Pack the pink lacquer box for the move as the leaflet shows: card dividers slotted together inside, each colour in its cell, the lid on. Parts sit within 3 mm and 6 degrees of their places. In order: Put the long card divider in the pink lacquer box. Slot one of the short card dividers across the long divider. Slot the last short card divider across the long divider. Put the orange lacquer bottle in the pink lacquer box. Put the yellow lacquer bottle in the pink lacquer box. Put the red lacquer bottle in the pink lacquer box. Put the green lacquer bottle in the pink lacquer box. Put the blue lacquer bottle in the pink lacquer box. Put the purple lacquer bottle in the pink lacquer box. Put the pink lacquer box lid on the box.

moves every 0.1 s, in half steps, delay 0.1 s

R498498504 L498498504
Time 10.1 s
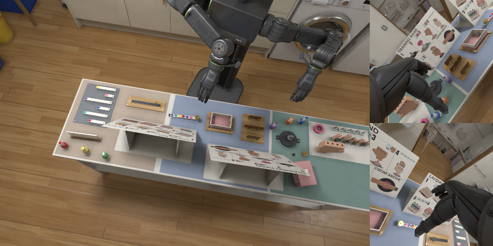C568 R532719378500600500455500411081t513490603i518589604m503590605r489590602l476588586e498669461 L642741394500600500545500589081t513510603i518411604m503410605r489410602l476412586e696730465

R498494504 L498492504
R498480504e501482498 L499480502e500482500
R499462502e501464498 L499462502e500462500
R499444502e503448499 L499444502e501446498
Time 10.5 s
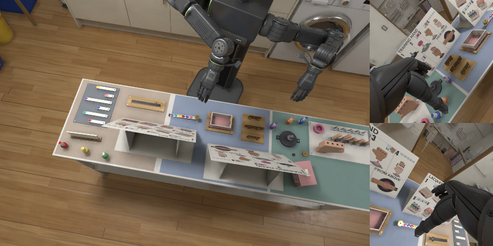C568 R532717378500600500455500411081t513490603i518589604m503590605r489590602l476588586e498668461 L642739394500600500545500589081t513510603i518411604m503410605r489410602l476412586e696730465

R500436504e503444499 L498434504e500444496
R500434504e502444501 L498434504e500444494
R498440504e503446499 L498440504e501444498
R498452504e501450498 L499452502e501448503
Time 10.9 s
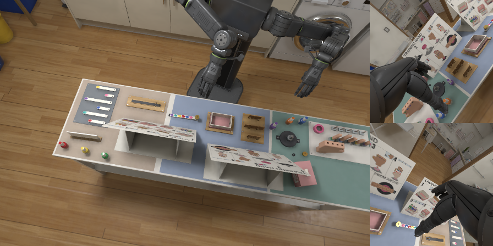C568 R533706378500600500455500411081t513490603i518589604m503590605r489590602l476588586e498659461 L641728394500600500545500589081t513510603i518411604m503410605r489410602l476412586e696720464

R498470504e500460496 L499470502e500460506
hold
hold
R499498502
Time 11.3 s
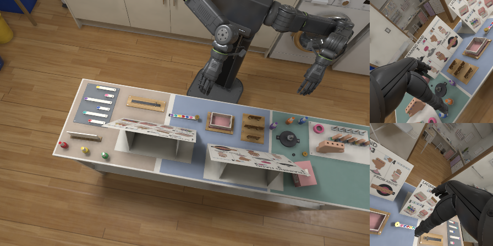C568 R532701378500600500455500411081t513490603i518589604m503590605r489590602l476588586e498651461 L642723394500600500545500589081t513510603i518411604m503410605r489410602l476412586e696713465

hold
L498496504
hold
B501495506
B504482521
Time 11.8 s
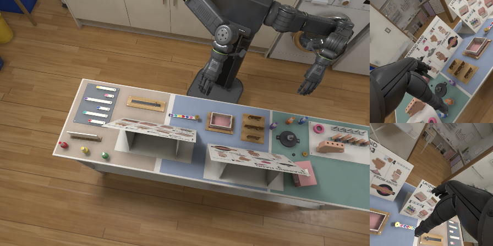C568 R532701377500600500455500411081t513490603i518589604m503590605r489590602l476588586e498651461 L642723394500600500545500589081t513510603i518411604m503410605r489410602l476412586e696713465

B509467538
B513455552
R484498507 L487494505 B515449560
B515447563
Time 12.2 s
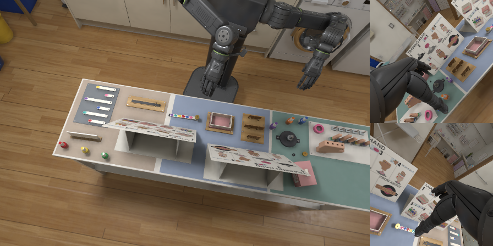C568 R534701376500600500464500407081t513490603i518589604m503590605r489590602l476588586e490651455 L641723403500600500536500593081t513510603i518411604m503410605r489410602l476412586e687712479

B514451558
B512460548
B508473532
B503488514
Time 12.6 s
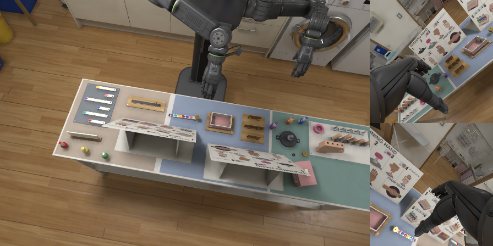C568 R534701373500600500481500402081t513490603i518589604m503590605r489590602l476588586e480651444 L635723418500600500519500598081t513510603i518411604m503410605r489410602l476412586e668713501

hold
hold
hold
hold
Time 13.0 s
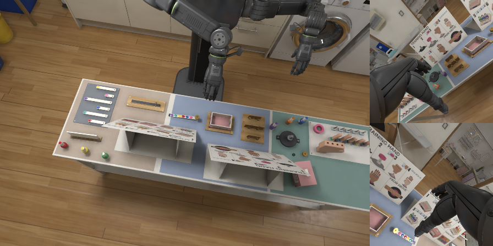C568 R535701373500600500483500401081t513490603i518589604m503590605r489590602l476588586e478651442 L635723420500600500517500599081t513510603i518411604m503410605r489410602l476412586e665713504

hold
hold
hold
hold
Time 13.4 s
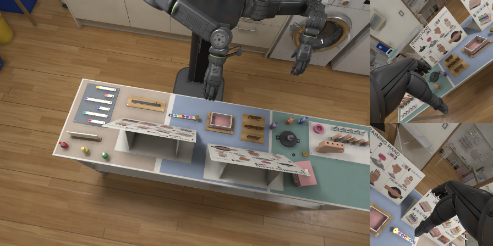C568 R534701372500600500483500401081t513490603i518589604m503590605r489590602l476588586e478651442 L634723419500600500517500599081t513510603i518411604m503410605r489410602l476412586e666713504

hold
hold
hold
hold
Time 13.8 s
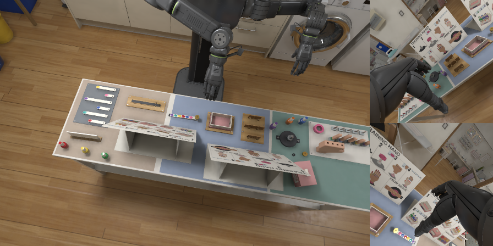C568 R535701372500600500483500401081t513490603i518589604m503590605r489590602l476588586e478651442 L635723420500600500517500599081t513510603i518411604m503410605r489410602l476412586e666713504

Lr500501500
Li501500500m501500500r500517501l501507503
Li502500500r501544490l503531505
Lm502500500r502554465l506551489
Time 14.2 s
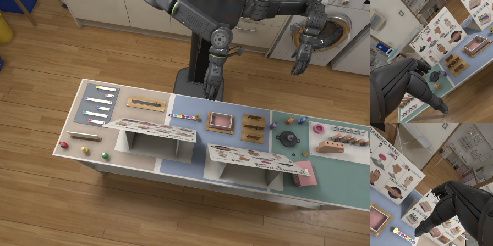C568 R535701372500600500483500401081t513490603i518589604m503590605r489590602l476588586e478651442 L635723420500600500517500599081t513510603i518411604m504410605r489414603l477413586e666713504

Lr502539456l505547465
Ll504525460
Ll501504474
Ll500499491
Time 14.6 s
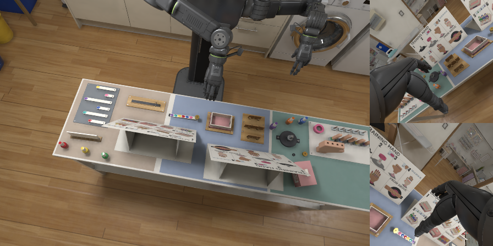C568 R535701372500600500483500401081t513490603i518589604m503590605r489590602l476588586e478651442 L635723420500600500517500599081t513510603i520411604m505410605r492467562l483468560e666713504

Lr500499496l500499497
L497500501l500500499
L498506495499500502500r500500499
L495512487500498506500r500499499e501514487
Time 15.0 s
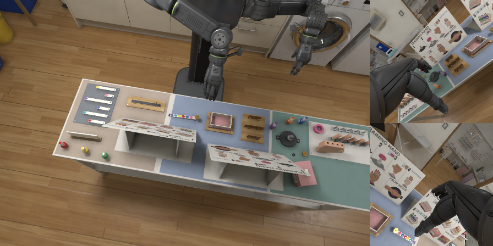C568 R535701372500600500483500401081t513490603i518589604m503590605r489590602l476588586e478651442 L635723419500600500517500599081t513511603i520411604m505410605r492467556l482467550e666713504

L493522475498496510500e500524478
L488530465499496513500r500499499e501532470
L483538456498496514500e500534463
L477546450498496514500e499538456
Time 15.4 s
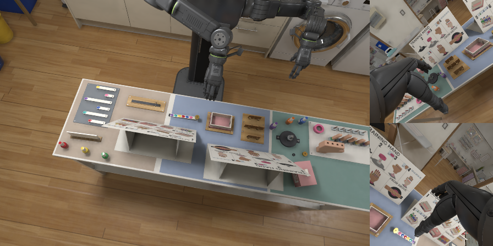C568 R535701372500600500483500401081t513490603i518589604m503590605r489590602l476588586e478651442 L634727415495600500515501599081t513511603i520411604m505410605r492466555l482467550e666716501

L470552442498496514500e497540449
L464558435500498515500e496540442
L456564432501498513500e494536435
L451568430e493534432
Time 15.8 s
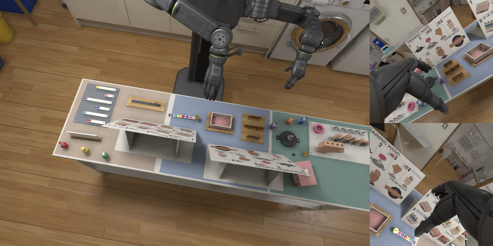C568 R535701372500600500483500401081t513490603i518589604m503590605r489590602l476588586e478651442 L629736405486599500513502599081t513511603i520411604m505410605r492466555l482467550e665722492

L446568432500500504500e491528432
L445568434e490522431
L447568439499502497500e489514433
L451566445499502493500e490510435
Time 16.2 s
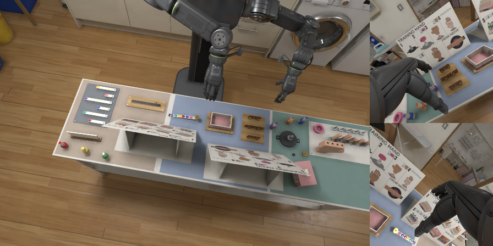C568 R535701372500600500483500401081t513490603i518589604m503590605r489590602l476588586e478651442 L620748393482598502513501599081t513511603i520411604m505410605r492466555l482467550e664727480

L460562451497502490500e490502440
L466560458496502488500e492498447
L476556464497504486500e492494451
L482550471497504486500e493492458
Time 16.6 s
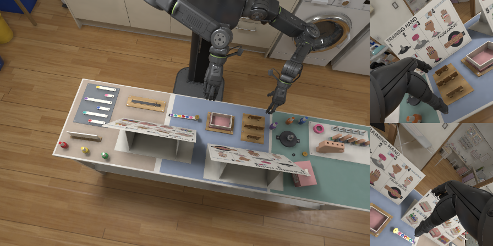C568 R535701372500600500483500401081t513490603i518589604m503590605r489590602l476588586e478651442 L613760384487599502515500599081t513511603i520411604m505410605r492466555l482467550e663727469

L490542477497502486500e495488465
L495534481496502488500e496488472
L499528487496502488500e498490480
L501520492497500490500e498492484
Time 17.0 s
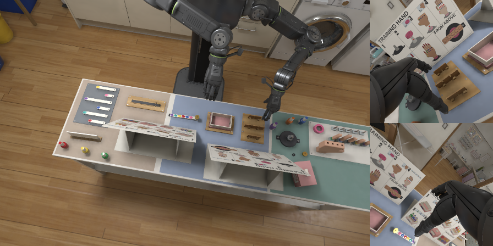C568 R535701372500600500483500401081t513490603i518589604m503590605r489590602l476588586e478651442 L611768379495600502516499599081t513511603i520411604m505410605r492466555l482467550e662725462

L502512496e499494491
L500504500497500497500
hold
hold
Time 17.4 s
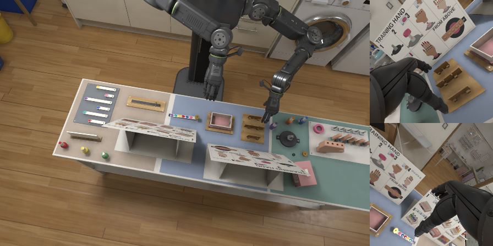C568 R535701372500600500483500401081t513490603i518589604m503590605r489590602l476588586e478651442 L612771377500600500516500599081t513511603i520411604m505410605r492466555l482467550e662724460

L499498502500500500500
hold
Lt500499500i500504501m500502500
L496502500t500493501i500510501m500507500
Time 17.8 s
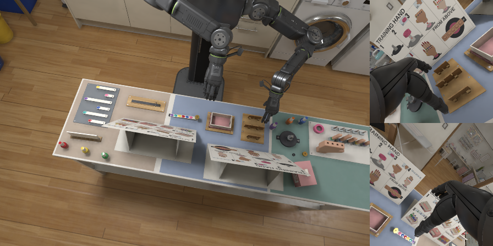C568 R535701372500600500483500401081t513490603i518589604m503590605r489590602l476588586e478651442 L612771377500600500517500599081t513511603i520411604m505410605r492466555l482467550e662724460

L494504498t500489501i500514501m500512500
L492508492t500485501i500512500m500512500
L491510490t500487500i500511500m500512500
L490512487t500488500i500511500m500512500
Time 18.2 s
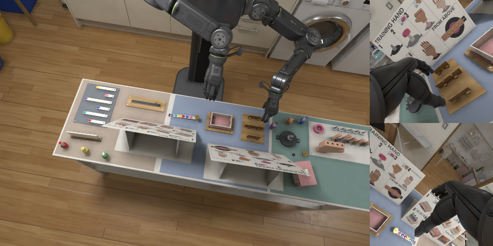C568 R535701372500600500483500401081t513490603i518589604m503590605r489590602l476588586e478651442 L611772376500600500517500599061t513498605i520426605m505423605r492466555l482467550e661725460

L488514487t500487500i500512500m500512500
L487516484t500487500i500512500m500512500
L486518481t500489500i500512500m500512500
L486520481t500490500i500506500m500511500
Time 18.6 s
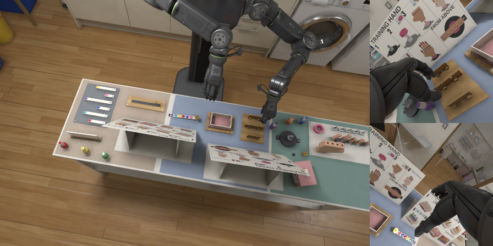C568 R535701372500600500483500401081t513490603i518589604m503590605r489590602l476588586e478651442 L609775373500600500517500599032t513483605i520440606m505437605r492466555l482467550e658730458

L484522481t500497500i500505500m500505500
L486520481t500497500m500504500
L487520484t500498499i500503499m500502499
L488520487t501487496i499507497m500507497r500500498l500500498
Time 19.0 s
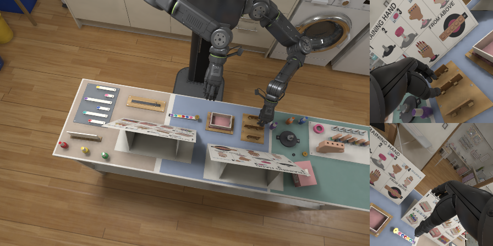C568 R535701372500600500483500401081t513490603i518589604m503590605r489590602l476588586e478651442 L607779369500600500517500599019t513477605i520446606m505445605r492466555l482467550e654735455

L491520490t500498500i501500500m500501500r500501500l501500500
L494520493t500493498i500504499m500504499r500500499l500500499
L496522498t501487495i499506498m499506498r500500498l500500498
L497518501t500503501i500498501m500498501r500500501l500500501
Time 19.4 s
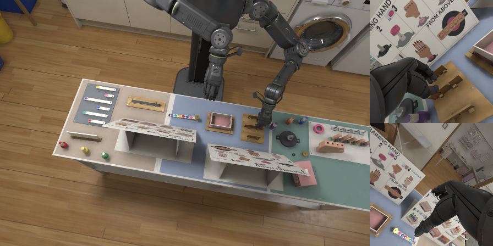C568 R535701372500600500483500401081t513490603i518589604m503590605r489590602l476588586e478651442 L606783367500600500517500599008t513470603i520450604m505450604r492466555l482467549e652738453

L497516501l500500501
L497510501t499511504r500500502
hold
hold
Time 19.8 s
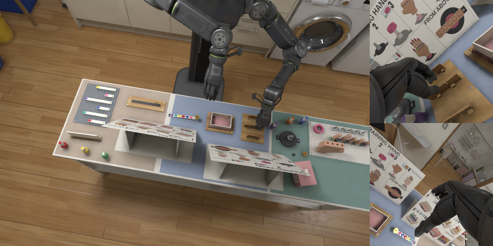C568 R535701372500600500483500401081t513490603i518589604m503590605r489590602l476588586e478651442 L606786367500600500517500599013t513473604i520448606m505447605r492467555l482467550e651739454

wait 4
L498496504
hold
L498496504
hold
hold
L499514502
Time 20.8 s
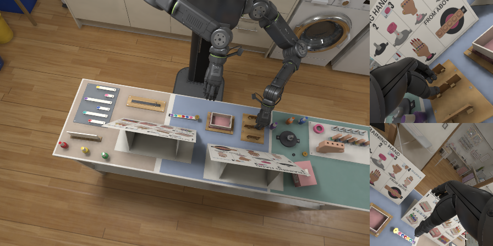C568 R535701372500600500483500401081t513490603i518589604m503590605r489590602l476588586e478651442 L606786367500600500517500599015t513475605i520447606m505447605r492466556l482467550e651739454

L500528500t500496500i500504500m500503500
L500538500t500493500i500506500m500505500
L499536502i500506500m500505500
L498526504t500494500i500506500m500505500
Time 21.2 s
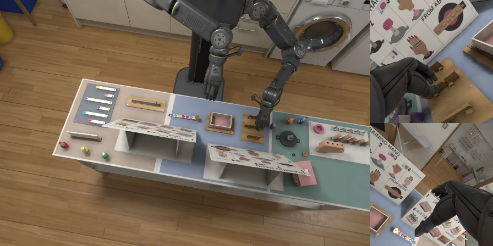C568 R535701372500600500483500401081t513490603i518589604m503590605r489590602l476588586e478651442 L606791367500600500517500599007t513471605i520451606m505450605r492466556l482467550e650741454

L498512504t500494500i500506500m500505500
Lm500505500
Lt500497499m500501500
Lt501492497i499505498m500502498r500500499l500500499
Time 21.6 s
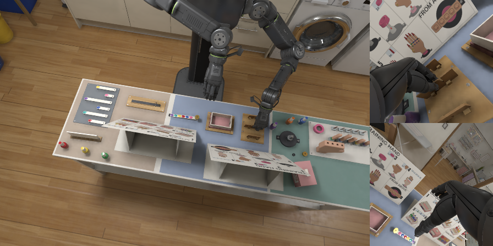C568 R535701373500600500483500401081t513490603i518589604m503590605r489590602l476588586e478651442 L606793367500600500517500599000t512468606i521455606m506455606r492466556l482467550e649742454

Lt501490496i498505498r500500497l501500498
Lt501488496i498506498m499505498
Lt501489497i498507498l501500498
Lt501490497r500500498l500500498
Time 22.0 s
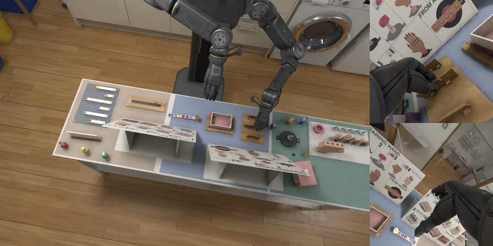C568 R535701372500600500483500401081t513490603i518589604m503590605r489590602l476588586e478651442 L606793367500600500517500599000t513466605i520455606m505454605r492466553l483467548e649742454

L499496502
L497480503
L490462504m500504498r500500498l500500498
L466444510
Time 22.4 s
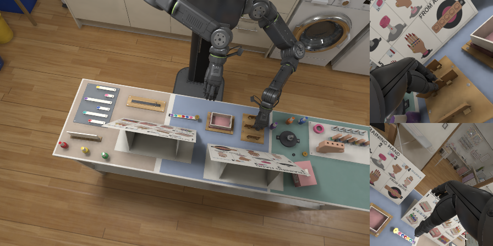C568 R535701372500600500483500401081t513490603i518589604m503590605r489590602l476588586e478651442 L606792367500600500517500599000t512467605i520456606m505455606r492467551l482467546e649742454

L435438516
L405440521500498500500
L386450525r500499499l500499499
L373468525e443530450
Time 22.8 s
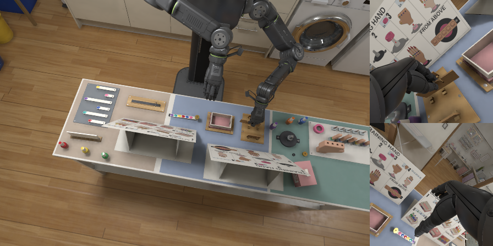C568 R535701373500600500483500401081t513490603i518589604m503590605r489590602l476588586e478651442 L595782370500600500516500599000t512467605i520456606m505455606r492467550l482467545e648742452

L367482523e443514440
L366492521e442498431
L373498519500502500500r499499499l500499500e443488429
L394508517e449488440
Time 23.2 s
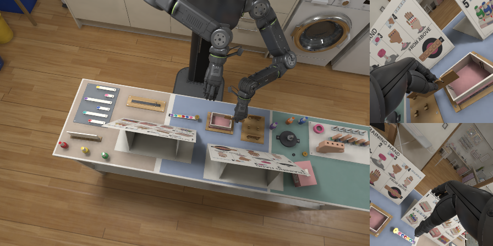C568 R535701372500600500483500401081t513490603i518589604m503590605r489590602l476588586e478651442 L572779373500600500515500599000t512467605i520457606m505455606r492466549l482466544e638746442

L421516513e462492456
L456514508500502500500e476496475
L481506505
hold
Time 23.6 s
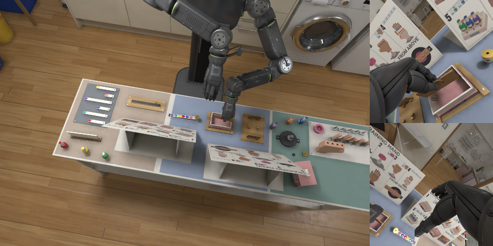C568 R535701372500600500483500401081t513490603i518589604m503590605r489590602l476588586e478651442 L559781375501600500517500599000t512467605i520457606m505455606r491465548l482465544e630744434

hold
hold
L499500502499494502500
L499502502497488503500e499498497
L499502502495484502500
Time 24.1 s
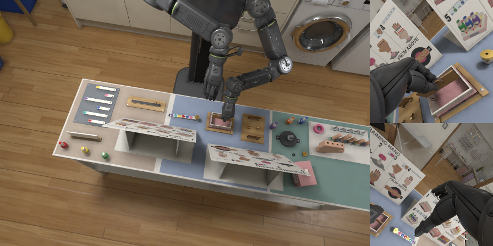C568 R535701372500600500483500401081t513490603i518589604m503590605r489590602l476588586e478651442 L559781375500600500515500599000t512467605i520457606m505455606r491465548l482465544e630744434

L499502502495486502500e499492493
L498506504
L499510502
L499514502
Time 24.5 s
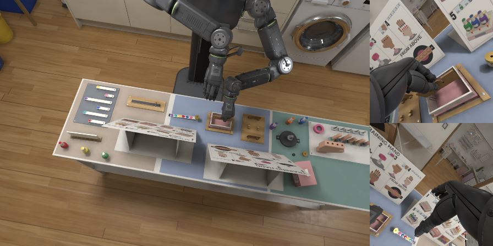C568 R535701372500600500483500401081t513490603i518589604m503590605r489590602l476588586e478651442 L559782375499600497508503600000t512467605i520457606m505455606r491465548l482465544e630743433

L499516502
L498516504
L498516504
hold
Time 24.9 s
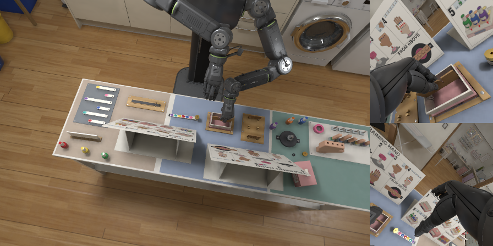C568 R535701372500600500483500401081t513490603i518589604m503590605r489590602l476588586e478651442 L559785375499600497508503600000t512467605i520457606m505455606r491465548l482465544e630744434

L497506501
hold
L499500502
hold
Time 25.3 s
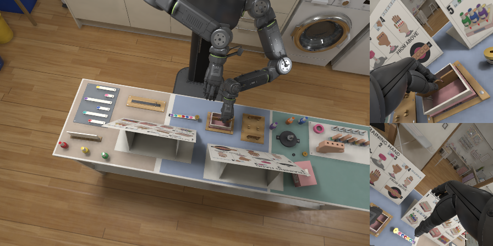C568 R535701372500600500483500401081t513490603i518589604m503590605r489590602l476588586e478651442 L559787375499600497508503600000t512467605i520457606m505455606r491465548l482465544e630745434

L499500502
L499512502
L499524502
L498532504
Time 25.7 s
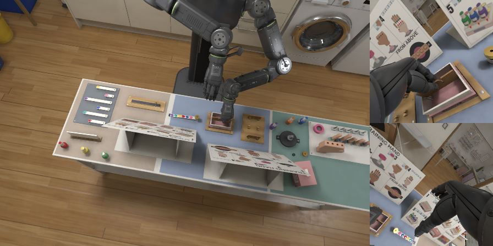C568 R535701372500600500483500401081t513490603i518589604m503590605r489590602l476588586e478651442 L559788375499600497508503600000t512467605i520457606m505455606r491465548l482465544e630745434

L498532504t502491497i499504498m500503498
Lt501497499i500501499m500501499
Lt500501500i500499500m500499500
Lt500501500i500498501
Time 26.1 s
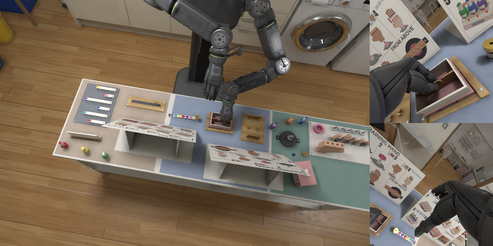C568 R535701372500600500483500401081t513490603i518589604m503590605r489590602l476588586e478651442 L559793375499600497508503600000t512468605i520457606m505455605r491465548l482465544e629747435

Lt500501500i500497501m500498500
Lt500502499i501494501m500497500
L497494501t500501499i500497500
L497478501t500506499i499492499m500493500r500500502l500500501
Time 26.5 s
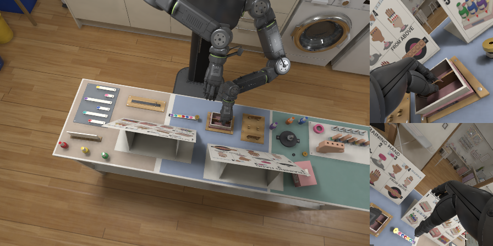C568 R535701372500600500483500401081t513490603i518589604m503590605r489590602l476588586e478651442 L559793375499600497508503600004t512470605i520454607m505452605r491465548l482465544e629747436

L501458503i500491500r500500503
L520454504t501504500i500490500m500496500r500501503l501502503
L544458507i500496499r500500502l500501503e542468504
L578468510501502498500i500500499r500500502
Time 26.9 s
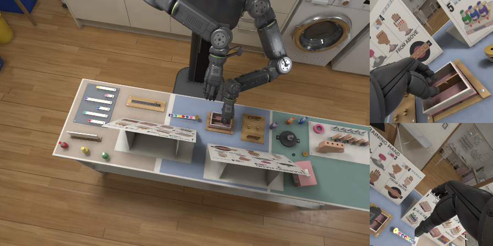C568 R535701372500600500483500401081t513490603i518589604m503590605r489590602l476588586e478651442 L561787375499600497508503600016t512475604i520446606m505446605r491465551l482466546e630745435

L603476512r500500502l500500502
L619482515503504499500t500499500
L625486517503504499500r500500502
L627488518503508499500l500500501
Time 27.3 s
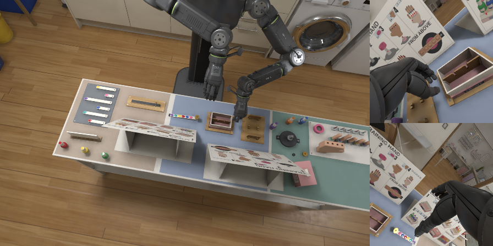C568 R535701372500600500483500401081t513490603i518589604m503590605r489590602l476588586e478651442 L579783377499600498510502600016t513475605i520447605m505446605r491466553l482467548e644737441

L627492518503510499500
L625494517503510499500
L619500516503508499500r500501501l501500501
L598512514
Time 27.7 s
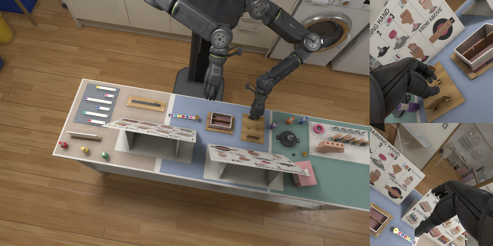C568 R535701372500600500483500401081t513490603i518589604m503590605r489590602l476588586e478651442 L601782380500600499515501599015t513474605i520447605m505446605r491465555l481467549e658724452

L571520512
L540518508l500501500
hold
hold
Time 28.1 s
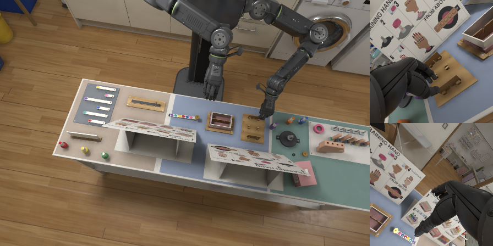C568 R535701372500600500483500401081t513490603i518589604m503590605r489590602l476588586e478651442 L613785381500600500517500599015t513474605i520447605m505446605r491466555l482467550e663715458

hold
hold
L499514502
L500530500501500498500t500497500i500503500m500503500
L500540500t500495500i500505500m500505500
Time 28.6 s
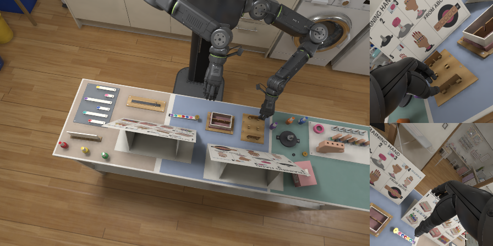C568 R535701372500600500483500401081t513490603i518589604m503590605r489590602l476588586e478651442 L613787381500600500516500599015t513474605i520447605m505447605r491466555l482467550e663715458

L499538502t500495500i500505500m500505500
L499524502t500495500i500505500m500506500
L499510502t500495500i500505500m500506500
Lt500495500i500506500m500506500
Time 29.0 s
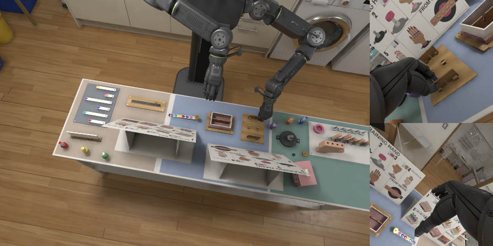C568 R535701372500600500483500401081t513490603i518589604m503590605r489590602l476588586e478651442 L613793381500600501516499599003t513469605i520453606m505453606r491466555l482467550e662719457

hold
Lt500495498i499502499m500502498
Lt501491496i499503498m500503497r500500498l501500498
Li499502498
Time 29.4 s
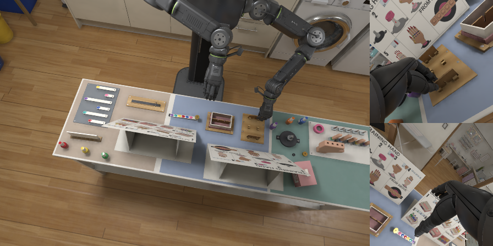C568 R535701372500600500483500401081t513490603i518589604m503590605r489590602l476588586e478651442 L613793381501600501516499599000t513468605i520455606m505455606r491466555l482468550e662719457

Lt501490497i499505498m500506498r500500497
Ll501500498
L497496503
L497482503498502499500m499505498r500500498l500500498
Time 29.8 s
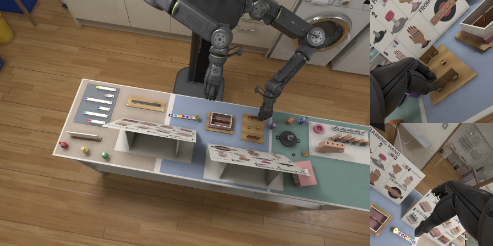C568 R535701372500600500483500401081t513490603i518589604m503590605r489590602l476588586e478651442 L613793381501600501516499599000t513467605i520455605m506456606r491467553l483467547e662719457

L490464503498506499500
L470452499498520499500
L443450496498534499500r500499498l500499498
L423456492498548499500
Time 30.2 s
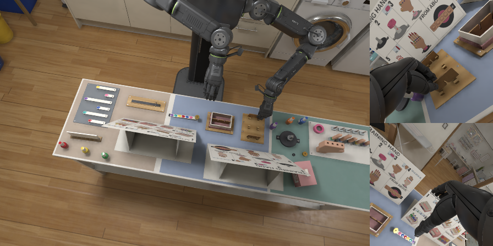C568 R535701372500600500483500401081t513490603i518589604m503590605r489590602l476588586e478651442 L610787381501600500523500597000t513467605i520455605m506456606r492467551l482467546e662718457

L414462493498556499500e480512464
L415468491498562499500
L419474493498562499500r500499499l500499499
L423478492496562498500
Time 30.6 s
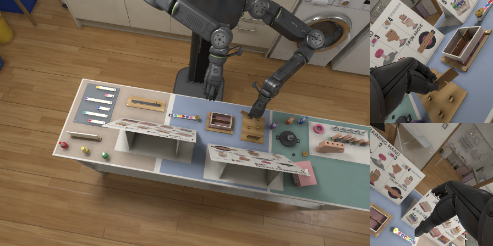C568 R535701372500600500483500401081t513490603i518589604m503590605r489590602l476588586e478651442 L596781379502600498554501584000t513467605i520455605m506456606r492466549l482466544e660719452

L430482493496562498500
L433484494496562498500
L436486493498562499500
L432488492498562499500
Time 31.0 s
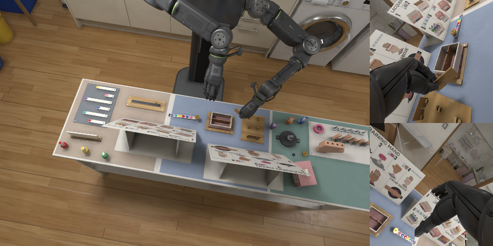C568 R535701372500600500483500401081t513490603i518589604m503590605r489590602l476588586e478651442 L584778377502600496581501559000t513467605i520455606m506456606r492465549l482465543e655723445

L430490491496564498500
L424492490496564498500
L420492489496562498500
L413496486496562498500
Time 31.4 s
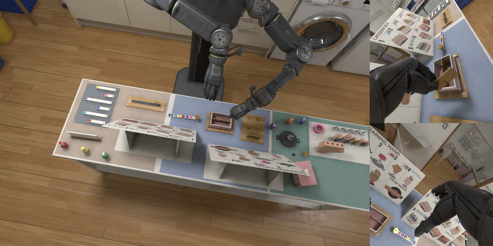C568 R535701372500600500483500401081t513490603i518589604m503590605r489590602l476588586e478651442 L572777375501600494597501525000t513467605i520455606m506456606r492465549l482465543e647727436

L409500484496560498500
L417508487496552498500
L432516492498540499500
L458514496498524499500
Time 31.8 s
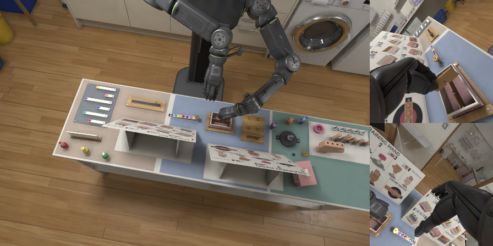C568 R535701372500600500483500401081t513490603i518589604m503590605r489590602l476588586e478651442 L557778372499600493600500490000t513467605i520455606m506456606r492465549l482465543e632731426

hold
hold
hold
hold
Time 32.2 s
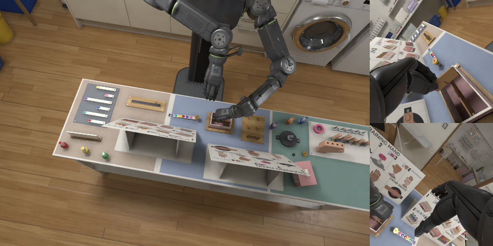C568 R535701372500600500483500401081t513490603i518589604m503590605r489590602l476588586e478651442 L554779372499600493599500483000t513467605i520455606m506456606r492465549l482465543e626732423

hold
Li499504499m499506497
L499500502
hold
hold
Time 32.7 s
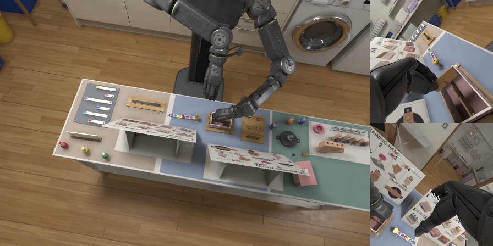C568 R535701372500600500483500401081t513490603i518589604m503590605r489590602l476588586e478651442 L554779372499600492599500483000t513467605i520455606m505456606r492465549l482465543e627732423

hold
L497500501501504503500
L497502501502508505500
L497504501503512508500
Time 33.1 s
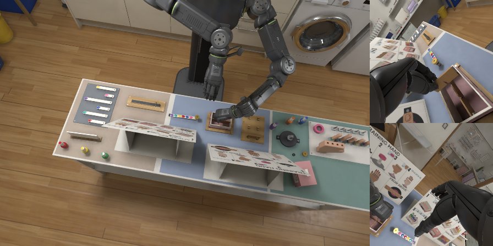C568 R535701372500600500483500401081t513490603i518589604m503590605r489590602l476588586e478651442 L554780371498600493598501482000t513467605i520455606m505456606r492465549l482465543e626732423

L498504499503512510500
L499508502
L500510506
L501514509
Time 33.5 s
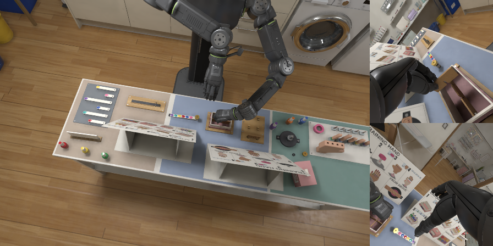C568 R535701372500600500483500401081t513490603i518589604m503590605r489590602l476588586e478651442 L554781371493600495597506476000t513467605i520455606m505456606r492465549l482465543e625733423

L500514506501500498500
L499514502507500499500
L497514497514500497500e472496484
L497508497
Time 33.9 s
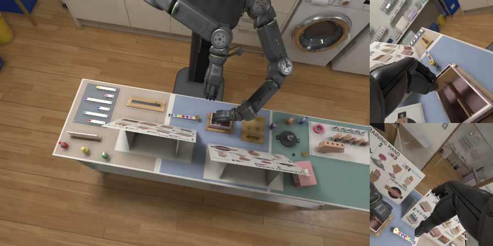C568 R535701373500600500483500401081t513490603i518589604m503590605r489590602l476588586e478651442 L554784372493600497597506476000t513467605i520455606m505456606r492465549l482465543e624735423

L497504497507500499500
hold
hold
hold
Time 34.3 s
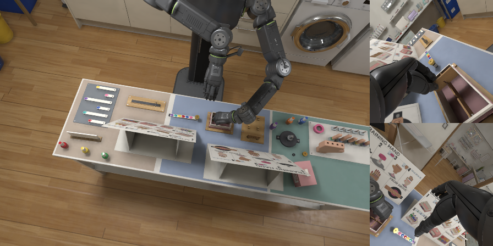C568 R535701372500600500483500401081t513490603i518589604m503590605r489590602l476588586e478651442 L554785371494600502597506476000t513467605i520455606m505456606r492465549l482465543e621734421

L499510502
L499522502498502499500
L498532504
L498534504500502500500
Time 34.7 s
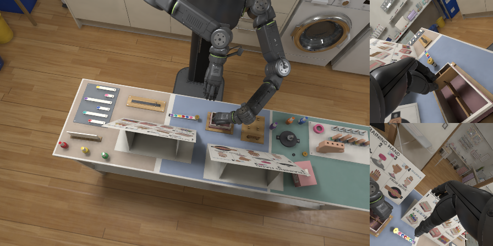C568 R535701372500600500483500401081t513490603i518589604m503590605r489590602l476588586e478651442 L554787371494600501597506476000t513467605i520455606m505456606r492465549l482465543e621734422

L498534504
L499530502t501492498i500504499m500504498
Lt500497499i500501499m500501499
Lt500501500i500499500m500499500
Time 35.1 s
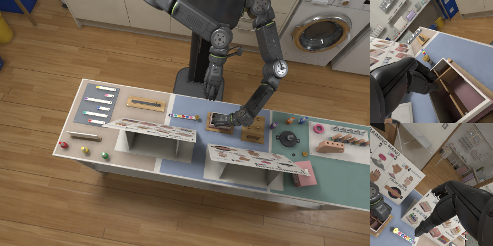C568 R535701372500600500483500401081t513490603i518589604m503590605r489590602l476588586e478651442 L554793371494600502597507475000t513467605i520455606m506456606r492465549l482465543e619737422

Lm500499500
L498500504t500502500i500498500m500498500
Lt500502500i500497500m500497500
L498494504m500498500
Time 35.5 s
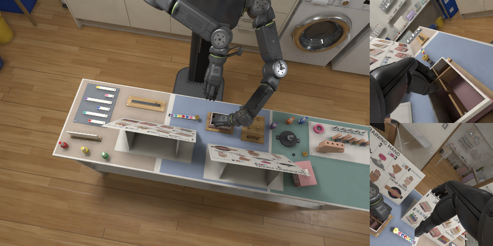C568 R535701372500600500483500401081t513490603i518589604m503590605r489590602l476588586e478651442 L554794371494600502597506475003t513469605i520453606m506454606r492465549l482465543e618737422

L498478504t500507500i499493500m500493500r500500502l500500501
L502458501500498500500t500505500
L518452494501490498500i500496499r500501505l500501504
L538456487501478498500l500501503
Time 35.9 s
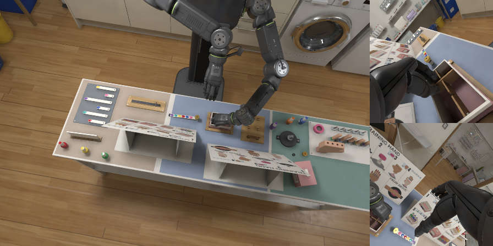C568 R535701372500600500483500401081t513490603i518589604m503590605r489590602l476588586e478651442 L554789371494600502597506476014t513474605i519447606m506448606r492465550l482466544e620736422

L560468479501464498500r500501504
L578476474501450498500l500500501
L585484472501442498500r500500502l500500501e568480530
L582488473501440498500t500500499
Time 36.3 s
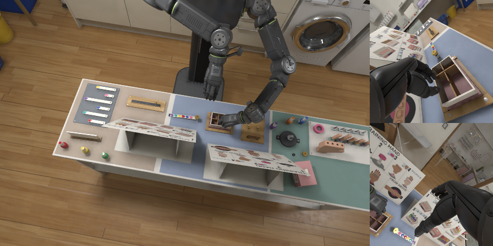C568 R535701372500600500483500401081t513490603i518589604m503590605r489590602l476588586e478651442 L565784367495600501600505498016t513475605i520446605m506447606r492466555l481466547e628733425

L572492478501440498500l501501503
L560492479501440498500l501501502
L553494483501440498500
L547494485501440498500
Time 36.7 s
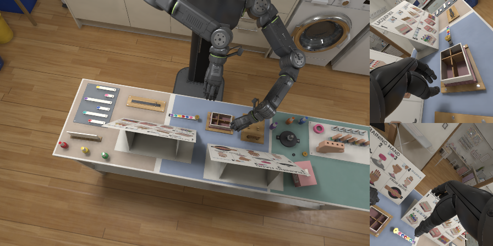C568 R535701372500600500483500401081t513490603i518589604m503590605r489590602l476588586e478651442 L577783362496600500594504534016t513475604i520446605m506447606r492466556l482467550e639730430

L545496486501440498500
L542496487501438498500
L543494485501438498500
L547494485501440498500
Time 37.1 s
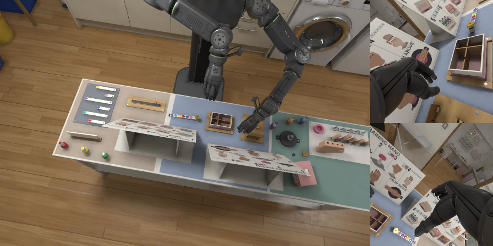C568 R535701372500600500483500401081t513490603i518589604m503590605r489590602l476588586e478651442 L585782360497600500575502566016t513475604i520446605m506447606r492466556l482467550e645728435

L555494482501440498500
L563494478499440497500
L571496475500438496500
L576502473502440496500
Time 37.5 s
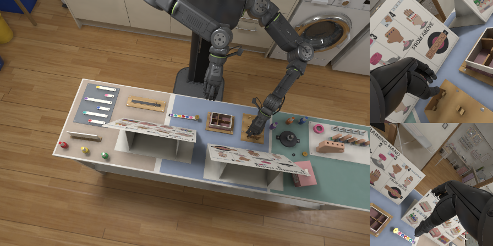C568 R535701372500600500483500401081t513490603i518589604m503590605r489590602l476588586e478651442 L596782356499600499547501588016t513475604i520446605m506447606r492466556l482467550e648726438

L568512476501450498500
L553522481501462498500
L532520490499476497500
hold
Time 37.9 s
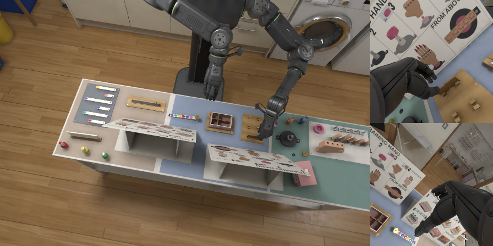C568 R535701372500600500483500401081t513490603i518589604m503590605r489590602l476588586e478651442 L607784351500600500520500598016t513475604i520446605m506447606r492466556l482467550e649727439

hold
hold
hold
hold
L498514504e495502496
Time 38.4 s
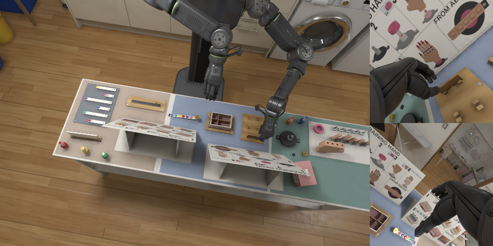C568 R535701372500600500483500401081t513490603i518589604m503590605r489590602l476588586e478651442 L608785351500600500517500599016t513475604i520446605m506447606r492466556l482467550e648727439

L500530504502500501500t500499500i500502500m500504499e493504495
L500540506t500496500i500504500m500506499
L498538504
L498526504i500504500m500505500
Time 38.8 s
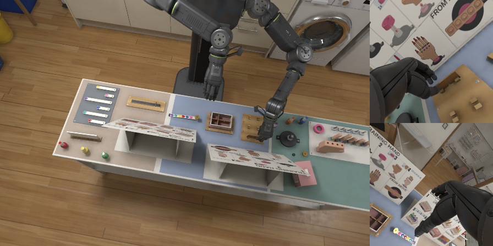C568 R535701372500600500483500401081t513490603i518589604m503590605r489590602l476588586e478651442 L608790351500600501517499599011t513473604i520449605m506451605r492466556l482467550e648728438

Lt500497500i500504500m500504500
Lt499497500i500504500m500504500
Lt499497500i500504500m500504500
Lt500496500i500505500
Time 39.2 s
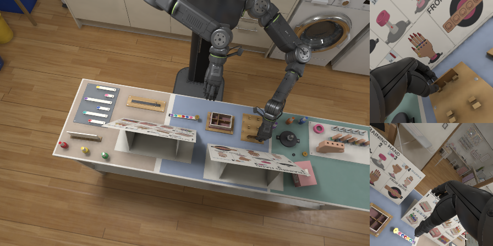C568 R535701372500600500483500401081t513490603i518589604m503590605r489590602l476588586e478651442 L608793351500600500517500599003t513470604i520453605m506455605r492466556l482467550e647729438

Lt500501500m500501500
Lt501496498i499501499m499502498r500500499
Lt501492497i499501498m499504497r500500497l500500498
Li499500499m499503498l501500498
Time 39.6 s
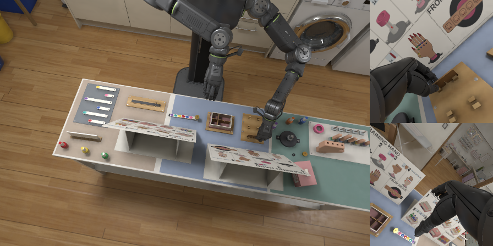C568 R535701372500600500483500401081t513490603i518589604m503590605r489590602l476588586e478651442 L608793351500600500517500599001t513469604i520456605m505456605r492466555l482467550e647729438

L498494504i499502499m500504499
L497480503500502500500r500500498l501500498
L491462505500506500500r500500498
L472450515498520499500m499505498r500500498l500500498
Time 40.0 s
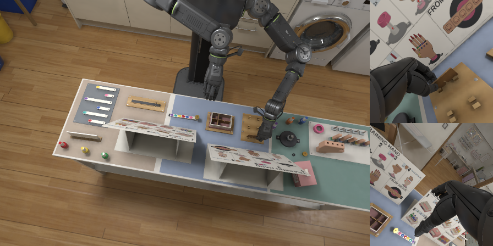C568 R535701372500600500483500401081t513490603i518589604m503590605r489590602l476588586e478651442 L608791351500600501517499598000t513468604i519455605m506456606r492466552l483467547e647729438

L450448523498534499500
L433454531498548499500t500494498r500500498l500499498
L426462532498556499500
L431468532496562498500
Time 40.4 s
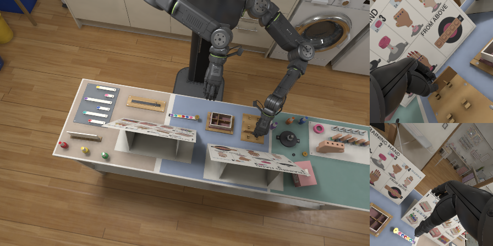C568 R535701373500600500483500401081t513490603i518589604m503590605r489590602l476588586e478651442 L600783355501600499537500593000t513468604i519455605m505457605r492466550l482467545e649726439

L437474528496564498500
L446478525498564499500t499494498r500499499l500499499
L452482521498562499500
L457486519498562499500
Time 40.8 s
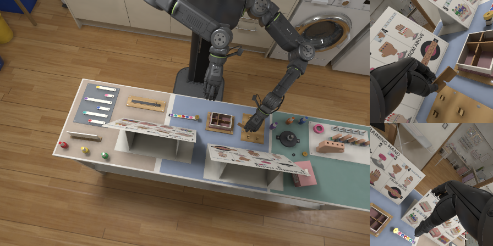C568 R535701372500600500483500401081t513490603i518589604m503590605r489590602l476588586e478651442 L589779359501600497569501573000t513468604i519455605m505457605r492466549l482466544e648725437

L460488518498562499500
L460490518498562499500
L455492520498562499500
L450492523496562498500
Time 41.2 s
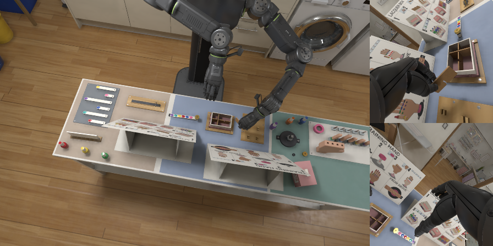C568 R535701372500600500483500401081t513490603i518589604m503590605r489590602l476588586e478651442 L583777362501600496591501542000t512468604i519455605m505457605r492465549l482465544e645725434

L440492525496562498500
L431496530496562498500
L425500534499562497500e449508462
L431510532499554497500
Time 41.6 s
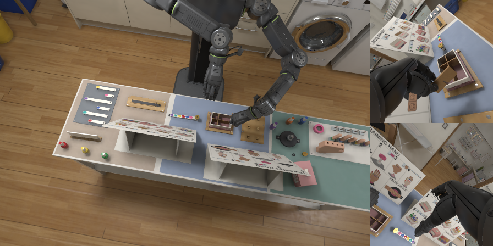C568 R535701372500600500483500401081t513490603i518589604m503590605r489590602l476588586e478651442 L572777366500600493600501506000t512468604i519455605m505457605r492465549l482465544e639727429

L442516526498542499500
L462516519498524499500
L481508509500512500500
hold
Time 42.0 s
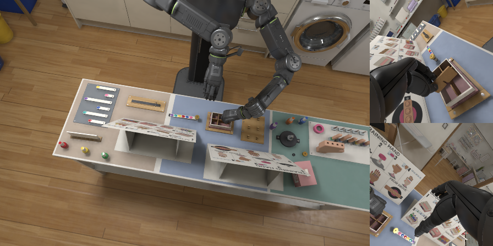C568 R535701372500600500483500401081t513490603i518589604m503590605r489590602l476588586e478651442 L563779370499600493599500483000t512468604i519455605m505457605r492465549l482465544e632729425

hold
hold
L499500502498506506500
L500504500496512509500
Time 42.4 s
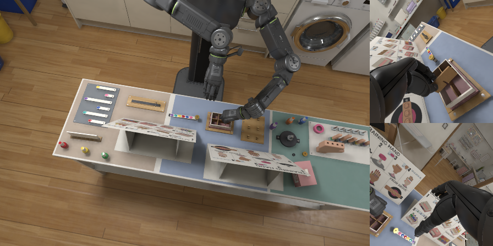C568 R535701372500600500483500401081t513490603i518589604m503590605r489590602l476588586e478651442 L563780370498600493598500482000t512468604i519455605m505457605r492465549l482465544e631729424

L500506500497516514500
L500506500497516514500
L499508502496512509500t498494498m500504497r499499499
L498510504
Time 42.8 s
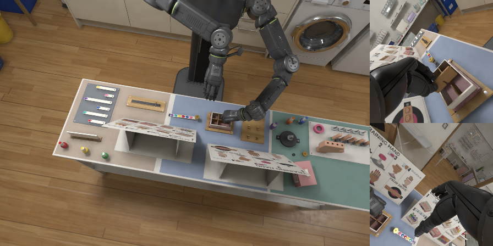C568 R535701372500600500483500401081t513490603i518589604m503590605r489590602l476588586e478651442 L563781370490599492596507473000t512468604i519455605m505457605r492465549l482465544e631731425

L499512508
L499514508502500501500
L499514502507500499500
L497514497514500497500
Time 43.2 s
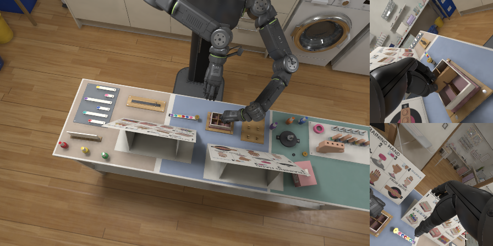C568 R535701372500600500483500401081t513490603i518589604m503590605r489590602l476588586e478651442 L563783371489599492595508471000t512468604i519455605m505457605r491465548l482465544e631732426

L498508495512500496500
hold
hold
hold
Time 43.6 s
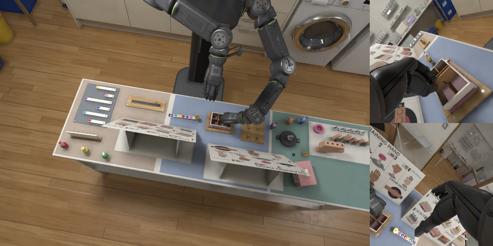C568 R535701372500600500483500401081t513490603i518589604m503590605r489590602l476588586e478651442 L563785370490600498595509471000t512468604i519455605m505457605r491465548l482465544e627733424

hold
hold
L499512502500496500500
L499524502500494500500
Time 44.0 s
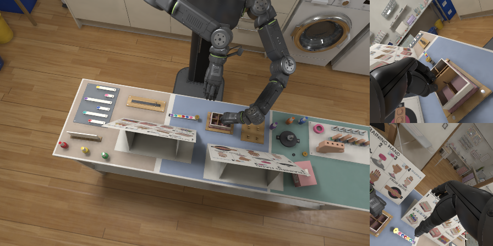C568 R535701372500600500483500401081t513490603i518589604m503590605r489590602l476588586e478651442 L563785370490600498595509472000t512468604i519455605m505457605r491465548l482465544e627733424

L498532504500494500500
L498534504
L499532502
L499530502t499496499i500501500m500503499
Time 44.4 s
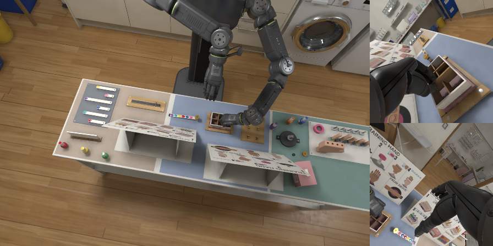C568 R535701372500600500483500401081t513490603i518589604m503590605r489590602l476588586e478651442 L563791370490599498596509474000t512468604i519455605m505457605r491465548l482465544e626735424

Lt500499500m500501500
Lt500501500i500499500m500499500
Lt500501500i500499500m500499500
Lt500502500i500498500m500498500
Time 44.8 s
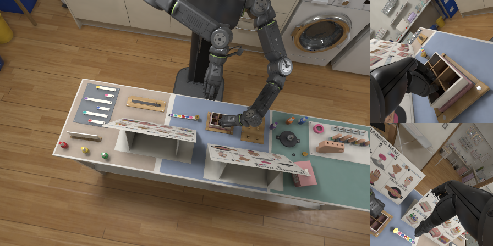C568 R535701373500600500483500401081t513490603i518589604m503590605r489590602l476588586e478651442 L563794370490599498596509474001t512469604i519455605m505456605r491465548l482465544e625737425

Lt500502500i500497500m500497500
L499494502i500498500m500498500
L498474504t500507500i500492500m500490500r500500501l500500501
L503456503t501510500i500489500m500488500
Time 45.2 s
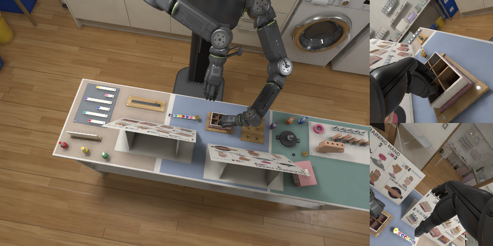C568 R535701372500600500483500401081t513490603i518589604m503590605r489590602l476588586e478651442 L563793370490600498596509474006t512471604i519452605m505453605r491465548l482465544e625737425

L524450505500494500500t501508500m500489500r500501505l500501504e533474505
L552456506501488498500
L588468508503480499500l500501502
L613474510503474499500r500500502l500500501
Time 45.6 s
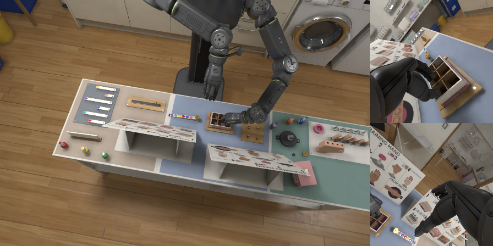C568 R535701372500600500483500401081t513490603i518589604m503590605r489590602l476588586e478651442 L568786370491600497597508479026t512480604i519441605m505441605r491466552l482466547e630733426

L629482512503468497500r500500502l500500501
L634484512503466497500
L635486512504464495500l500500501
L636484511504462495500r500500501l501500501e565458557
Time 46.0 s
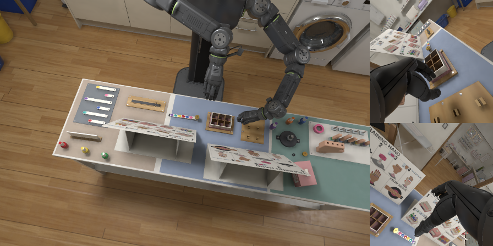C568 R535701372500600500483500401081t513490603i518589604m503590605r489590602l476588586e478651442 L591783372493600497600507498027t512480604i519441605m505441605r491466554l481467548e644729435

L636484511504458495500
L636484511504456495500r500501501
L635484512503458497500l500500501
L634484510502460496500
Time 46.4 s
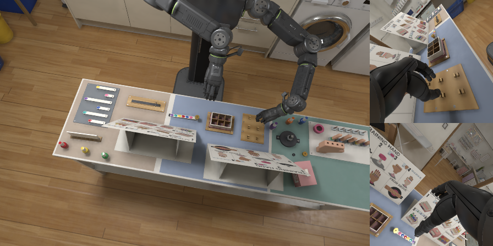C568 R535701372500600500483500401081t513490603i518589604m503590605r489590602l476588586e478651442 L615780373496600498597505523027t512480604i519441605m505441605r491466555l482467549e656721445

L634484512502462494500
L634486512502464494500l500501500
L634490512504468495500
L629496512503470497500
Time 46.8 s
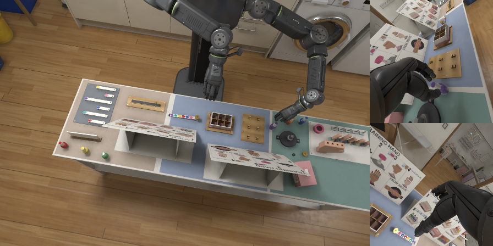C568 R535701372500600500483500401081t513490603i518589604m503590605r489590602l476588586e478651442 L639778375498600499590502544027t512480604i519441605m505441605r491467556l482467550e662715454

L608508512502476496500
L581518509501482498500
L545516506
L518508503501496498500
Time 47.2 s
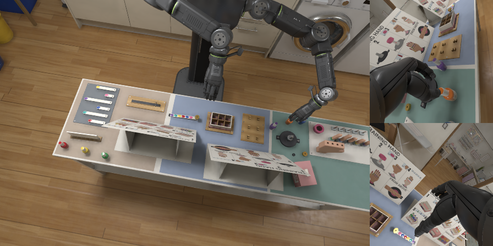C568 R535701372500600500483500401081t513490603i518589604m503590605r489590602l476588586e478651442 L657780376499600500583501556027t512480604i519441605m505441605r491467556l482468550e663713456

hold
hold
hold
hold
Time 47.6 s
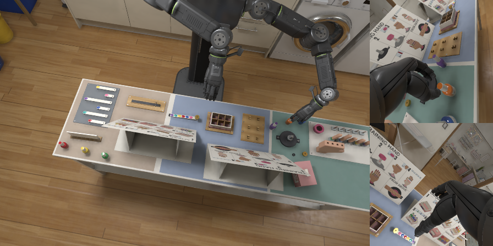C568 R535701372500600500483500401081t513490603i518589604m503590605r489590602l476588586e478651442 L658780376500600500582500557027t512480604i519441605m505441605r491467556l482468550e663714455

L498512506
L497526507498500499500t500498500i501502500m500503500
L497536507t500496500i501504500m500505500
L498534506i500504500
L498524504t500497500i500504500m500505500
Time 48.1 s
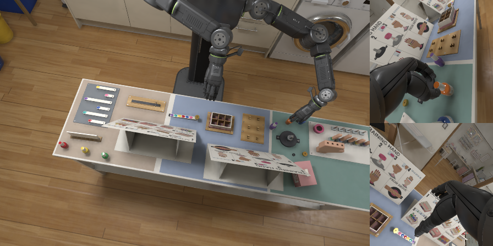C568 R535701372500600500483500401081t513490603i518589604m503590605r489590602l476588586e478651442 L658784377500600500582500557023t513479604i520443605m505443605r491467556l482468550e662715455

Lt500497500i500504500m500505500
Lt500497500i500504500m500505500
Lt500497500i500504500m500505500
Lt500501500i500504500m500505500
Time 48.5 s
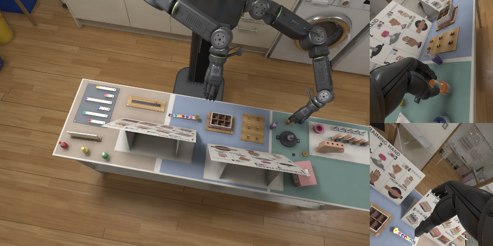C568 R535701372500600500483500401081t513490603i518589604m503590605r489590602l476588586e478651442 L658788377500600500582500557014t513475604i520448605m505449605r491467556l482468550e662717455

Li500504500m500500499
Li500505500m500499499
hold
Lt500494499i499501499m500504499
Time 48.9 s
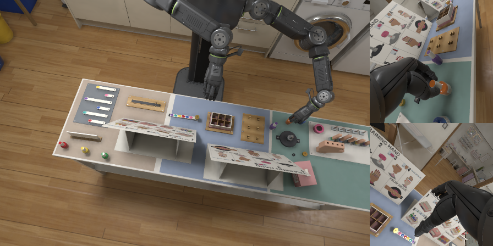C568 R535701372500600500483500401081t513490603i518589604m503590605r489590602l476588586e478651442 L658787377500600500582500557013t513477604i520451606m505451605r491467556l482468550e662717455

L497494503t501493499i499501499r500500498l501499498
L497474503
L493446501i499503499r500500497
L478416502t500493498m499504499l500500498
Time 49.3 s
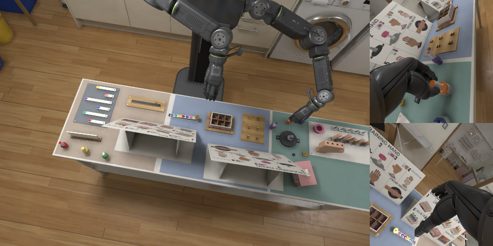C568 R535701372500600500483500401081t513490603i518589604m503590605r489590602l476588586e478651442 L658787377500600500582500557012t513476604i520451605m506452605r491467554l482467548e662717455

L456400501t500492498i499504499m499505499r500500498
L429404499t500491497i499505498m499505498r500500498l500500498
L404420497t500490497m500506497r500500498l501499498
L383446495t501489497i499506498r500500498
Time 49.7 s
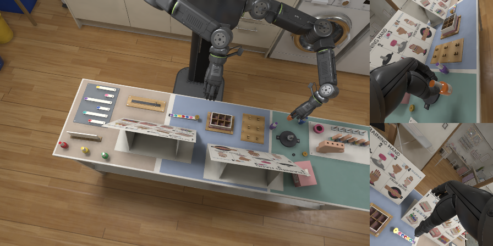C568 R535701373500600500483500401081t513490603i518589604m503590605r489590602l476588586e478651442 L652772376500600500582500557011t513475604i520451605m505452606r491467552l482467546e665708459

L372466495i499505498r500500498l500499498
L368484495r500499498e492510482
L365492496t500488497r500499498l500500498
L365500496
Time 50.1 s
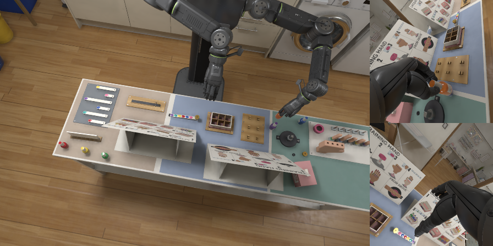C568 R535701372500600500483500401081t513490603i518589604m503590605r489590602l476588586e478651442 L631765375501600500582500557010t513475604i520452605m505453605r492467549l482465544e665707458

L365506496
L367512497500500500500
L368512495r500499499l500499500
L368514495t500491498i500504499
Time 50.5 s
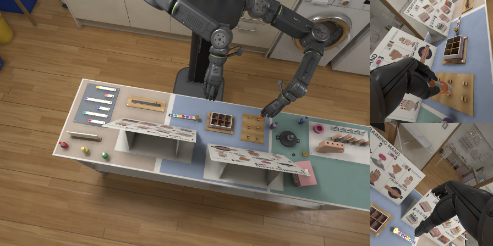C568 R535701372500600500483500401081t513490603i518589604m503590605r489590602l476588586e478651442 L608766374501600500582500557010t513475604i520452605m505452605r492466548l482466543e661713452

L366514495t500490497
L366512495t500489496i499505498r500499499e444542436
L367512493
L369512494t500489497m499506497
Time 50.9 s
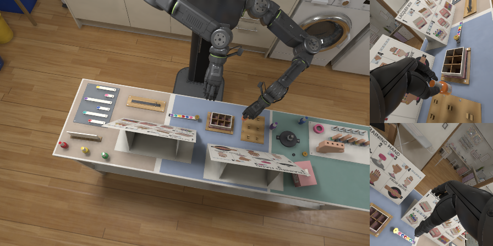C568 R535701372500600500483500401081t513490603i518589604m503590605r489590602l476588586e478651442 L585769373501600500582499557010t513475604i520452605m505452605r492465547l482465543e653721441

L373514493
L395520493
L420522495
L454518501
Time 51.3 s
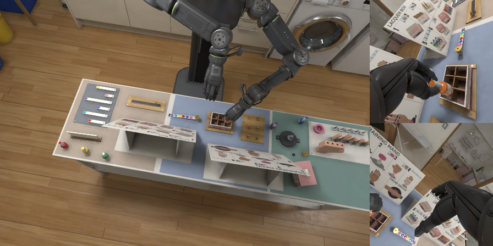C568 R535701372500600500483500401081t513490603i518589604m503590605r489590602l476588586e478651442 L564772371501600500582499557010t512475604i520452605m505453605r492464547l482465543e640728431

L480508502
Lt500491498i499503499
Lt500493498m500504498
Li500503499
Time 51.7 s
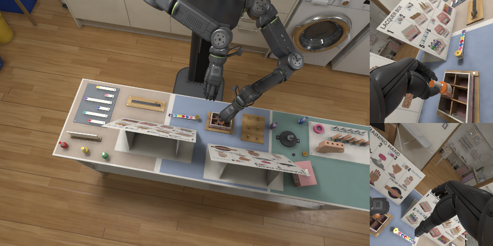C568 R535701372500600500483500401081t513490603i518589604m503590605r489590602l476588586e478651442 L558774371501600500582499557010t512475604i520452605m504453605r492464547l482465543e636731429

L499500502
L498506499496500498500
L498512499494500498500
L498522499495500496500
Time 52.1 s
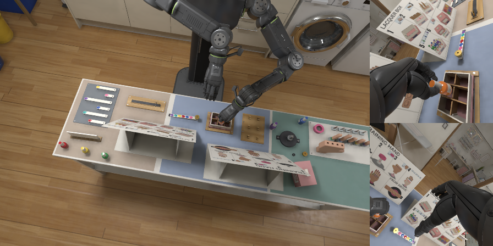C568 R535701372500600500483500401081t513490603i518589604m503590605r489590602l476588586e478651442 L558775371501600500582500557010t512475604i520452605m504453605r492464547l482465543e636731429

L499530502
L499540502
L499546502
L497544503
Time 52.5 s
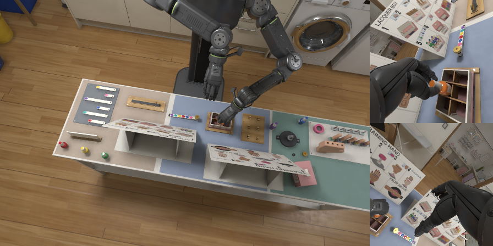C568 R535701372500600500483500401081t513490603i518589604m503590605r489590602l476588586e478651442 L558780370502600498582499557010t512475604i520452605m504453605r492464547l482465543e635733429

L498536504
L498522504
hold
hold
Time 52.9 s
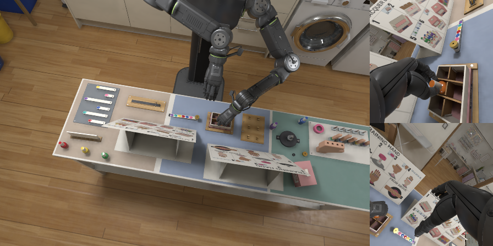C568 R535701372500600500483500401081t513490603i518589604m503590605r489590602l476588586e478651442 L558787370502600498582499557010t512475604i520452605m504453605r492464547l482465543e634735430

Lt500491498m500505498
Lt500490497
Lt500492498m500504498
L497500501t500497500i500501500m500501500
L497498501t500501500i500499500m500499500
Lt500502500i500498500m500498500
Lt500502500i500498500m500498500
Lt500502500i500497500m500497500
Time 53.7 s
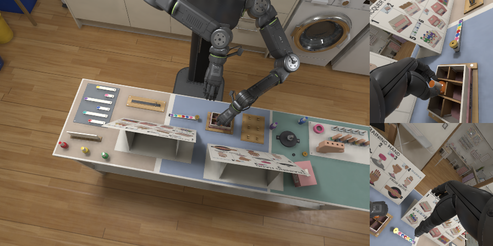C568 R535701372500600500483500401081t513490603i518589604m503590605r489590602l476588586e478651442 L558787370502600498582499557014t512477604i520451605m504451605r492464547l482465543e634736430

L499494502
L498476504t500505500i500492500m500491500r500501502l500501501
L498452506t500504500r500502505l500500503
L486430514500494500500t501501500i500494500r500500504l500501503
L472416525500490500500m501497500r500501503l501502505
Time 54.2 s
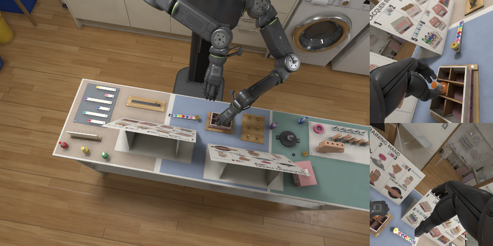C568 R535701372500600500483500401081t513490603i518589604m503590605r489590602l476588586e478651442 L558783370502600498582499557025t512481604i520444605m505444605r492465549l482465544e635734430

L455408540500484500500r500500502e492476482
L445406549500482500500
L439404555500478500500r500500502
L439408555500478500500l500500501e468466461
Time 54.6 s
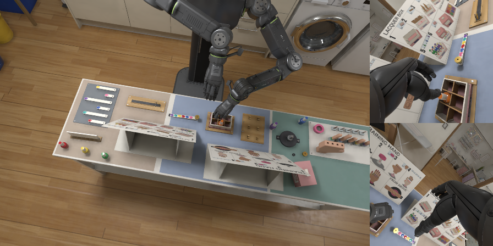C568 R535701372500600500483500401081t513490603i518589604m503590605r489590602l476588586e478651442 L552768376502600498577500564027t513480604i520441605m505441605r492466552l482467549e634730427

L445416551500480500500r500500502l500500501e469446455
L455430542500484500500l500500501e473434456
L469454528500490500500r500500502e480454470
hold
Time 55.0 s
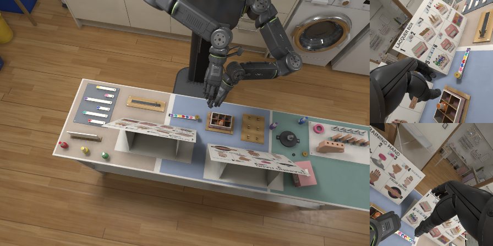C568 R535701372500600500483500401081t513490603i518589604m503590605r489590602l476588586e478651442 L542754384503600497569500573027t513480604i520441605m505441605r492466554l482467550e629723420

L495492507
hold
hold
hold
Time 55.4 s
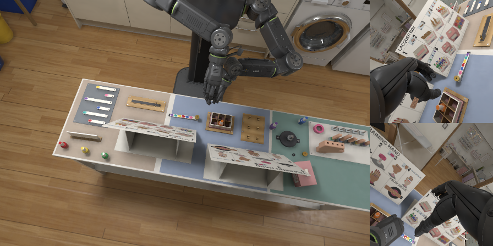C568 R535701372500600500483500401081t513490603i518589604m503590605r489590602l476588586e478651442 L540751386503600498567500574027t513480604i520441605m505441605r492466556l482467550e628720419

B503496498
B507488495
B512479491
L489500500501500498500 B518472488
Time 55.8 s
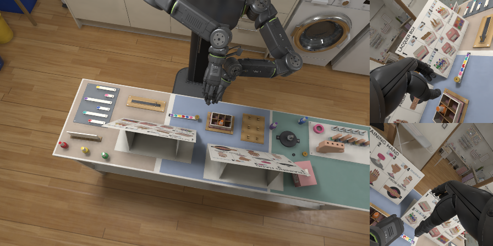C568 R533701372499600500482500402081t513490603i518589604m503590605r489590602l476588586e475651442 L538751385502600497568500574027t513480604i520441605m505441605r492466556l482467550e625720417

B523464485
B526457482
B529451479
B532447477
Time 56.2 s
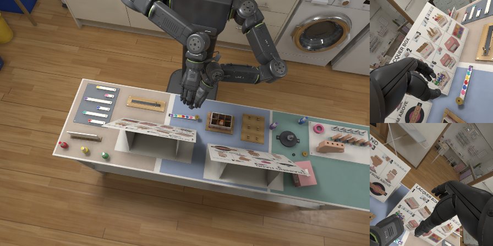C568 R509701366500600500478500402081t513490603i518589604m503590605r489590602l476588586e456651439 L516751379503600498571500571027t513480604i520441605m505441605r492466556l482467550e604720407

B534444476
B535442475
B535440474
B535440475
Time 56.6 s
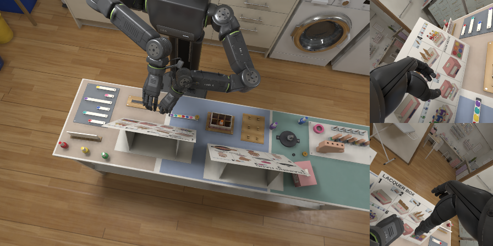C568 R473701359500600500471500404081t513490603i518589604m503590605r489590602l476588586e425651435 L480751371503600498576500565027t513480604i520441605m505441605r492466556l482467550e571720393

B535442476
B533446476
B531450478
B528455481
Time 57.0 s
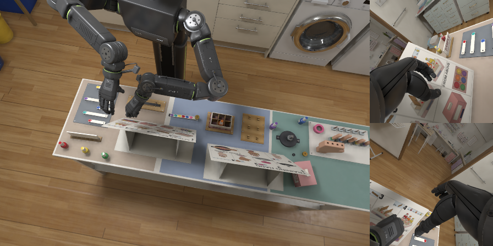C568 R435701355500600500464500407081t513490603i518589604m503590605r489590602l476588586e393651434 L443751367503600497580500560027t513480604i520441605m505441605r492466556l482467550e536720382

B524461483
B519468486
B514476490
B510484493
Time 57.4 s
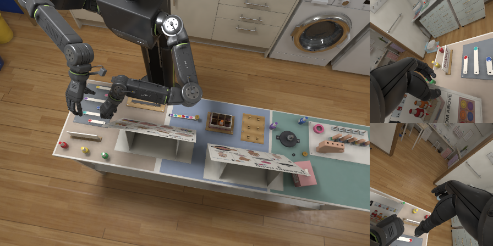C568 R408701353500600500460500409081t513490603i518589604m503590605r489590602l476588586e371651435 L416751365503600497583499555027t513480604i520441605m505441605r492466556l482467550e510720375

B505492497
hold
hold
hold
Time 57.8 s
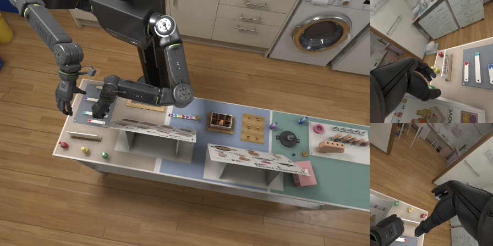C568 R401701353500600500458500409081t513490603i518589604m503590605r489590602l476588586e365651435 L410751364502600497584499554027t513480604i520441605m505441605r492466556l482467550e504720374

hold
hold
hold
hold
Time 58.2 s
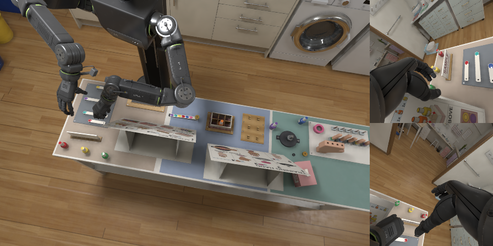C568 R402701353500600500458500409081t513490603i518589604m503590605r489590602l476588586e365651435 L411751364502600497584500554027t513480604i520441605m505441605r492466556l482467550e504720374

hold
R477506508 L480506492500490500500e478486491
R448516511 L455514477500478500500e455476484
R413528516 L430528460501462503500e422466479
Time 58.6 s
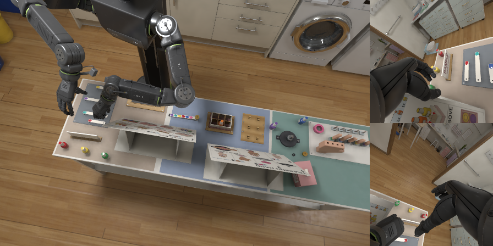C568 R402701353500600500458500409081t513490603i518589604m503590605r489590602l476588586e364651435 L410751364502600497583500555027t513480604i520441605m505441605r492466556l482467550e503719373

R390536520 L414538445501452503500e404460480
R381540522 L413548434499446502500e391470487
R378540523 L419554423499444502500e385476496
R378540523 L428558418498442504500e385498507
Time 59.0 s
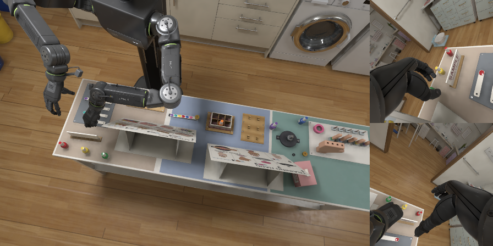C568 R385707355500600500458500409081t513490603i518589604m503590605r489590602l476588586e352653441 L397758355502600500567499575027t513480604i520441605m506441605r492466556l482467550e488713370

R380540524 L432560414498444504500e387514518
R380540524 L435564415497444503500
R380540524 L438566420497448503500
R389538522 L452566439497458503500
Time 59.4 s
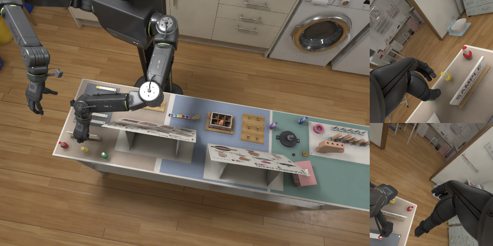C568 R363714359500600500459500409081t513490603i518589604m503590605r489590602l476588586e339659449 L385769340501600501538499592027t513480604i520441605m506441605r492466556l482467550e468714372

R408532518 L467562458497470503500
R443520513 L485542479
hold
hold
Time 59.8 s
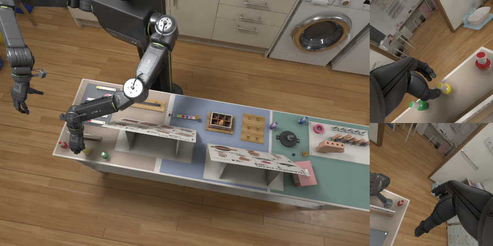C568 R346720362501600500459500409081t513490603i518589604m503590605r489590602l476588586e331664455 L377779331500600501519499598027t513480604i520441605m506441605r492466556l482467550e453720379

L504500500
hold
hold
hold
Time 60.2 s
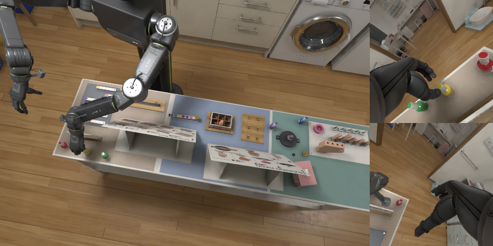C568 R346721362500600500458500409081t513490603i518589604m503590605r489590602l476588586e331665455 L377780331500600500518500598027t513480604i520441605m506441605r492466556l482467550e452720380

hold
L506498502
R506496502
hold
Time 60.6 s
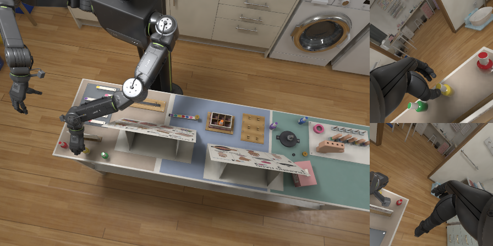C568 R345721362500600500458500409081t513490603i518589604m503590605r489590602l476588586e331665455 L377780331500600500518500598027t513480604i520441605m506441605r492466556l482467550e452721380

hold
hold
L504514500
L504530500502500501500t500497500i499502500m500502500
L504540500t500495500i499504500m500504500
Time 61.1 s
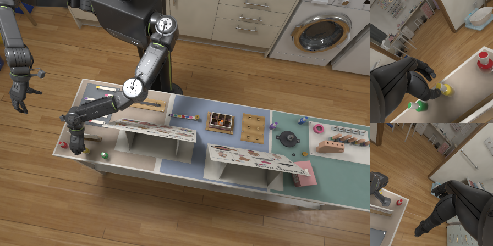C568 R346720363500600500458500409081t513490603i518589604m503590605r489590602l476588586e331665455 L377780331500600500518500598027t513480604i520441605m506441605r492466556l482467550e452721380

L504536502
L504524502t500496500i500504500m500504500
Lt500496500i500504500m500504500
Lt500496500m500504500
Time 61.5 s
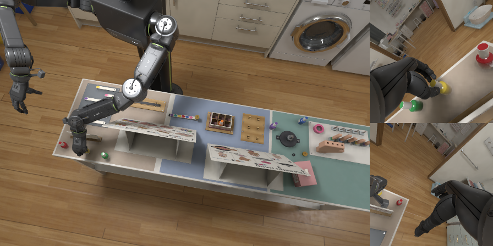C568 R346720362500600500458500409081t513490603i518589604m503590605r489590602l476588586e331665455 L377787331500600501518499598018t513476604i520445605m505445605r492466556l482467550e451724382

Lt500496500i500504500m500504500
Lt500501500i500504500m500504500
Lt500499499i500499500m500500501
Lt500493498i500501499m500501499r500500499
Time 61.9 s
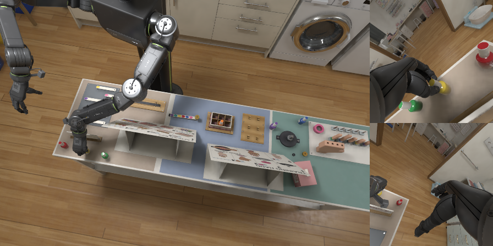C568 R346720363500600500458500409081t513490603i518589604m503590605r489590602l476588586e331665455 L378787330500600500518500598013t513474605i520449605m506449605r492466556l482467550e451724382

Lt501487497i499502499m500502499r500500497l500500498
Lt501486496i499505498m499505497
Lt501489496l501500498
Rr500499500 Li499507498m499506497r500500498l501499498
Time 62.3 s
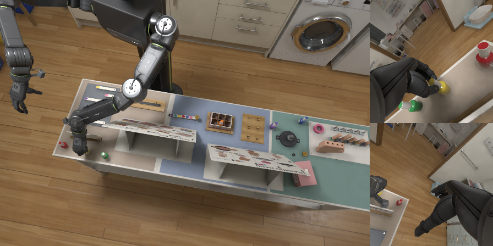C568 R346720362500600500458500409081t513490603i518589604m503590605r489590602l476588586e331665455 L378787330500600500518500598011t513471604i520448605m505448605r492466553l482467548e451724382

Ri501500500m501500500r500483501l501493503 Lt501490497m500506498r500500498
Ri502500500r501456489l503469505 Lr500500498l500500498
Rm502500500r502446464l506449489
Rr502463455l505453465 Lt501489497m500505498r500500498l500500498
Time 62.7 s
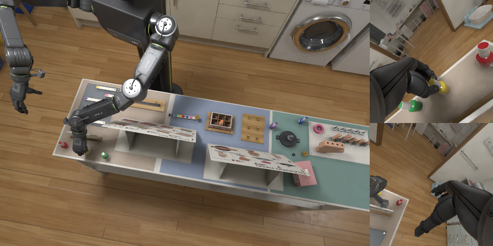C568 R346720362500600500458500409081t513490603i519589604m504590605r490571603l477578590e331665455 L378787330500600500518500598010t513472604i520449605m505449605r492466551l483467546e451724382

Rr501486465l504475460
Rl501496474
Rr500500496l500500493 Lr500499498l500499498
Rr500500498l500500498 L503494503
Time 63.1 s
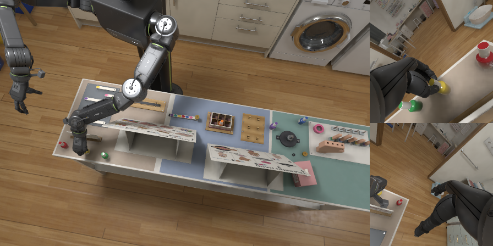C568 R346720362500600500458500409081t513489603i520589604m505590605r491534558l482532553e331665455 L378787330500600500518500598010t513472604i520449605m505449605r492466550l482467545e451724382

L504476502
R504502502t500503501i500495501m500497500l500501498 L507450499
R505518493500502500500t500508501i500489501m500492500 L516422493i499505498r499499499l500499500e520460473
R505542483500506500500t500511501i500486501m500488500 L528402485e533446466
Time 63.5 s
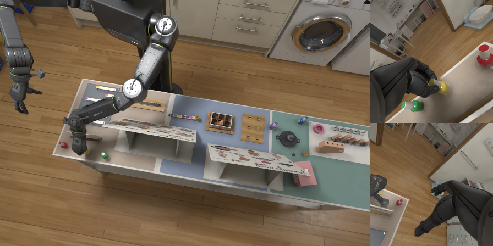C568 R346721362500600500458500409081t513490603i520588605m505589605r491534556l482532551e331665455 L378784330500600500518500598010t513472604i520449605m505449605r492465548l482466543e452723381

R507570468500510500500t500512500i500488500m500488500 L543396474500502500500
R506590459500514500500t500511500i500489500m500488500e523536438 L558398465501506498500
R508604454499516502500t500512500i500489500m500488500e524554432 L571406460501516498500
R509608452499516502500t500514500i500489500m500488500e522570431 L581416460501528498500
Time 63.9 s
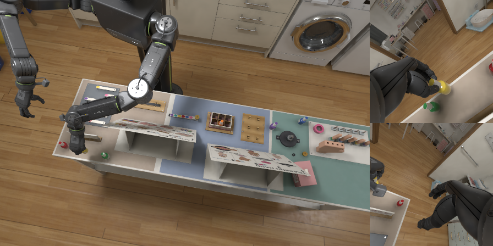C568 R346731358501600501454501411058t513503604i520572605m505575605r491534556l482533550e333669449 L384768326500600500519500598010t513472604i520449605m505449605r491464547l482465543e460714374

R509610452497516501500t500513500i500495500m500488500e526578431 L593432463502536501500
R506610453497516501500i500494500m500495500 L602448466502540501500
R506612453497516501500t500503500m500495500 L599464469502538501500
R506612453497516501500t500499500i500498500m500499500 L586476475500532500500
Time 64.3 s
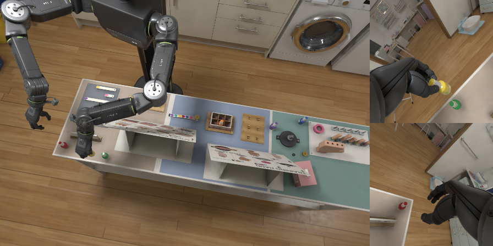C568 R347750349500600501446501416032t513518605i520562606m505561605r491534556l482533550e337680437 L398755320500600500537500593010t513472604i520449605m505449605r491464547l482465543e478708370

R506612455497516501500t500508498i500495499m500493498r500500499l500500499 L555486486500520500500
R504608458497514501500t500501500i500499500m500499500r501500500l501500500 L526494495500510500500t500489497
R502596468497510501500t500507499i500496499m500497499r500500499l500500499 L508498501
R502580479497508501500t500497501i500502500m500502501r500500501l500500501e539582475 L501498503
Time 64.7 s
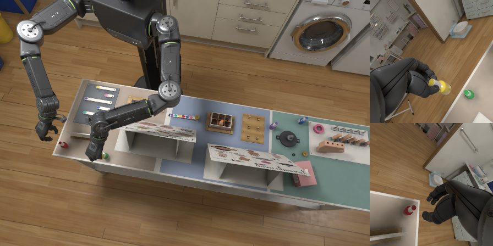C568 R348769340500600501438501422022t513522604i520557605m505557604r492534555l482533550e346694427 L410752316500600500550500587010t513472604i520449605m505449605r491464547l482465543e490707369

R501550492
hold
hold
hold
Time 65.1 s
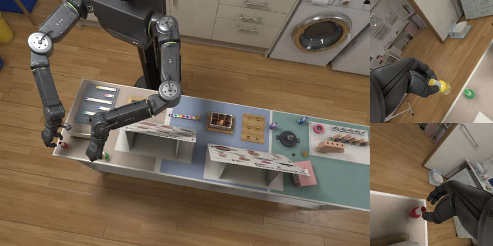C568 R348780337500600500435500424026t513520605i520559605m505559605r492534556l482533551e350704424 L410752316500600500550500586010t513472605i520449605m505449605r491464547l482465543e490707369

R501498503500500500500r500500499
hold
hold
hold
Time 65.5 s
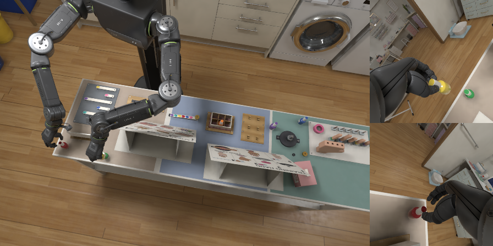C568 R348780337500600500435500424027t513519605i520559605m505559605r492534555l482533551e350704424 L410752316500600500550500586010t513472605i520449605m505449605r491464547l482465543e490707369

hold
R498498504 L498498504
R496498505
L498498504
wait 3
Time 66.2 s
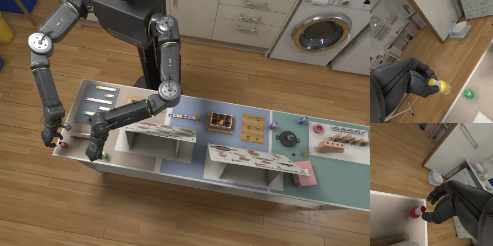C568 R348780337500600500435500424027t513519605i520559605m505559605r492534555l482533551e350704424 L409752316500600500550500586010t513472605i520449605m505449605r491464547l482465543e490707369

R501514503
R501528503t500504500i500498500m500497500e509538499
R501540503t500506500i500496500m500495500
R500538504m500495500
R500526504t500505500i500496500m500495500
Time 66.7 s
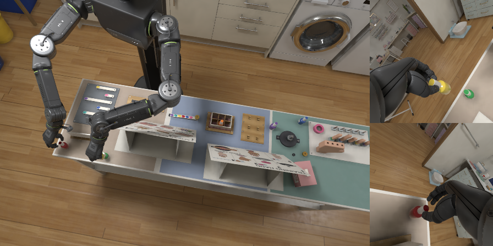C568 R348784337500600500435500424022t513522605i520558605m505557605r492534555l482533551e351708424 L409752316500600500550500586010t513472605i520449605m505449605r491464547l482465543e490707369

Rt500505500i500496500m500495500
Rt500505500i500496500m500495500
Rt500505500i500496500m500495500
Rt500500499m500499499
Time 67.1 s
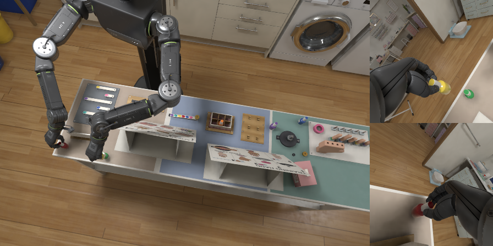C568 R348787337500600500435500424013t513527605i520553605m505551606r492534555l482533551e352711424 L409752316500600500550500586010t513472605i520449605m505449605r491464547l482465543e490707369

Rt500506498i500499500m500498499l500500499
Rt501511496i499497499m500496498r500500498l500500498
Rt501515495i499496498m500494497l501500498
Rt501513496i499495498r500500497l501500498
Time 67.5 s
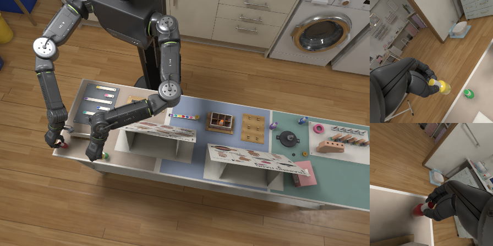C568 R348788337500600500435500424011t513528605i520552606m505550605r492534555l482533550e352711424 L409752316500600500550500586010t513472605i520449605m505449605r491464547l482465543e490707369

R501494503i499494498l501501498 L501494503
R502470505r500500498l501500498 L498476499
R505440509r500500498l500500498 L495456491
R515410521500496500500 L484440470
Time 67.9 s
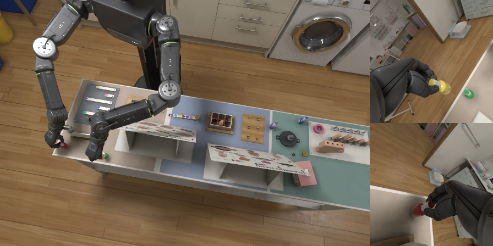C568 R348786337500600500435500424010t513529604i520552605m506550605r492534552l482534547e351710424 L409751316500600500550500586010t513472605i520449605m505449605r491464547l482465543e490707369

R529394536500492500500r500500498l500500498 L474436448
R551404560500488500500 L468440435
R569424580501484498500r500500498l500501498 L471448440
R584452595501480498500 L480466459
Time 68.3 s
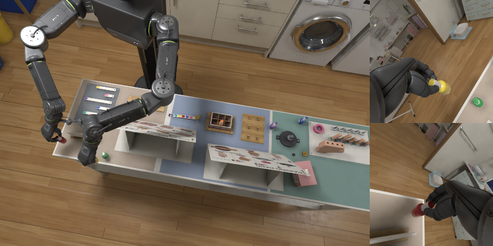C568 R352771342499600499438499421010t513529604i520552605m506550605r492533550l482533545e344698428 L406741308500600501550499586010t513472605i520449605m505449605r491464547l482465543e481702369

R592470603503476499500
R597484605503476499500r500501499l500501499
R597490605503476499500
R597494605503476499500
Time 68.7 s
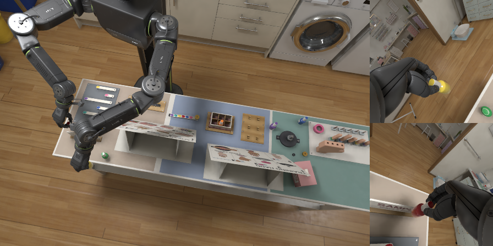C568 R367764359499600499449499414010t513529604i520552605m506550605r492534548l482534544e337690435 L403737302500600501550499586010t513472605i520449605m505449605r491464547l482465543e474700370

R596496602503476499500 L501498503
R587496592503478499500m499494498r499501499l500500499
R575494576503482499500e509490493
R549496550
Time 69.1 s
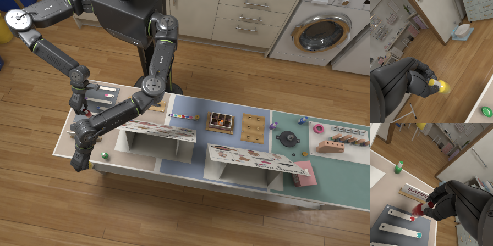C568 R384763376500600499461499408010t513529604i520552605m506550605r492534548l482535543e335688437 L403737302500600500550500586010t513472605i520449605m505449605r491464547l482465543e474700370

R526498526
hold
R503500503500500500500
Lt499489496i499505499m500506497
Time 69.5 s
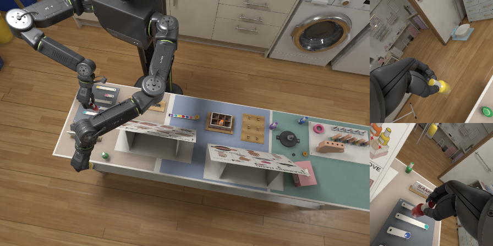C568 R390763382500600500465500406010t513529604i520552605m505550605r491535547l481535543e337687436 L403737302500600500550500586010t513472605i520449605m505449605r491464547l482465543e474700370

hold
hold
hold
hold
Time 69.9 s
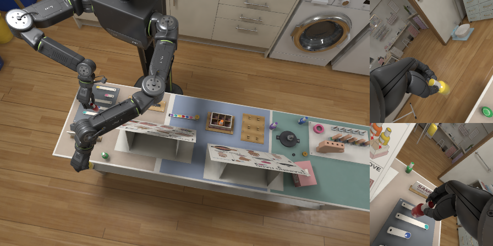C568 R390763382500600500465500406010t513529604i520552605m505550605r491535547l481535543e337687436 L403737302500600500550500586010t511472604i519449605m505449605r491464547l482465543e474700370

Lt502489496
hold
hold
B498503503
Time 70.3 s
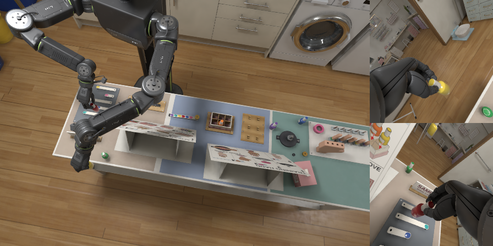C568 R390763382500600500465500406010t513529604i520552605m505550605r491535547l481535543e337687436 L403737302500600500550500586010t512472604i519449605m505449605r491464547l482465543e474700370

B493513513
B486526527
B478538540
B473545549
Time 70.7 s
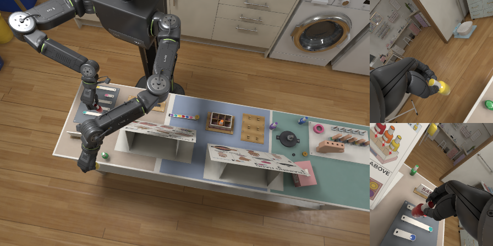C568 R398763380501600500469500405010t513529604i520552605m505550605r491535547l481535543e345687432 L414738301501600500547499588010t512472604i519449605m505449605r491464547l482465543e485700371

R512496503 B471549552
B472548551
B475543545
B481533536
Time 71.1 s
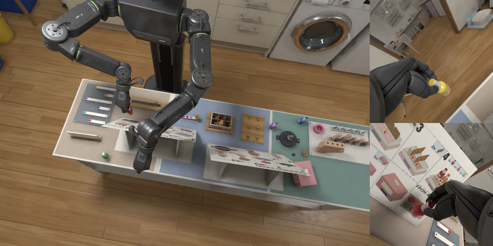C568 R440763377499600500483500401010t513529604i520552605m505550605r491535547l481535543e377687421 L468737302499600500533500594010t512472604i519449605m505449605r491464547l482465543e524700381

B488521522
B495508509
hold
hold
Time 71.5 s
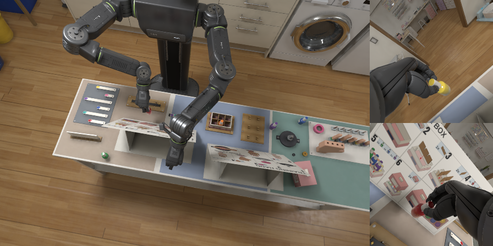C568 R459763379499600500491500400010t513529604i520552605m505550605r491535547l481535543e393687417 L493737306499600500526500596010t512472604i519449605m505449605r491464547l482465543e542700389

hold
hold
hold
hold
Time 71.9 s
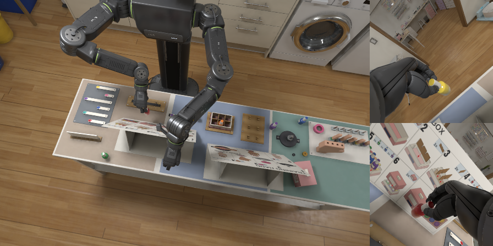C568 R458763378500600500491500400010t513529604i520552605m505550605r491535547l481535543e393687417 L490737305500600500526500596010t512472604i519449605m505449605r491464547l482465543e542700388

Rt500511497r500501500 Lt502489497
hold
hold
hold
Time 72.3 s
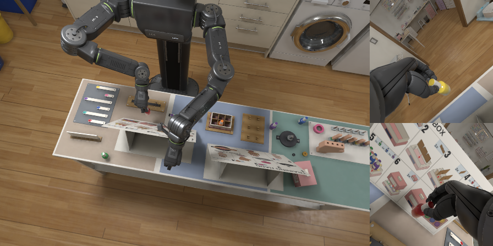C568 R458763378500600500491500400010t513529605i519552605m505550605r491536547l481535543e393687417 L491737305500600500526500596010t512472604i519449605m505449605r491464547l482465543e542700388

hold
L528496496500506500500
L554496490500514500500
L589496493500524500500
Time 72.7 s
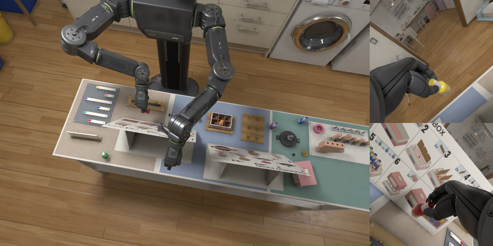C568 R458763378500600500491500400010t512528605i519552605m505550605r491536547l481535542e393687417 L492737305500600500527500596010t513472604i519449605m505449605r491464547l482465543e542700389

L612494505500530500500
L623494531500534500500
L622496557500534500500
L607500583500532500500e631514556
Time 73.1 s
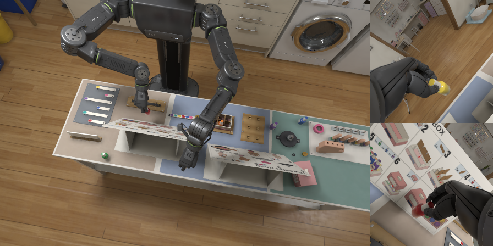C568 R458763378500600500491500400010t512528605i519552605m505550605r491536547l481535542e393687417 L509737305500600500542500591010t513472604i519449605m505449605r491464547l482465543e555702391

L595506600500530500500
L582512610502526501500
L573518617502526501500
L565526620502524501500
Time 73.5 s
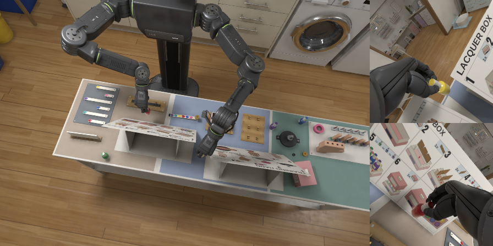C568 R458763378500600500491500400010t512528605i519552605m505550605r491536547l481535542e393687417 L527738320500600499558501582010t513472604i519449605m505449605r491464547l482465543e578705402

L558534621502524501500
L553544619504522500500
L548552619504522500500
L543560617503522499500
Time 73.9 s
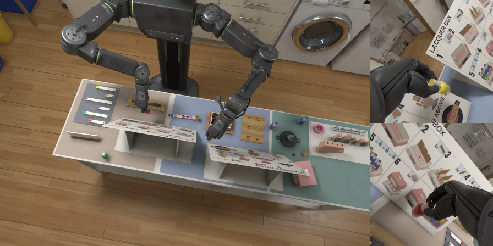C568 R458763378500600500491500400010t512528605i519552605m505550605r491536547l481535542e393687417 L538744340500600499569501573010t513472604i519449605m505449605r491464547l482465543e595707418

L539566616502522501500
L534572611502520501500
L532576606504518502500
L524576588502516501500
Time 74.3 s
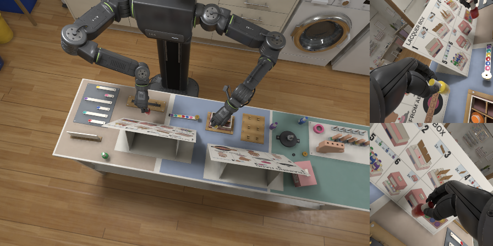C568 R458763378500600500491500400010t512528605i519552605m505550605r491536547l481535542e392687417 L545755359500600499577501564010t513472604i519449605m505449605r491464547l482465543e605705435

L518568568502512501500
L508544542
hold
hold
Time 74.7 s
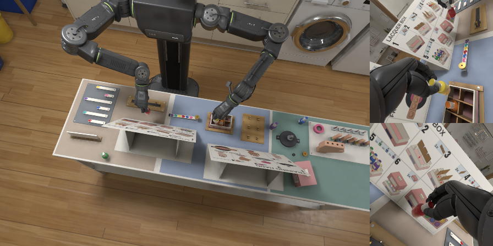C568 R458763378500600500491500400010t512528605i519552605m505550605r491536547l481535542e392687417 L549767371500600499582501557010t513472604i519449605m505449605r491464547l482465543e608703444

hold
Li499506498m500505498
L499502502502500501500
L499514502505500504500
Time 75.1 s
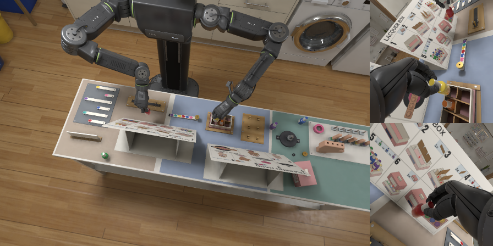C568 R458763378500600500491500400010t512528605i519552605m505550605r491536547l481535542e393687417 L549767372500600500582500557010t513472604i519449605m505449605r491464547l482465543e608703444

L499528502508500508500
L499540502
L499544502
L499542502
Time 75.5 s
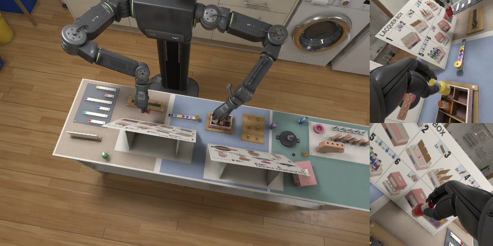C568 R458763378500600500491500400010t512528605i519552605m505550605r491536547l481535542e393687417 L550773372496600503582501557010t513472604i519449605m505449605r491464547l482465543e608704442

L498538504
L498542504
L498548504
L499546502
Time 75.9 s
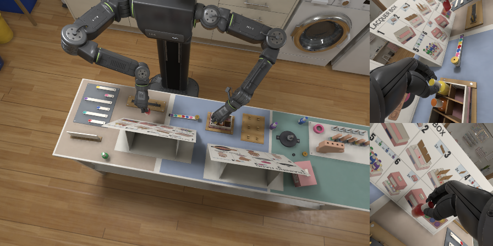C568 R458763378500600500491500400010t512528605i519552605m505550605r491536547l481535542e393687417 L550780372496600504582501557010t513472604i519449605m505449605r491464547l482465543e607707441

L499538502
L499524502
hold
hold
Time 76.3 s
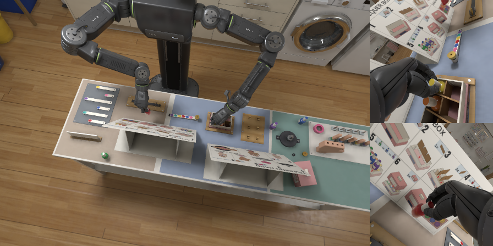C568 R458763378500600500491500400010t512528605i519552605m505550605r491536547l481535542e393687417 L550787372496600503582501557010t513472604i519449605m505449605r491464547l482465543e606710439

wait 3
L497500501t501492498i499504499m500504499
Lt500497499i500502499m500501499
L499498502t500501500i500499500m500499500
L499498502t500501500m500498500
Lt500502500i500498500m500498500
Lt500502500i500497500m500497500
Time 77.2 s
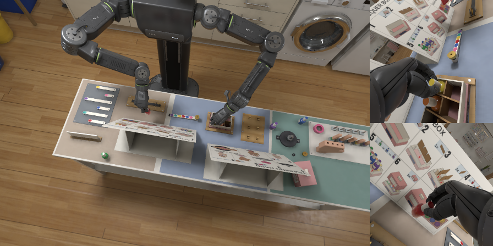C568 R458763378500600500491500400010t512528605i519552605m505550605r491536547l481535542e393687417 L550787372496600503582501557014t513474605i520448605m505448605r491464547l482465543e606710439

L499494502
Ri499493498 L499476502t500506500i500495500m500495500r500501502l500501501
L501456503500498500500r500501503l500502504
L515448511500486500500m500496501l500501503
L532452517498472499500i500498500r500501505l501502503
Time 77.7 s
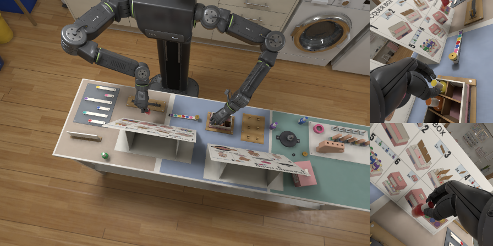C568 R458763378500600500491500400010t512528605i519552605m505550605r491536547l481535542e393687417 L550784372496600503582501558023t513479605i520443605m505443604r491465549l482466544e606709440

L548466526499456497500l501501503
L553480528500446496500r500500504
L548490526500440496500r500500502
L538494522500438496500r500500502l500500501
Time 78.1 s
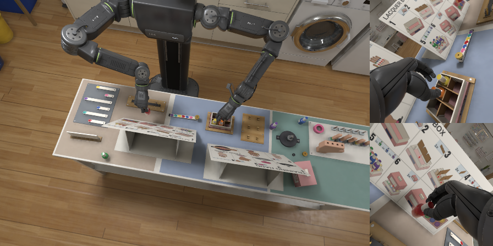C568 R458763378500600500491500400010t512528605i519552605m505549605r491536547l481535542e393687417 L557777375497600502567500574027t513481605i520441605m505441605r492466554l482468548e609701448

L532496522498438495500l500500501e507484531
L528496520498440495500e506492526
L520496515497458497500
hold
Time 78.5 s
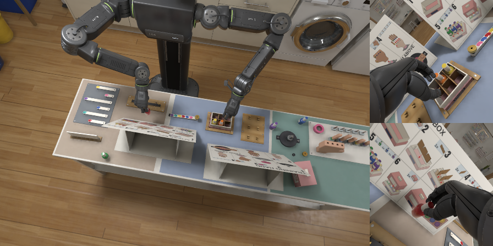C568 R458763378500600500491500400010t512528605i519552605m505549605r491536547l481535542e392687417 L564777379500600501536499593027t513481605i520441605m505441605r492466555l482468550e611697454

hold
hold
hold
hold
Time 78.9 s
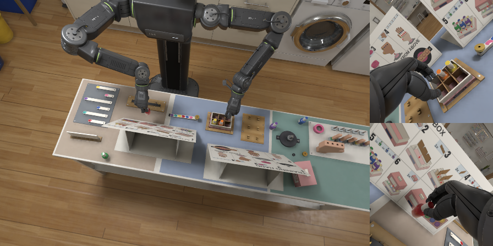C568 R458763378500600500491500400010t512528605i519552605m505549605r491536547l481535542e393687417 L565777380500600500527500596027t513481605i520441605m505441605r492466555l482468550e611697455

hold
B500497497
B501489490
B502478479
B502467468
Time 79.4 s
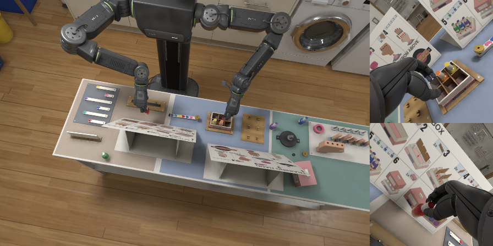C568 R456763379499600500489500401010t512528605i519552605m505549605r491536547l481535542e390687418 L563777379500600501528500596027t513481605i520441605m505441605r492466555l482468550e608697454

B502456457
B503447449
B503441443
B502437439
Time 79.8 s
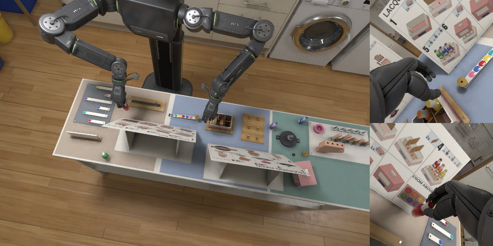C568 R424763386500600500477500403010t512528605i519552605m505549605r491536547l481535542e363687433 L530777373500600500539499592027t513481605i520441605m505441605r492466555l482468550e585697442

B502434436
B502433436
B502436438
B502440442
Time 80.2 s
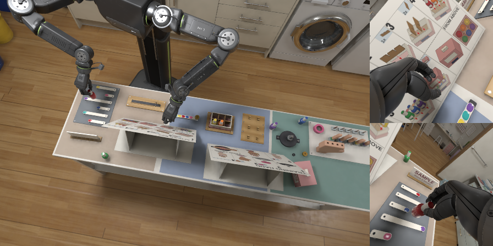C568 R378763404500600500460500408010t512528605i519552605m505549605r491536547l481535542e328687461 L480777371500600500556499583027t513481605i520441605m505441605r492466555l482468550e547697429

B503446448
B503455456
B502465466
B501476476
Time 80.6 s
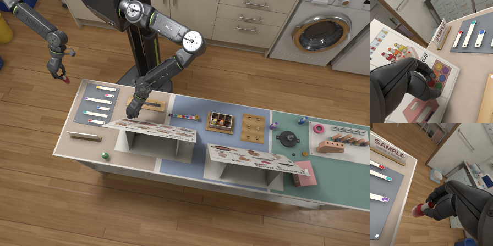C568 R342763426500600500446500416010t512528605i519552605m505549605r491536547l481535542e302687489 L437776378501600500568499573027t513481605i520441605m505441605r492466555l482468550e513697423

B501487488
hold
Rt502511497
hold
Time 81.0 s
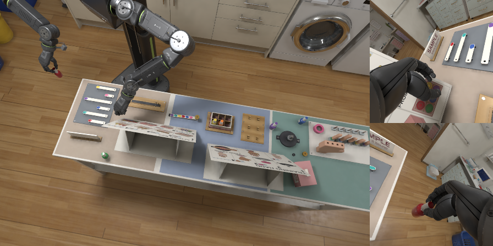C568 R332763433500600500442500418010t512528605i519552605m505549605r491536547l481535542e295687499 L426776381501600500571499570027t513481605i520441605m505441605r492466555l482468550e504697423

hold
hold
hold
hold
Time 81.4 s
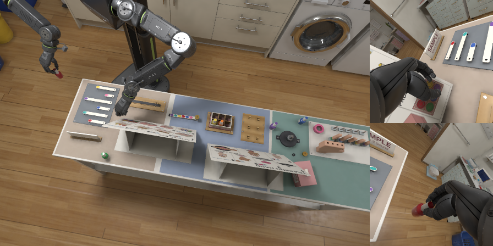C568 R333763432500600500442500418010t513528605i519552605m505549605r491536547l481535542e295687498 L427777380501600500571499570027t513481605i520441605m505441605r492466555l482468550e504697423

hold
L474494496500486500500
L444486488500472500500
L410480476500454500500
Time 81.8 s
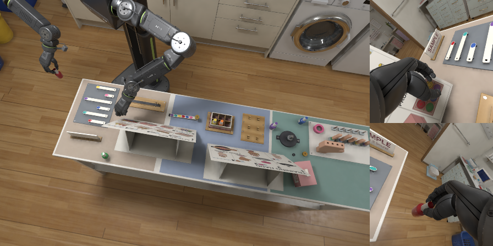C568 R333763432500600500442500418010t513528605i519552605m505549605r491536547l481535542e296687498 L426777380501600501570499571027t513481605i520441605m505441605r492466555l482468550e503697422

L393478460498442499500
L390478446498436499500
L396480433497432501500
L411482418497432501500
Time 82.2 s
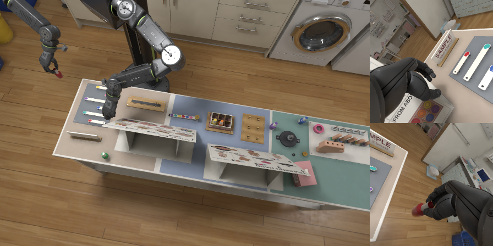C568 R333763432500600500442500418010t513528605i519552605m505549605r491536547l481535542e295687498 L409774373501600501545499589027t513481605i520441605m505441605r492466555l482468550e491707410

L424486406498432499500e374538439
L439492395498432499500e376522449
L453496388498432499500e379500457
L471498386498432499500e383486465
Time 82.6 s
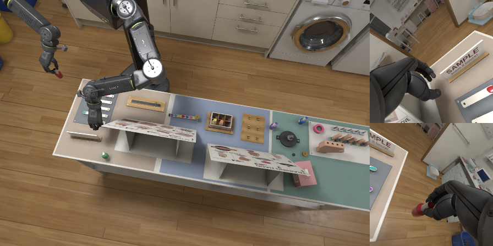C568 R333763432500600500442500418010t513528605i519552605m505549605r491536547l481535542e296687498 L395772358500600502506498600027t513481605i520441605m505441605r492466556l482468550e470714399

Rt500512496m500496498 L487500389496432498500e386476473
L508504397496432498500e394472480
L525506409496432498500e401476488
L543510422496432498500e414484495
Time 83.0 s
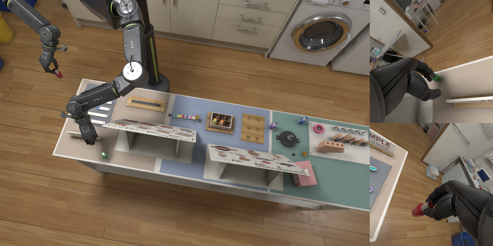C568 R333763432500600500442500418010t512528605i519552605m505550605r491536547l481535542e296687498 L392773338500600502466498594027t513481605i520441605m505441605r492466556l482468550e451711394

L554518436496434498500e420494500
L558530455496442500500e433504500
L552538469496454500500e444512505
L535528484496472498500e459514505
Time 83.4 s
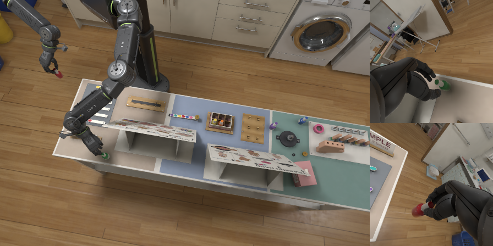C568 R333763432500600500442500418010t512528605i519552605m505550605r491536547l481535542e296687498 L400776326500600501432499574027t513481605i520441605m505441605r492466556l482468550e438709393

L519514495498486499500e475510503
hold
hold
hold
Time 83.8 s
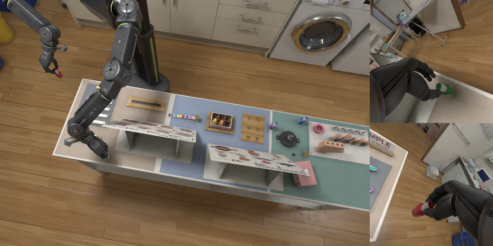C568 R333763432500600500442500418010t512528605i519552605m505550605r491536547l481535542e296687498 L404780323500600500424500564027t513481605i520441605m505441605r492466556l482468550e434710394

L501512503
L501526503t500497500i500502500m500503500
L500536504t500495500i500504500m500505500
L500534504498500499500t500495500m500506500
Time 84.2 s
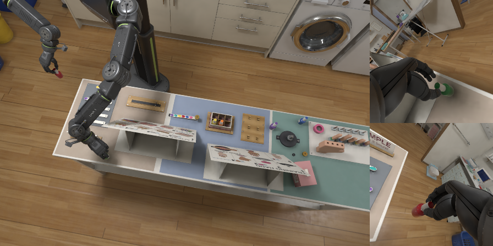C568 R333763432500600500442500418010t512528605i519552605m505550605r491536547l481535542e296687498 L404783323500600500423500564025t513480605i520442605m505442606r492466556l482468550e433712394

L500522504t500495500i500504500m500506500
Lt500496500i500504500m500506500
Lt500495500i500504500m500506500
Lt499500500i500504501m500506500
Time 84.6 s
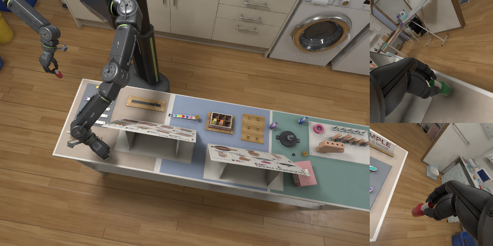C568 R333763432500600500442500418010t512528605i519552605m505550605r491536547l481535542e296687498 L404787323500600500423500564014t513475605i520447605m505449606r492466556l482468550e431715395

Li500504500m500500499
Lt500500499i500505500
Li500506500m500499499
Lt500497500i500501500m500501500
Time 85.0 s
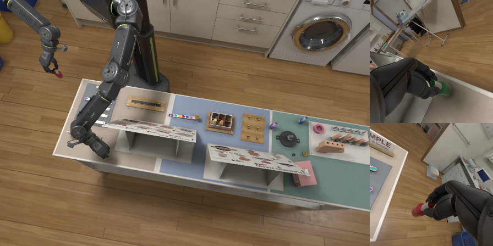C568 R333763432500600500442500418010t512528605i519552605m505550605r491536547l481535542e296687498 L404787323500600500423500564013t512476605i520451606m505450605r492466556l482468550e431715395

Rt502511497m500495498 Lt501492499i500502499m500504499r500500499
Lt501487497i499504498m500506498r500500497l500500498
Lt501489497i499504498m500505498l501500498
L498484504500504500500i499506498m499506498
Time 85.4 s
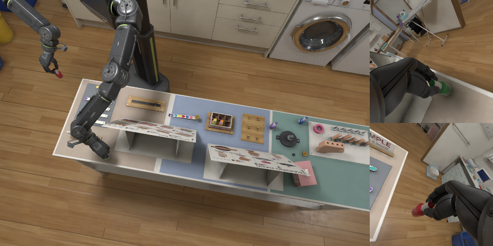C568 R333763432500600500442500418010t513528605i519552605m505550605r491536547l481535542e296687498 L404787323500600500423500564011t513474605i520451606m506451605r492466554l482467549e431715395

L494462504500508500500r500500498l501499498
L484434508500520500500r500500498
L468416515500536500500t501490497r500500498l500500498
L456410523500552500500t501488497r500500498l500500498e548438489
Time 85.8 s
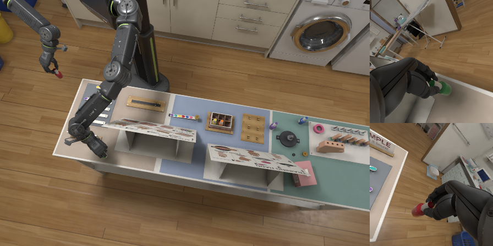C568 R333763432500600500442500418010t513528605i519552605m505550605r491536547l481535542e296687498 L403781324500600500428500570010t513474605i520452606m505451606r492466551l483467546e434712394

L450418533500560500500t501487496m500506497r500500498
L446432547502562501500t501486496i498507497r500500498l500499498
L446444562502562501500m500507497r500499498
L445458577502562501500
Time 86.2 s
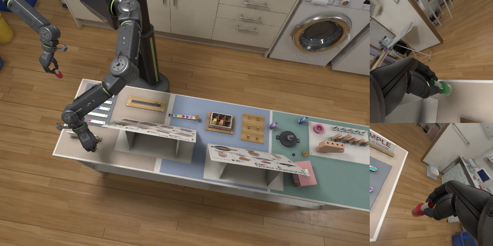C568 R333763432500600500442500418010t513528605i519552605m505550605r491536547l481535542e296687498 L394767329500600499457501590010t513474605i520452605m505451605r492466549l482466544e443701393

L445468587500562500500l500499499
L444478600502562501500e529478503
L444486609502562501500r500499499e523482503
L443492617502562501500
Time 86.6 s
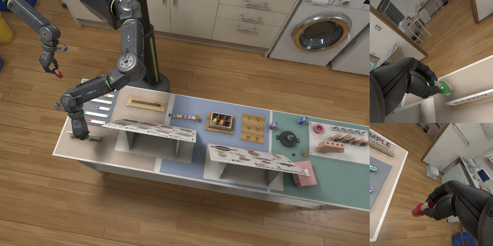C568 R333763432500600500442500418010t513528605i519552605m505550605r491536547l481535542e296687498 L384762344500600499492501600010t513474605i520452605m505452605r492465548l482465543e451697393

L444496620502562501500
L445500622503562499500
L446502621503562499500
L446504621503562499500e490498498
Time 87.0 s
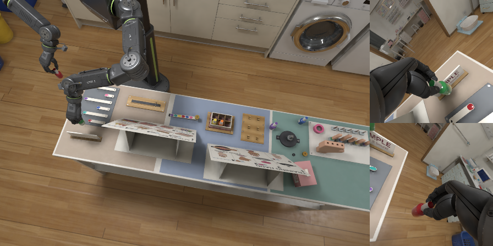C568 R333763432500600500442500418010t513528605i519552605m505550605r491536547l481535542e296687498 L375762364500600499529501596010t513474605i520452605m505452605r492465547l482465543e454696394

L445504618502562501500e484500498
L450504611502560501500e482496497
L454502602502556501500e477498497
L466500577502542501500
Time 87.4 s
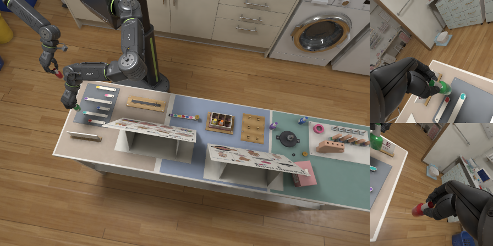C568 R333763432500600500442500418010t513528605i519552605m505550605r491536547l481535542e296687498 L366762384500600499561500579010t513474605i520452605m505452605r492465547l482465543e453696393

L481502546502524501500
hold
hold
hold
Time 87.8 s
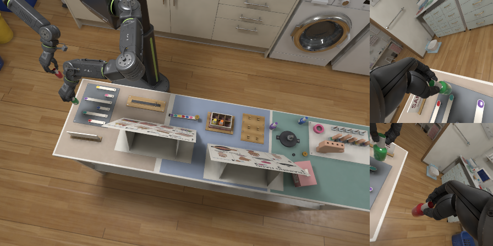C568 R333763432500600500442500418010t513528605i519552605m505550605r491536547l481535542e296687498 L362763391500600500572500570010t513474605i520452605m505452605r492465547l482465543e450695393

hold
B499501500
B498504501
B495509502
B493515503
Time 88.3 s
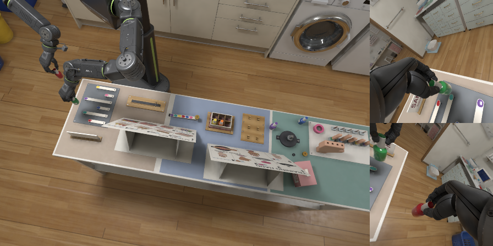C568 R333763432500600500442500418010t513528605i519552605m505550605r491536547l481535542e296687498 L363763391500600500572500570010t513474605i520452605m505452605r492465547l482465543e451696393

B490520504
B487525505
B485529506
B483534507
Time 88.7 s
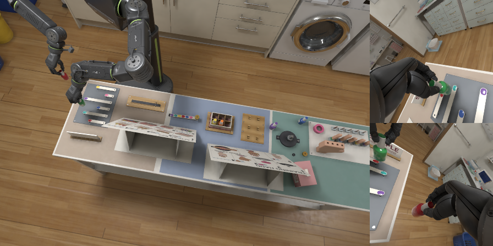C568 R343763429500600500443500418010t513528605i519552605m505550605r491536547l481535542e305687495 L373763389500600500571500570010t513474605i520452605m505452605r492465547l482465543e462696391

B480538507
L502498501 B478542508
Rt500511496 B476546509
B475550510
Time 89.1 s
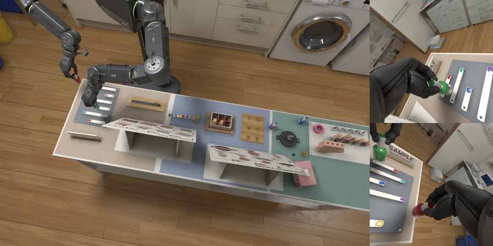C568 R363763424500600500445500416010t513528605i519552605m505550605r491536547l481535542e323687489 L393763384500600500569500572010t513474605i520452605m505452605r492465547l482465543e482696389

B473553511
B471555512
B469558512
B468561512
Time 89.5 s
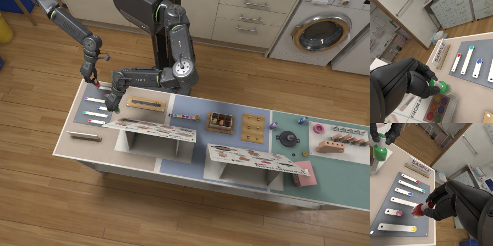C568 R391763417500600500448500415010t512528604i519552605m505550605r491536547l481535542e349687481 L422763378500600500567500574010t513474605i520452605m505452605r492465547l482465543e511695386

B467563512
B467564513
B466565514
B465566514
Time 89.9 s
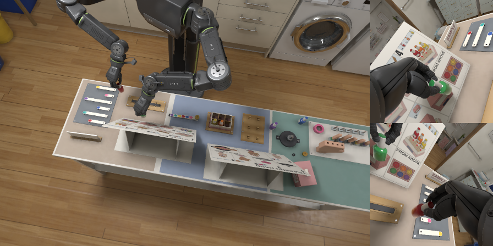C568 R424763411500600500451500413010t512528604i519552605m505550605r491536547l481535542e380687472 L457763373500600500564500577010t513474605i520452605m505452605r492465547l482465543e545695384

B465567513
B466567513
Lt500486496i499506498r500499499 B466566513
B465565513
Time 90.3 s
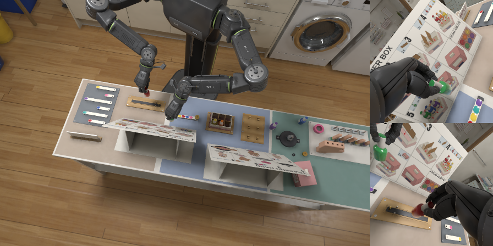C568 R460763405500600500455500411010t512528604i519552605m505550605r491536547l481535542e414687464 L495763368500600500561500579010t513474605i520452605m505452605r492465547l482465543e582695382

B466564513
B467563513
B468561513
B469559512
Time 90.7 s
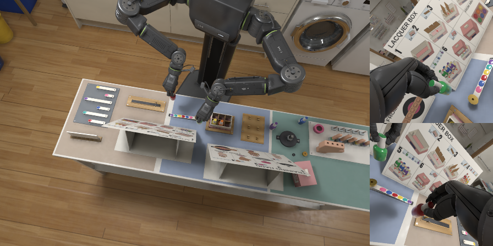C568 R495763401500600500458500409010t512528604i519552605m505550605r491536547l481535542e446687458 L531763365500600500558500581010t512474605i520452605m505451606r492464547l482465543e618695383

B471557511
B472554511
B474550510
B476546509
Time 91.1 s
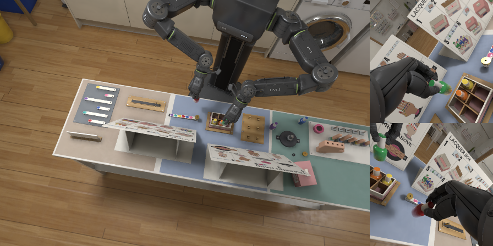C568 R527763398500600500461500408010t512528604i519551605m505550605r491536547l481535542e475687454 L564763364500600500555500583010t512474605i520452605m505451606r492464547l482465543e649695385

B478543509
Rt502511497 B480539508
B482535507
B484530506
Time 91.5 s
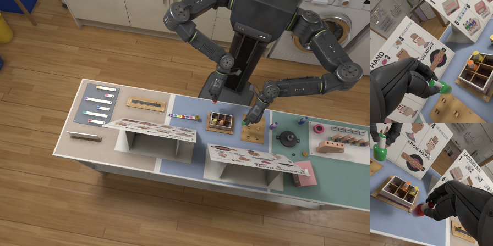C568 R550763396500600500464500407010t512528604i519552605m505550605r491536547l481535542e498687451 L588763364500600500553500585010t512474605i520452605m505451606r492464547l482465543e673695387

B487526505
B489521504
B492516503
B495511502
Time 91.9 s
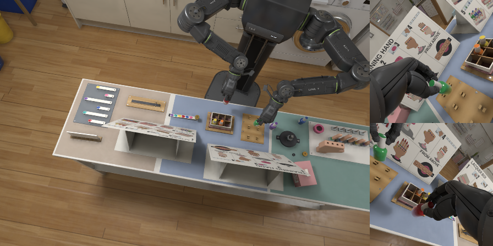C568 R565763396500600500465500406010t513528605i519552605m505549605r491536547l481535542e511687450 L604763364500600500552500586010t512474605i520452605m505451606r492464547l482465543e688695388

B497506501
hold
hold
hold
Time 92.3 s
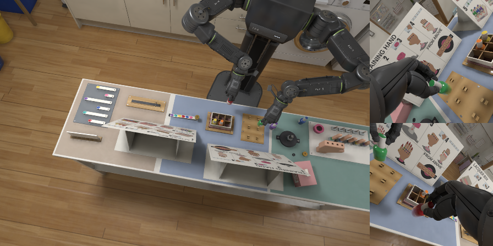C568 R569763396500600500466500406010t513528605i519552605m505549605r491536547l481535542e515687450 L607763364500600500551500586010t512474605i520452605m505451606r492464547l482465543e692696388

hold
hold
R501498481500496500500 L510498523
R498500458500492500500 L519498544500502500500t502487496i498507498m500508496
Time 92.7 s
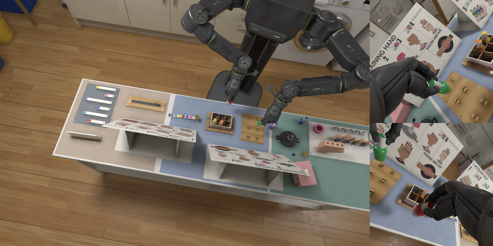C568 R568763396500600500466500406010t513528605i519552605m505549605r491536547l481535542e515687450 L607763364500600500551500586010t512474605i520452605m505451606r492464547l482465543e692696389

R497502429500486500500 L526498563
R498502410500480500500 L528498563500504500500
R499504398498480499500 L521498548
R498506400498482499500 L511500526
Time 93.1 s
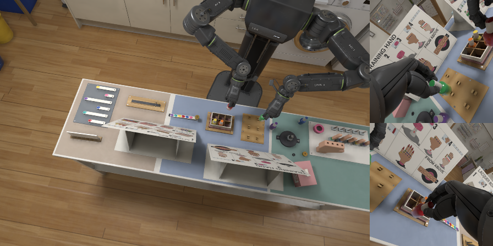C568 R568764386500600501472501404010t513528605i519552605m505549605r491536547l481535542e518688447 L611763372500600500552500585010t513474605i519452606m506452605r492464547l482465543e696697390

R497514419498486499500
R497520445498490499500
R499518471
hold
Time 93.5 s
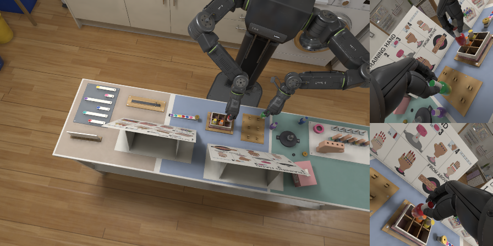C568 R568766370500600501481501402010t513528605i519552605m505549605r491536547l481535542e523691442 L612763375500600500553500585010t513474605i519452606m506452605r492464547l482465543e698697391

hold
R499498502
hold
hold
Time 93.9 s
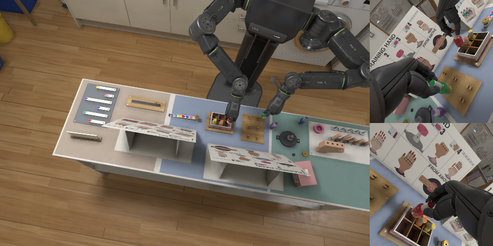C568 R568767369500600500482500402010t513528605i519552605m505549605r491536547l481535542e523692442 L612763375500600500553500585010t513474605i519452606m506452605r492464547l482465543e698697391

hold
R498498504
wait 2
R496514505496500498500
R495530507494500500500
R494544508t500511497m500496499
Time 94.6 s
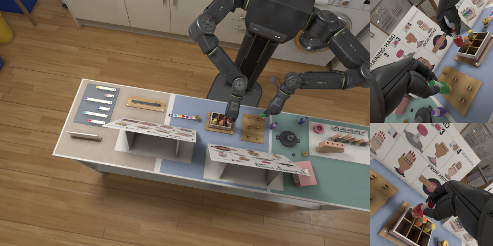C568 R568768369500600500482500402010t513528605i519552605m505549605r491536547l481535542e523692442 L612763375500600500553500585010t513474605i519452606m506452605r492464547l482465543e698697391

R498544506
R498542504
R499538502
R498542504 Lt500486496
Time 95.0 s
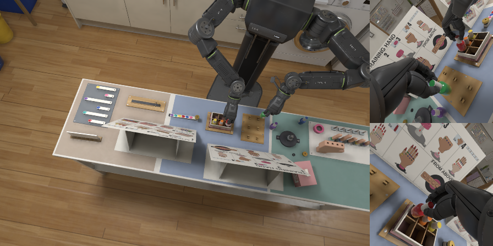C568 R567776369500600498482498402010t512528605i520552605m506550606r491536547l481535542e523698442 L612763375500600500553500585010t513474605i519452606m506452605r492464547l482465543e698697391

R498546504
R500546504
R501538503
R501522503
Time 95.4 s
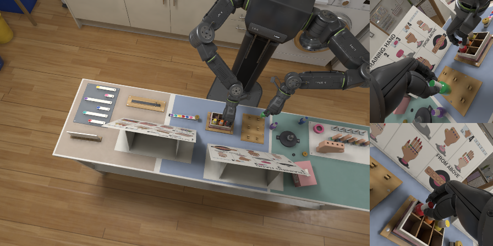C568 R567784369500600498482498402010t512528605i520552605m506550606r491536547l481535542e524703441 L612763375500600500553500585010t512474605i519452606m506452605r492464547l482465543e698697391

R499510502
hold
hold
R498498504t501509497i500495498m499496498
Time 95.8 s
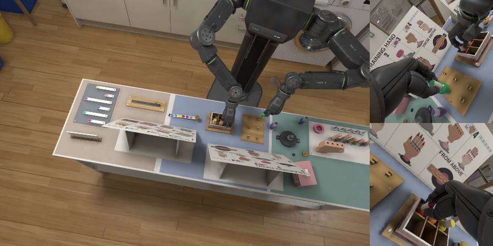C568 R567787369500600498482498402010t512528605i520552605m506550606r491536547l481535542e525705441 L612763375500600500553500585010t512474605i519452606m506452605r492464547l482465543e698697391

Rt500503499i500498499m500499499
Rt500499500i500501500m500501500
Rt500499500i499502500m501502500
R499496502t500498500i499502500m500502500
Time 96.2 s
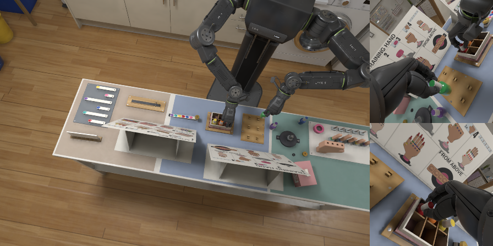C568 R567787369500600498482498402012t512527605i520552605m505551606r491536547l481535542e525705441 L612763375500600500553500585010t512474605i519452606m506452605r492464547l482465543e698697391

R499494502t500498500i500503500m500503500
R499476502t500494500i500505500m500507500r500499501l500500501
R495456502t500495500i500505500m500506500r500498503 L495498502
R472444504t500497500i500502501m500503500r500499505l500499503e480456511 L474498505500502500500
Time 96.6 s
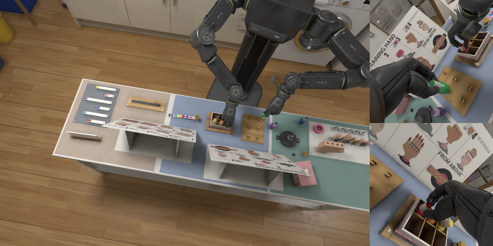C568 R567784369500600498482498402020t512523605i520557605m506556606r491535547l481535543e524704441 L612763375500600500553500585010t512474605i519452606m506452605r492464547l482465543e698697391

R446442504i500499500l501498505 L449500507500504500500
R412450505r500500502 L416502509500510500500
R386456505r500500502l500500502 L390502509500512500500e393498467
R370458505l500500501 L377502510498514499500e378494469
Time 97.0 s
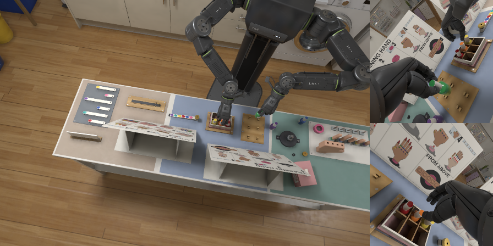C568 R557775369500600497482497402023t512521605i519557605m506557606r491534552l482533548e519697445 L603763376500600501556499583010t512474605i519452606m506452605r492464547l482465543e691697388

R368456504r500500502l500500501 L373500508497514501500
R379456504l501499502 L375502509499512502500
R398462506r500500502 L380506509499510502500
R436474504 L401516509
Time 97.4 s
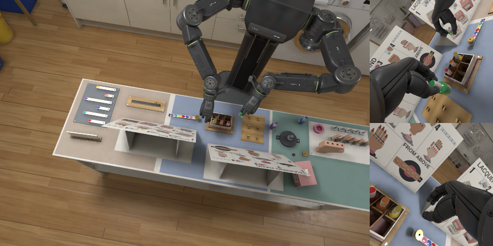C568 R535768370500600497482498402023t512521605i519557605m506557606r491534554l482533549e510691454 L581764377501600500562499578010t512474605i519452606m506452605r492464547l482465543e670697384

L428520507499506502500e423514503
L459518505e455508503
R501498503 Le480506502
hold
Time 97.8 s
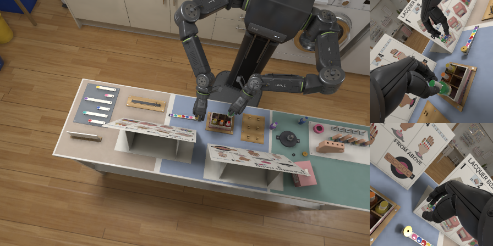C568 R528766370500600497482498402023t512521605i519557605m506557606r491534555l482532550e508689458 L569767378501600501565499576010t512474605i519452606m506452605r492464547l482465543e656699384

Lt501490497i500504498m499506497
hold
hold
Lr499500500
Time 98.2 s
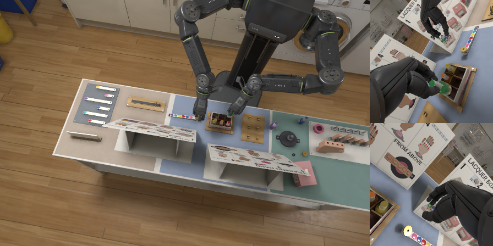C568 R528766370500600497482498402023t512521605i519557605m506557606r491534555l482532550e507689458 L569768378500600500565500576010t512475605i520452605m505452605r492464547l482465543e655700384

R504498502
L504498500
R504498502
R504500502
hold
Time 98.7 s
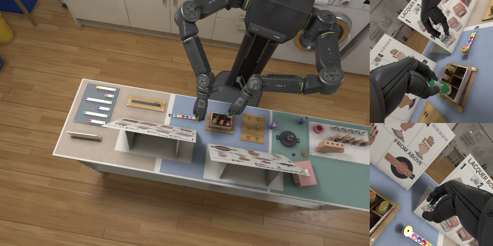C568 R529766370500600498482498402023t512521605i519557605m506557606r491534555l482532550e508689458 L569768377500600500565500576010t513475605i520452605m505452605r491464547l482465543e656700384

hold
hold
L501516503497500497500
L501532503496500494500
L501544503
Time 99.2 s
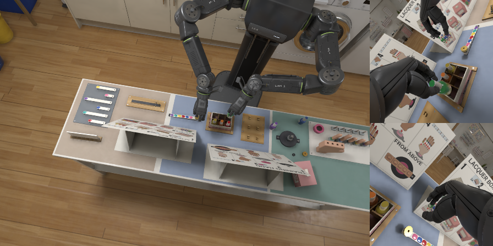C568 R529766370500600497482498402023t512521605i519557605m506557606r491534555l482532550e508690458 L569769377501600500565500576010t513475605i520452605m505452605r491464547l482465543e655700384

L501544503
L501540503
L501538503
L502542501e490526504
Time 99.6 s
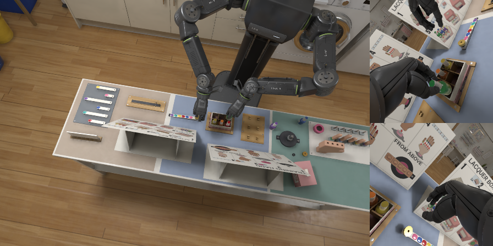C568 R529766370500600498482498402023t512521605i519557605m506557606r491534555l482532550e508690458 L569777378503600499565499576010t513475605i520452605m505452605r491464547l482465543e653705384

L502548501e490526504
L504546502
L504538502
L501522503
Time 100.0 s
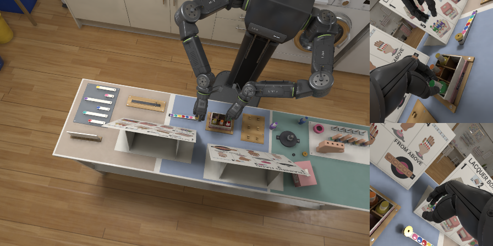C568 R529766370500600498482498402023t512521605i519557605m506557606r491534555l482532550e508690458 L569785377503600499565499576010t513475605i520452605m505452605r491464547l482465543e652709385

hold
hold
Lt501488497i499505499
Lt502487496
R502494501 Lt501490498i499504499m500505498
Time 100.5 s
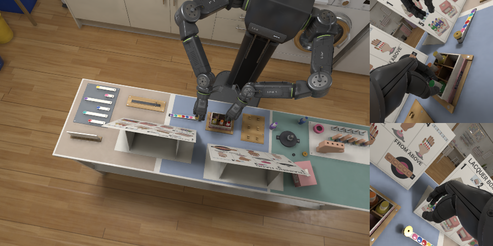C568 R529766370500600497482498402023t512521605i519557605m506557606r491534555l482532550e508690458 L569787377503600499565499576010t513475605i520452605m505452605r491464547l482465543e652711385

R502470501 L502500501t500497499i500501499m500502499
R502442501 L502498501t500501500i500499500m500499500
R501420503e503452510 Lt500501500i500498500
R503416503 Lt500502500i500498500m500498500
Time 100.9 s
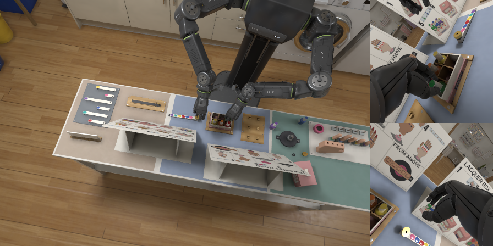C568 R529760370500600497482497402023t512521605i519557605m506557606r491534555l482532550e507687458 L569787377503600499565499576012t513476605i521451605m506451605r491464547l482465543e652711385

R501438503 Lt500502500i500497500m500497500
L501496503i500498500m500498500
L501478503t500506500i500492500m500491500r500501502l500500501
L506458502t500503500r500501503l500501503
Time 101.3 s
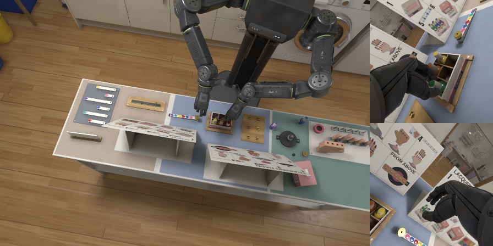C568 R529751370500600497482497402023t512521605i519557605m506557606r491534555l482532550e508681461 L569786378503600499565499576017t513478605i520448605m506448605r491464547l482465543e652711385

R503498503 L530452501500502500500i500494500r500502506l501502504
L558460502500506500500l501501504e560468490
L592474501500510500500r500500503l500500503e590468492
L618482501500512500500r500500502l500500502
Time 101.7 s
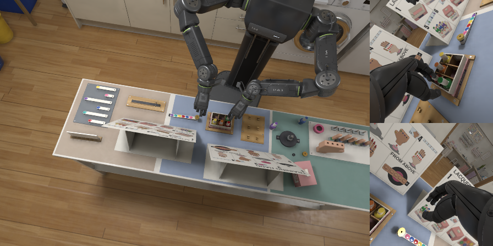C568 R529751370500600497482498402023t512521605i519557605m506557606r491534555l482532550e507680461 L574779378503600498566500575027t512481605i521442605m506441605r491466553l482467547e657707384

L634490501502514501500i499499500
L640494501502516501500r500500502l500500501
L642498502502518501500e642480533
L642498502503520499500r500500501l501500501
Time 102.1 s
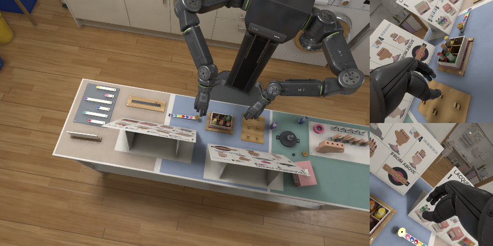C568 R529751370500600498482498402023t512521605i519557605m506557606r491534555l482532550e507680461 L597777377501600498572500569028t512481605i520441605m506441605r491466554l482467549e679703385

L642500502503522499500l501500501
L640500501503524499500e642494576
L640500501502526501500e639510594
L640500501502526501500e628514605
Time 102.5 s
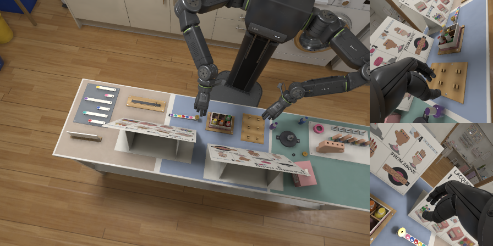C568 R529751370500600498482498402023t512521605i519557605m506557606r491534555l482532550e508680461 L621777377501600499581500559028t512481605i520441605m506441605r491466555l482467550e704700394

L642498502502524501500e614510612
L640496501500522500500e597508616
L639496503500520500500
L639498503500518500500
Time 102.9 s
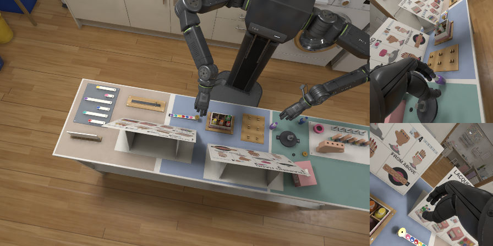C568 R529751370500600498482498402023t512521605i519557605m506557606r491534555l482532550e508681461 L645777377501600499588500547028t512481605i520441605m506441605r491466555l482467550e726702414

L637500502502518501500
L633504503502516501500
L611514503502514501500
L584522502500510500500
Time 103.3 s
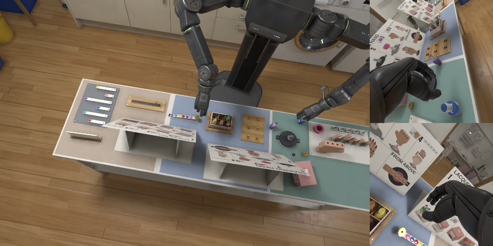C568 R529751370500600498482498402023t512521605i519557605m506557606r491534555l482532550e508681460 L669777377500600500593500538028t512481605i520441605m506441605r491466555l482467550e736703432

L549518501
hold
L507502503
hold
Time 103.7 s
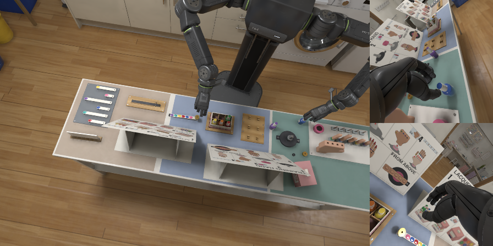C568 R529751370500600498482498402023t512521605i519557605m506557606r491534555l482532550e508681460 L677780377500600500594500534028t512481605i520441605m506441605r491466555l482467550e738703437

hold
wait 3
R497498503 L497498503
hold
hold
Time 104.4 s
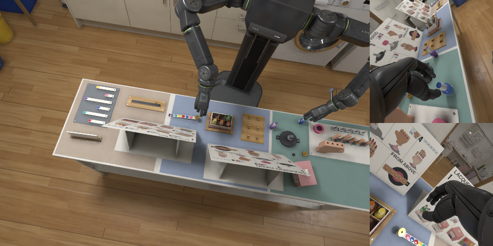C568 R529751370500600498482498402023t512521605i519557605m506557606r491534555l482532550e508681460 L677780377500600500594500534028t512481605i520441605m506441605r491466555l482467550e738703438

hold
L498514504
L497528503t500496500i500503500m500503500
L497536503t500493500i500505500m500505500
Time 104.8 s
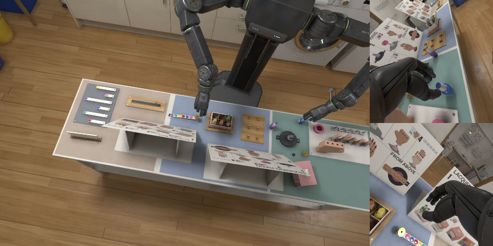C568 R529751370500600498482498402023t512521605i519557605m506557606r491534555l482532550e508681461 L677782377500600500594500534028t512481605i520441605m506441605r491466555l482467550e738703437

L497534503
L499522502500500500500t500494500i500505500m500505500
Lt500494500i500505500m500505500
Lt500494500i500505500m500505500
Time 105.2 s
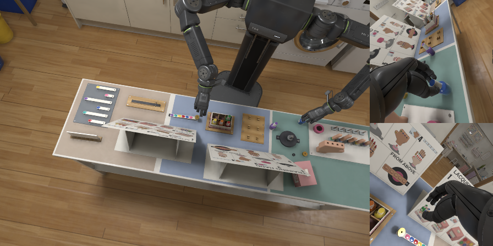C568 R529751370500600498482498402023t512521605i519557605m506557606r491534555l482532550e508681461 L677787377500600500594500534015t513474605i520446605m506447605r491466555l482467550e736703434

Lt500499500i500506500m500505500
Lt500494498i500502499m500501499
Lt501489496i499503498m499503498r500500499l500500499
Lt502483494i499504498m499504497r500500497l500500498
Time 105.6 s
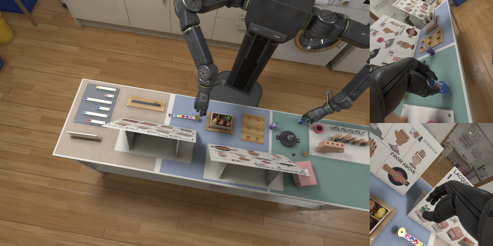C568 R529751370500600498482498402023t512521605i519557605m506557606r491534555l482532550e508681461 L677787377500600500594500534012t512473605i520449606m506449605r491466555l482467550e736703433

Lt502486495
Li499507498m500506498l501500498
L498494504t501489496r500500498l501500498
L497474503r500500498
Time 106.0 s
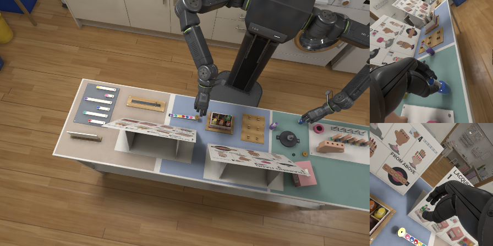C568 R529751370500600498482498402023t512521605i519557605m506557606r491534555l482532550e508681461 L677787377500600500594500534010t513471604i520448606m505448605r491466552l482467548e736703433

L492446503
L475418503t501488496r500500498l500500498
L451400504500498500500
L421404502500496500500
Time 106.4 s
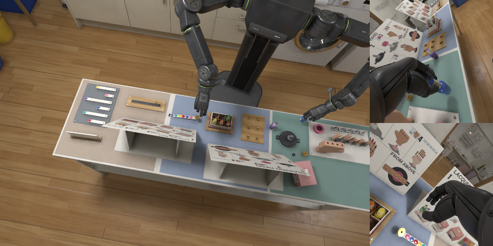C568 R529751370500600498482498402023t512521605i519557605m506557606r491534555l482532550e508681461 L674778378500600500594500534010t513471604i520448605m505449605r491466550l482467546e737703437

L397420503500494500500m500506497r500499498l500499498
L380442503500494500500
L371458503499494502500
L366472505499494502500
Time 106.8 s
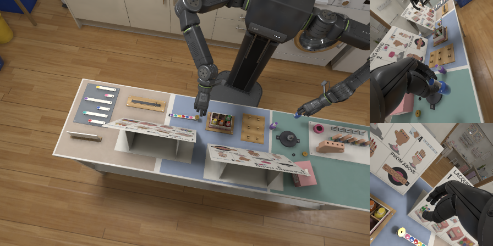C568 R529751370500600498482498402023t512521605i519557605m506557606r491534555l482532550e508681461 L657765378501600500593499537010t513471604i520448605m505449605r492465548l482466544e736702431

L363482506499492502500r500499499l500499499
L363490506499490502500
L361496506499490502500e408498388
L361500506499488502500e397496393
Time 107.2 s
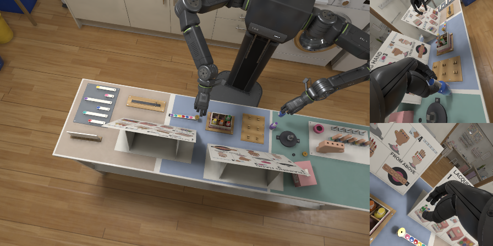C568 R529751370500600498482498402023t512521605i519557605m506557606r491534555l482532550e508681461 L634762378501600500591499542010t513471604i520448605m505449605r492464547l482465543e725701413

L361502506499488502500
L363504506499488502500
L363506506499488502500
L363506506499488502500
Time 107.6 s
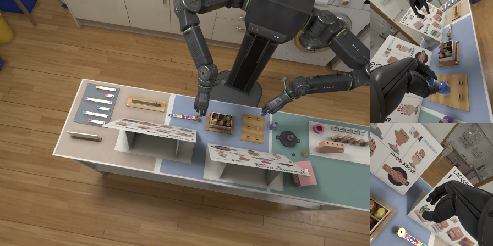C568 R529751370500600498482498402023t512521605i519557605m506557606r491534555l482532550e508681461 L610763378500600500588500548010t513471604i520448605m505449605r492464547l482465543e706701396

L363506506499490502500
L363506506500490500500e357512458
L364506505498492499500
L364506505497492501500
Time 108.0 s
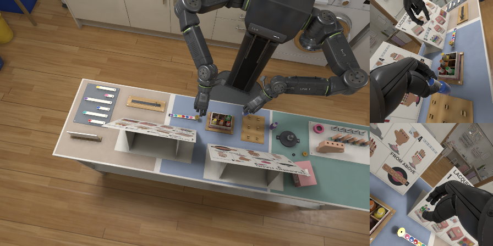C568 R529751370500600497482498402023t512521605i519557605m506557606r491534555l482532550e507681461 L586764379500600501585499553010t513471604i520448605m505449605r492464547l482465543e683704386

L370510505499494502500
L390516504499494502500
L416520504e413516507
L451516504
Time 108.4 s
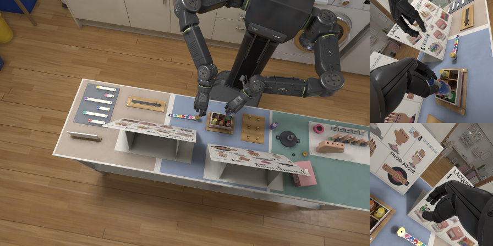C568 R528751370500600497482498402023t512521605i519557605m506557606r491534555l482532550e507680461 L564766380500600501583499556010t513471604i520448605m505449605r492464547l482465543e660707384

hold
hold
hold
hold
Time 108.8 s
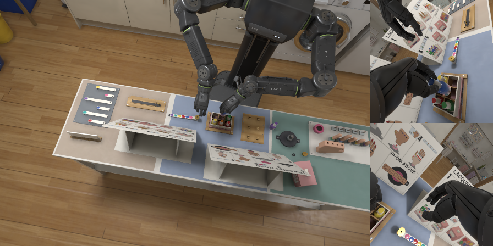C568 R529751370500600497482498402023t512521605i519557605m506557606r491534555l482532550e507680461 L559767380500600500582500557010t513471604i520448605m505449605r492464547l482465543e653708385

hold
Lt500488497
hold
L504500500
hold
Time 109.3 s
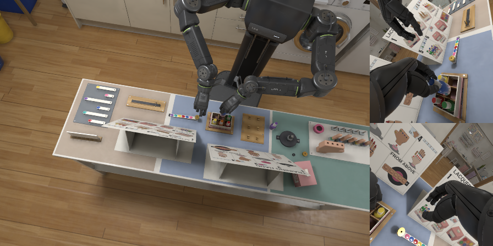C568 R529751370500600497482498402023t512521605i519557605m506557606r491534555l482532550e507680461 L559767380500600500582500557010t512471605i520449605m505449605r492464547l482465543e653708385

hold
hold
hold
L506514502
L507532503501500503500
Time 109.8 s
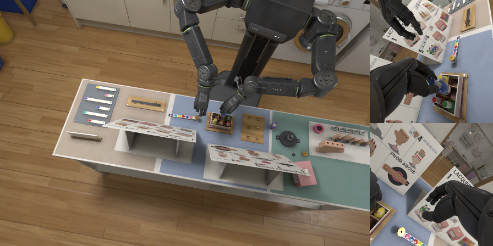C568 R529751370500600497482498402023t512521605i519557605m506557606r491534555l482532550e507680461 L560768379500600500582500557010t512471605i520449605m505449605r492464547l482465543e653708385

L507544503
L504544502
L502540501
L501538503
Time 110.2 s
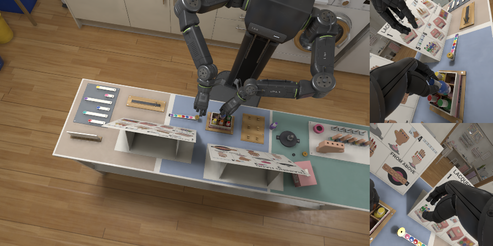C568 R529751370500600497482498402023t512521605i519557605m506557606r491534555l482532550e507680461 L561774379499600501582501557010t512472605i520449605m505449605r492464547l482465543e654712385

L501542503
L503548503
L504546502e491524507
L504538502
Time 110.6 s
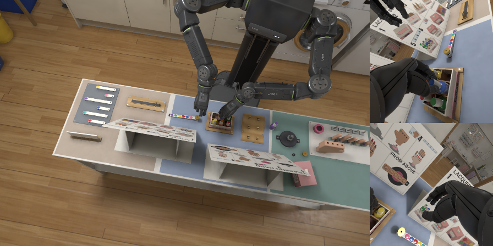C568 R529751370500600497482498402023t512521605i519557605m506557606r491534555l482532550e507680461 L560782380499600501582501557010t512472605i520449605m505449605r492464547l482465543e653717386

L502522501
hold
hold
hold
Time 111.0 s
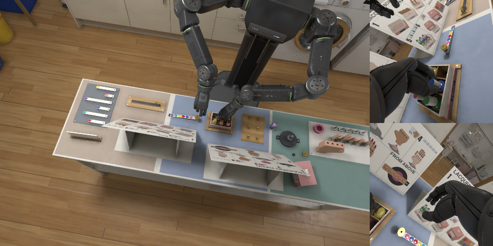C568 R529751370500600497482498402023t512521605i519557605m506557606r491534555l482532550e507680461 L561787379499600501582501557010t512472605i520449605m505449605r492464547l482465543e652719387

hold
R485500509 L501500503t502487495m500505498
R467500517 L500500504t501490497i499505498m500504499
R446498527 Lt500497499i500502499m500501499
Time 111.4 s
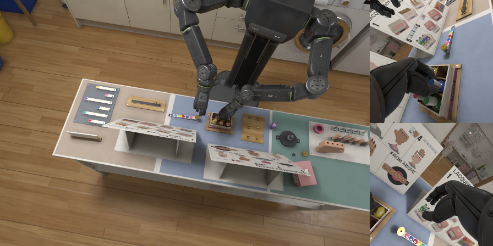C568 R527751371500600498482498402023t512521605i519557605m506557606r491534555l482532550e507680461 L561787379499600501582501557010t512471605i520449605m506449605r492464547l482465543e652719387

R432498533 L498498504t500501500i500499500m500499500
R432498533e471516544 Lt500501500i500499500m500499500
R440498529e473524539 Lt500502500i500498500m500498500
R462498519e482524523 Lt500502500i500497500m500498500
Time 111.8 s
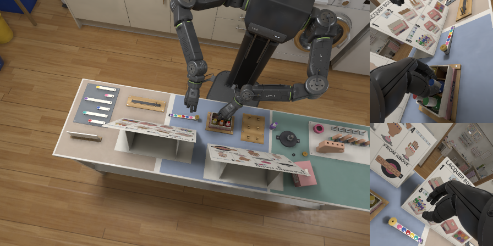C568 R516751376500600497482497402023t512521605i519557605m506557606r491534555l482532550e502682468 L560787380499600501582501557013t512473605i520448605m506447605r492464547l482465543e652719387

Re492514510 L502494501t500503500m500497500
L504476502t500508500i500493500m500493500r500500501l500501503
L508458501t501506499i500495500m500494500r500502505
L531452498m500497500l501502505
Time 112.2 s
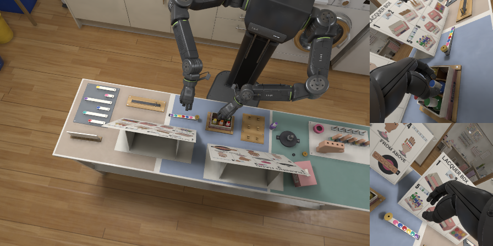C568 R512751377500600498482498402023t512521605i519557605m506557606r491534555l482532550e500684472 L560784380499600501582501557023t512478605i520443605m506442605r492464548l482465544e652718387

L560460492500502500500r500501503l500500503
L594472487500506500500r500500502l500500502e593470489
L620482482500510500500r500500502l500500501e614472495
L636488480500512500500l500500501e630468504
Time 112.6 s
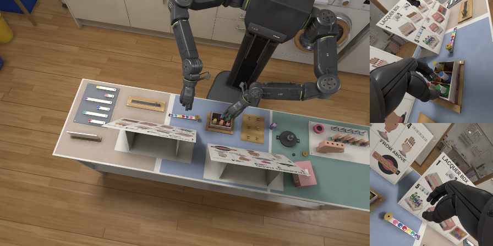C568 R512751377500600497482498402023t512521605i519557605m506557606r491534555l482532550e500684472 L571778378498600500583501555027t513481604i520441605m506441605r492466552l482466548e661714385

L641494478501514498500r500500502l500500501
L643496479501518498500r500500502l500500501
L642498481501522498500l501501502
L642496481501520498500
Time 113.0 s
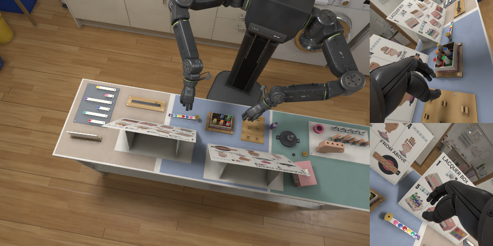C568 R513751377500600498482498402023t512521605i519557605m506557606r491534555l482532550e500684472 L595777374499600500588501547027t513481604i520441605m506441605r492466555l482466549e684709387

L642498481501518498500e609466549
L639500482501514498500e605466556
L635506482501512498500e591474557
L614516486501510498500
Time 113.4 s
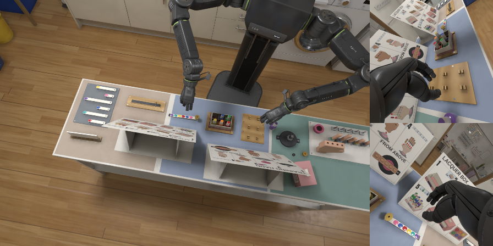C568 R513751377500600498482498402023t512521605i519557605m506557606r491534555l482532550e500685472 L619777371499600500593501538027t513481604i520441605m506441605r492466555l482467550e705704395

L586524490
L550520495
L522512498
L506504500
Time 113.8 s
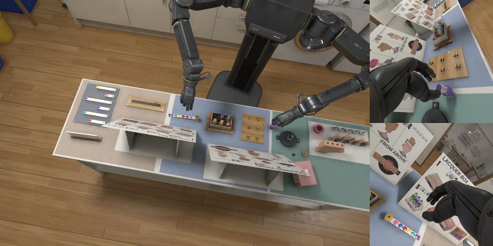C568 R513751377500600497482498402023t512521605i519557605m506557606r491534555l482532550e500685472 L633780369500600500594500534027t513481604i520441605m506441605r492466555l482467550e715702403

L501500503500500500500
R500500504
hold
hold
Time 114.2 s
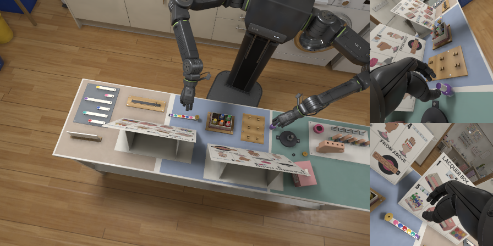C568 R513751377500600498482498402023t512521605i519557605m506557606r491534555l482532550e500685472 L633781369500600500594500534027t513481604i520441605m506441605r492466555l482467550e716703403

hold
hold
L497498503
hold
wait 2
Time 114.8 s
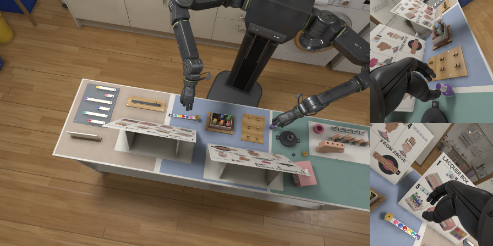C568 R513751377500600498482498402023t512521605i519557605m506557606r491534555l482532550e500685472 L633781369500600500594500534027t513481604i520441605m506441605r492466555l482467550e715703403

L501514503
L501528503t500499500i500502500m500502500
L501536503t500496500i500505500m500504500
L499534502m500504500
L502522501498500499500i500505500m500504500
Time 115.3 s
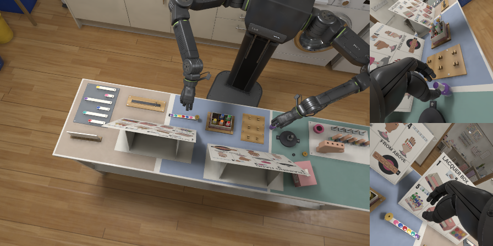C568 R513751377500600498482498402023t512521605i519557605m506557606r491534555l482532550e500685472 L633784369500600500594500534025t513480604i520442605m506443605r492466555l482467550e714704402

Lt500497500i500505500m500504500
L501502503i500505500m500504500
Lt500497500i500505500m500504500
Lt500497500i500505500m500504500
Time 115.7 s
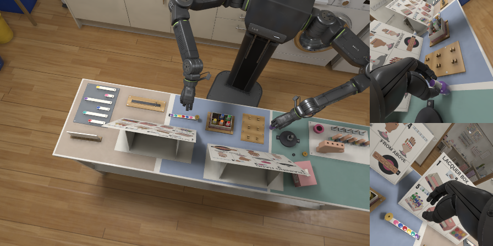C568 R513751377500600498482498402023t512521605i519557605m506557606r491534555l482532550e500685472 L633787369500600500594500534015t513476604i520449605m506448605r492466555l482467550e714705401

Lt500497500i500502500m500505500
Lt500502500i500500499m500503500
Lt500496499i499503499m500501499
Lt501491497i499505498m499502498r500500498l500500498
L499496502t500493498i499503499m500500499
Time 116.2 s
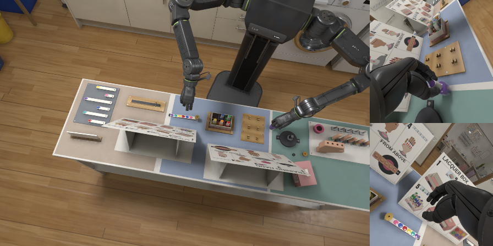C568 R513751377500600498482498402023t512521605i519557605m506557606r491534555l482532550e500685472 L633787369500600500594500534013t513477604i520451605m506451605r492466555l482467550e714705401

L495474502i499503499m500502499r500500497
L488450504t501493499i499504499l501500498
L460430507500496500500i499505499m500504499r500500498
L432426513500492500500r500500498l501500498
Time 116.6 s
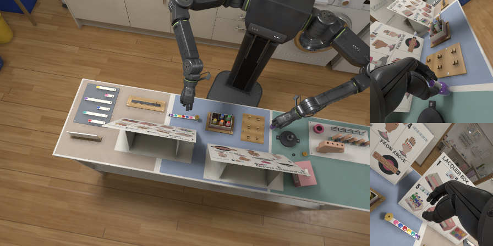C568 R513751377500600498482498402023t512521605i519557605m506557606r491534555l482532550e500685472 L632784369500600500594500534011t512475604i520451605m506450605r492466553l482467548e714704402

L402434518500488500500t501491497i499506498m499504498r500500498l500500498e444484457
L384446519500488500500t501490497m499504498r500500498e421488446
L373458524500486500500t501489497i499506498r500500498l500500498e403494441
L372466527500486500500t501488497i499507498m500505498r500500498e397502445
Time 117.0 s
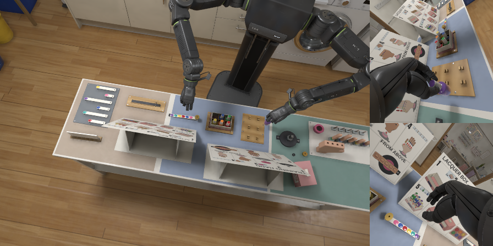C568 R513751377500600498482498402023t512521605i519557605m506557606r491534555l482532550e500684472 L618773371500600500592500540010t513474604i520452605m505451605r492467551l482467546e707701396

L372470532499486502500r500499498l500499498e389502450
L372472532499488502500
L372476532499488502500
L370480531499488502500
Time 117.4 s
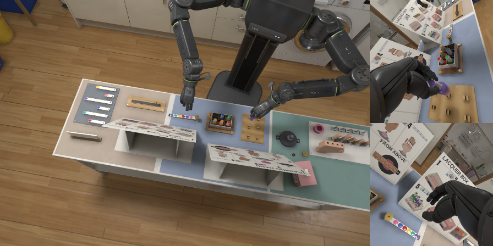C568 R513751377500600498482498402023t512521605i519557605m506557606r491534555l482532550e500685472 L596767375501600500588499547010t512474604i521452606m505451605r492466548l482466544e688701387

L368486526499490502500r499499499l500499499
L368488521499490502500e365508492
L370494516499490502500e367506502
L376500512499492502500e370508511
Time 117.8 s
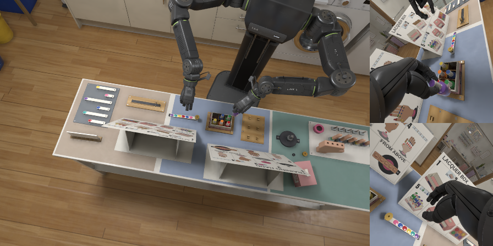C568 R513751377500600498482498402023t512521605i519557605m506557606r491534555l482532550e500685472 L572765380501600500585499553010t512474604i521452606m505451605r491465547l482465543e666703383

L397510509499494502500
L422518507499496502500
L456516501
hold
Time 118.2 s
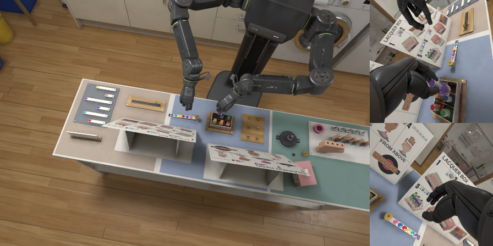C568 R512751377500600497482498402023t512521605i519557605m506557606r491534555l482532550e500685472 L553766382501600501583499556010t512474604i521452606m505451605r491465547l482465543e646705386

hold
L504500500t503489497i498507497r500499500
hold
hold
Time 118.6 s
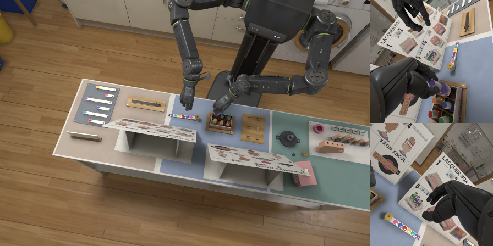C568 R513751377500600497482498402023t512521605i519557605m506557606r491534555l482532550e500685472 L550767381500600500582500557010t512474604i521452606m505451605r491465547l482465543e644706386

hold
L504498500
hold
L506498500
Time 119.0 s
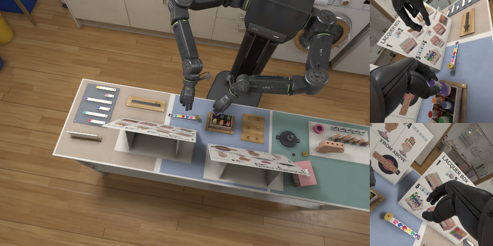C568 R512751377500600497482498402023t512521605i519557605m506557606r491534555l482532550e500685472 L550768381500600500582500557010t513474604i520452605m505451605r491464547l482465542e644706386

hold
hold
hold
L502516501502500501500
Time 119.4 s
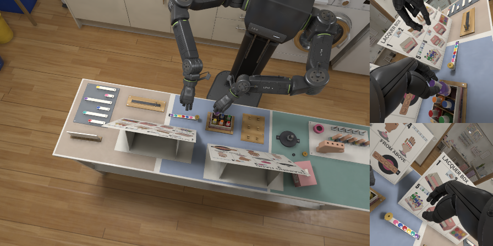C568 R512751377500600497482498402023t512521605i519557605m506557606r491534555l482532550e500685472 L551768381500600500582500557010t513474604i520452605m505451605r491464547l482465542e644706386

L500532500
L500544500503500503500
L502544501
L504540502
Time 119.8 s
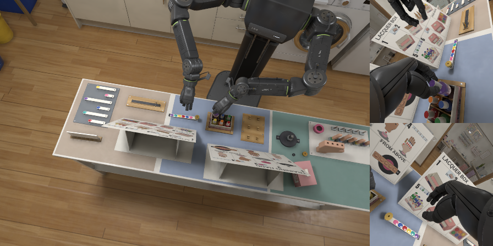C568 R512751377500600497482498402023t512521605i519557605m506557606r491534555l482532550e500685472 L551773381499600502582500557010t513474604i520452605m505451605r491464547l482465542e644709387

L504538502t501488496e491518505
L504540502
L504546502
L504546502
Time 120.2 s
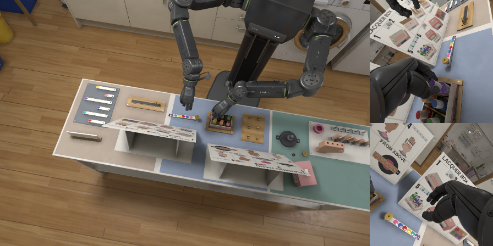C568 R512751377500600497482498402023t512521605i519557605m506557606r491534555l482532550e500685472 L551780381498600502582500557010t513474604i520452605m505451605r491464547l482465542e643713388

L502536501
L501522503
hold
hold
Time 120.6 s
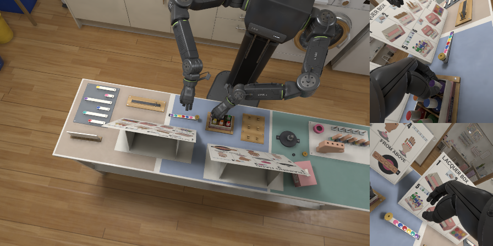C568 R512751377500600497482498402023t512521605i519557605m506557606r491534555l482532550e500685472 L551786381498600502582500557010t513474604i520452605m505451605r491464547l482465542e642717389

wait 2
Lt501494499i499504499m500502500
L502498501t500499500i500500501m500501500
Lt500501500i500499500m500499500
Lt500501500i500498500m500498500
Lt500502499i500498499m500497499
L504496502t500502500i500497500m500497500
L504478502t500505500i500493500m500494500r500500501l500501501
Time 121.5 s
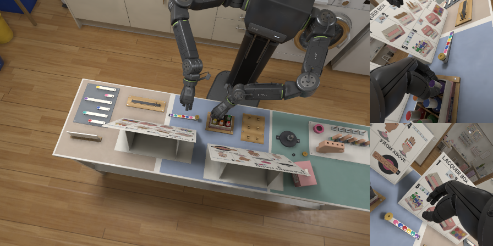C568 R512751377500600497482498402023t512521605i519557605m506557606r491534555l482532550e500685472 L551786381498600502582500557014t512476604i520450606m505449605r491464547l482465542e642717389

L504460500t500503500i500494500m500496500r500503503l500502504
L512452496t500504500i500493500m500494500r500502505l500501503
L525454491t500501500r500501503l501501506
L550468479r500500502e545472484
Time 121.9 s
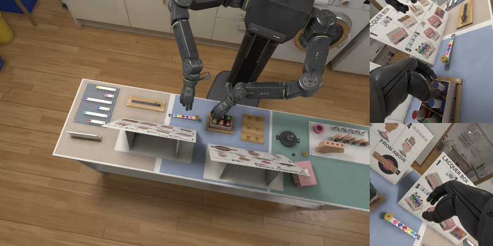C568 R512751377500600497482498402023t512521605i519557605m506557606r491534555l482532550e500685472 L551781381498600502582500557024t512480604i520444605m505444605r491466550l482467545e644714388

L570478471r500500502
L578488467
L572492471r500500502l500500501
L548496483r500500502
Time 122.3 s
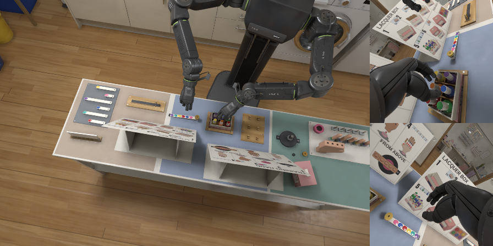C568 R512751377500600497482498402023t512521605i519557605m506557606r491534555l482532550e500685472 L561777376498600502582501557027t512481604i520441606m505441605r491466553l482467549e654710385

hold
hold
Lr500500501
hold
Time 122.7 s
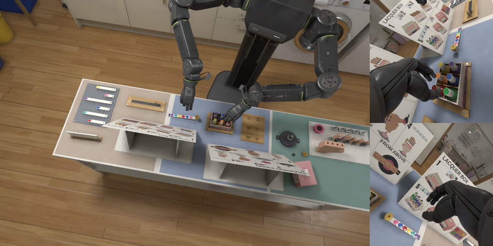C568 R513751377500600497482498402023t512521605i519557605m506557606r491534555l482532550e500685472 L567777374498600502582500557027t512481604i520441606m505441605r492466555l482467550e659710384

L502498501
hold
B501502495
B505509482
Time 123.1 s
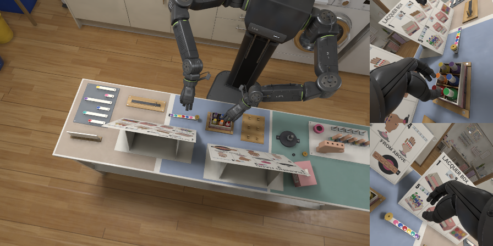C568 R513751377500600497482498402023t512521605i519557605m506557606r491534555l482532550e500685472 L567777374498600502582500557027t512481604i520441606m505441605r492466555l482467550e659710384

B510519464
B515527449
B518531441
B518531441
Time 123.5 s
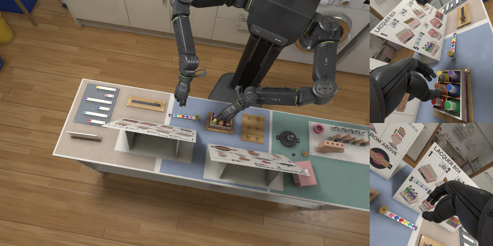C568 R505751383500600497471498404023t512521605i519557605m506557606r491534555l482532550e503685477 L558777373499600502589500546027t512481604i520441606m505441605r492466555l482467550e653710375

B516527447
B512520460
L500496506498500499500 B506511478
hold
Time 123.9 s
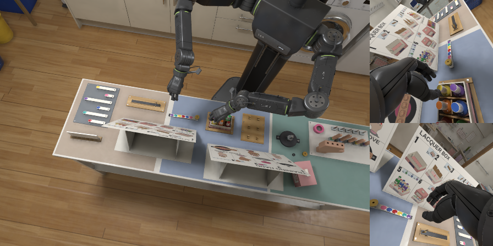C568 R497751390500600498458498409023t512521605i519557605m506557606r491534555l482532550e508685485 L548777373499600503594500534027t512481604i520441606m505441605r492466555l482467550e641710361

hold
hold
hold
hold
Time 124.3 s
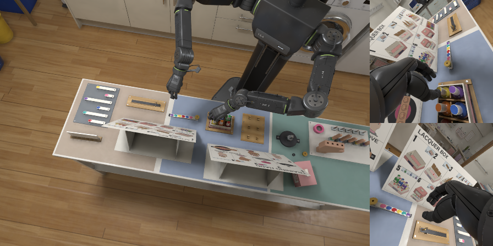C568 R497751392500600497457497410023t512521605i519557605m506557606r491534555l482532550e509685486 L548776374499600502594500533027t512481604i520441606m505441605r492466555l482467550e640710360

hold
hold
hold
L524494488500502500500
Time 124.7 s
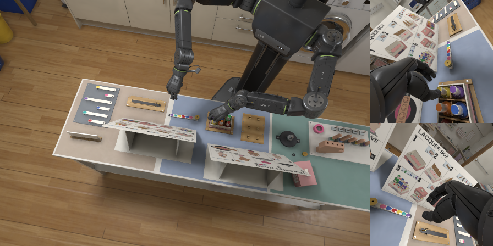C568 R497751391500600498457498410023t512521605i519557605m506557606r491534555l482532550e509685486 L548777374499600502594500533027t512481604i520441606m505441605r492466555l482467550e640710360

L551492471500504500500
L584488454500506500500
L605486444500508500500e602474477
L618484440500510500500
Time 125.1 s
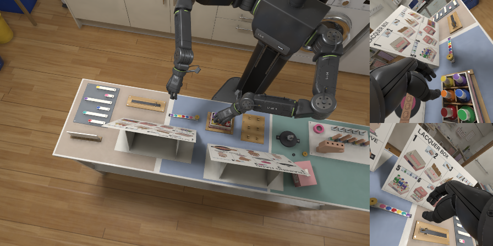C568 R496751391500600497457498410023t512521605i519557605m506557606r491534555l482532550e509685486 L557775368499600502595500531027t512481604i520441606m505441605r492466555l482467550e647709358

L622484440500510500500
L625486443500510500500
L627488444501508498500
L629490449499508497500
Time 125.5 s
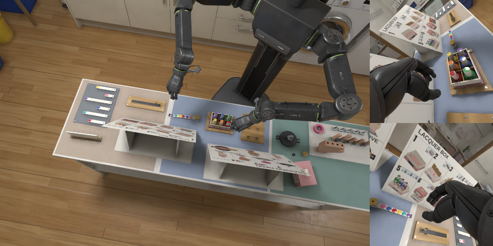C568 R497751391500600498457498410023t512521605i519557605m506557606r491534555l482532550e509685486 L578773358499600501597501525027t512481604i520441606m505441605r492466555l482467550e669704355

L630490452499508497500e617476525
L630492456500508500500e614482534
L632492459500508500500e611488541
L632494459501508498500
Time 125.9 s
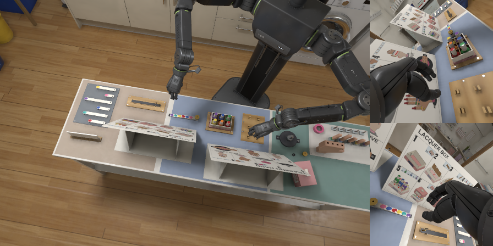C568 R497751391500600498457498410023t512521605i519557605m506557606r491534555l482532550e509685486 L600771349499600501598501521027t512481604i520441606m505441605r492466555l482467550e690701360

L632494459501508498500
L631494454501508498500
L628494451
L625492443498506499500
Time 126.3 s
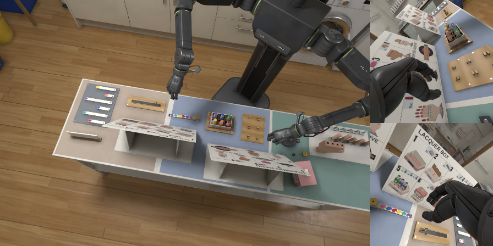C568 R497751391500600498457498410023t512521605i519557605m506557606r491534555l482532550e509685486 L622770342499600501599501516027t512481604i520441606m505441605r492466555l482467550e709701369

L622492435498506499500
L613492425499506497500
L604492415501506498500
L592492404500506500500
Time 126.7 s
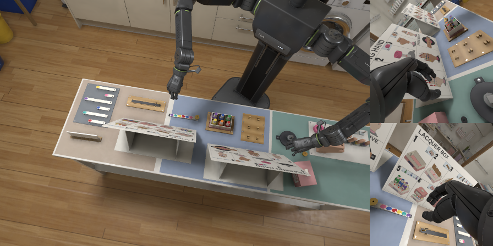C568 R497751391500600498457498410023t512521605i519557605m506557606r491534555l482532550e509685486 L643769330499600500599501513027t512481604i520441606m505441605r492466555l482467550e718702377

L584496396
L571508391498504499500
L560522395e434502445
L541540417
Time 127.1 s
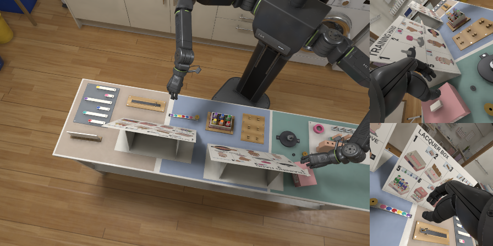C568 R497751391499600498457498410023t512521605i519557605m506557606r491534555l482532550e509685486 L657770311499600501600501510027t512481604i520441606m505441605r492466555l482467550e715702374

L525550445497502497500
L511540474
hold
hold
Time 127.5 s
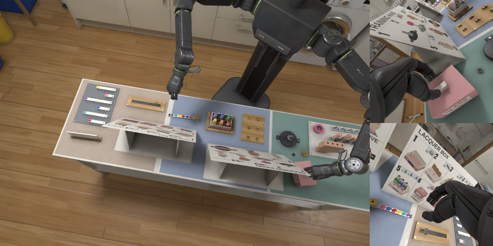C568 R497751391499600498457498410023t512521605i519557605m506557606r491534555l482532550e509685486 L662777302500600501600500509027t512481604i520441606m505441605r492466555l482467550e705704366

hold
hold
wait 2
L498498504
L496498505
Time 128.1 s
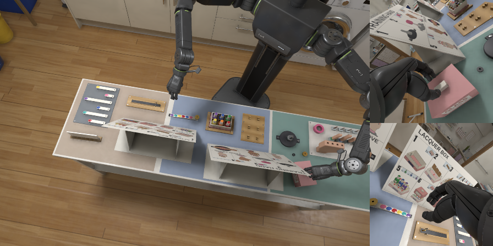C568 R497751391500600498457498410023t512521605i519557605m506557606r491534555l482532550e509685486 L662778302500600500600500509027t512481604i520441606m505441605r492466555l482467550e704704366

hold
hold
hold
L501512503500498500500
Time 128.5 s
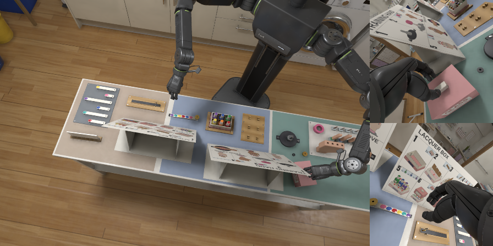C568 R497751391499600498457498410023t512521605i519557605m506557606r491534555l482532550e509685486 L661778302500600500600500509027t512481604i520441606m505441605r492466555l482467550e704704366

L503526503500496500500t500497500i500504500m500502500
L503536503t500495500i500506500m500504500
L503534503i500506500m500504500
L501524503t500496500i500506499m500505500e492522499
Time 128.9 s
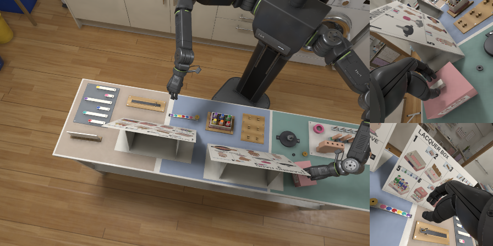C568 R497751391499600498457498410023t512521605i519557605m506557606r491534555l482532550e509685486 L662782302500600500599500510021t512478604i520445606m505443605r492466555l482467550e703706366

Lt500496500i500506499m500505500e496514500
Li500506500
Lt500496500m500505500
Lt500501500i499499500m500505500
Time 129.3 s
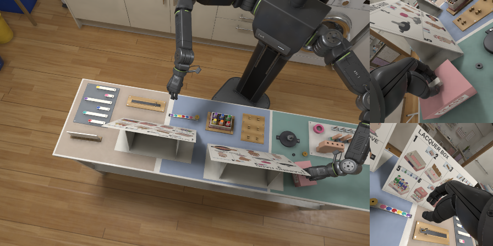C568 R497751391499600498457498410023t512521605i519557605m506557606r491534555l482532550e509685486 L662785302500600500599500510013t512475605i521450606m505449605r492466555l482467550e702708366

Lm500505500
Lt500496499i499504499m500500499
Lt501489497i499507498m500501498r500500499l500500499
Lt502484496i499509498m500503498r500500497l501500498
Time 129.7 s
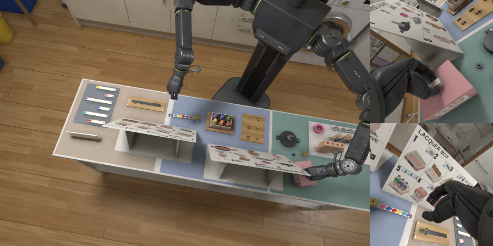C568 R497751391500600498457498410023t512521605i519557605m506557606r491534555l482532550e509685486 L662785302500600500599500510012t512475605i520451605m505451605r492466555l482467550e702708366

L499492502t502484496m499505498
L500470506m499506498l501500498
L499442513499498502500t501486496i498509497r500500498l501500498
L495414533499492502500r500500498
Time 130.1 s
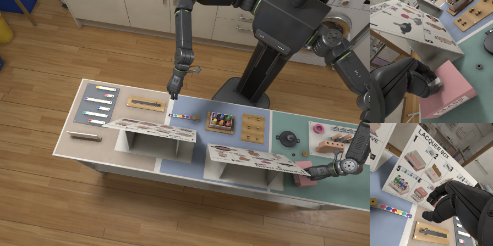C568 R497751391500600498457498410023t512521605i519557605m506557606r491534555l482532550e509685486 L662782302500600500599500511009t513473605i520451606m505450605r492466553l483467548e703707366

L491396555500486500500r500500498l500500498
L481400583500478500500
L469412602500472500500t502487495r500500498l500500498
L455432615501466503500
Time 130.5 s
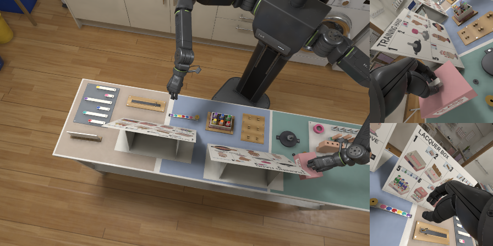C568 R497751391500600498457498410023t512521605i519557605m506557606r491534555l482532550e509685486 L660766312500600499598500520009t512473605i520452606m505450605r492467551l482467546e715702374

L441448618501462503500
L424466616501458503500r500499498l500499499
L408478607502456501500
L392490594502458501500
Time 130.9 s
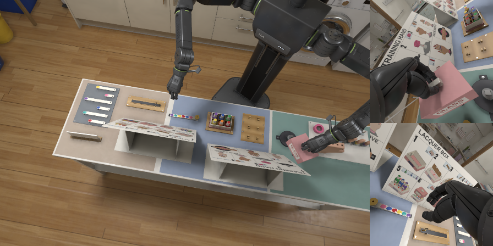C568 R497751391500600498457498410023t512521605i519557605m506557606r491534555l482532550e509685486 L649758331501600499591500542009t512473604i520452606m505451605r492466549l482467544e726701386

L383498579501458503500
L375504567501458503500
L370506559500458504500t503486496r500499499l500499499
L368508554498460504500e380504399
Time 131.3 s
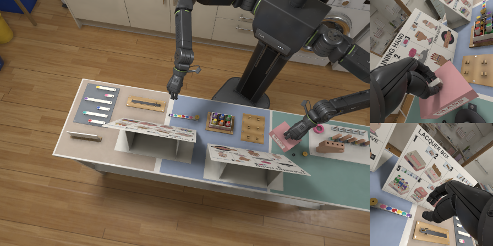C568 R497751391499600498457498410023t512521605i519557605m506557606r491534555l482532550e509685485 L629758345501600500577499563009t512473604i520452606m505451605r492466548l482466544e721701380

L367510551499460502500e357500400
L369508550499462502500
L368508552499462502500
L369506554499462502500e314494443
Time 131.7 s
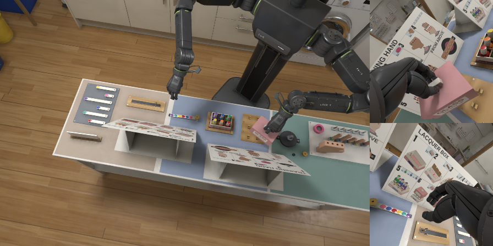C568 R497751391499600498457498410023t512521605i519557605m506557606r491534555l482532550e509685486 L606760353500600500560500580009t512473604i520452606m505451605r492465547l482465543e698701363

Re500502500 L371504557499462502500e302472462
L370502559500464500500e296444485
L373500562500464500500e292426512
L375500563500464500500e296424539
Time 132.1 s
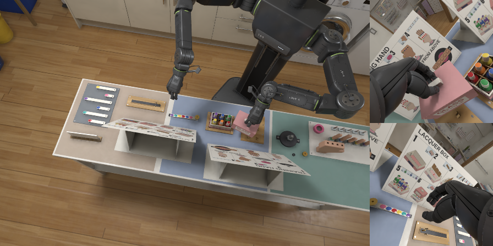C568 R497751391499600498457498410023t512521605i519557605m506557606r491534555l482532550e509685486 L583762362500600501541500591009t512473604i520452606m505451605r492465547l482465543e665698355

L382500562497464501500e311432561
L399508556499470502500e342452569
L421510545499478502500e381468563
L454508527499488502500i498510496r499499500e428482544
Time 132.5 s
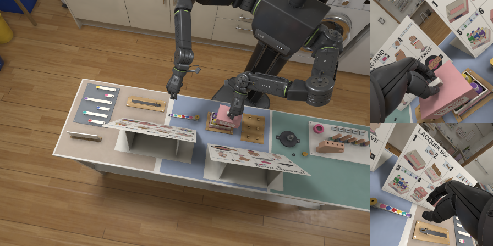C568 R496751391500600497457498410023t512521605i519557605m506557606r491534555l482532550e509685486 L563763372500600500522500598009t512473604i520452606m505451605r492465547l482465543e632686363

L480504511e467494521
hold
hold
L504498502
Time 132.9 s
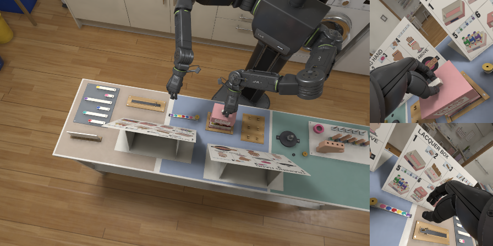C568 R497751391500600497457498410023t512521605i519557605m506557606r491534555l482532550e509685486 L559764375500600500518500598009t512474604i520452606m505451605r491464547l482465543e624684369

hold
hold
L504498500
L507500499
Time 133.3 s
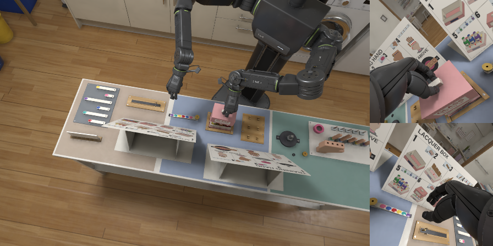C568 R496751391500600497457498410023t512521605i519557605m506557606r491534555l482532550e509685486 L559764375499600500518500598009t512474604i520452606m505451605r491464547l482465543e624684369

L506500500500498500500
hold
L504498502
hold
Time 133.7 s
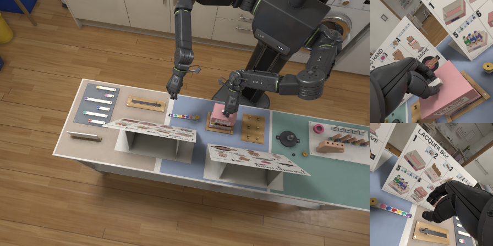C568 R496751391500600497457498410023t512521605i519557605m506557606r491534555l482532550e509685486 L559764375500600500517500598009t512474604i520452606m505451605r491464547l482465543e624684369

hold
L500512500497496501500e485500509
L500524500495492502500e473500517
L500536500e471506518
L501540498
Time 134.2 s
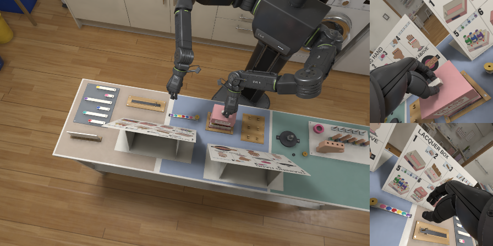C568 R497751391500600498457498410023t512521605i519557605m506557606r491534555l482532550e509685486 L559767375499600498515502599009t512474604i520452606m505451605r491464547l482465543e622683370

L503540499
L504534500
L504532502
L504534502
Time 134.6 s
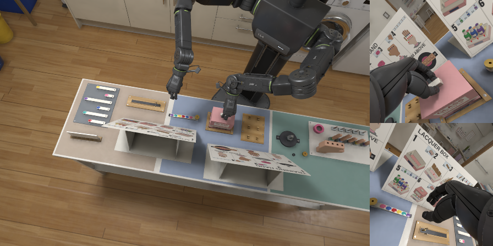C568 R496751391500600497457498410023t512521605i519557605m506557606r491534555l482532550e509685486 L559774374499600497514503599009t512474604i520452606m505451605r491464547l482465543e619687371

L502534501
L502530501
L502518501
L504508502
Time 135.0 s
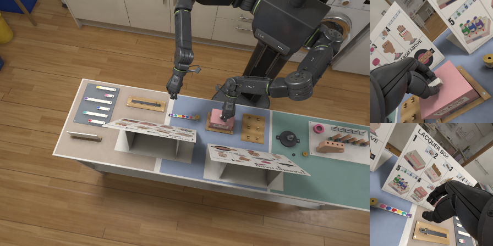C568 R496751391500600497457498410023t512521605i519557605m506557606r491534555l482532550e509685486 L559779374499600497514503599009t512474604i520452606m505451605r491464547l482465543e618691372

hold
Lt502486496m500504498
hold
Lt501490497i499507497m500503498
Lt500496499i500503499m500501500
L503498499t500501500i500499500m500499500
Lt500501500m500499500
Lt500502500i499498500m500498500
Lt500502500i500497500m500497500
L504494502t500505500i500493500m500494500r500501501l500500501
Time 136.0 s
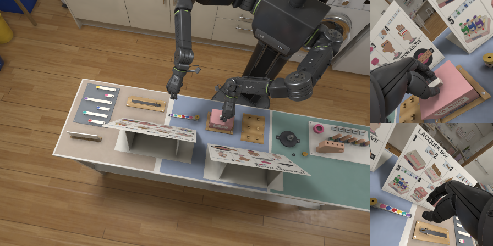C568 R496751391500600497457498410023t512521605i519557605m506557606r491534555l482532550e509685486 L559780374499600497514503599013t512476605i520451606m505450605r491464547l482465543e618692372

L504472502t501505500i500492500m500494500r500501504l501502502e504480500
L504446506t501503500r500501503l500502504e506460502
L506422526t501500500r500501506l500501503e504434510
L509410547l500500502e496416526
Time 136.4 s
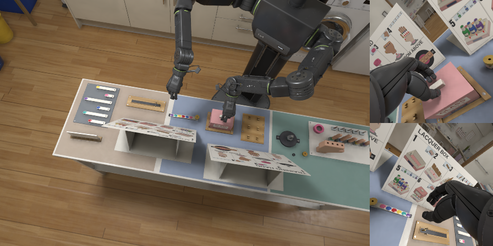C568 R496751391500600498457498410023t512521605i519557605m506557606r491534555l482532550e509685486 L559776375499600497514503599025t513481605i520443606m505443605r491465550l482467545e618689372

L512414559r500501504l501500501e488408540
L511426557t500499500r500500502l501500501e490418541
L510454539l500500501
L507478520l500500501
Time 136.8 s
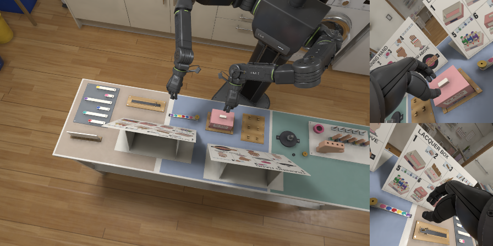C568 R496751391500600497457498410023t512521605i519557605m506557606r491534555l482532550e509685486 L560762383498600497514503599025t513480605i520442606m505443605r491466555l482467547e617674377

Ll500500501
Ll500500501
Ll500500501
Ll501500501
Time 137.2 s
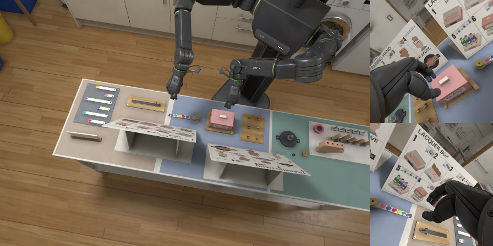C568 R496751391500600498457498410023t512521605i519557605m506557606r491534555l482532550e509685486 L561759385499600497514503599024t513479605i520442606m505443605r491466555l482467549e617671378

Ll501500501
hold
hold
hold
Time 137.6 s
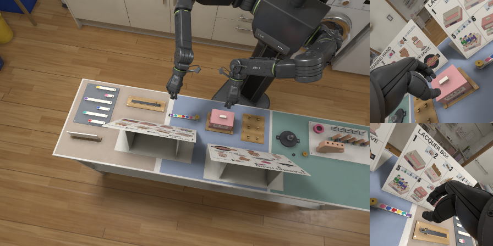C568 R496751391500600497457498410023t512521605i519557605m506557606r491534555l482532550e509685486 L561759386499600497514503599024t513479605i520442606m505443605r491466555l482467550e617671379

hold
hold
hold
hold
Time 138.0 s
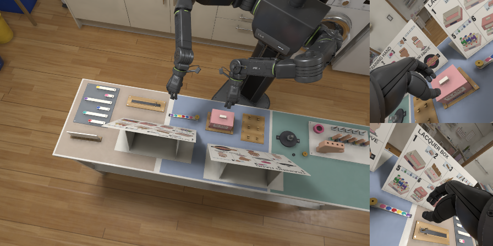C568 R496751391500600497457498410023t512521605i519557605m506557606r491534555l482532550e509685486 L561759385499600497514503599024t513479605i520442606m505443605r491466555l482467550e617671379

hold
hold
hold
hold
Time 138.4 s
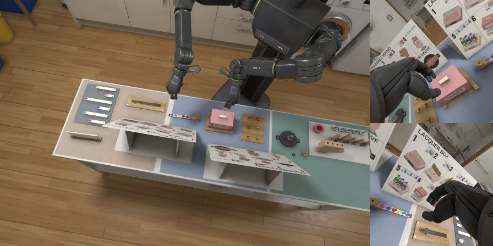C568 R496751391500600497457498410023t512521605i519557605m506557606r491534555l482532550e509685486 L561759385499600497514503599024t513479605i520442606m505443605r491466555l482467550e617671379

done
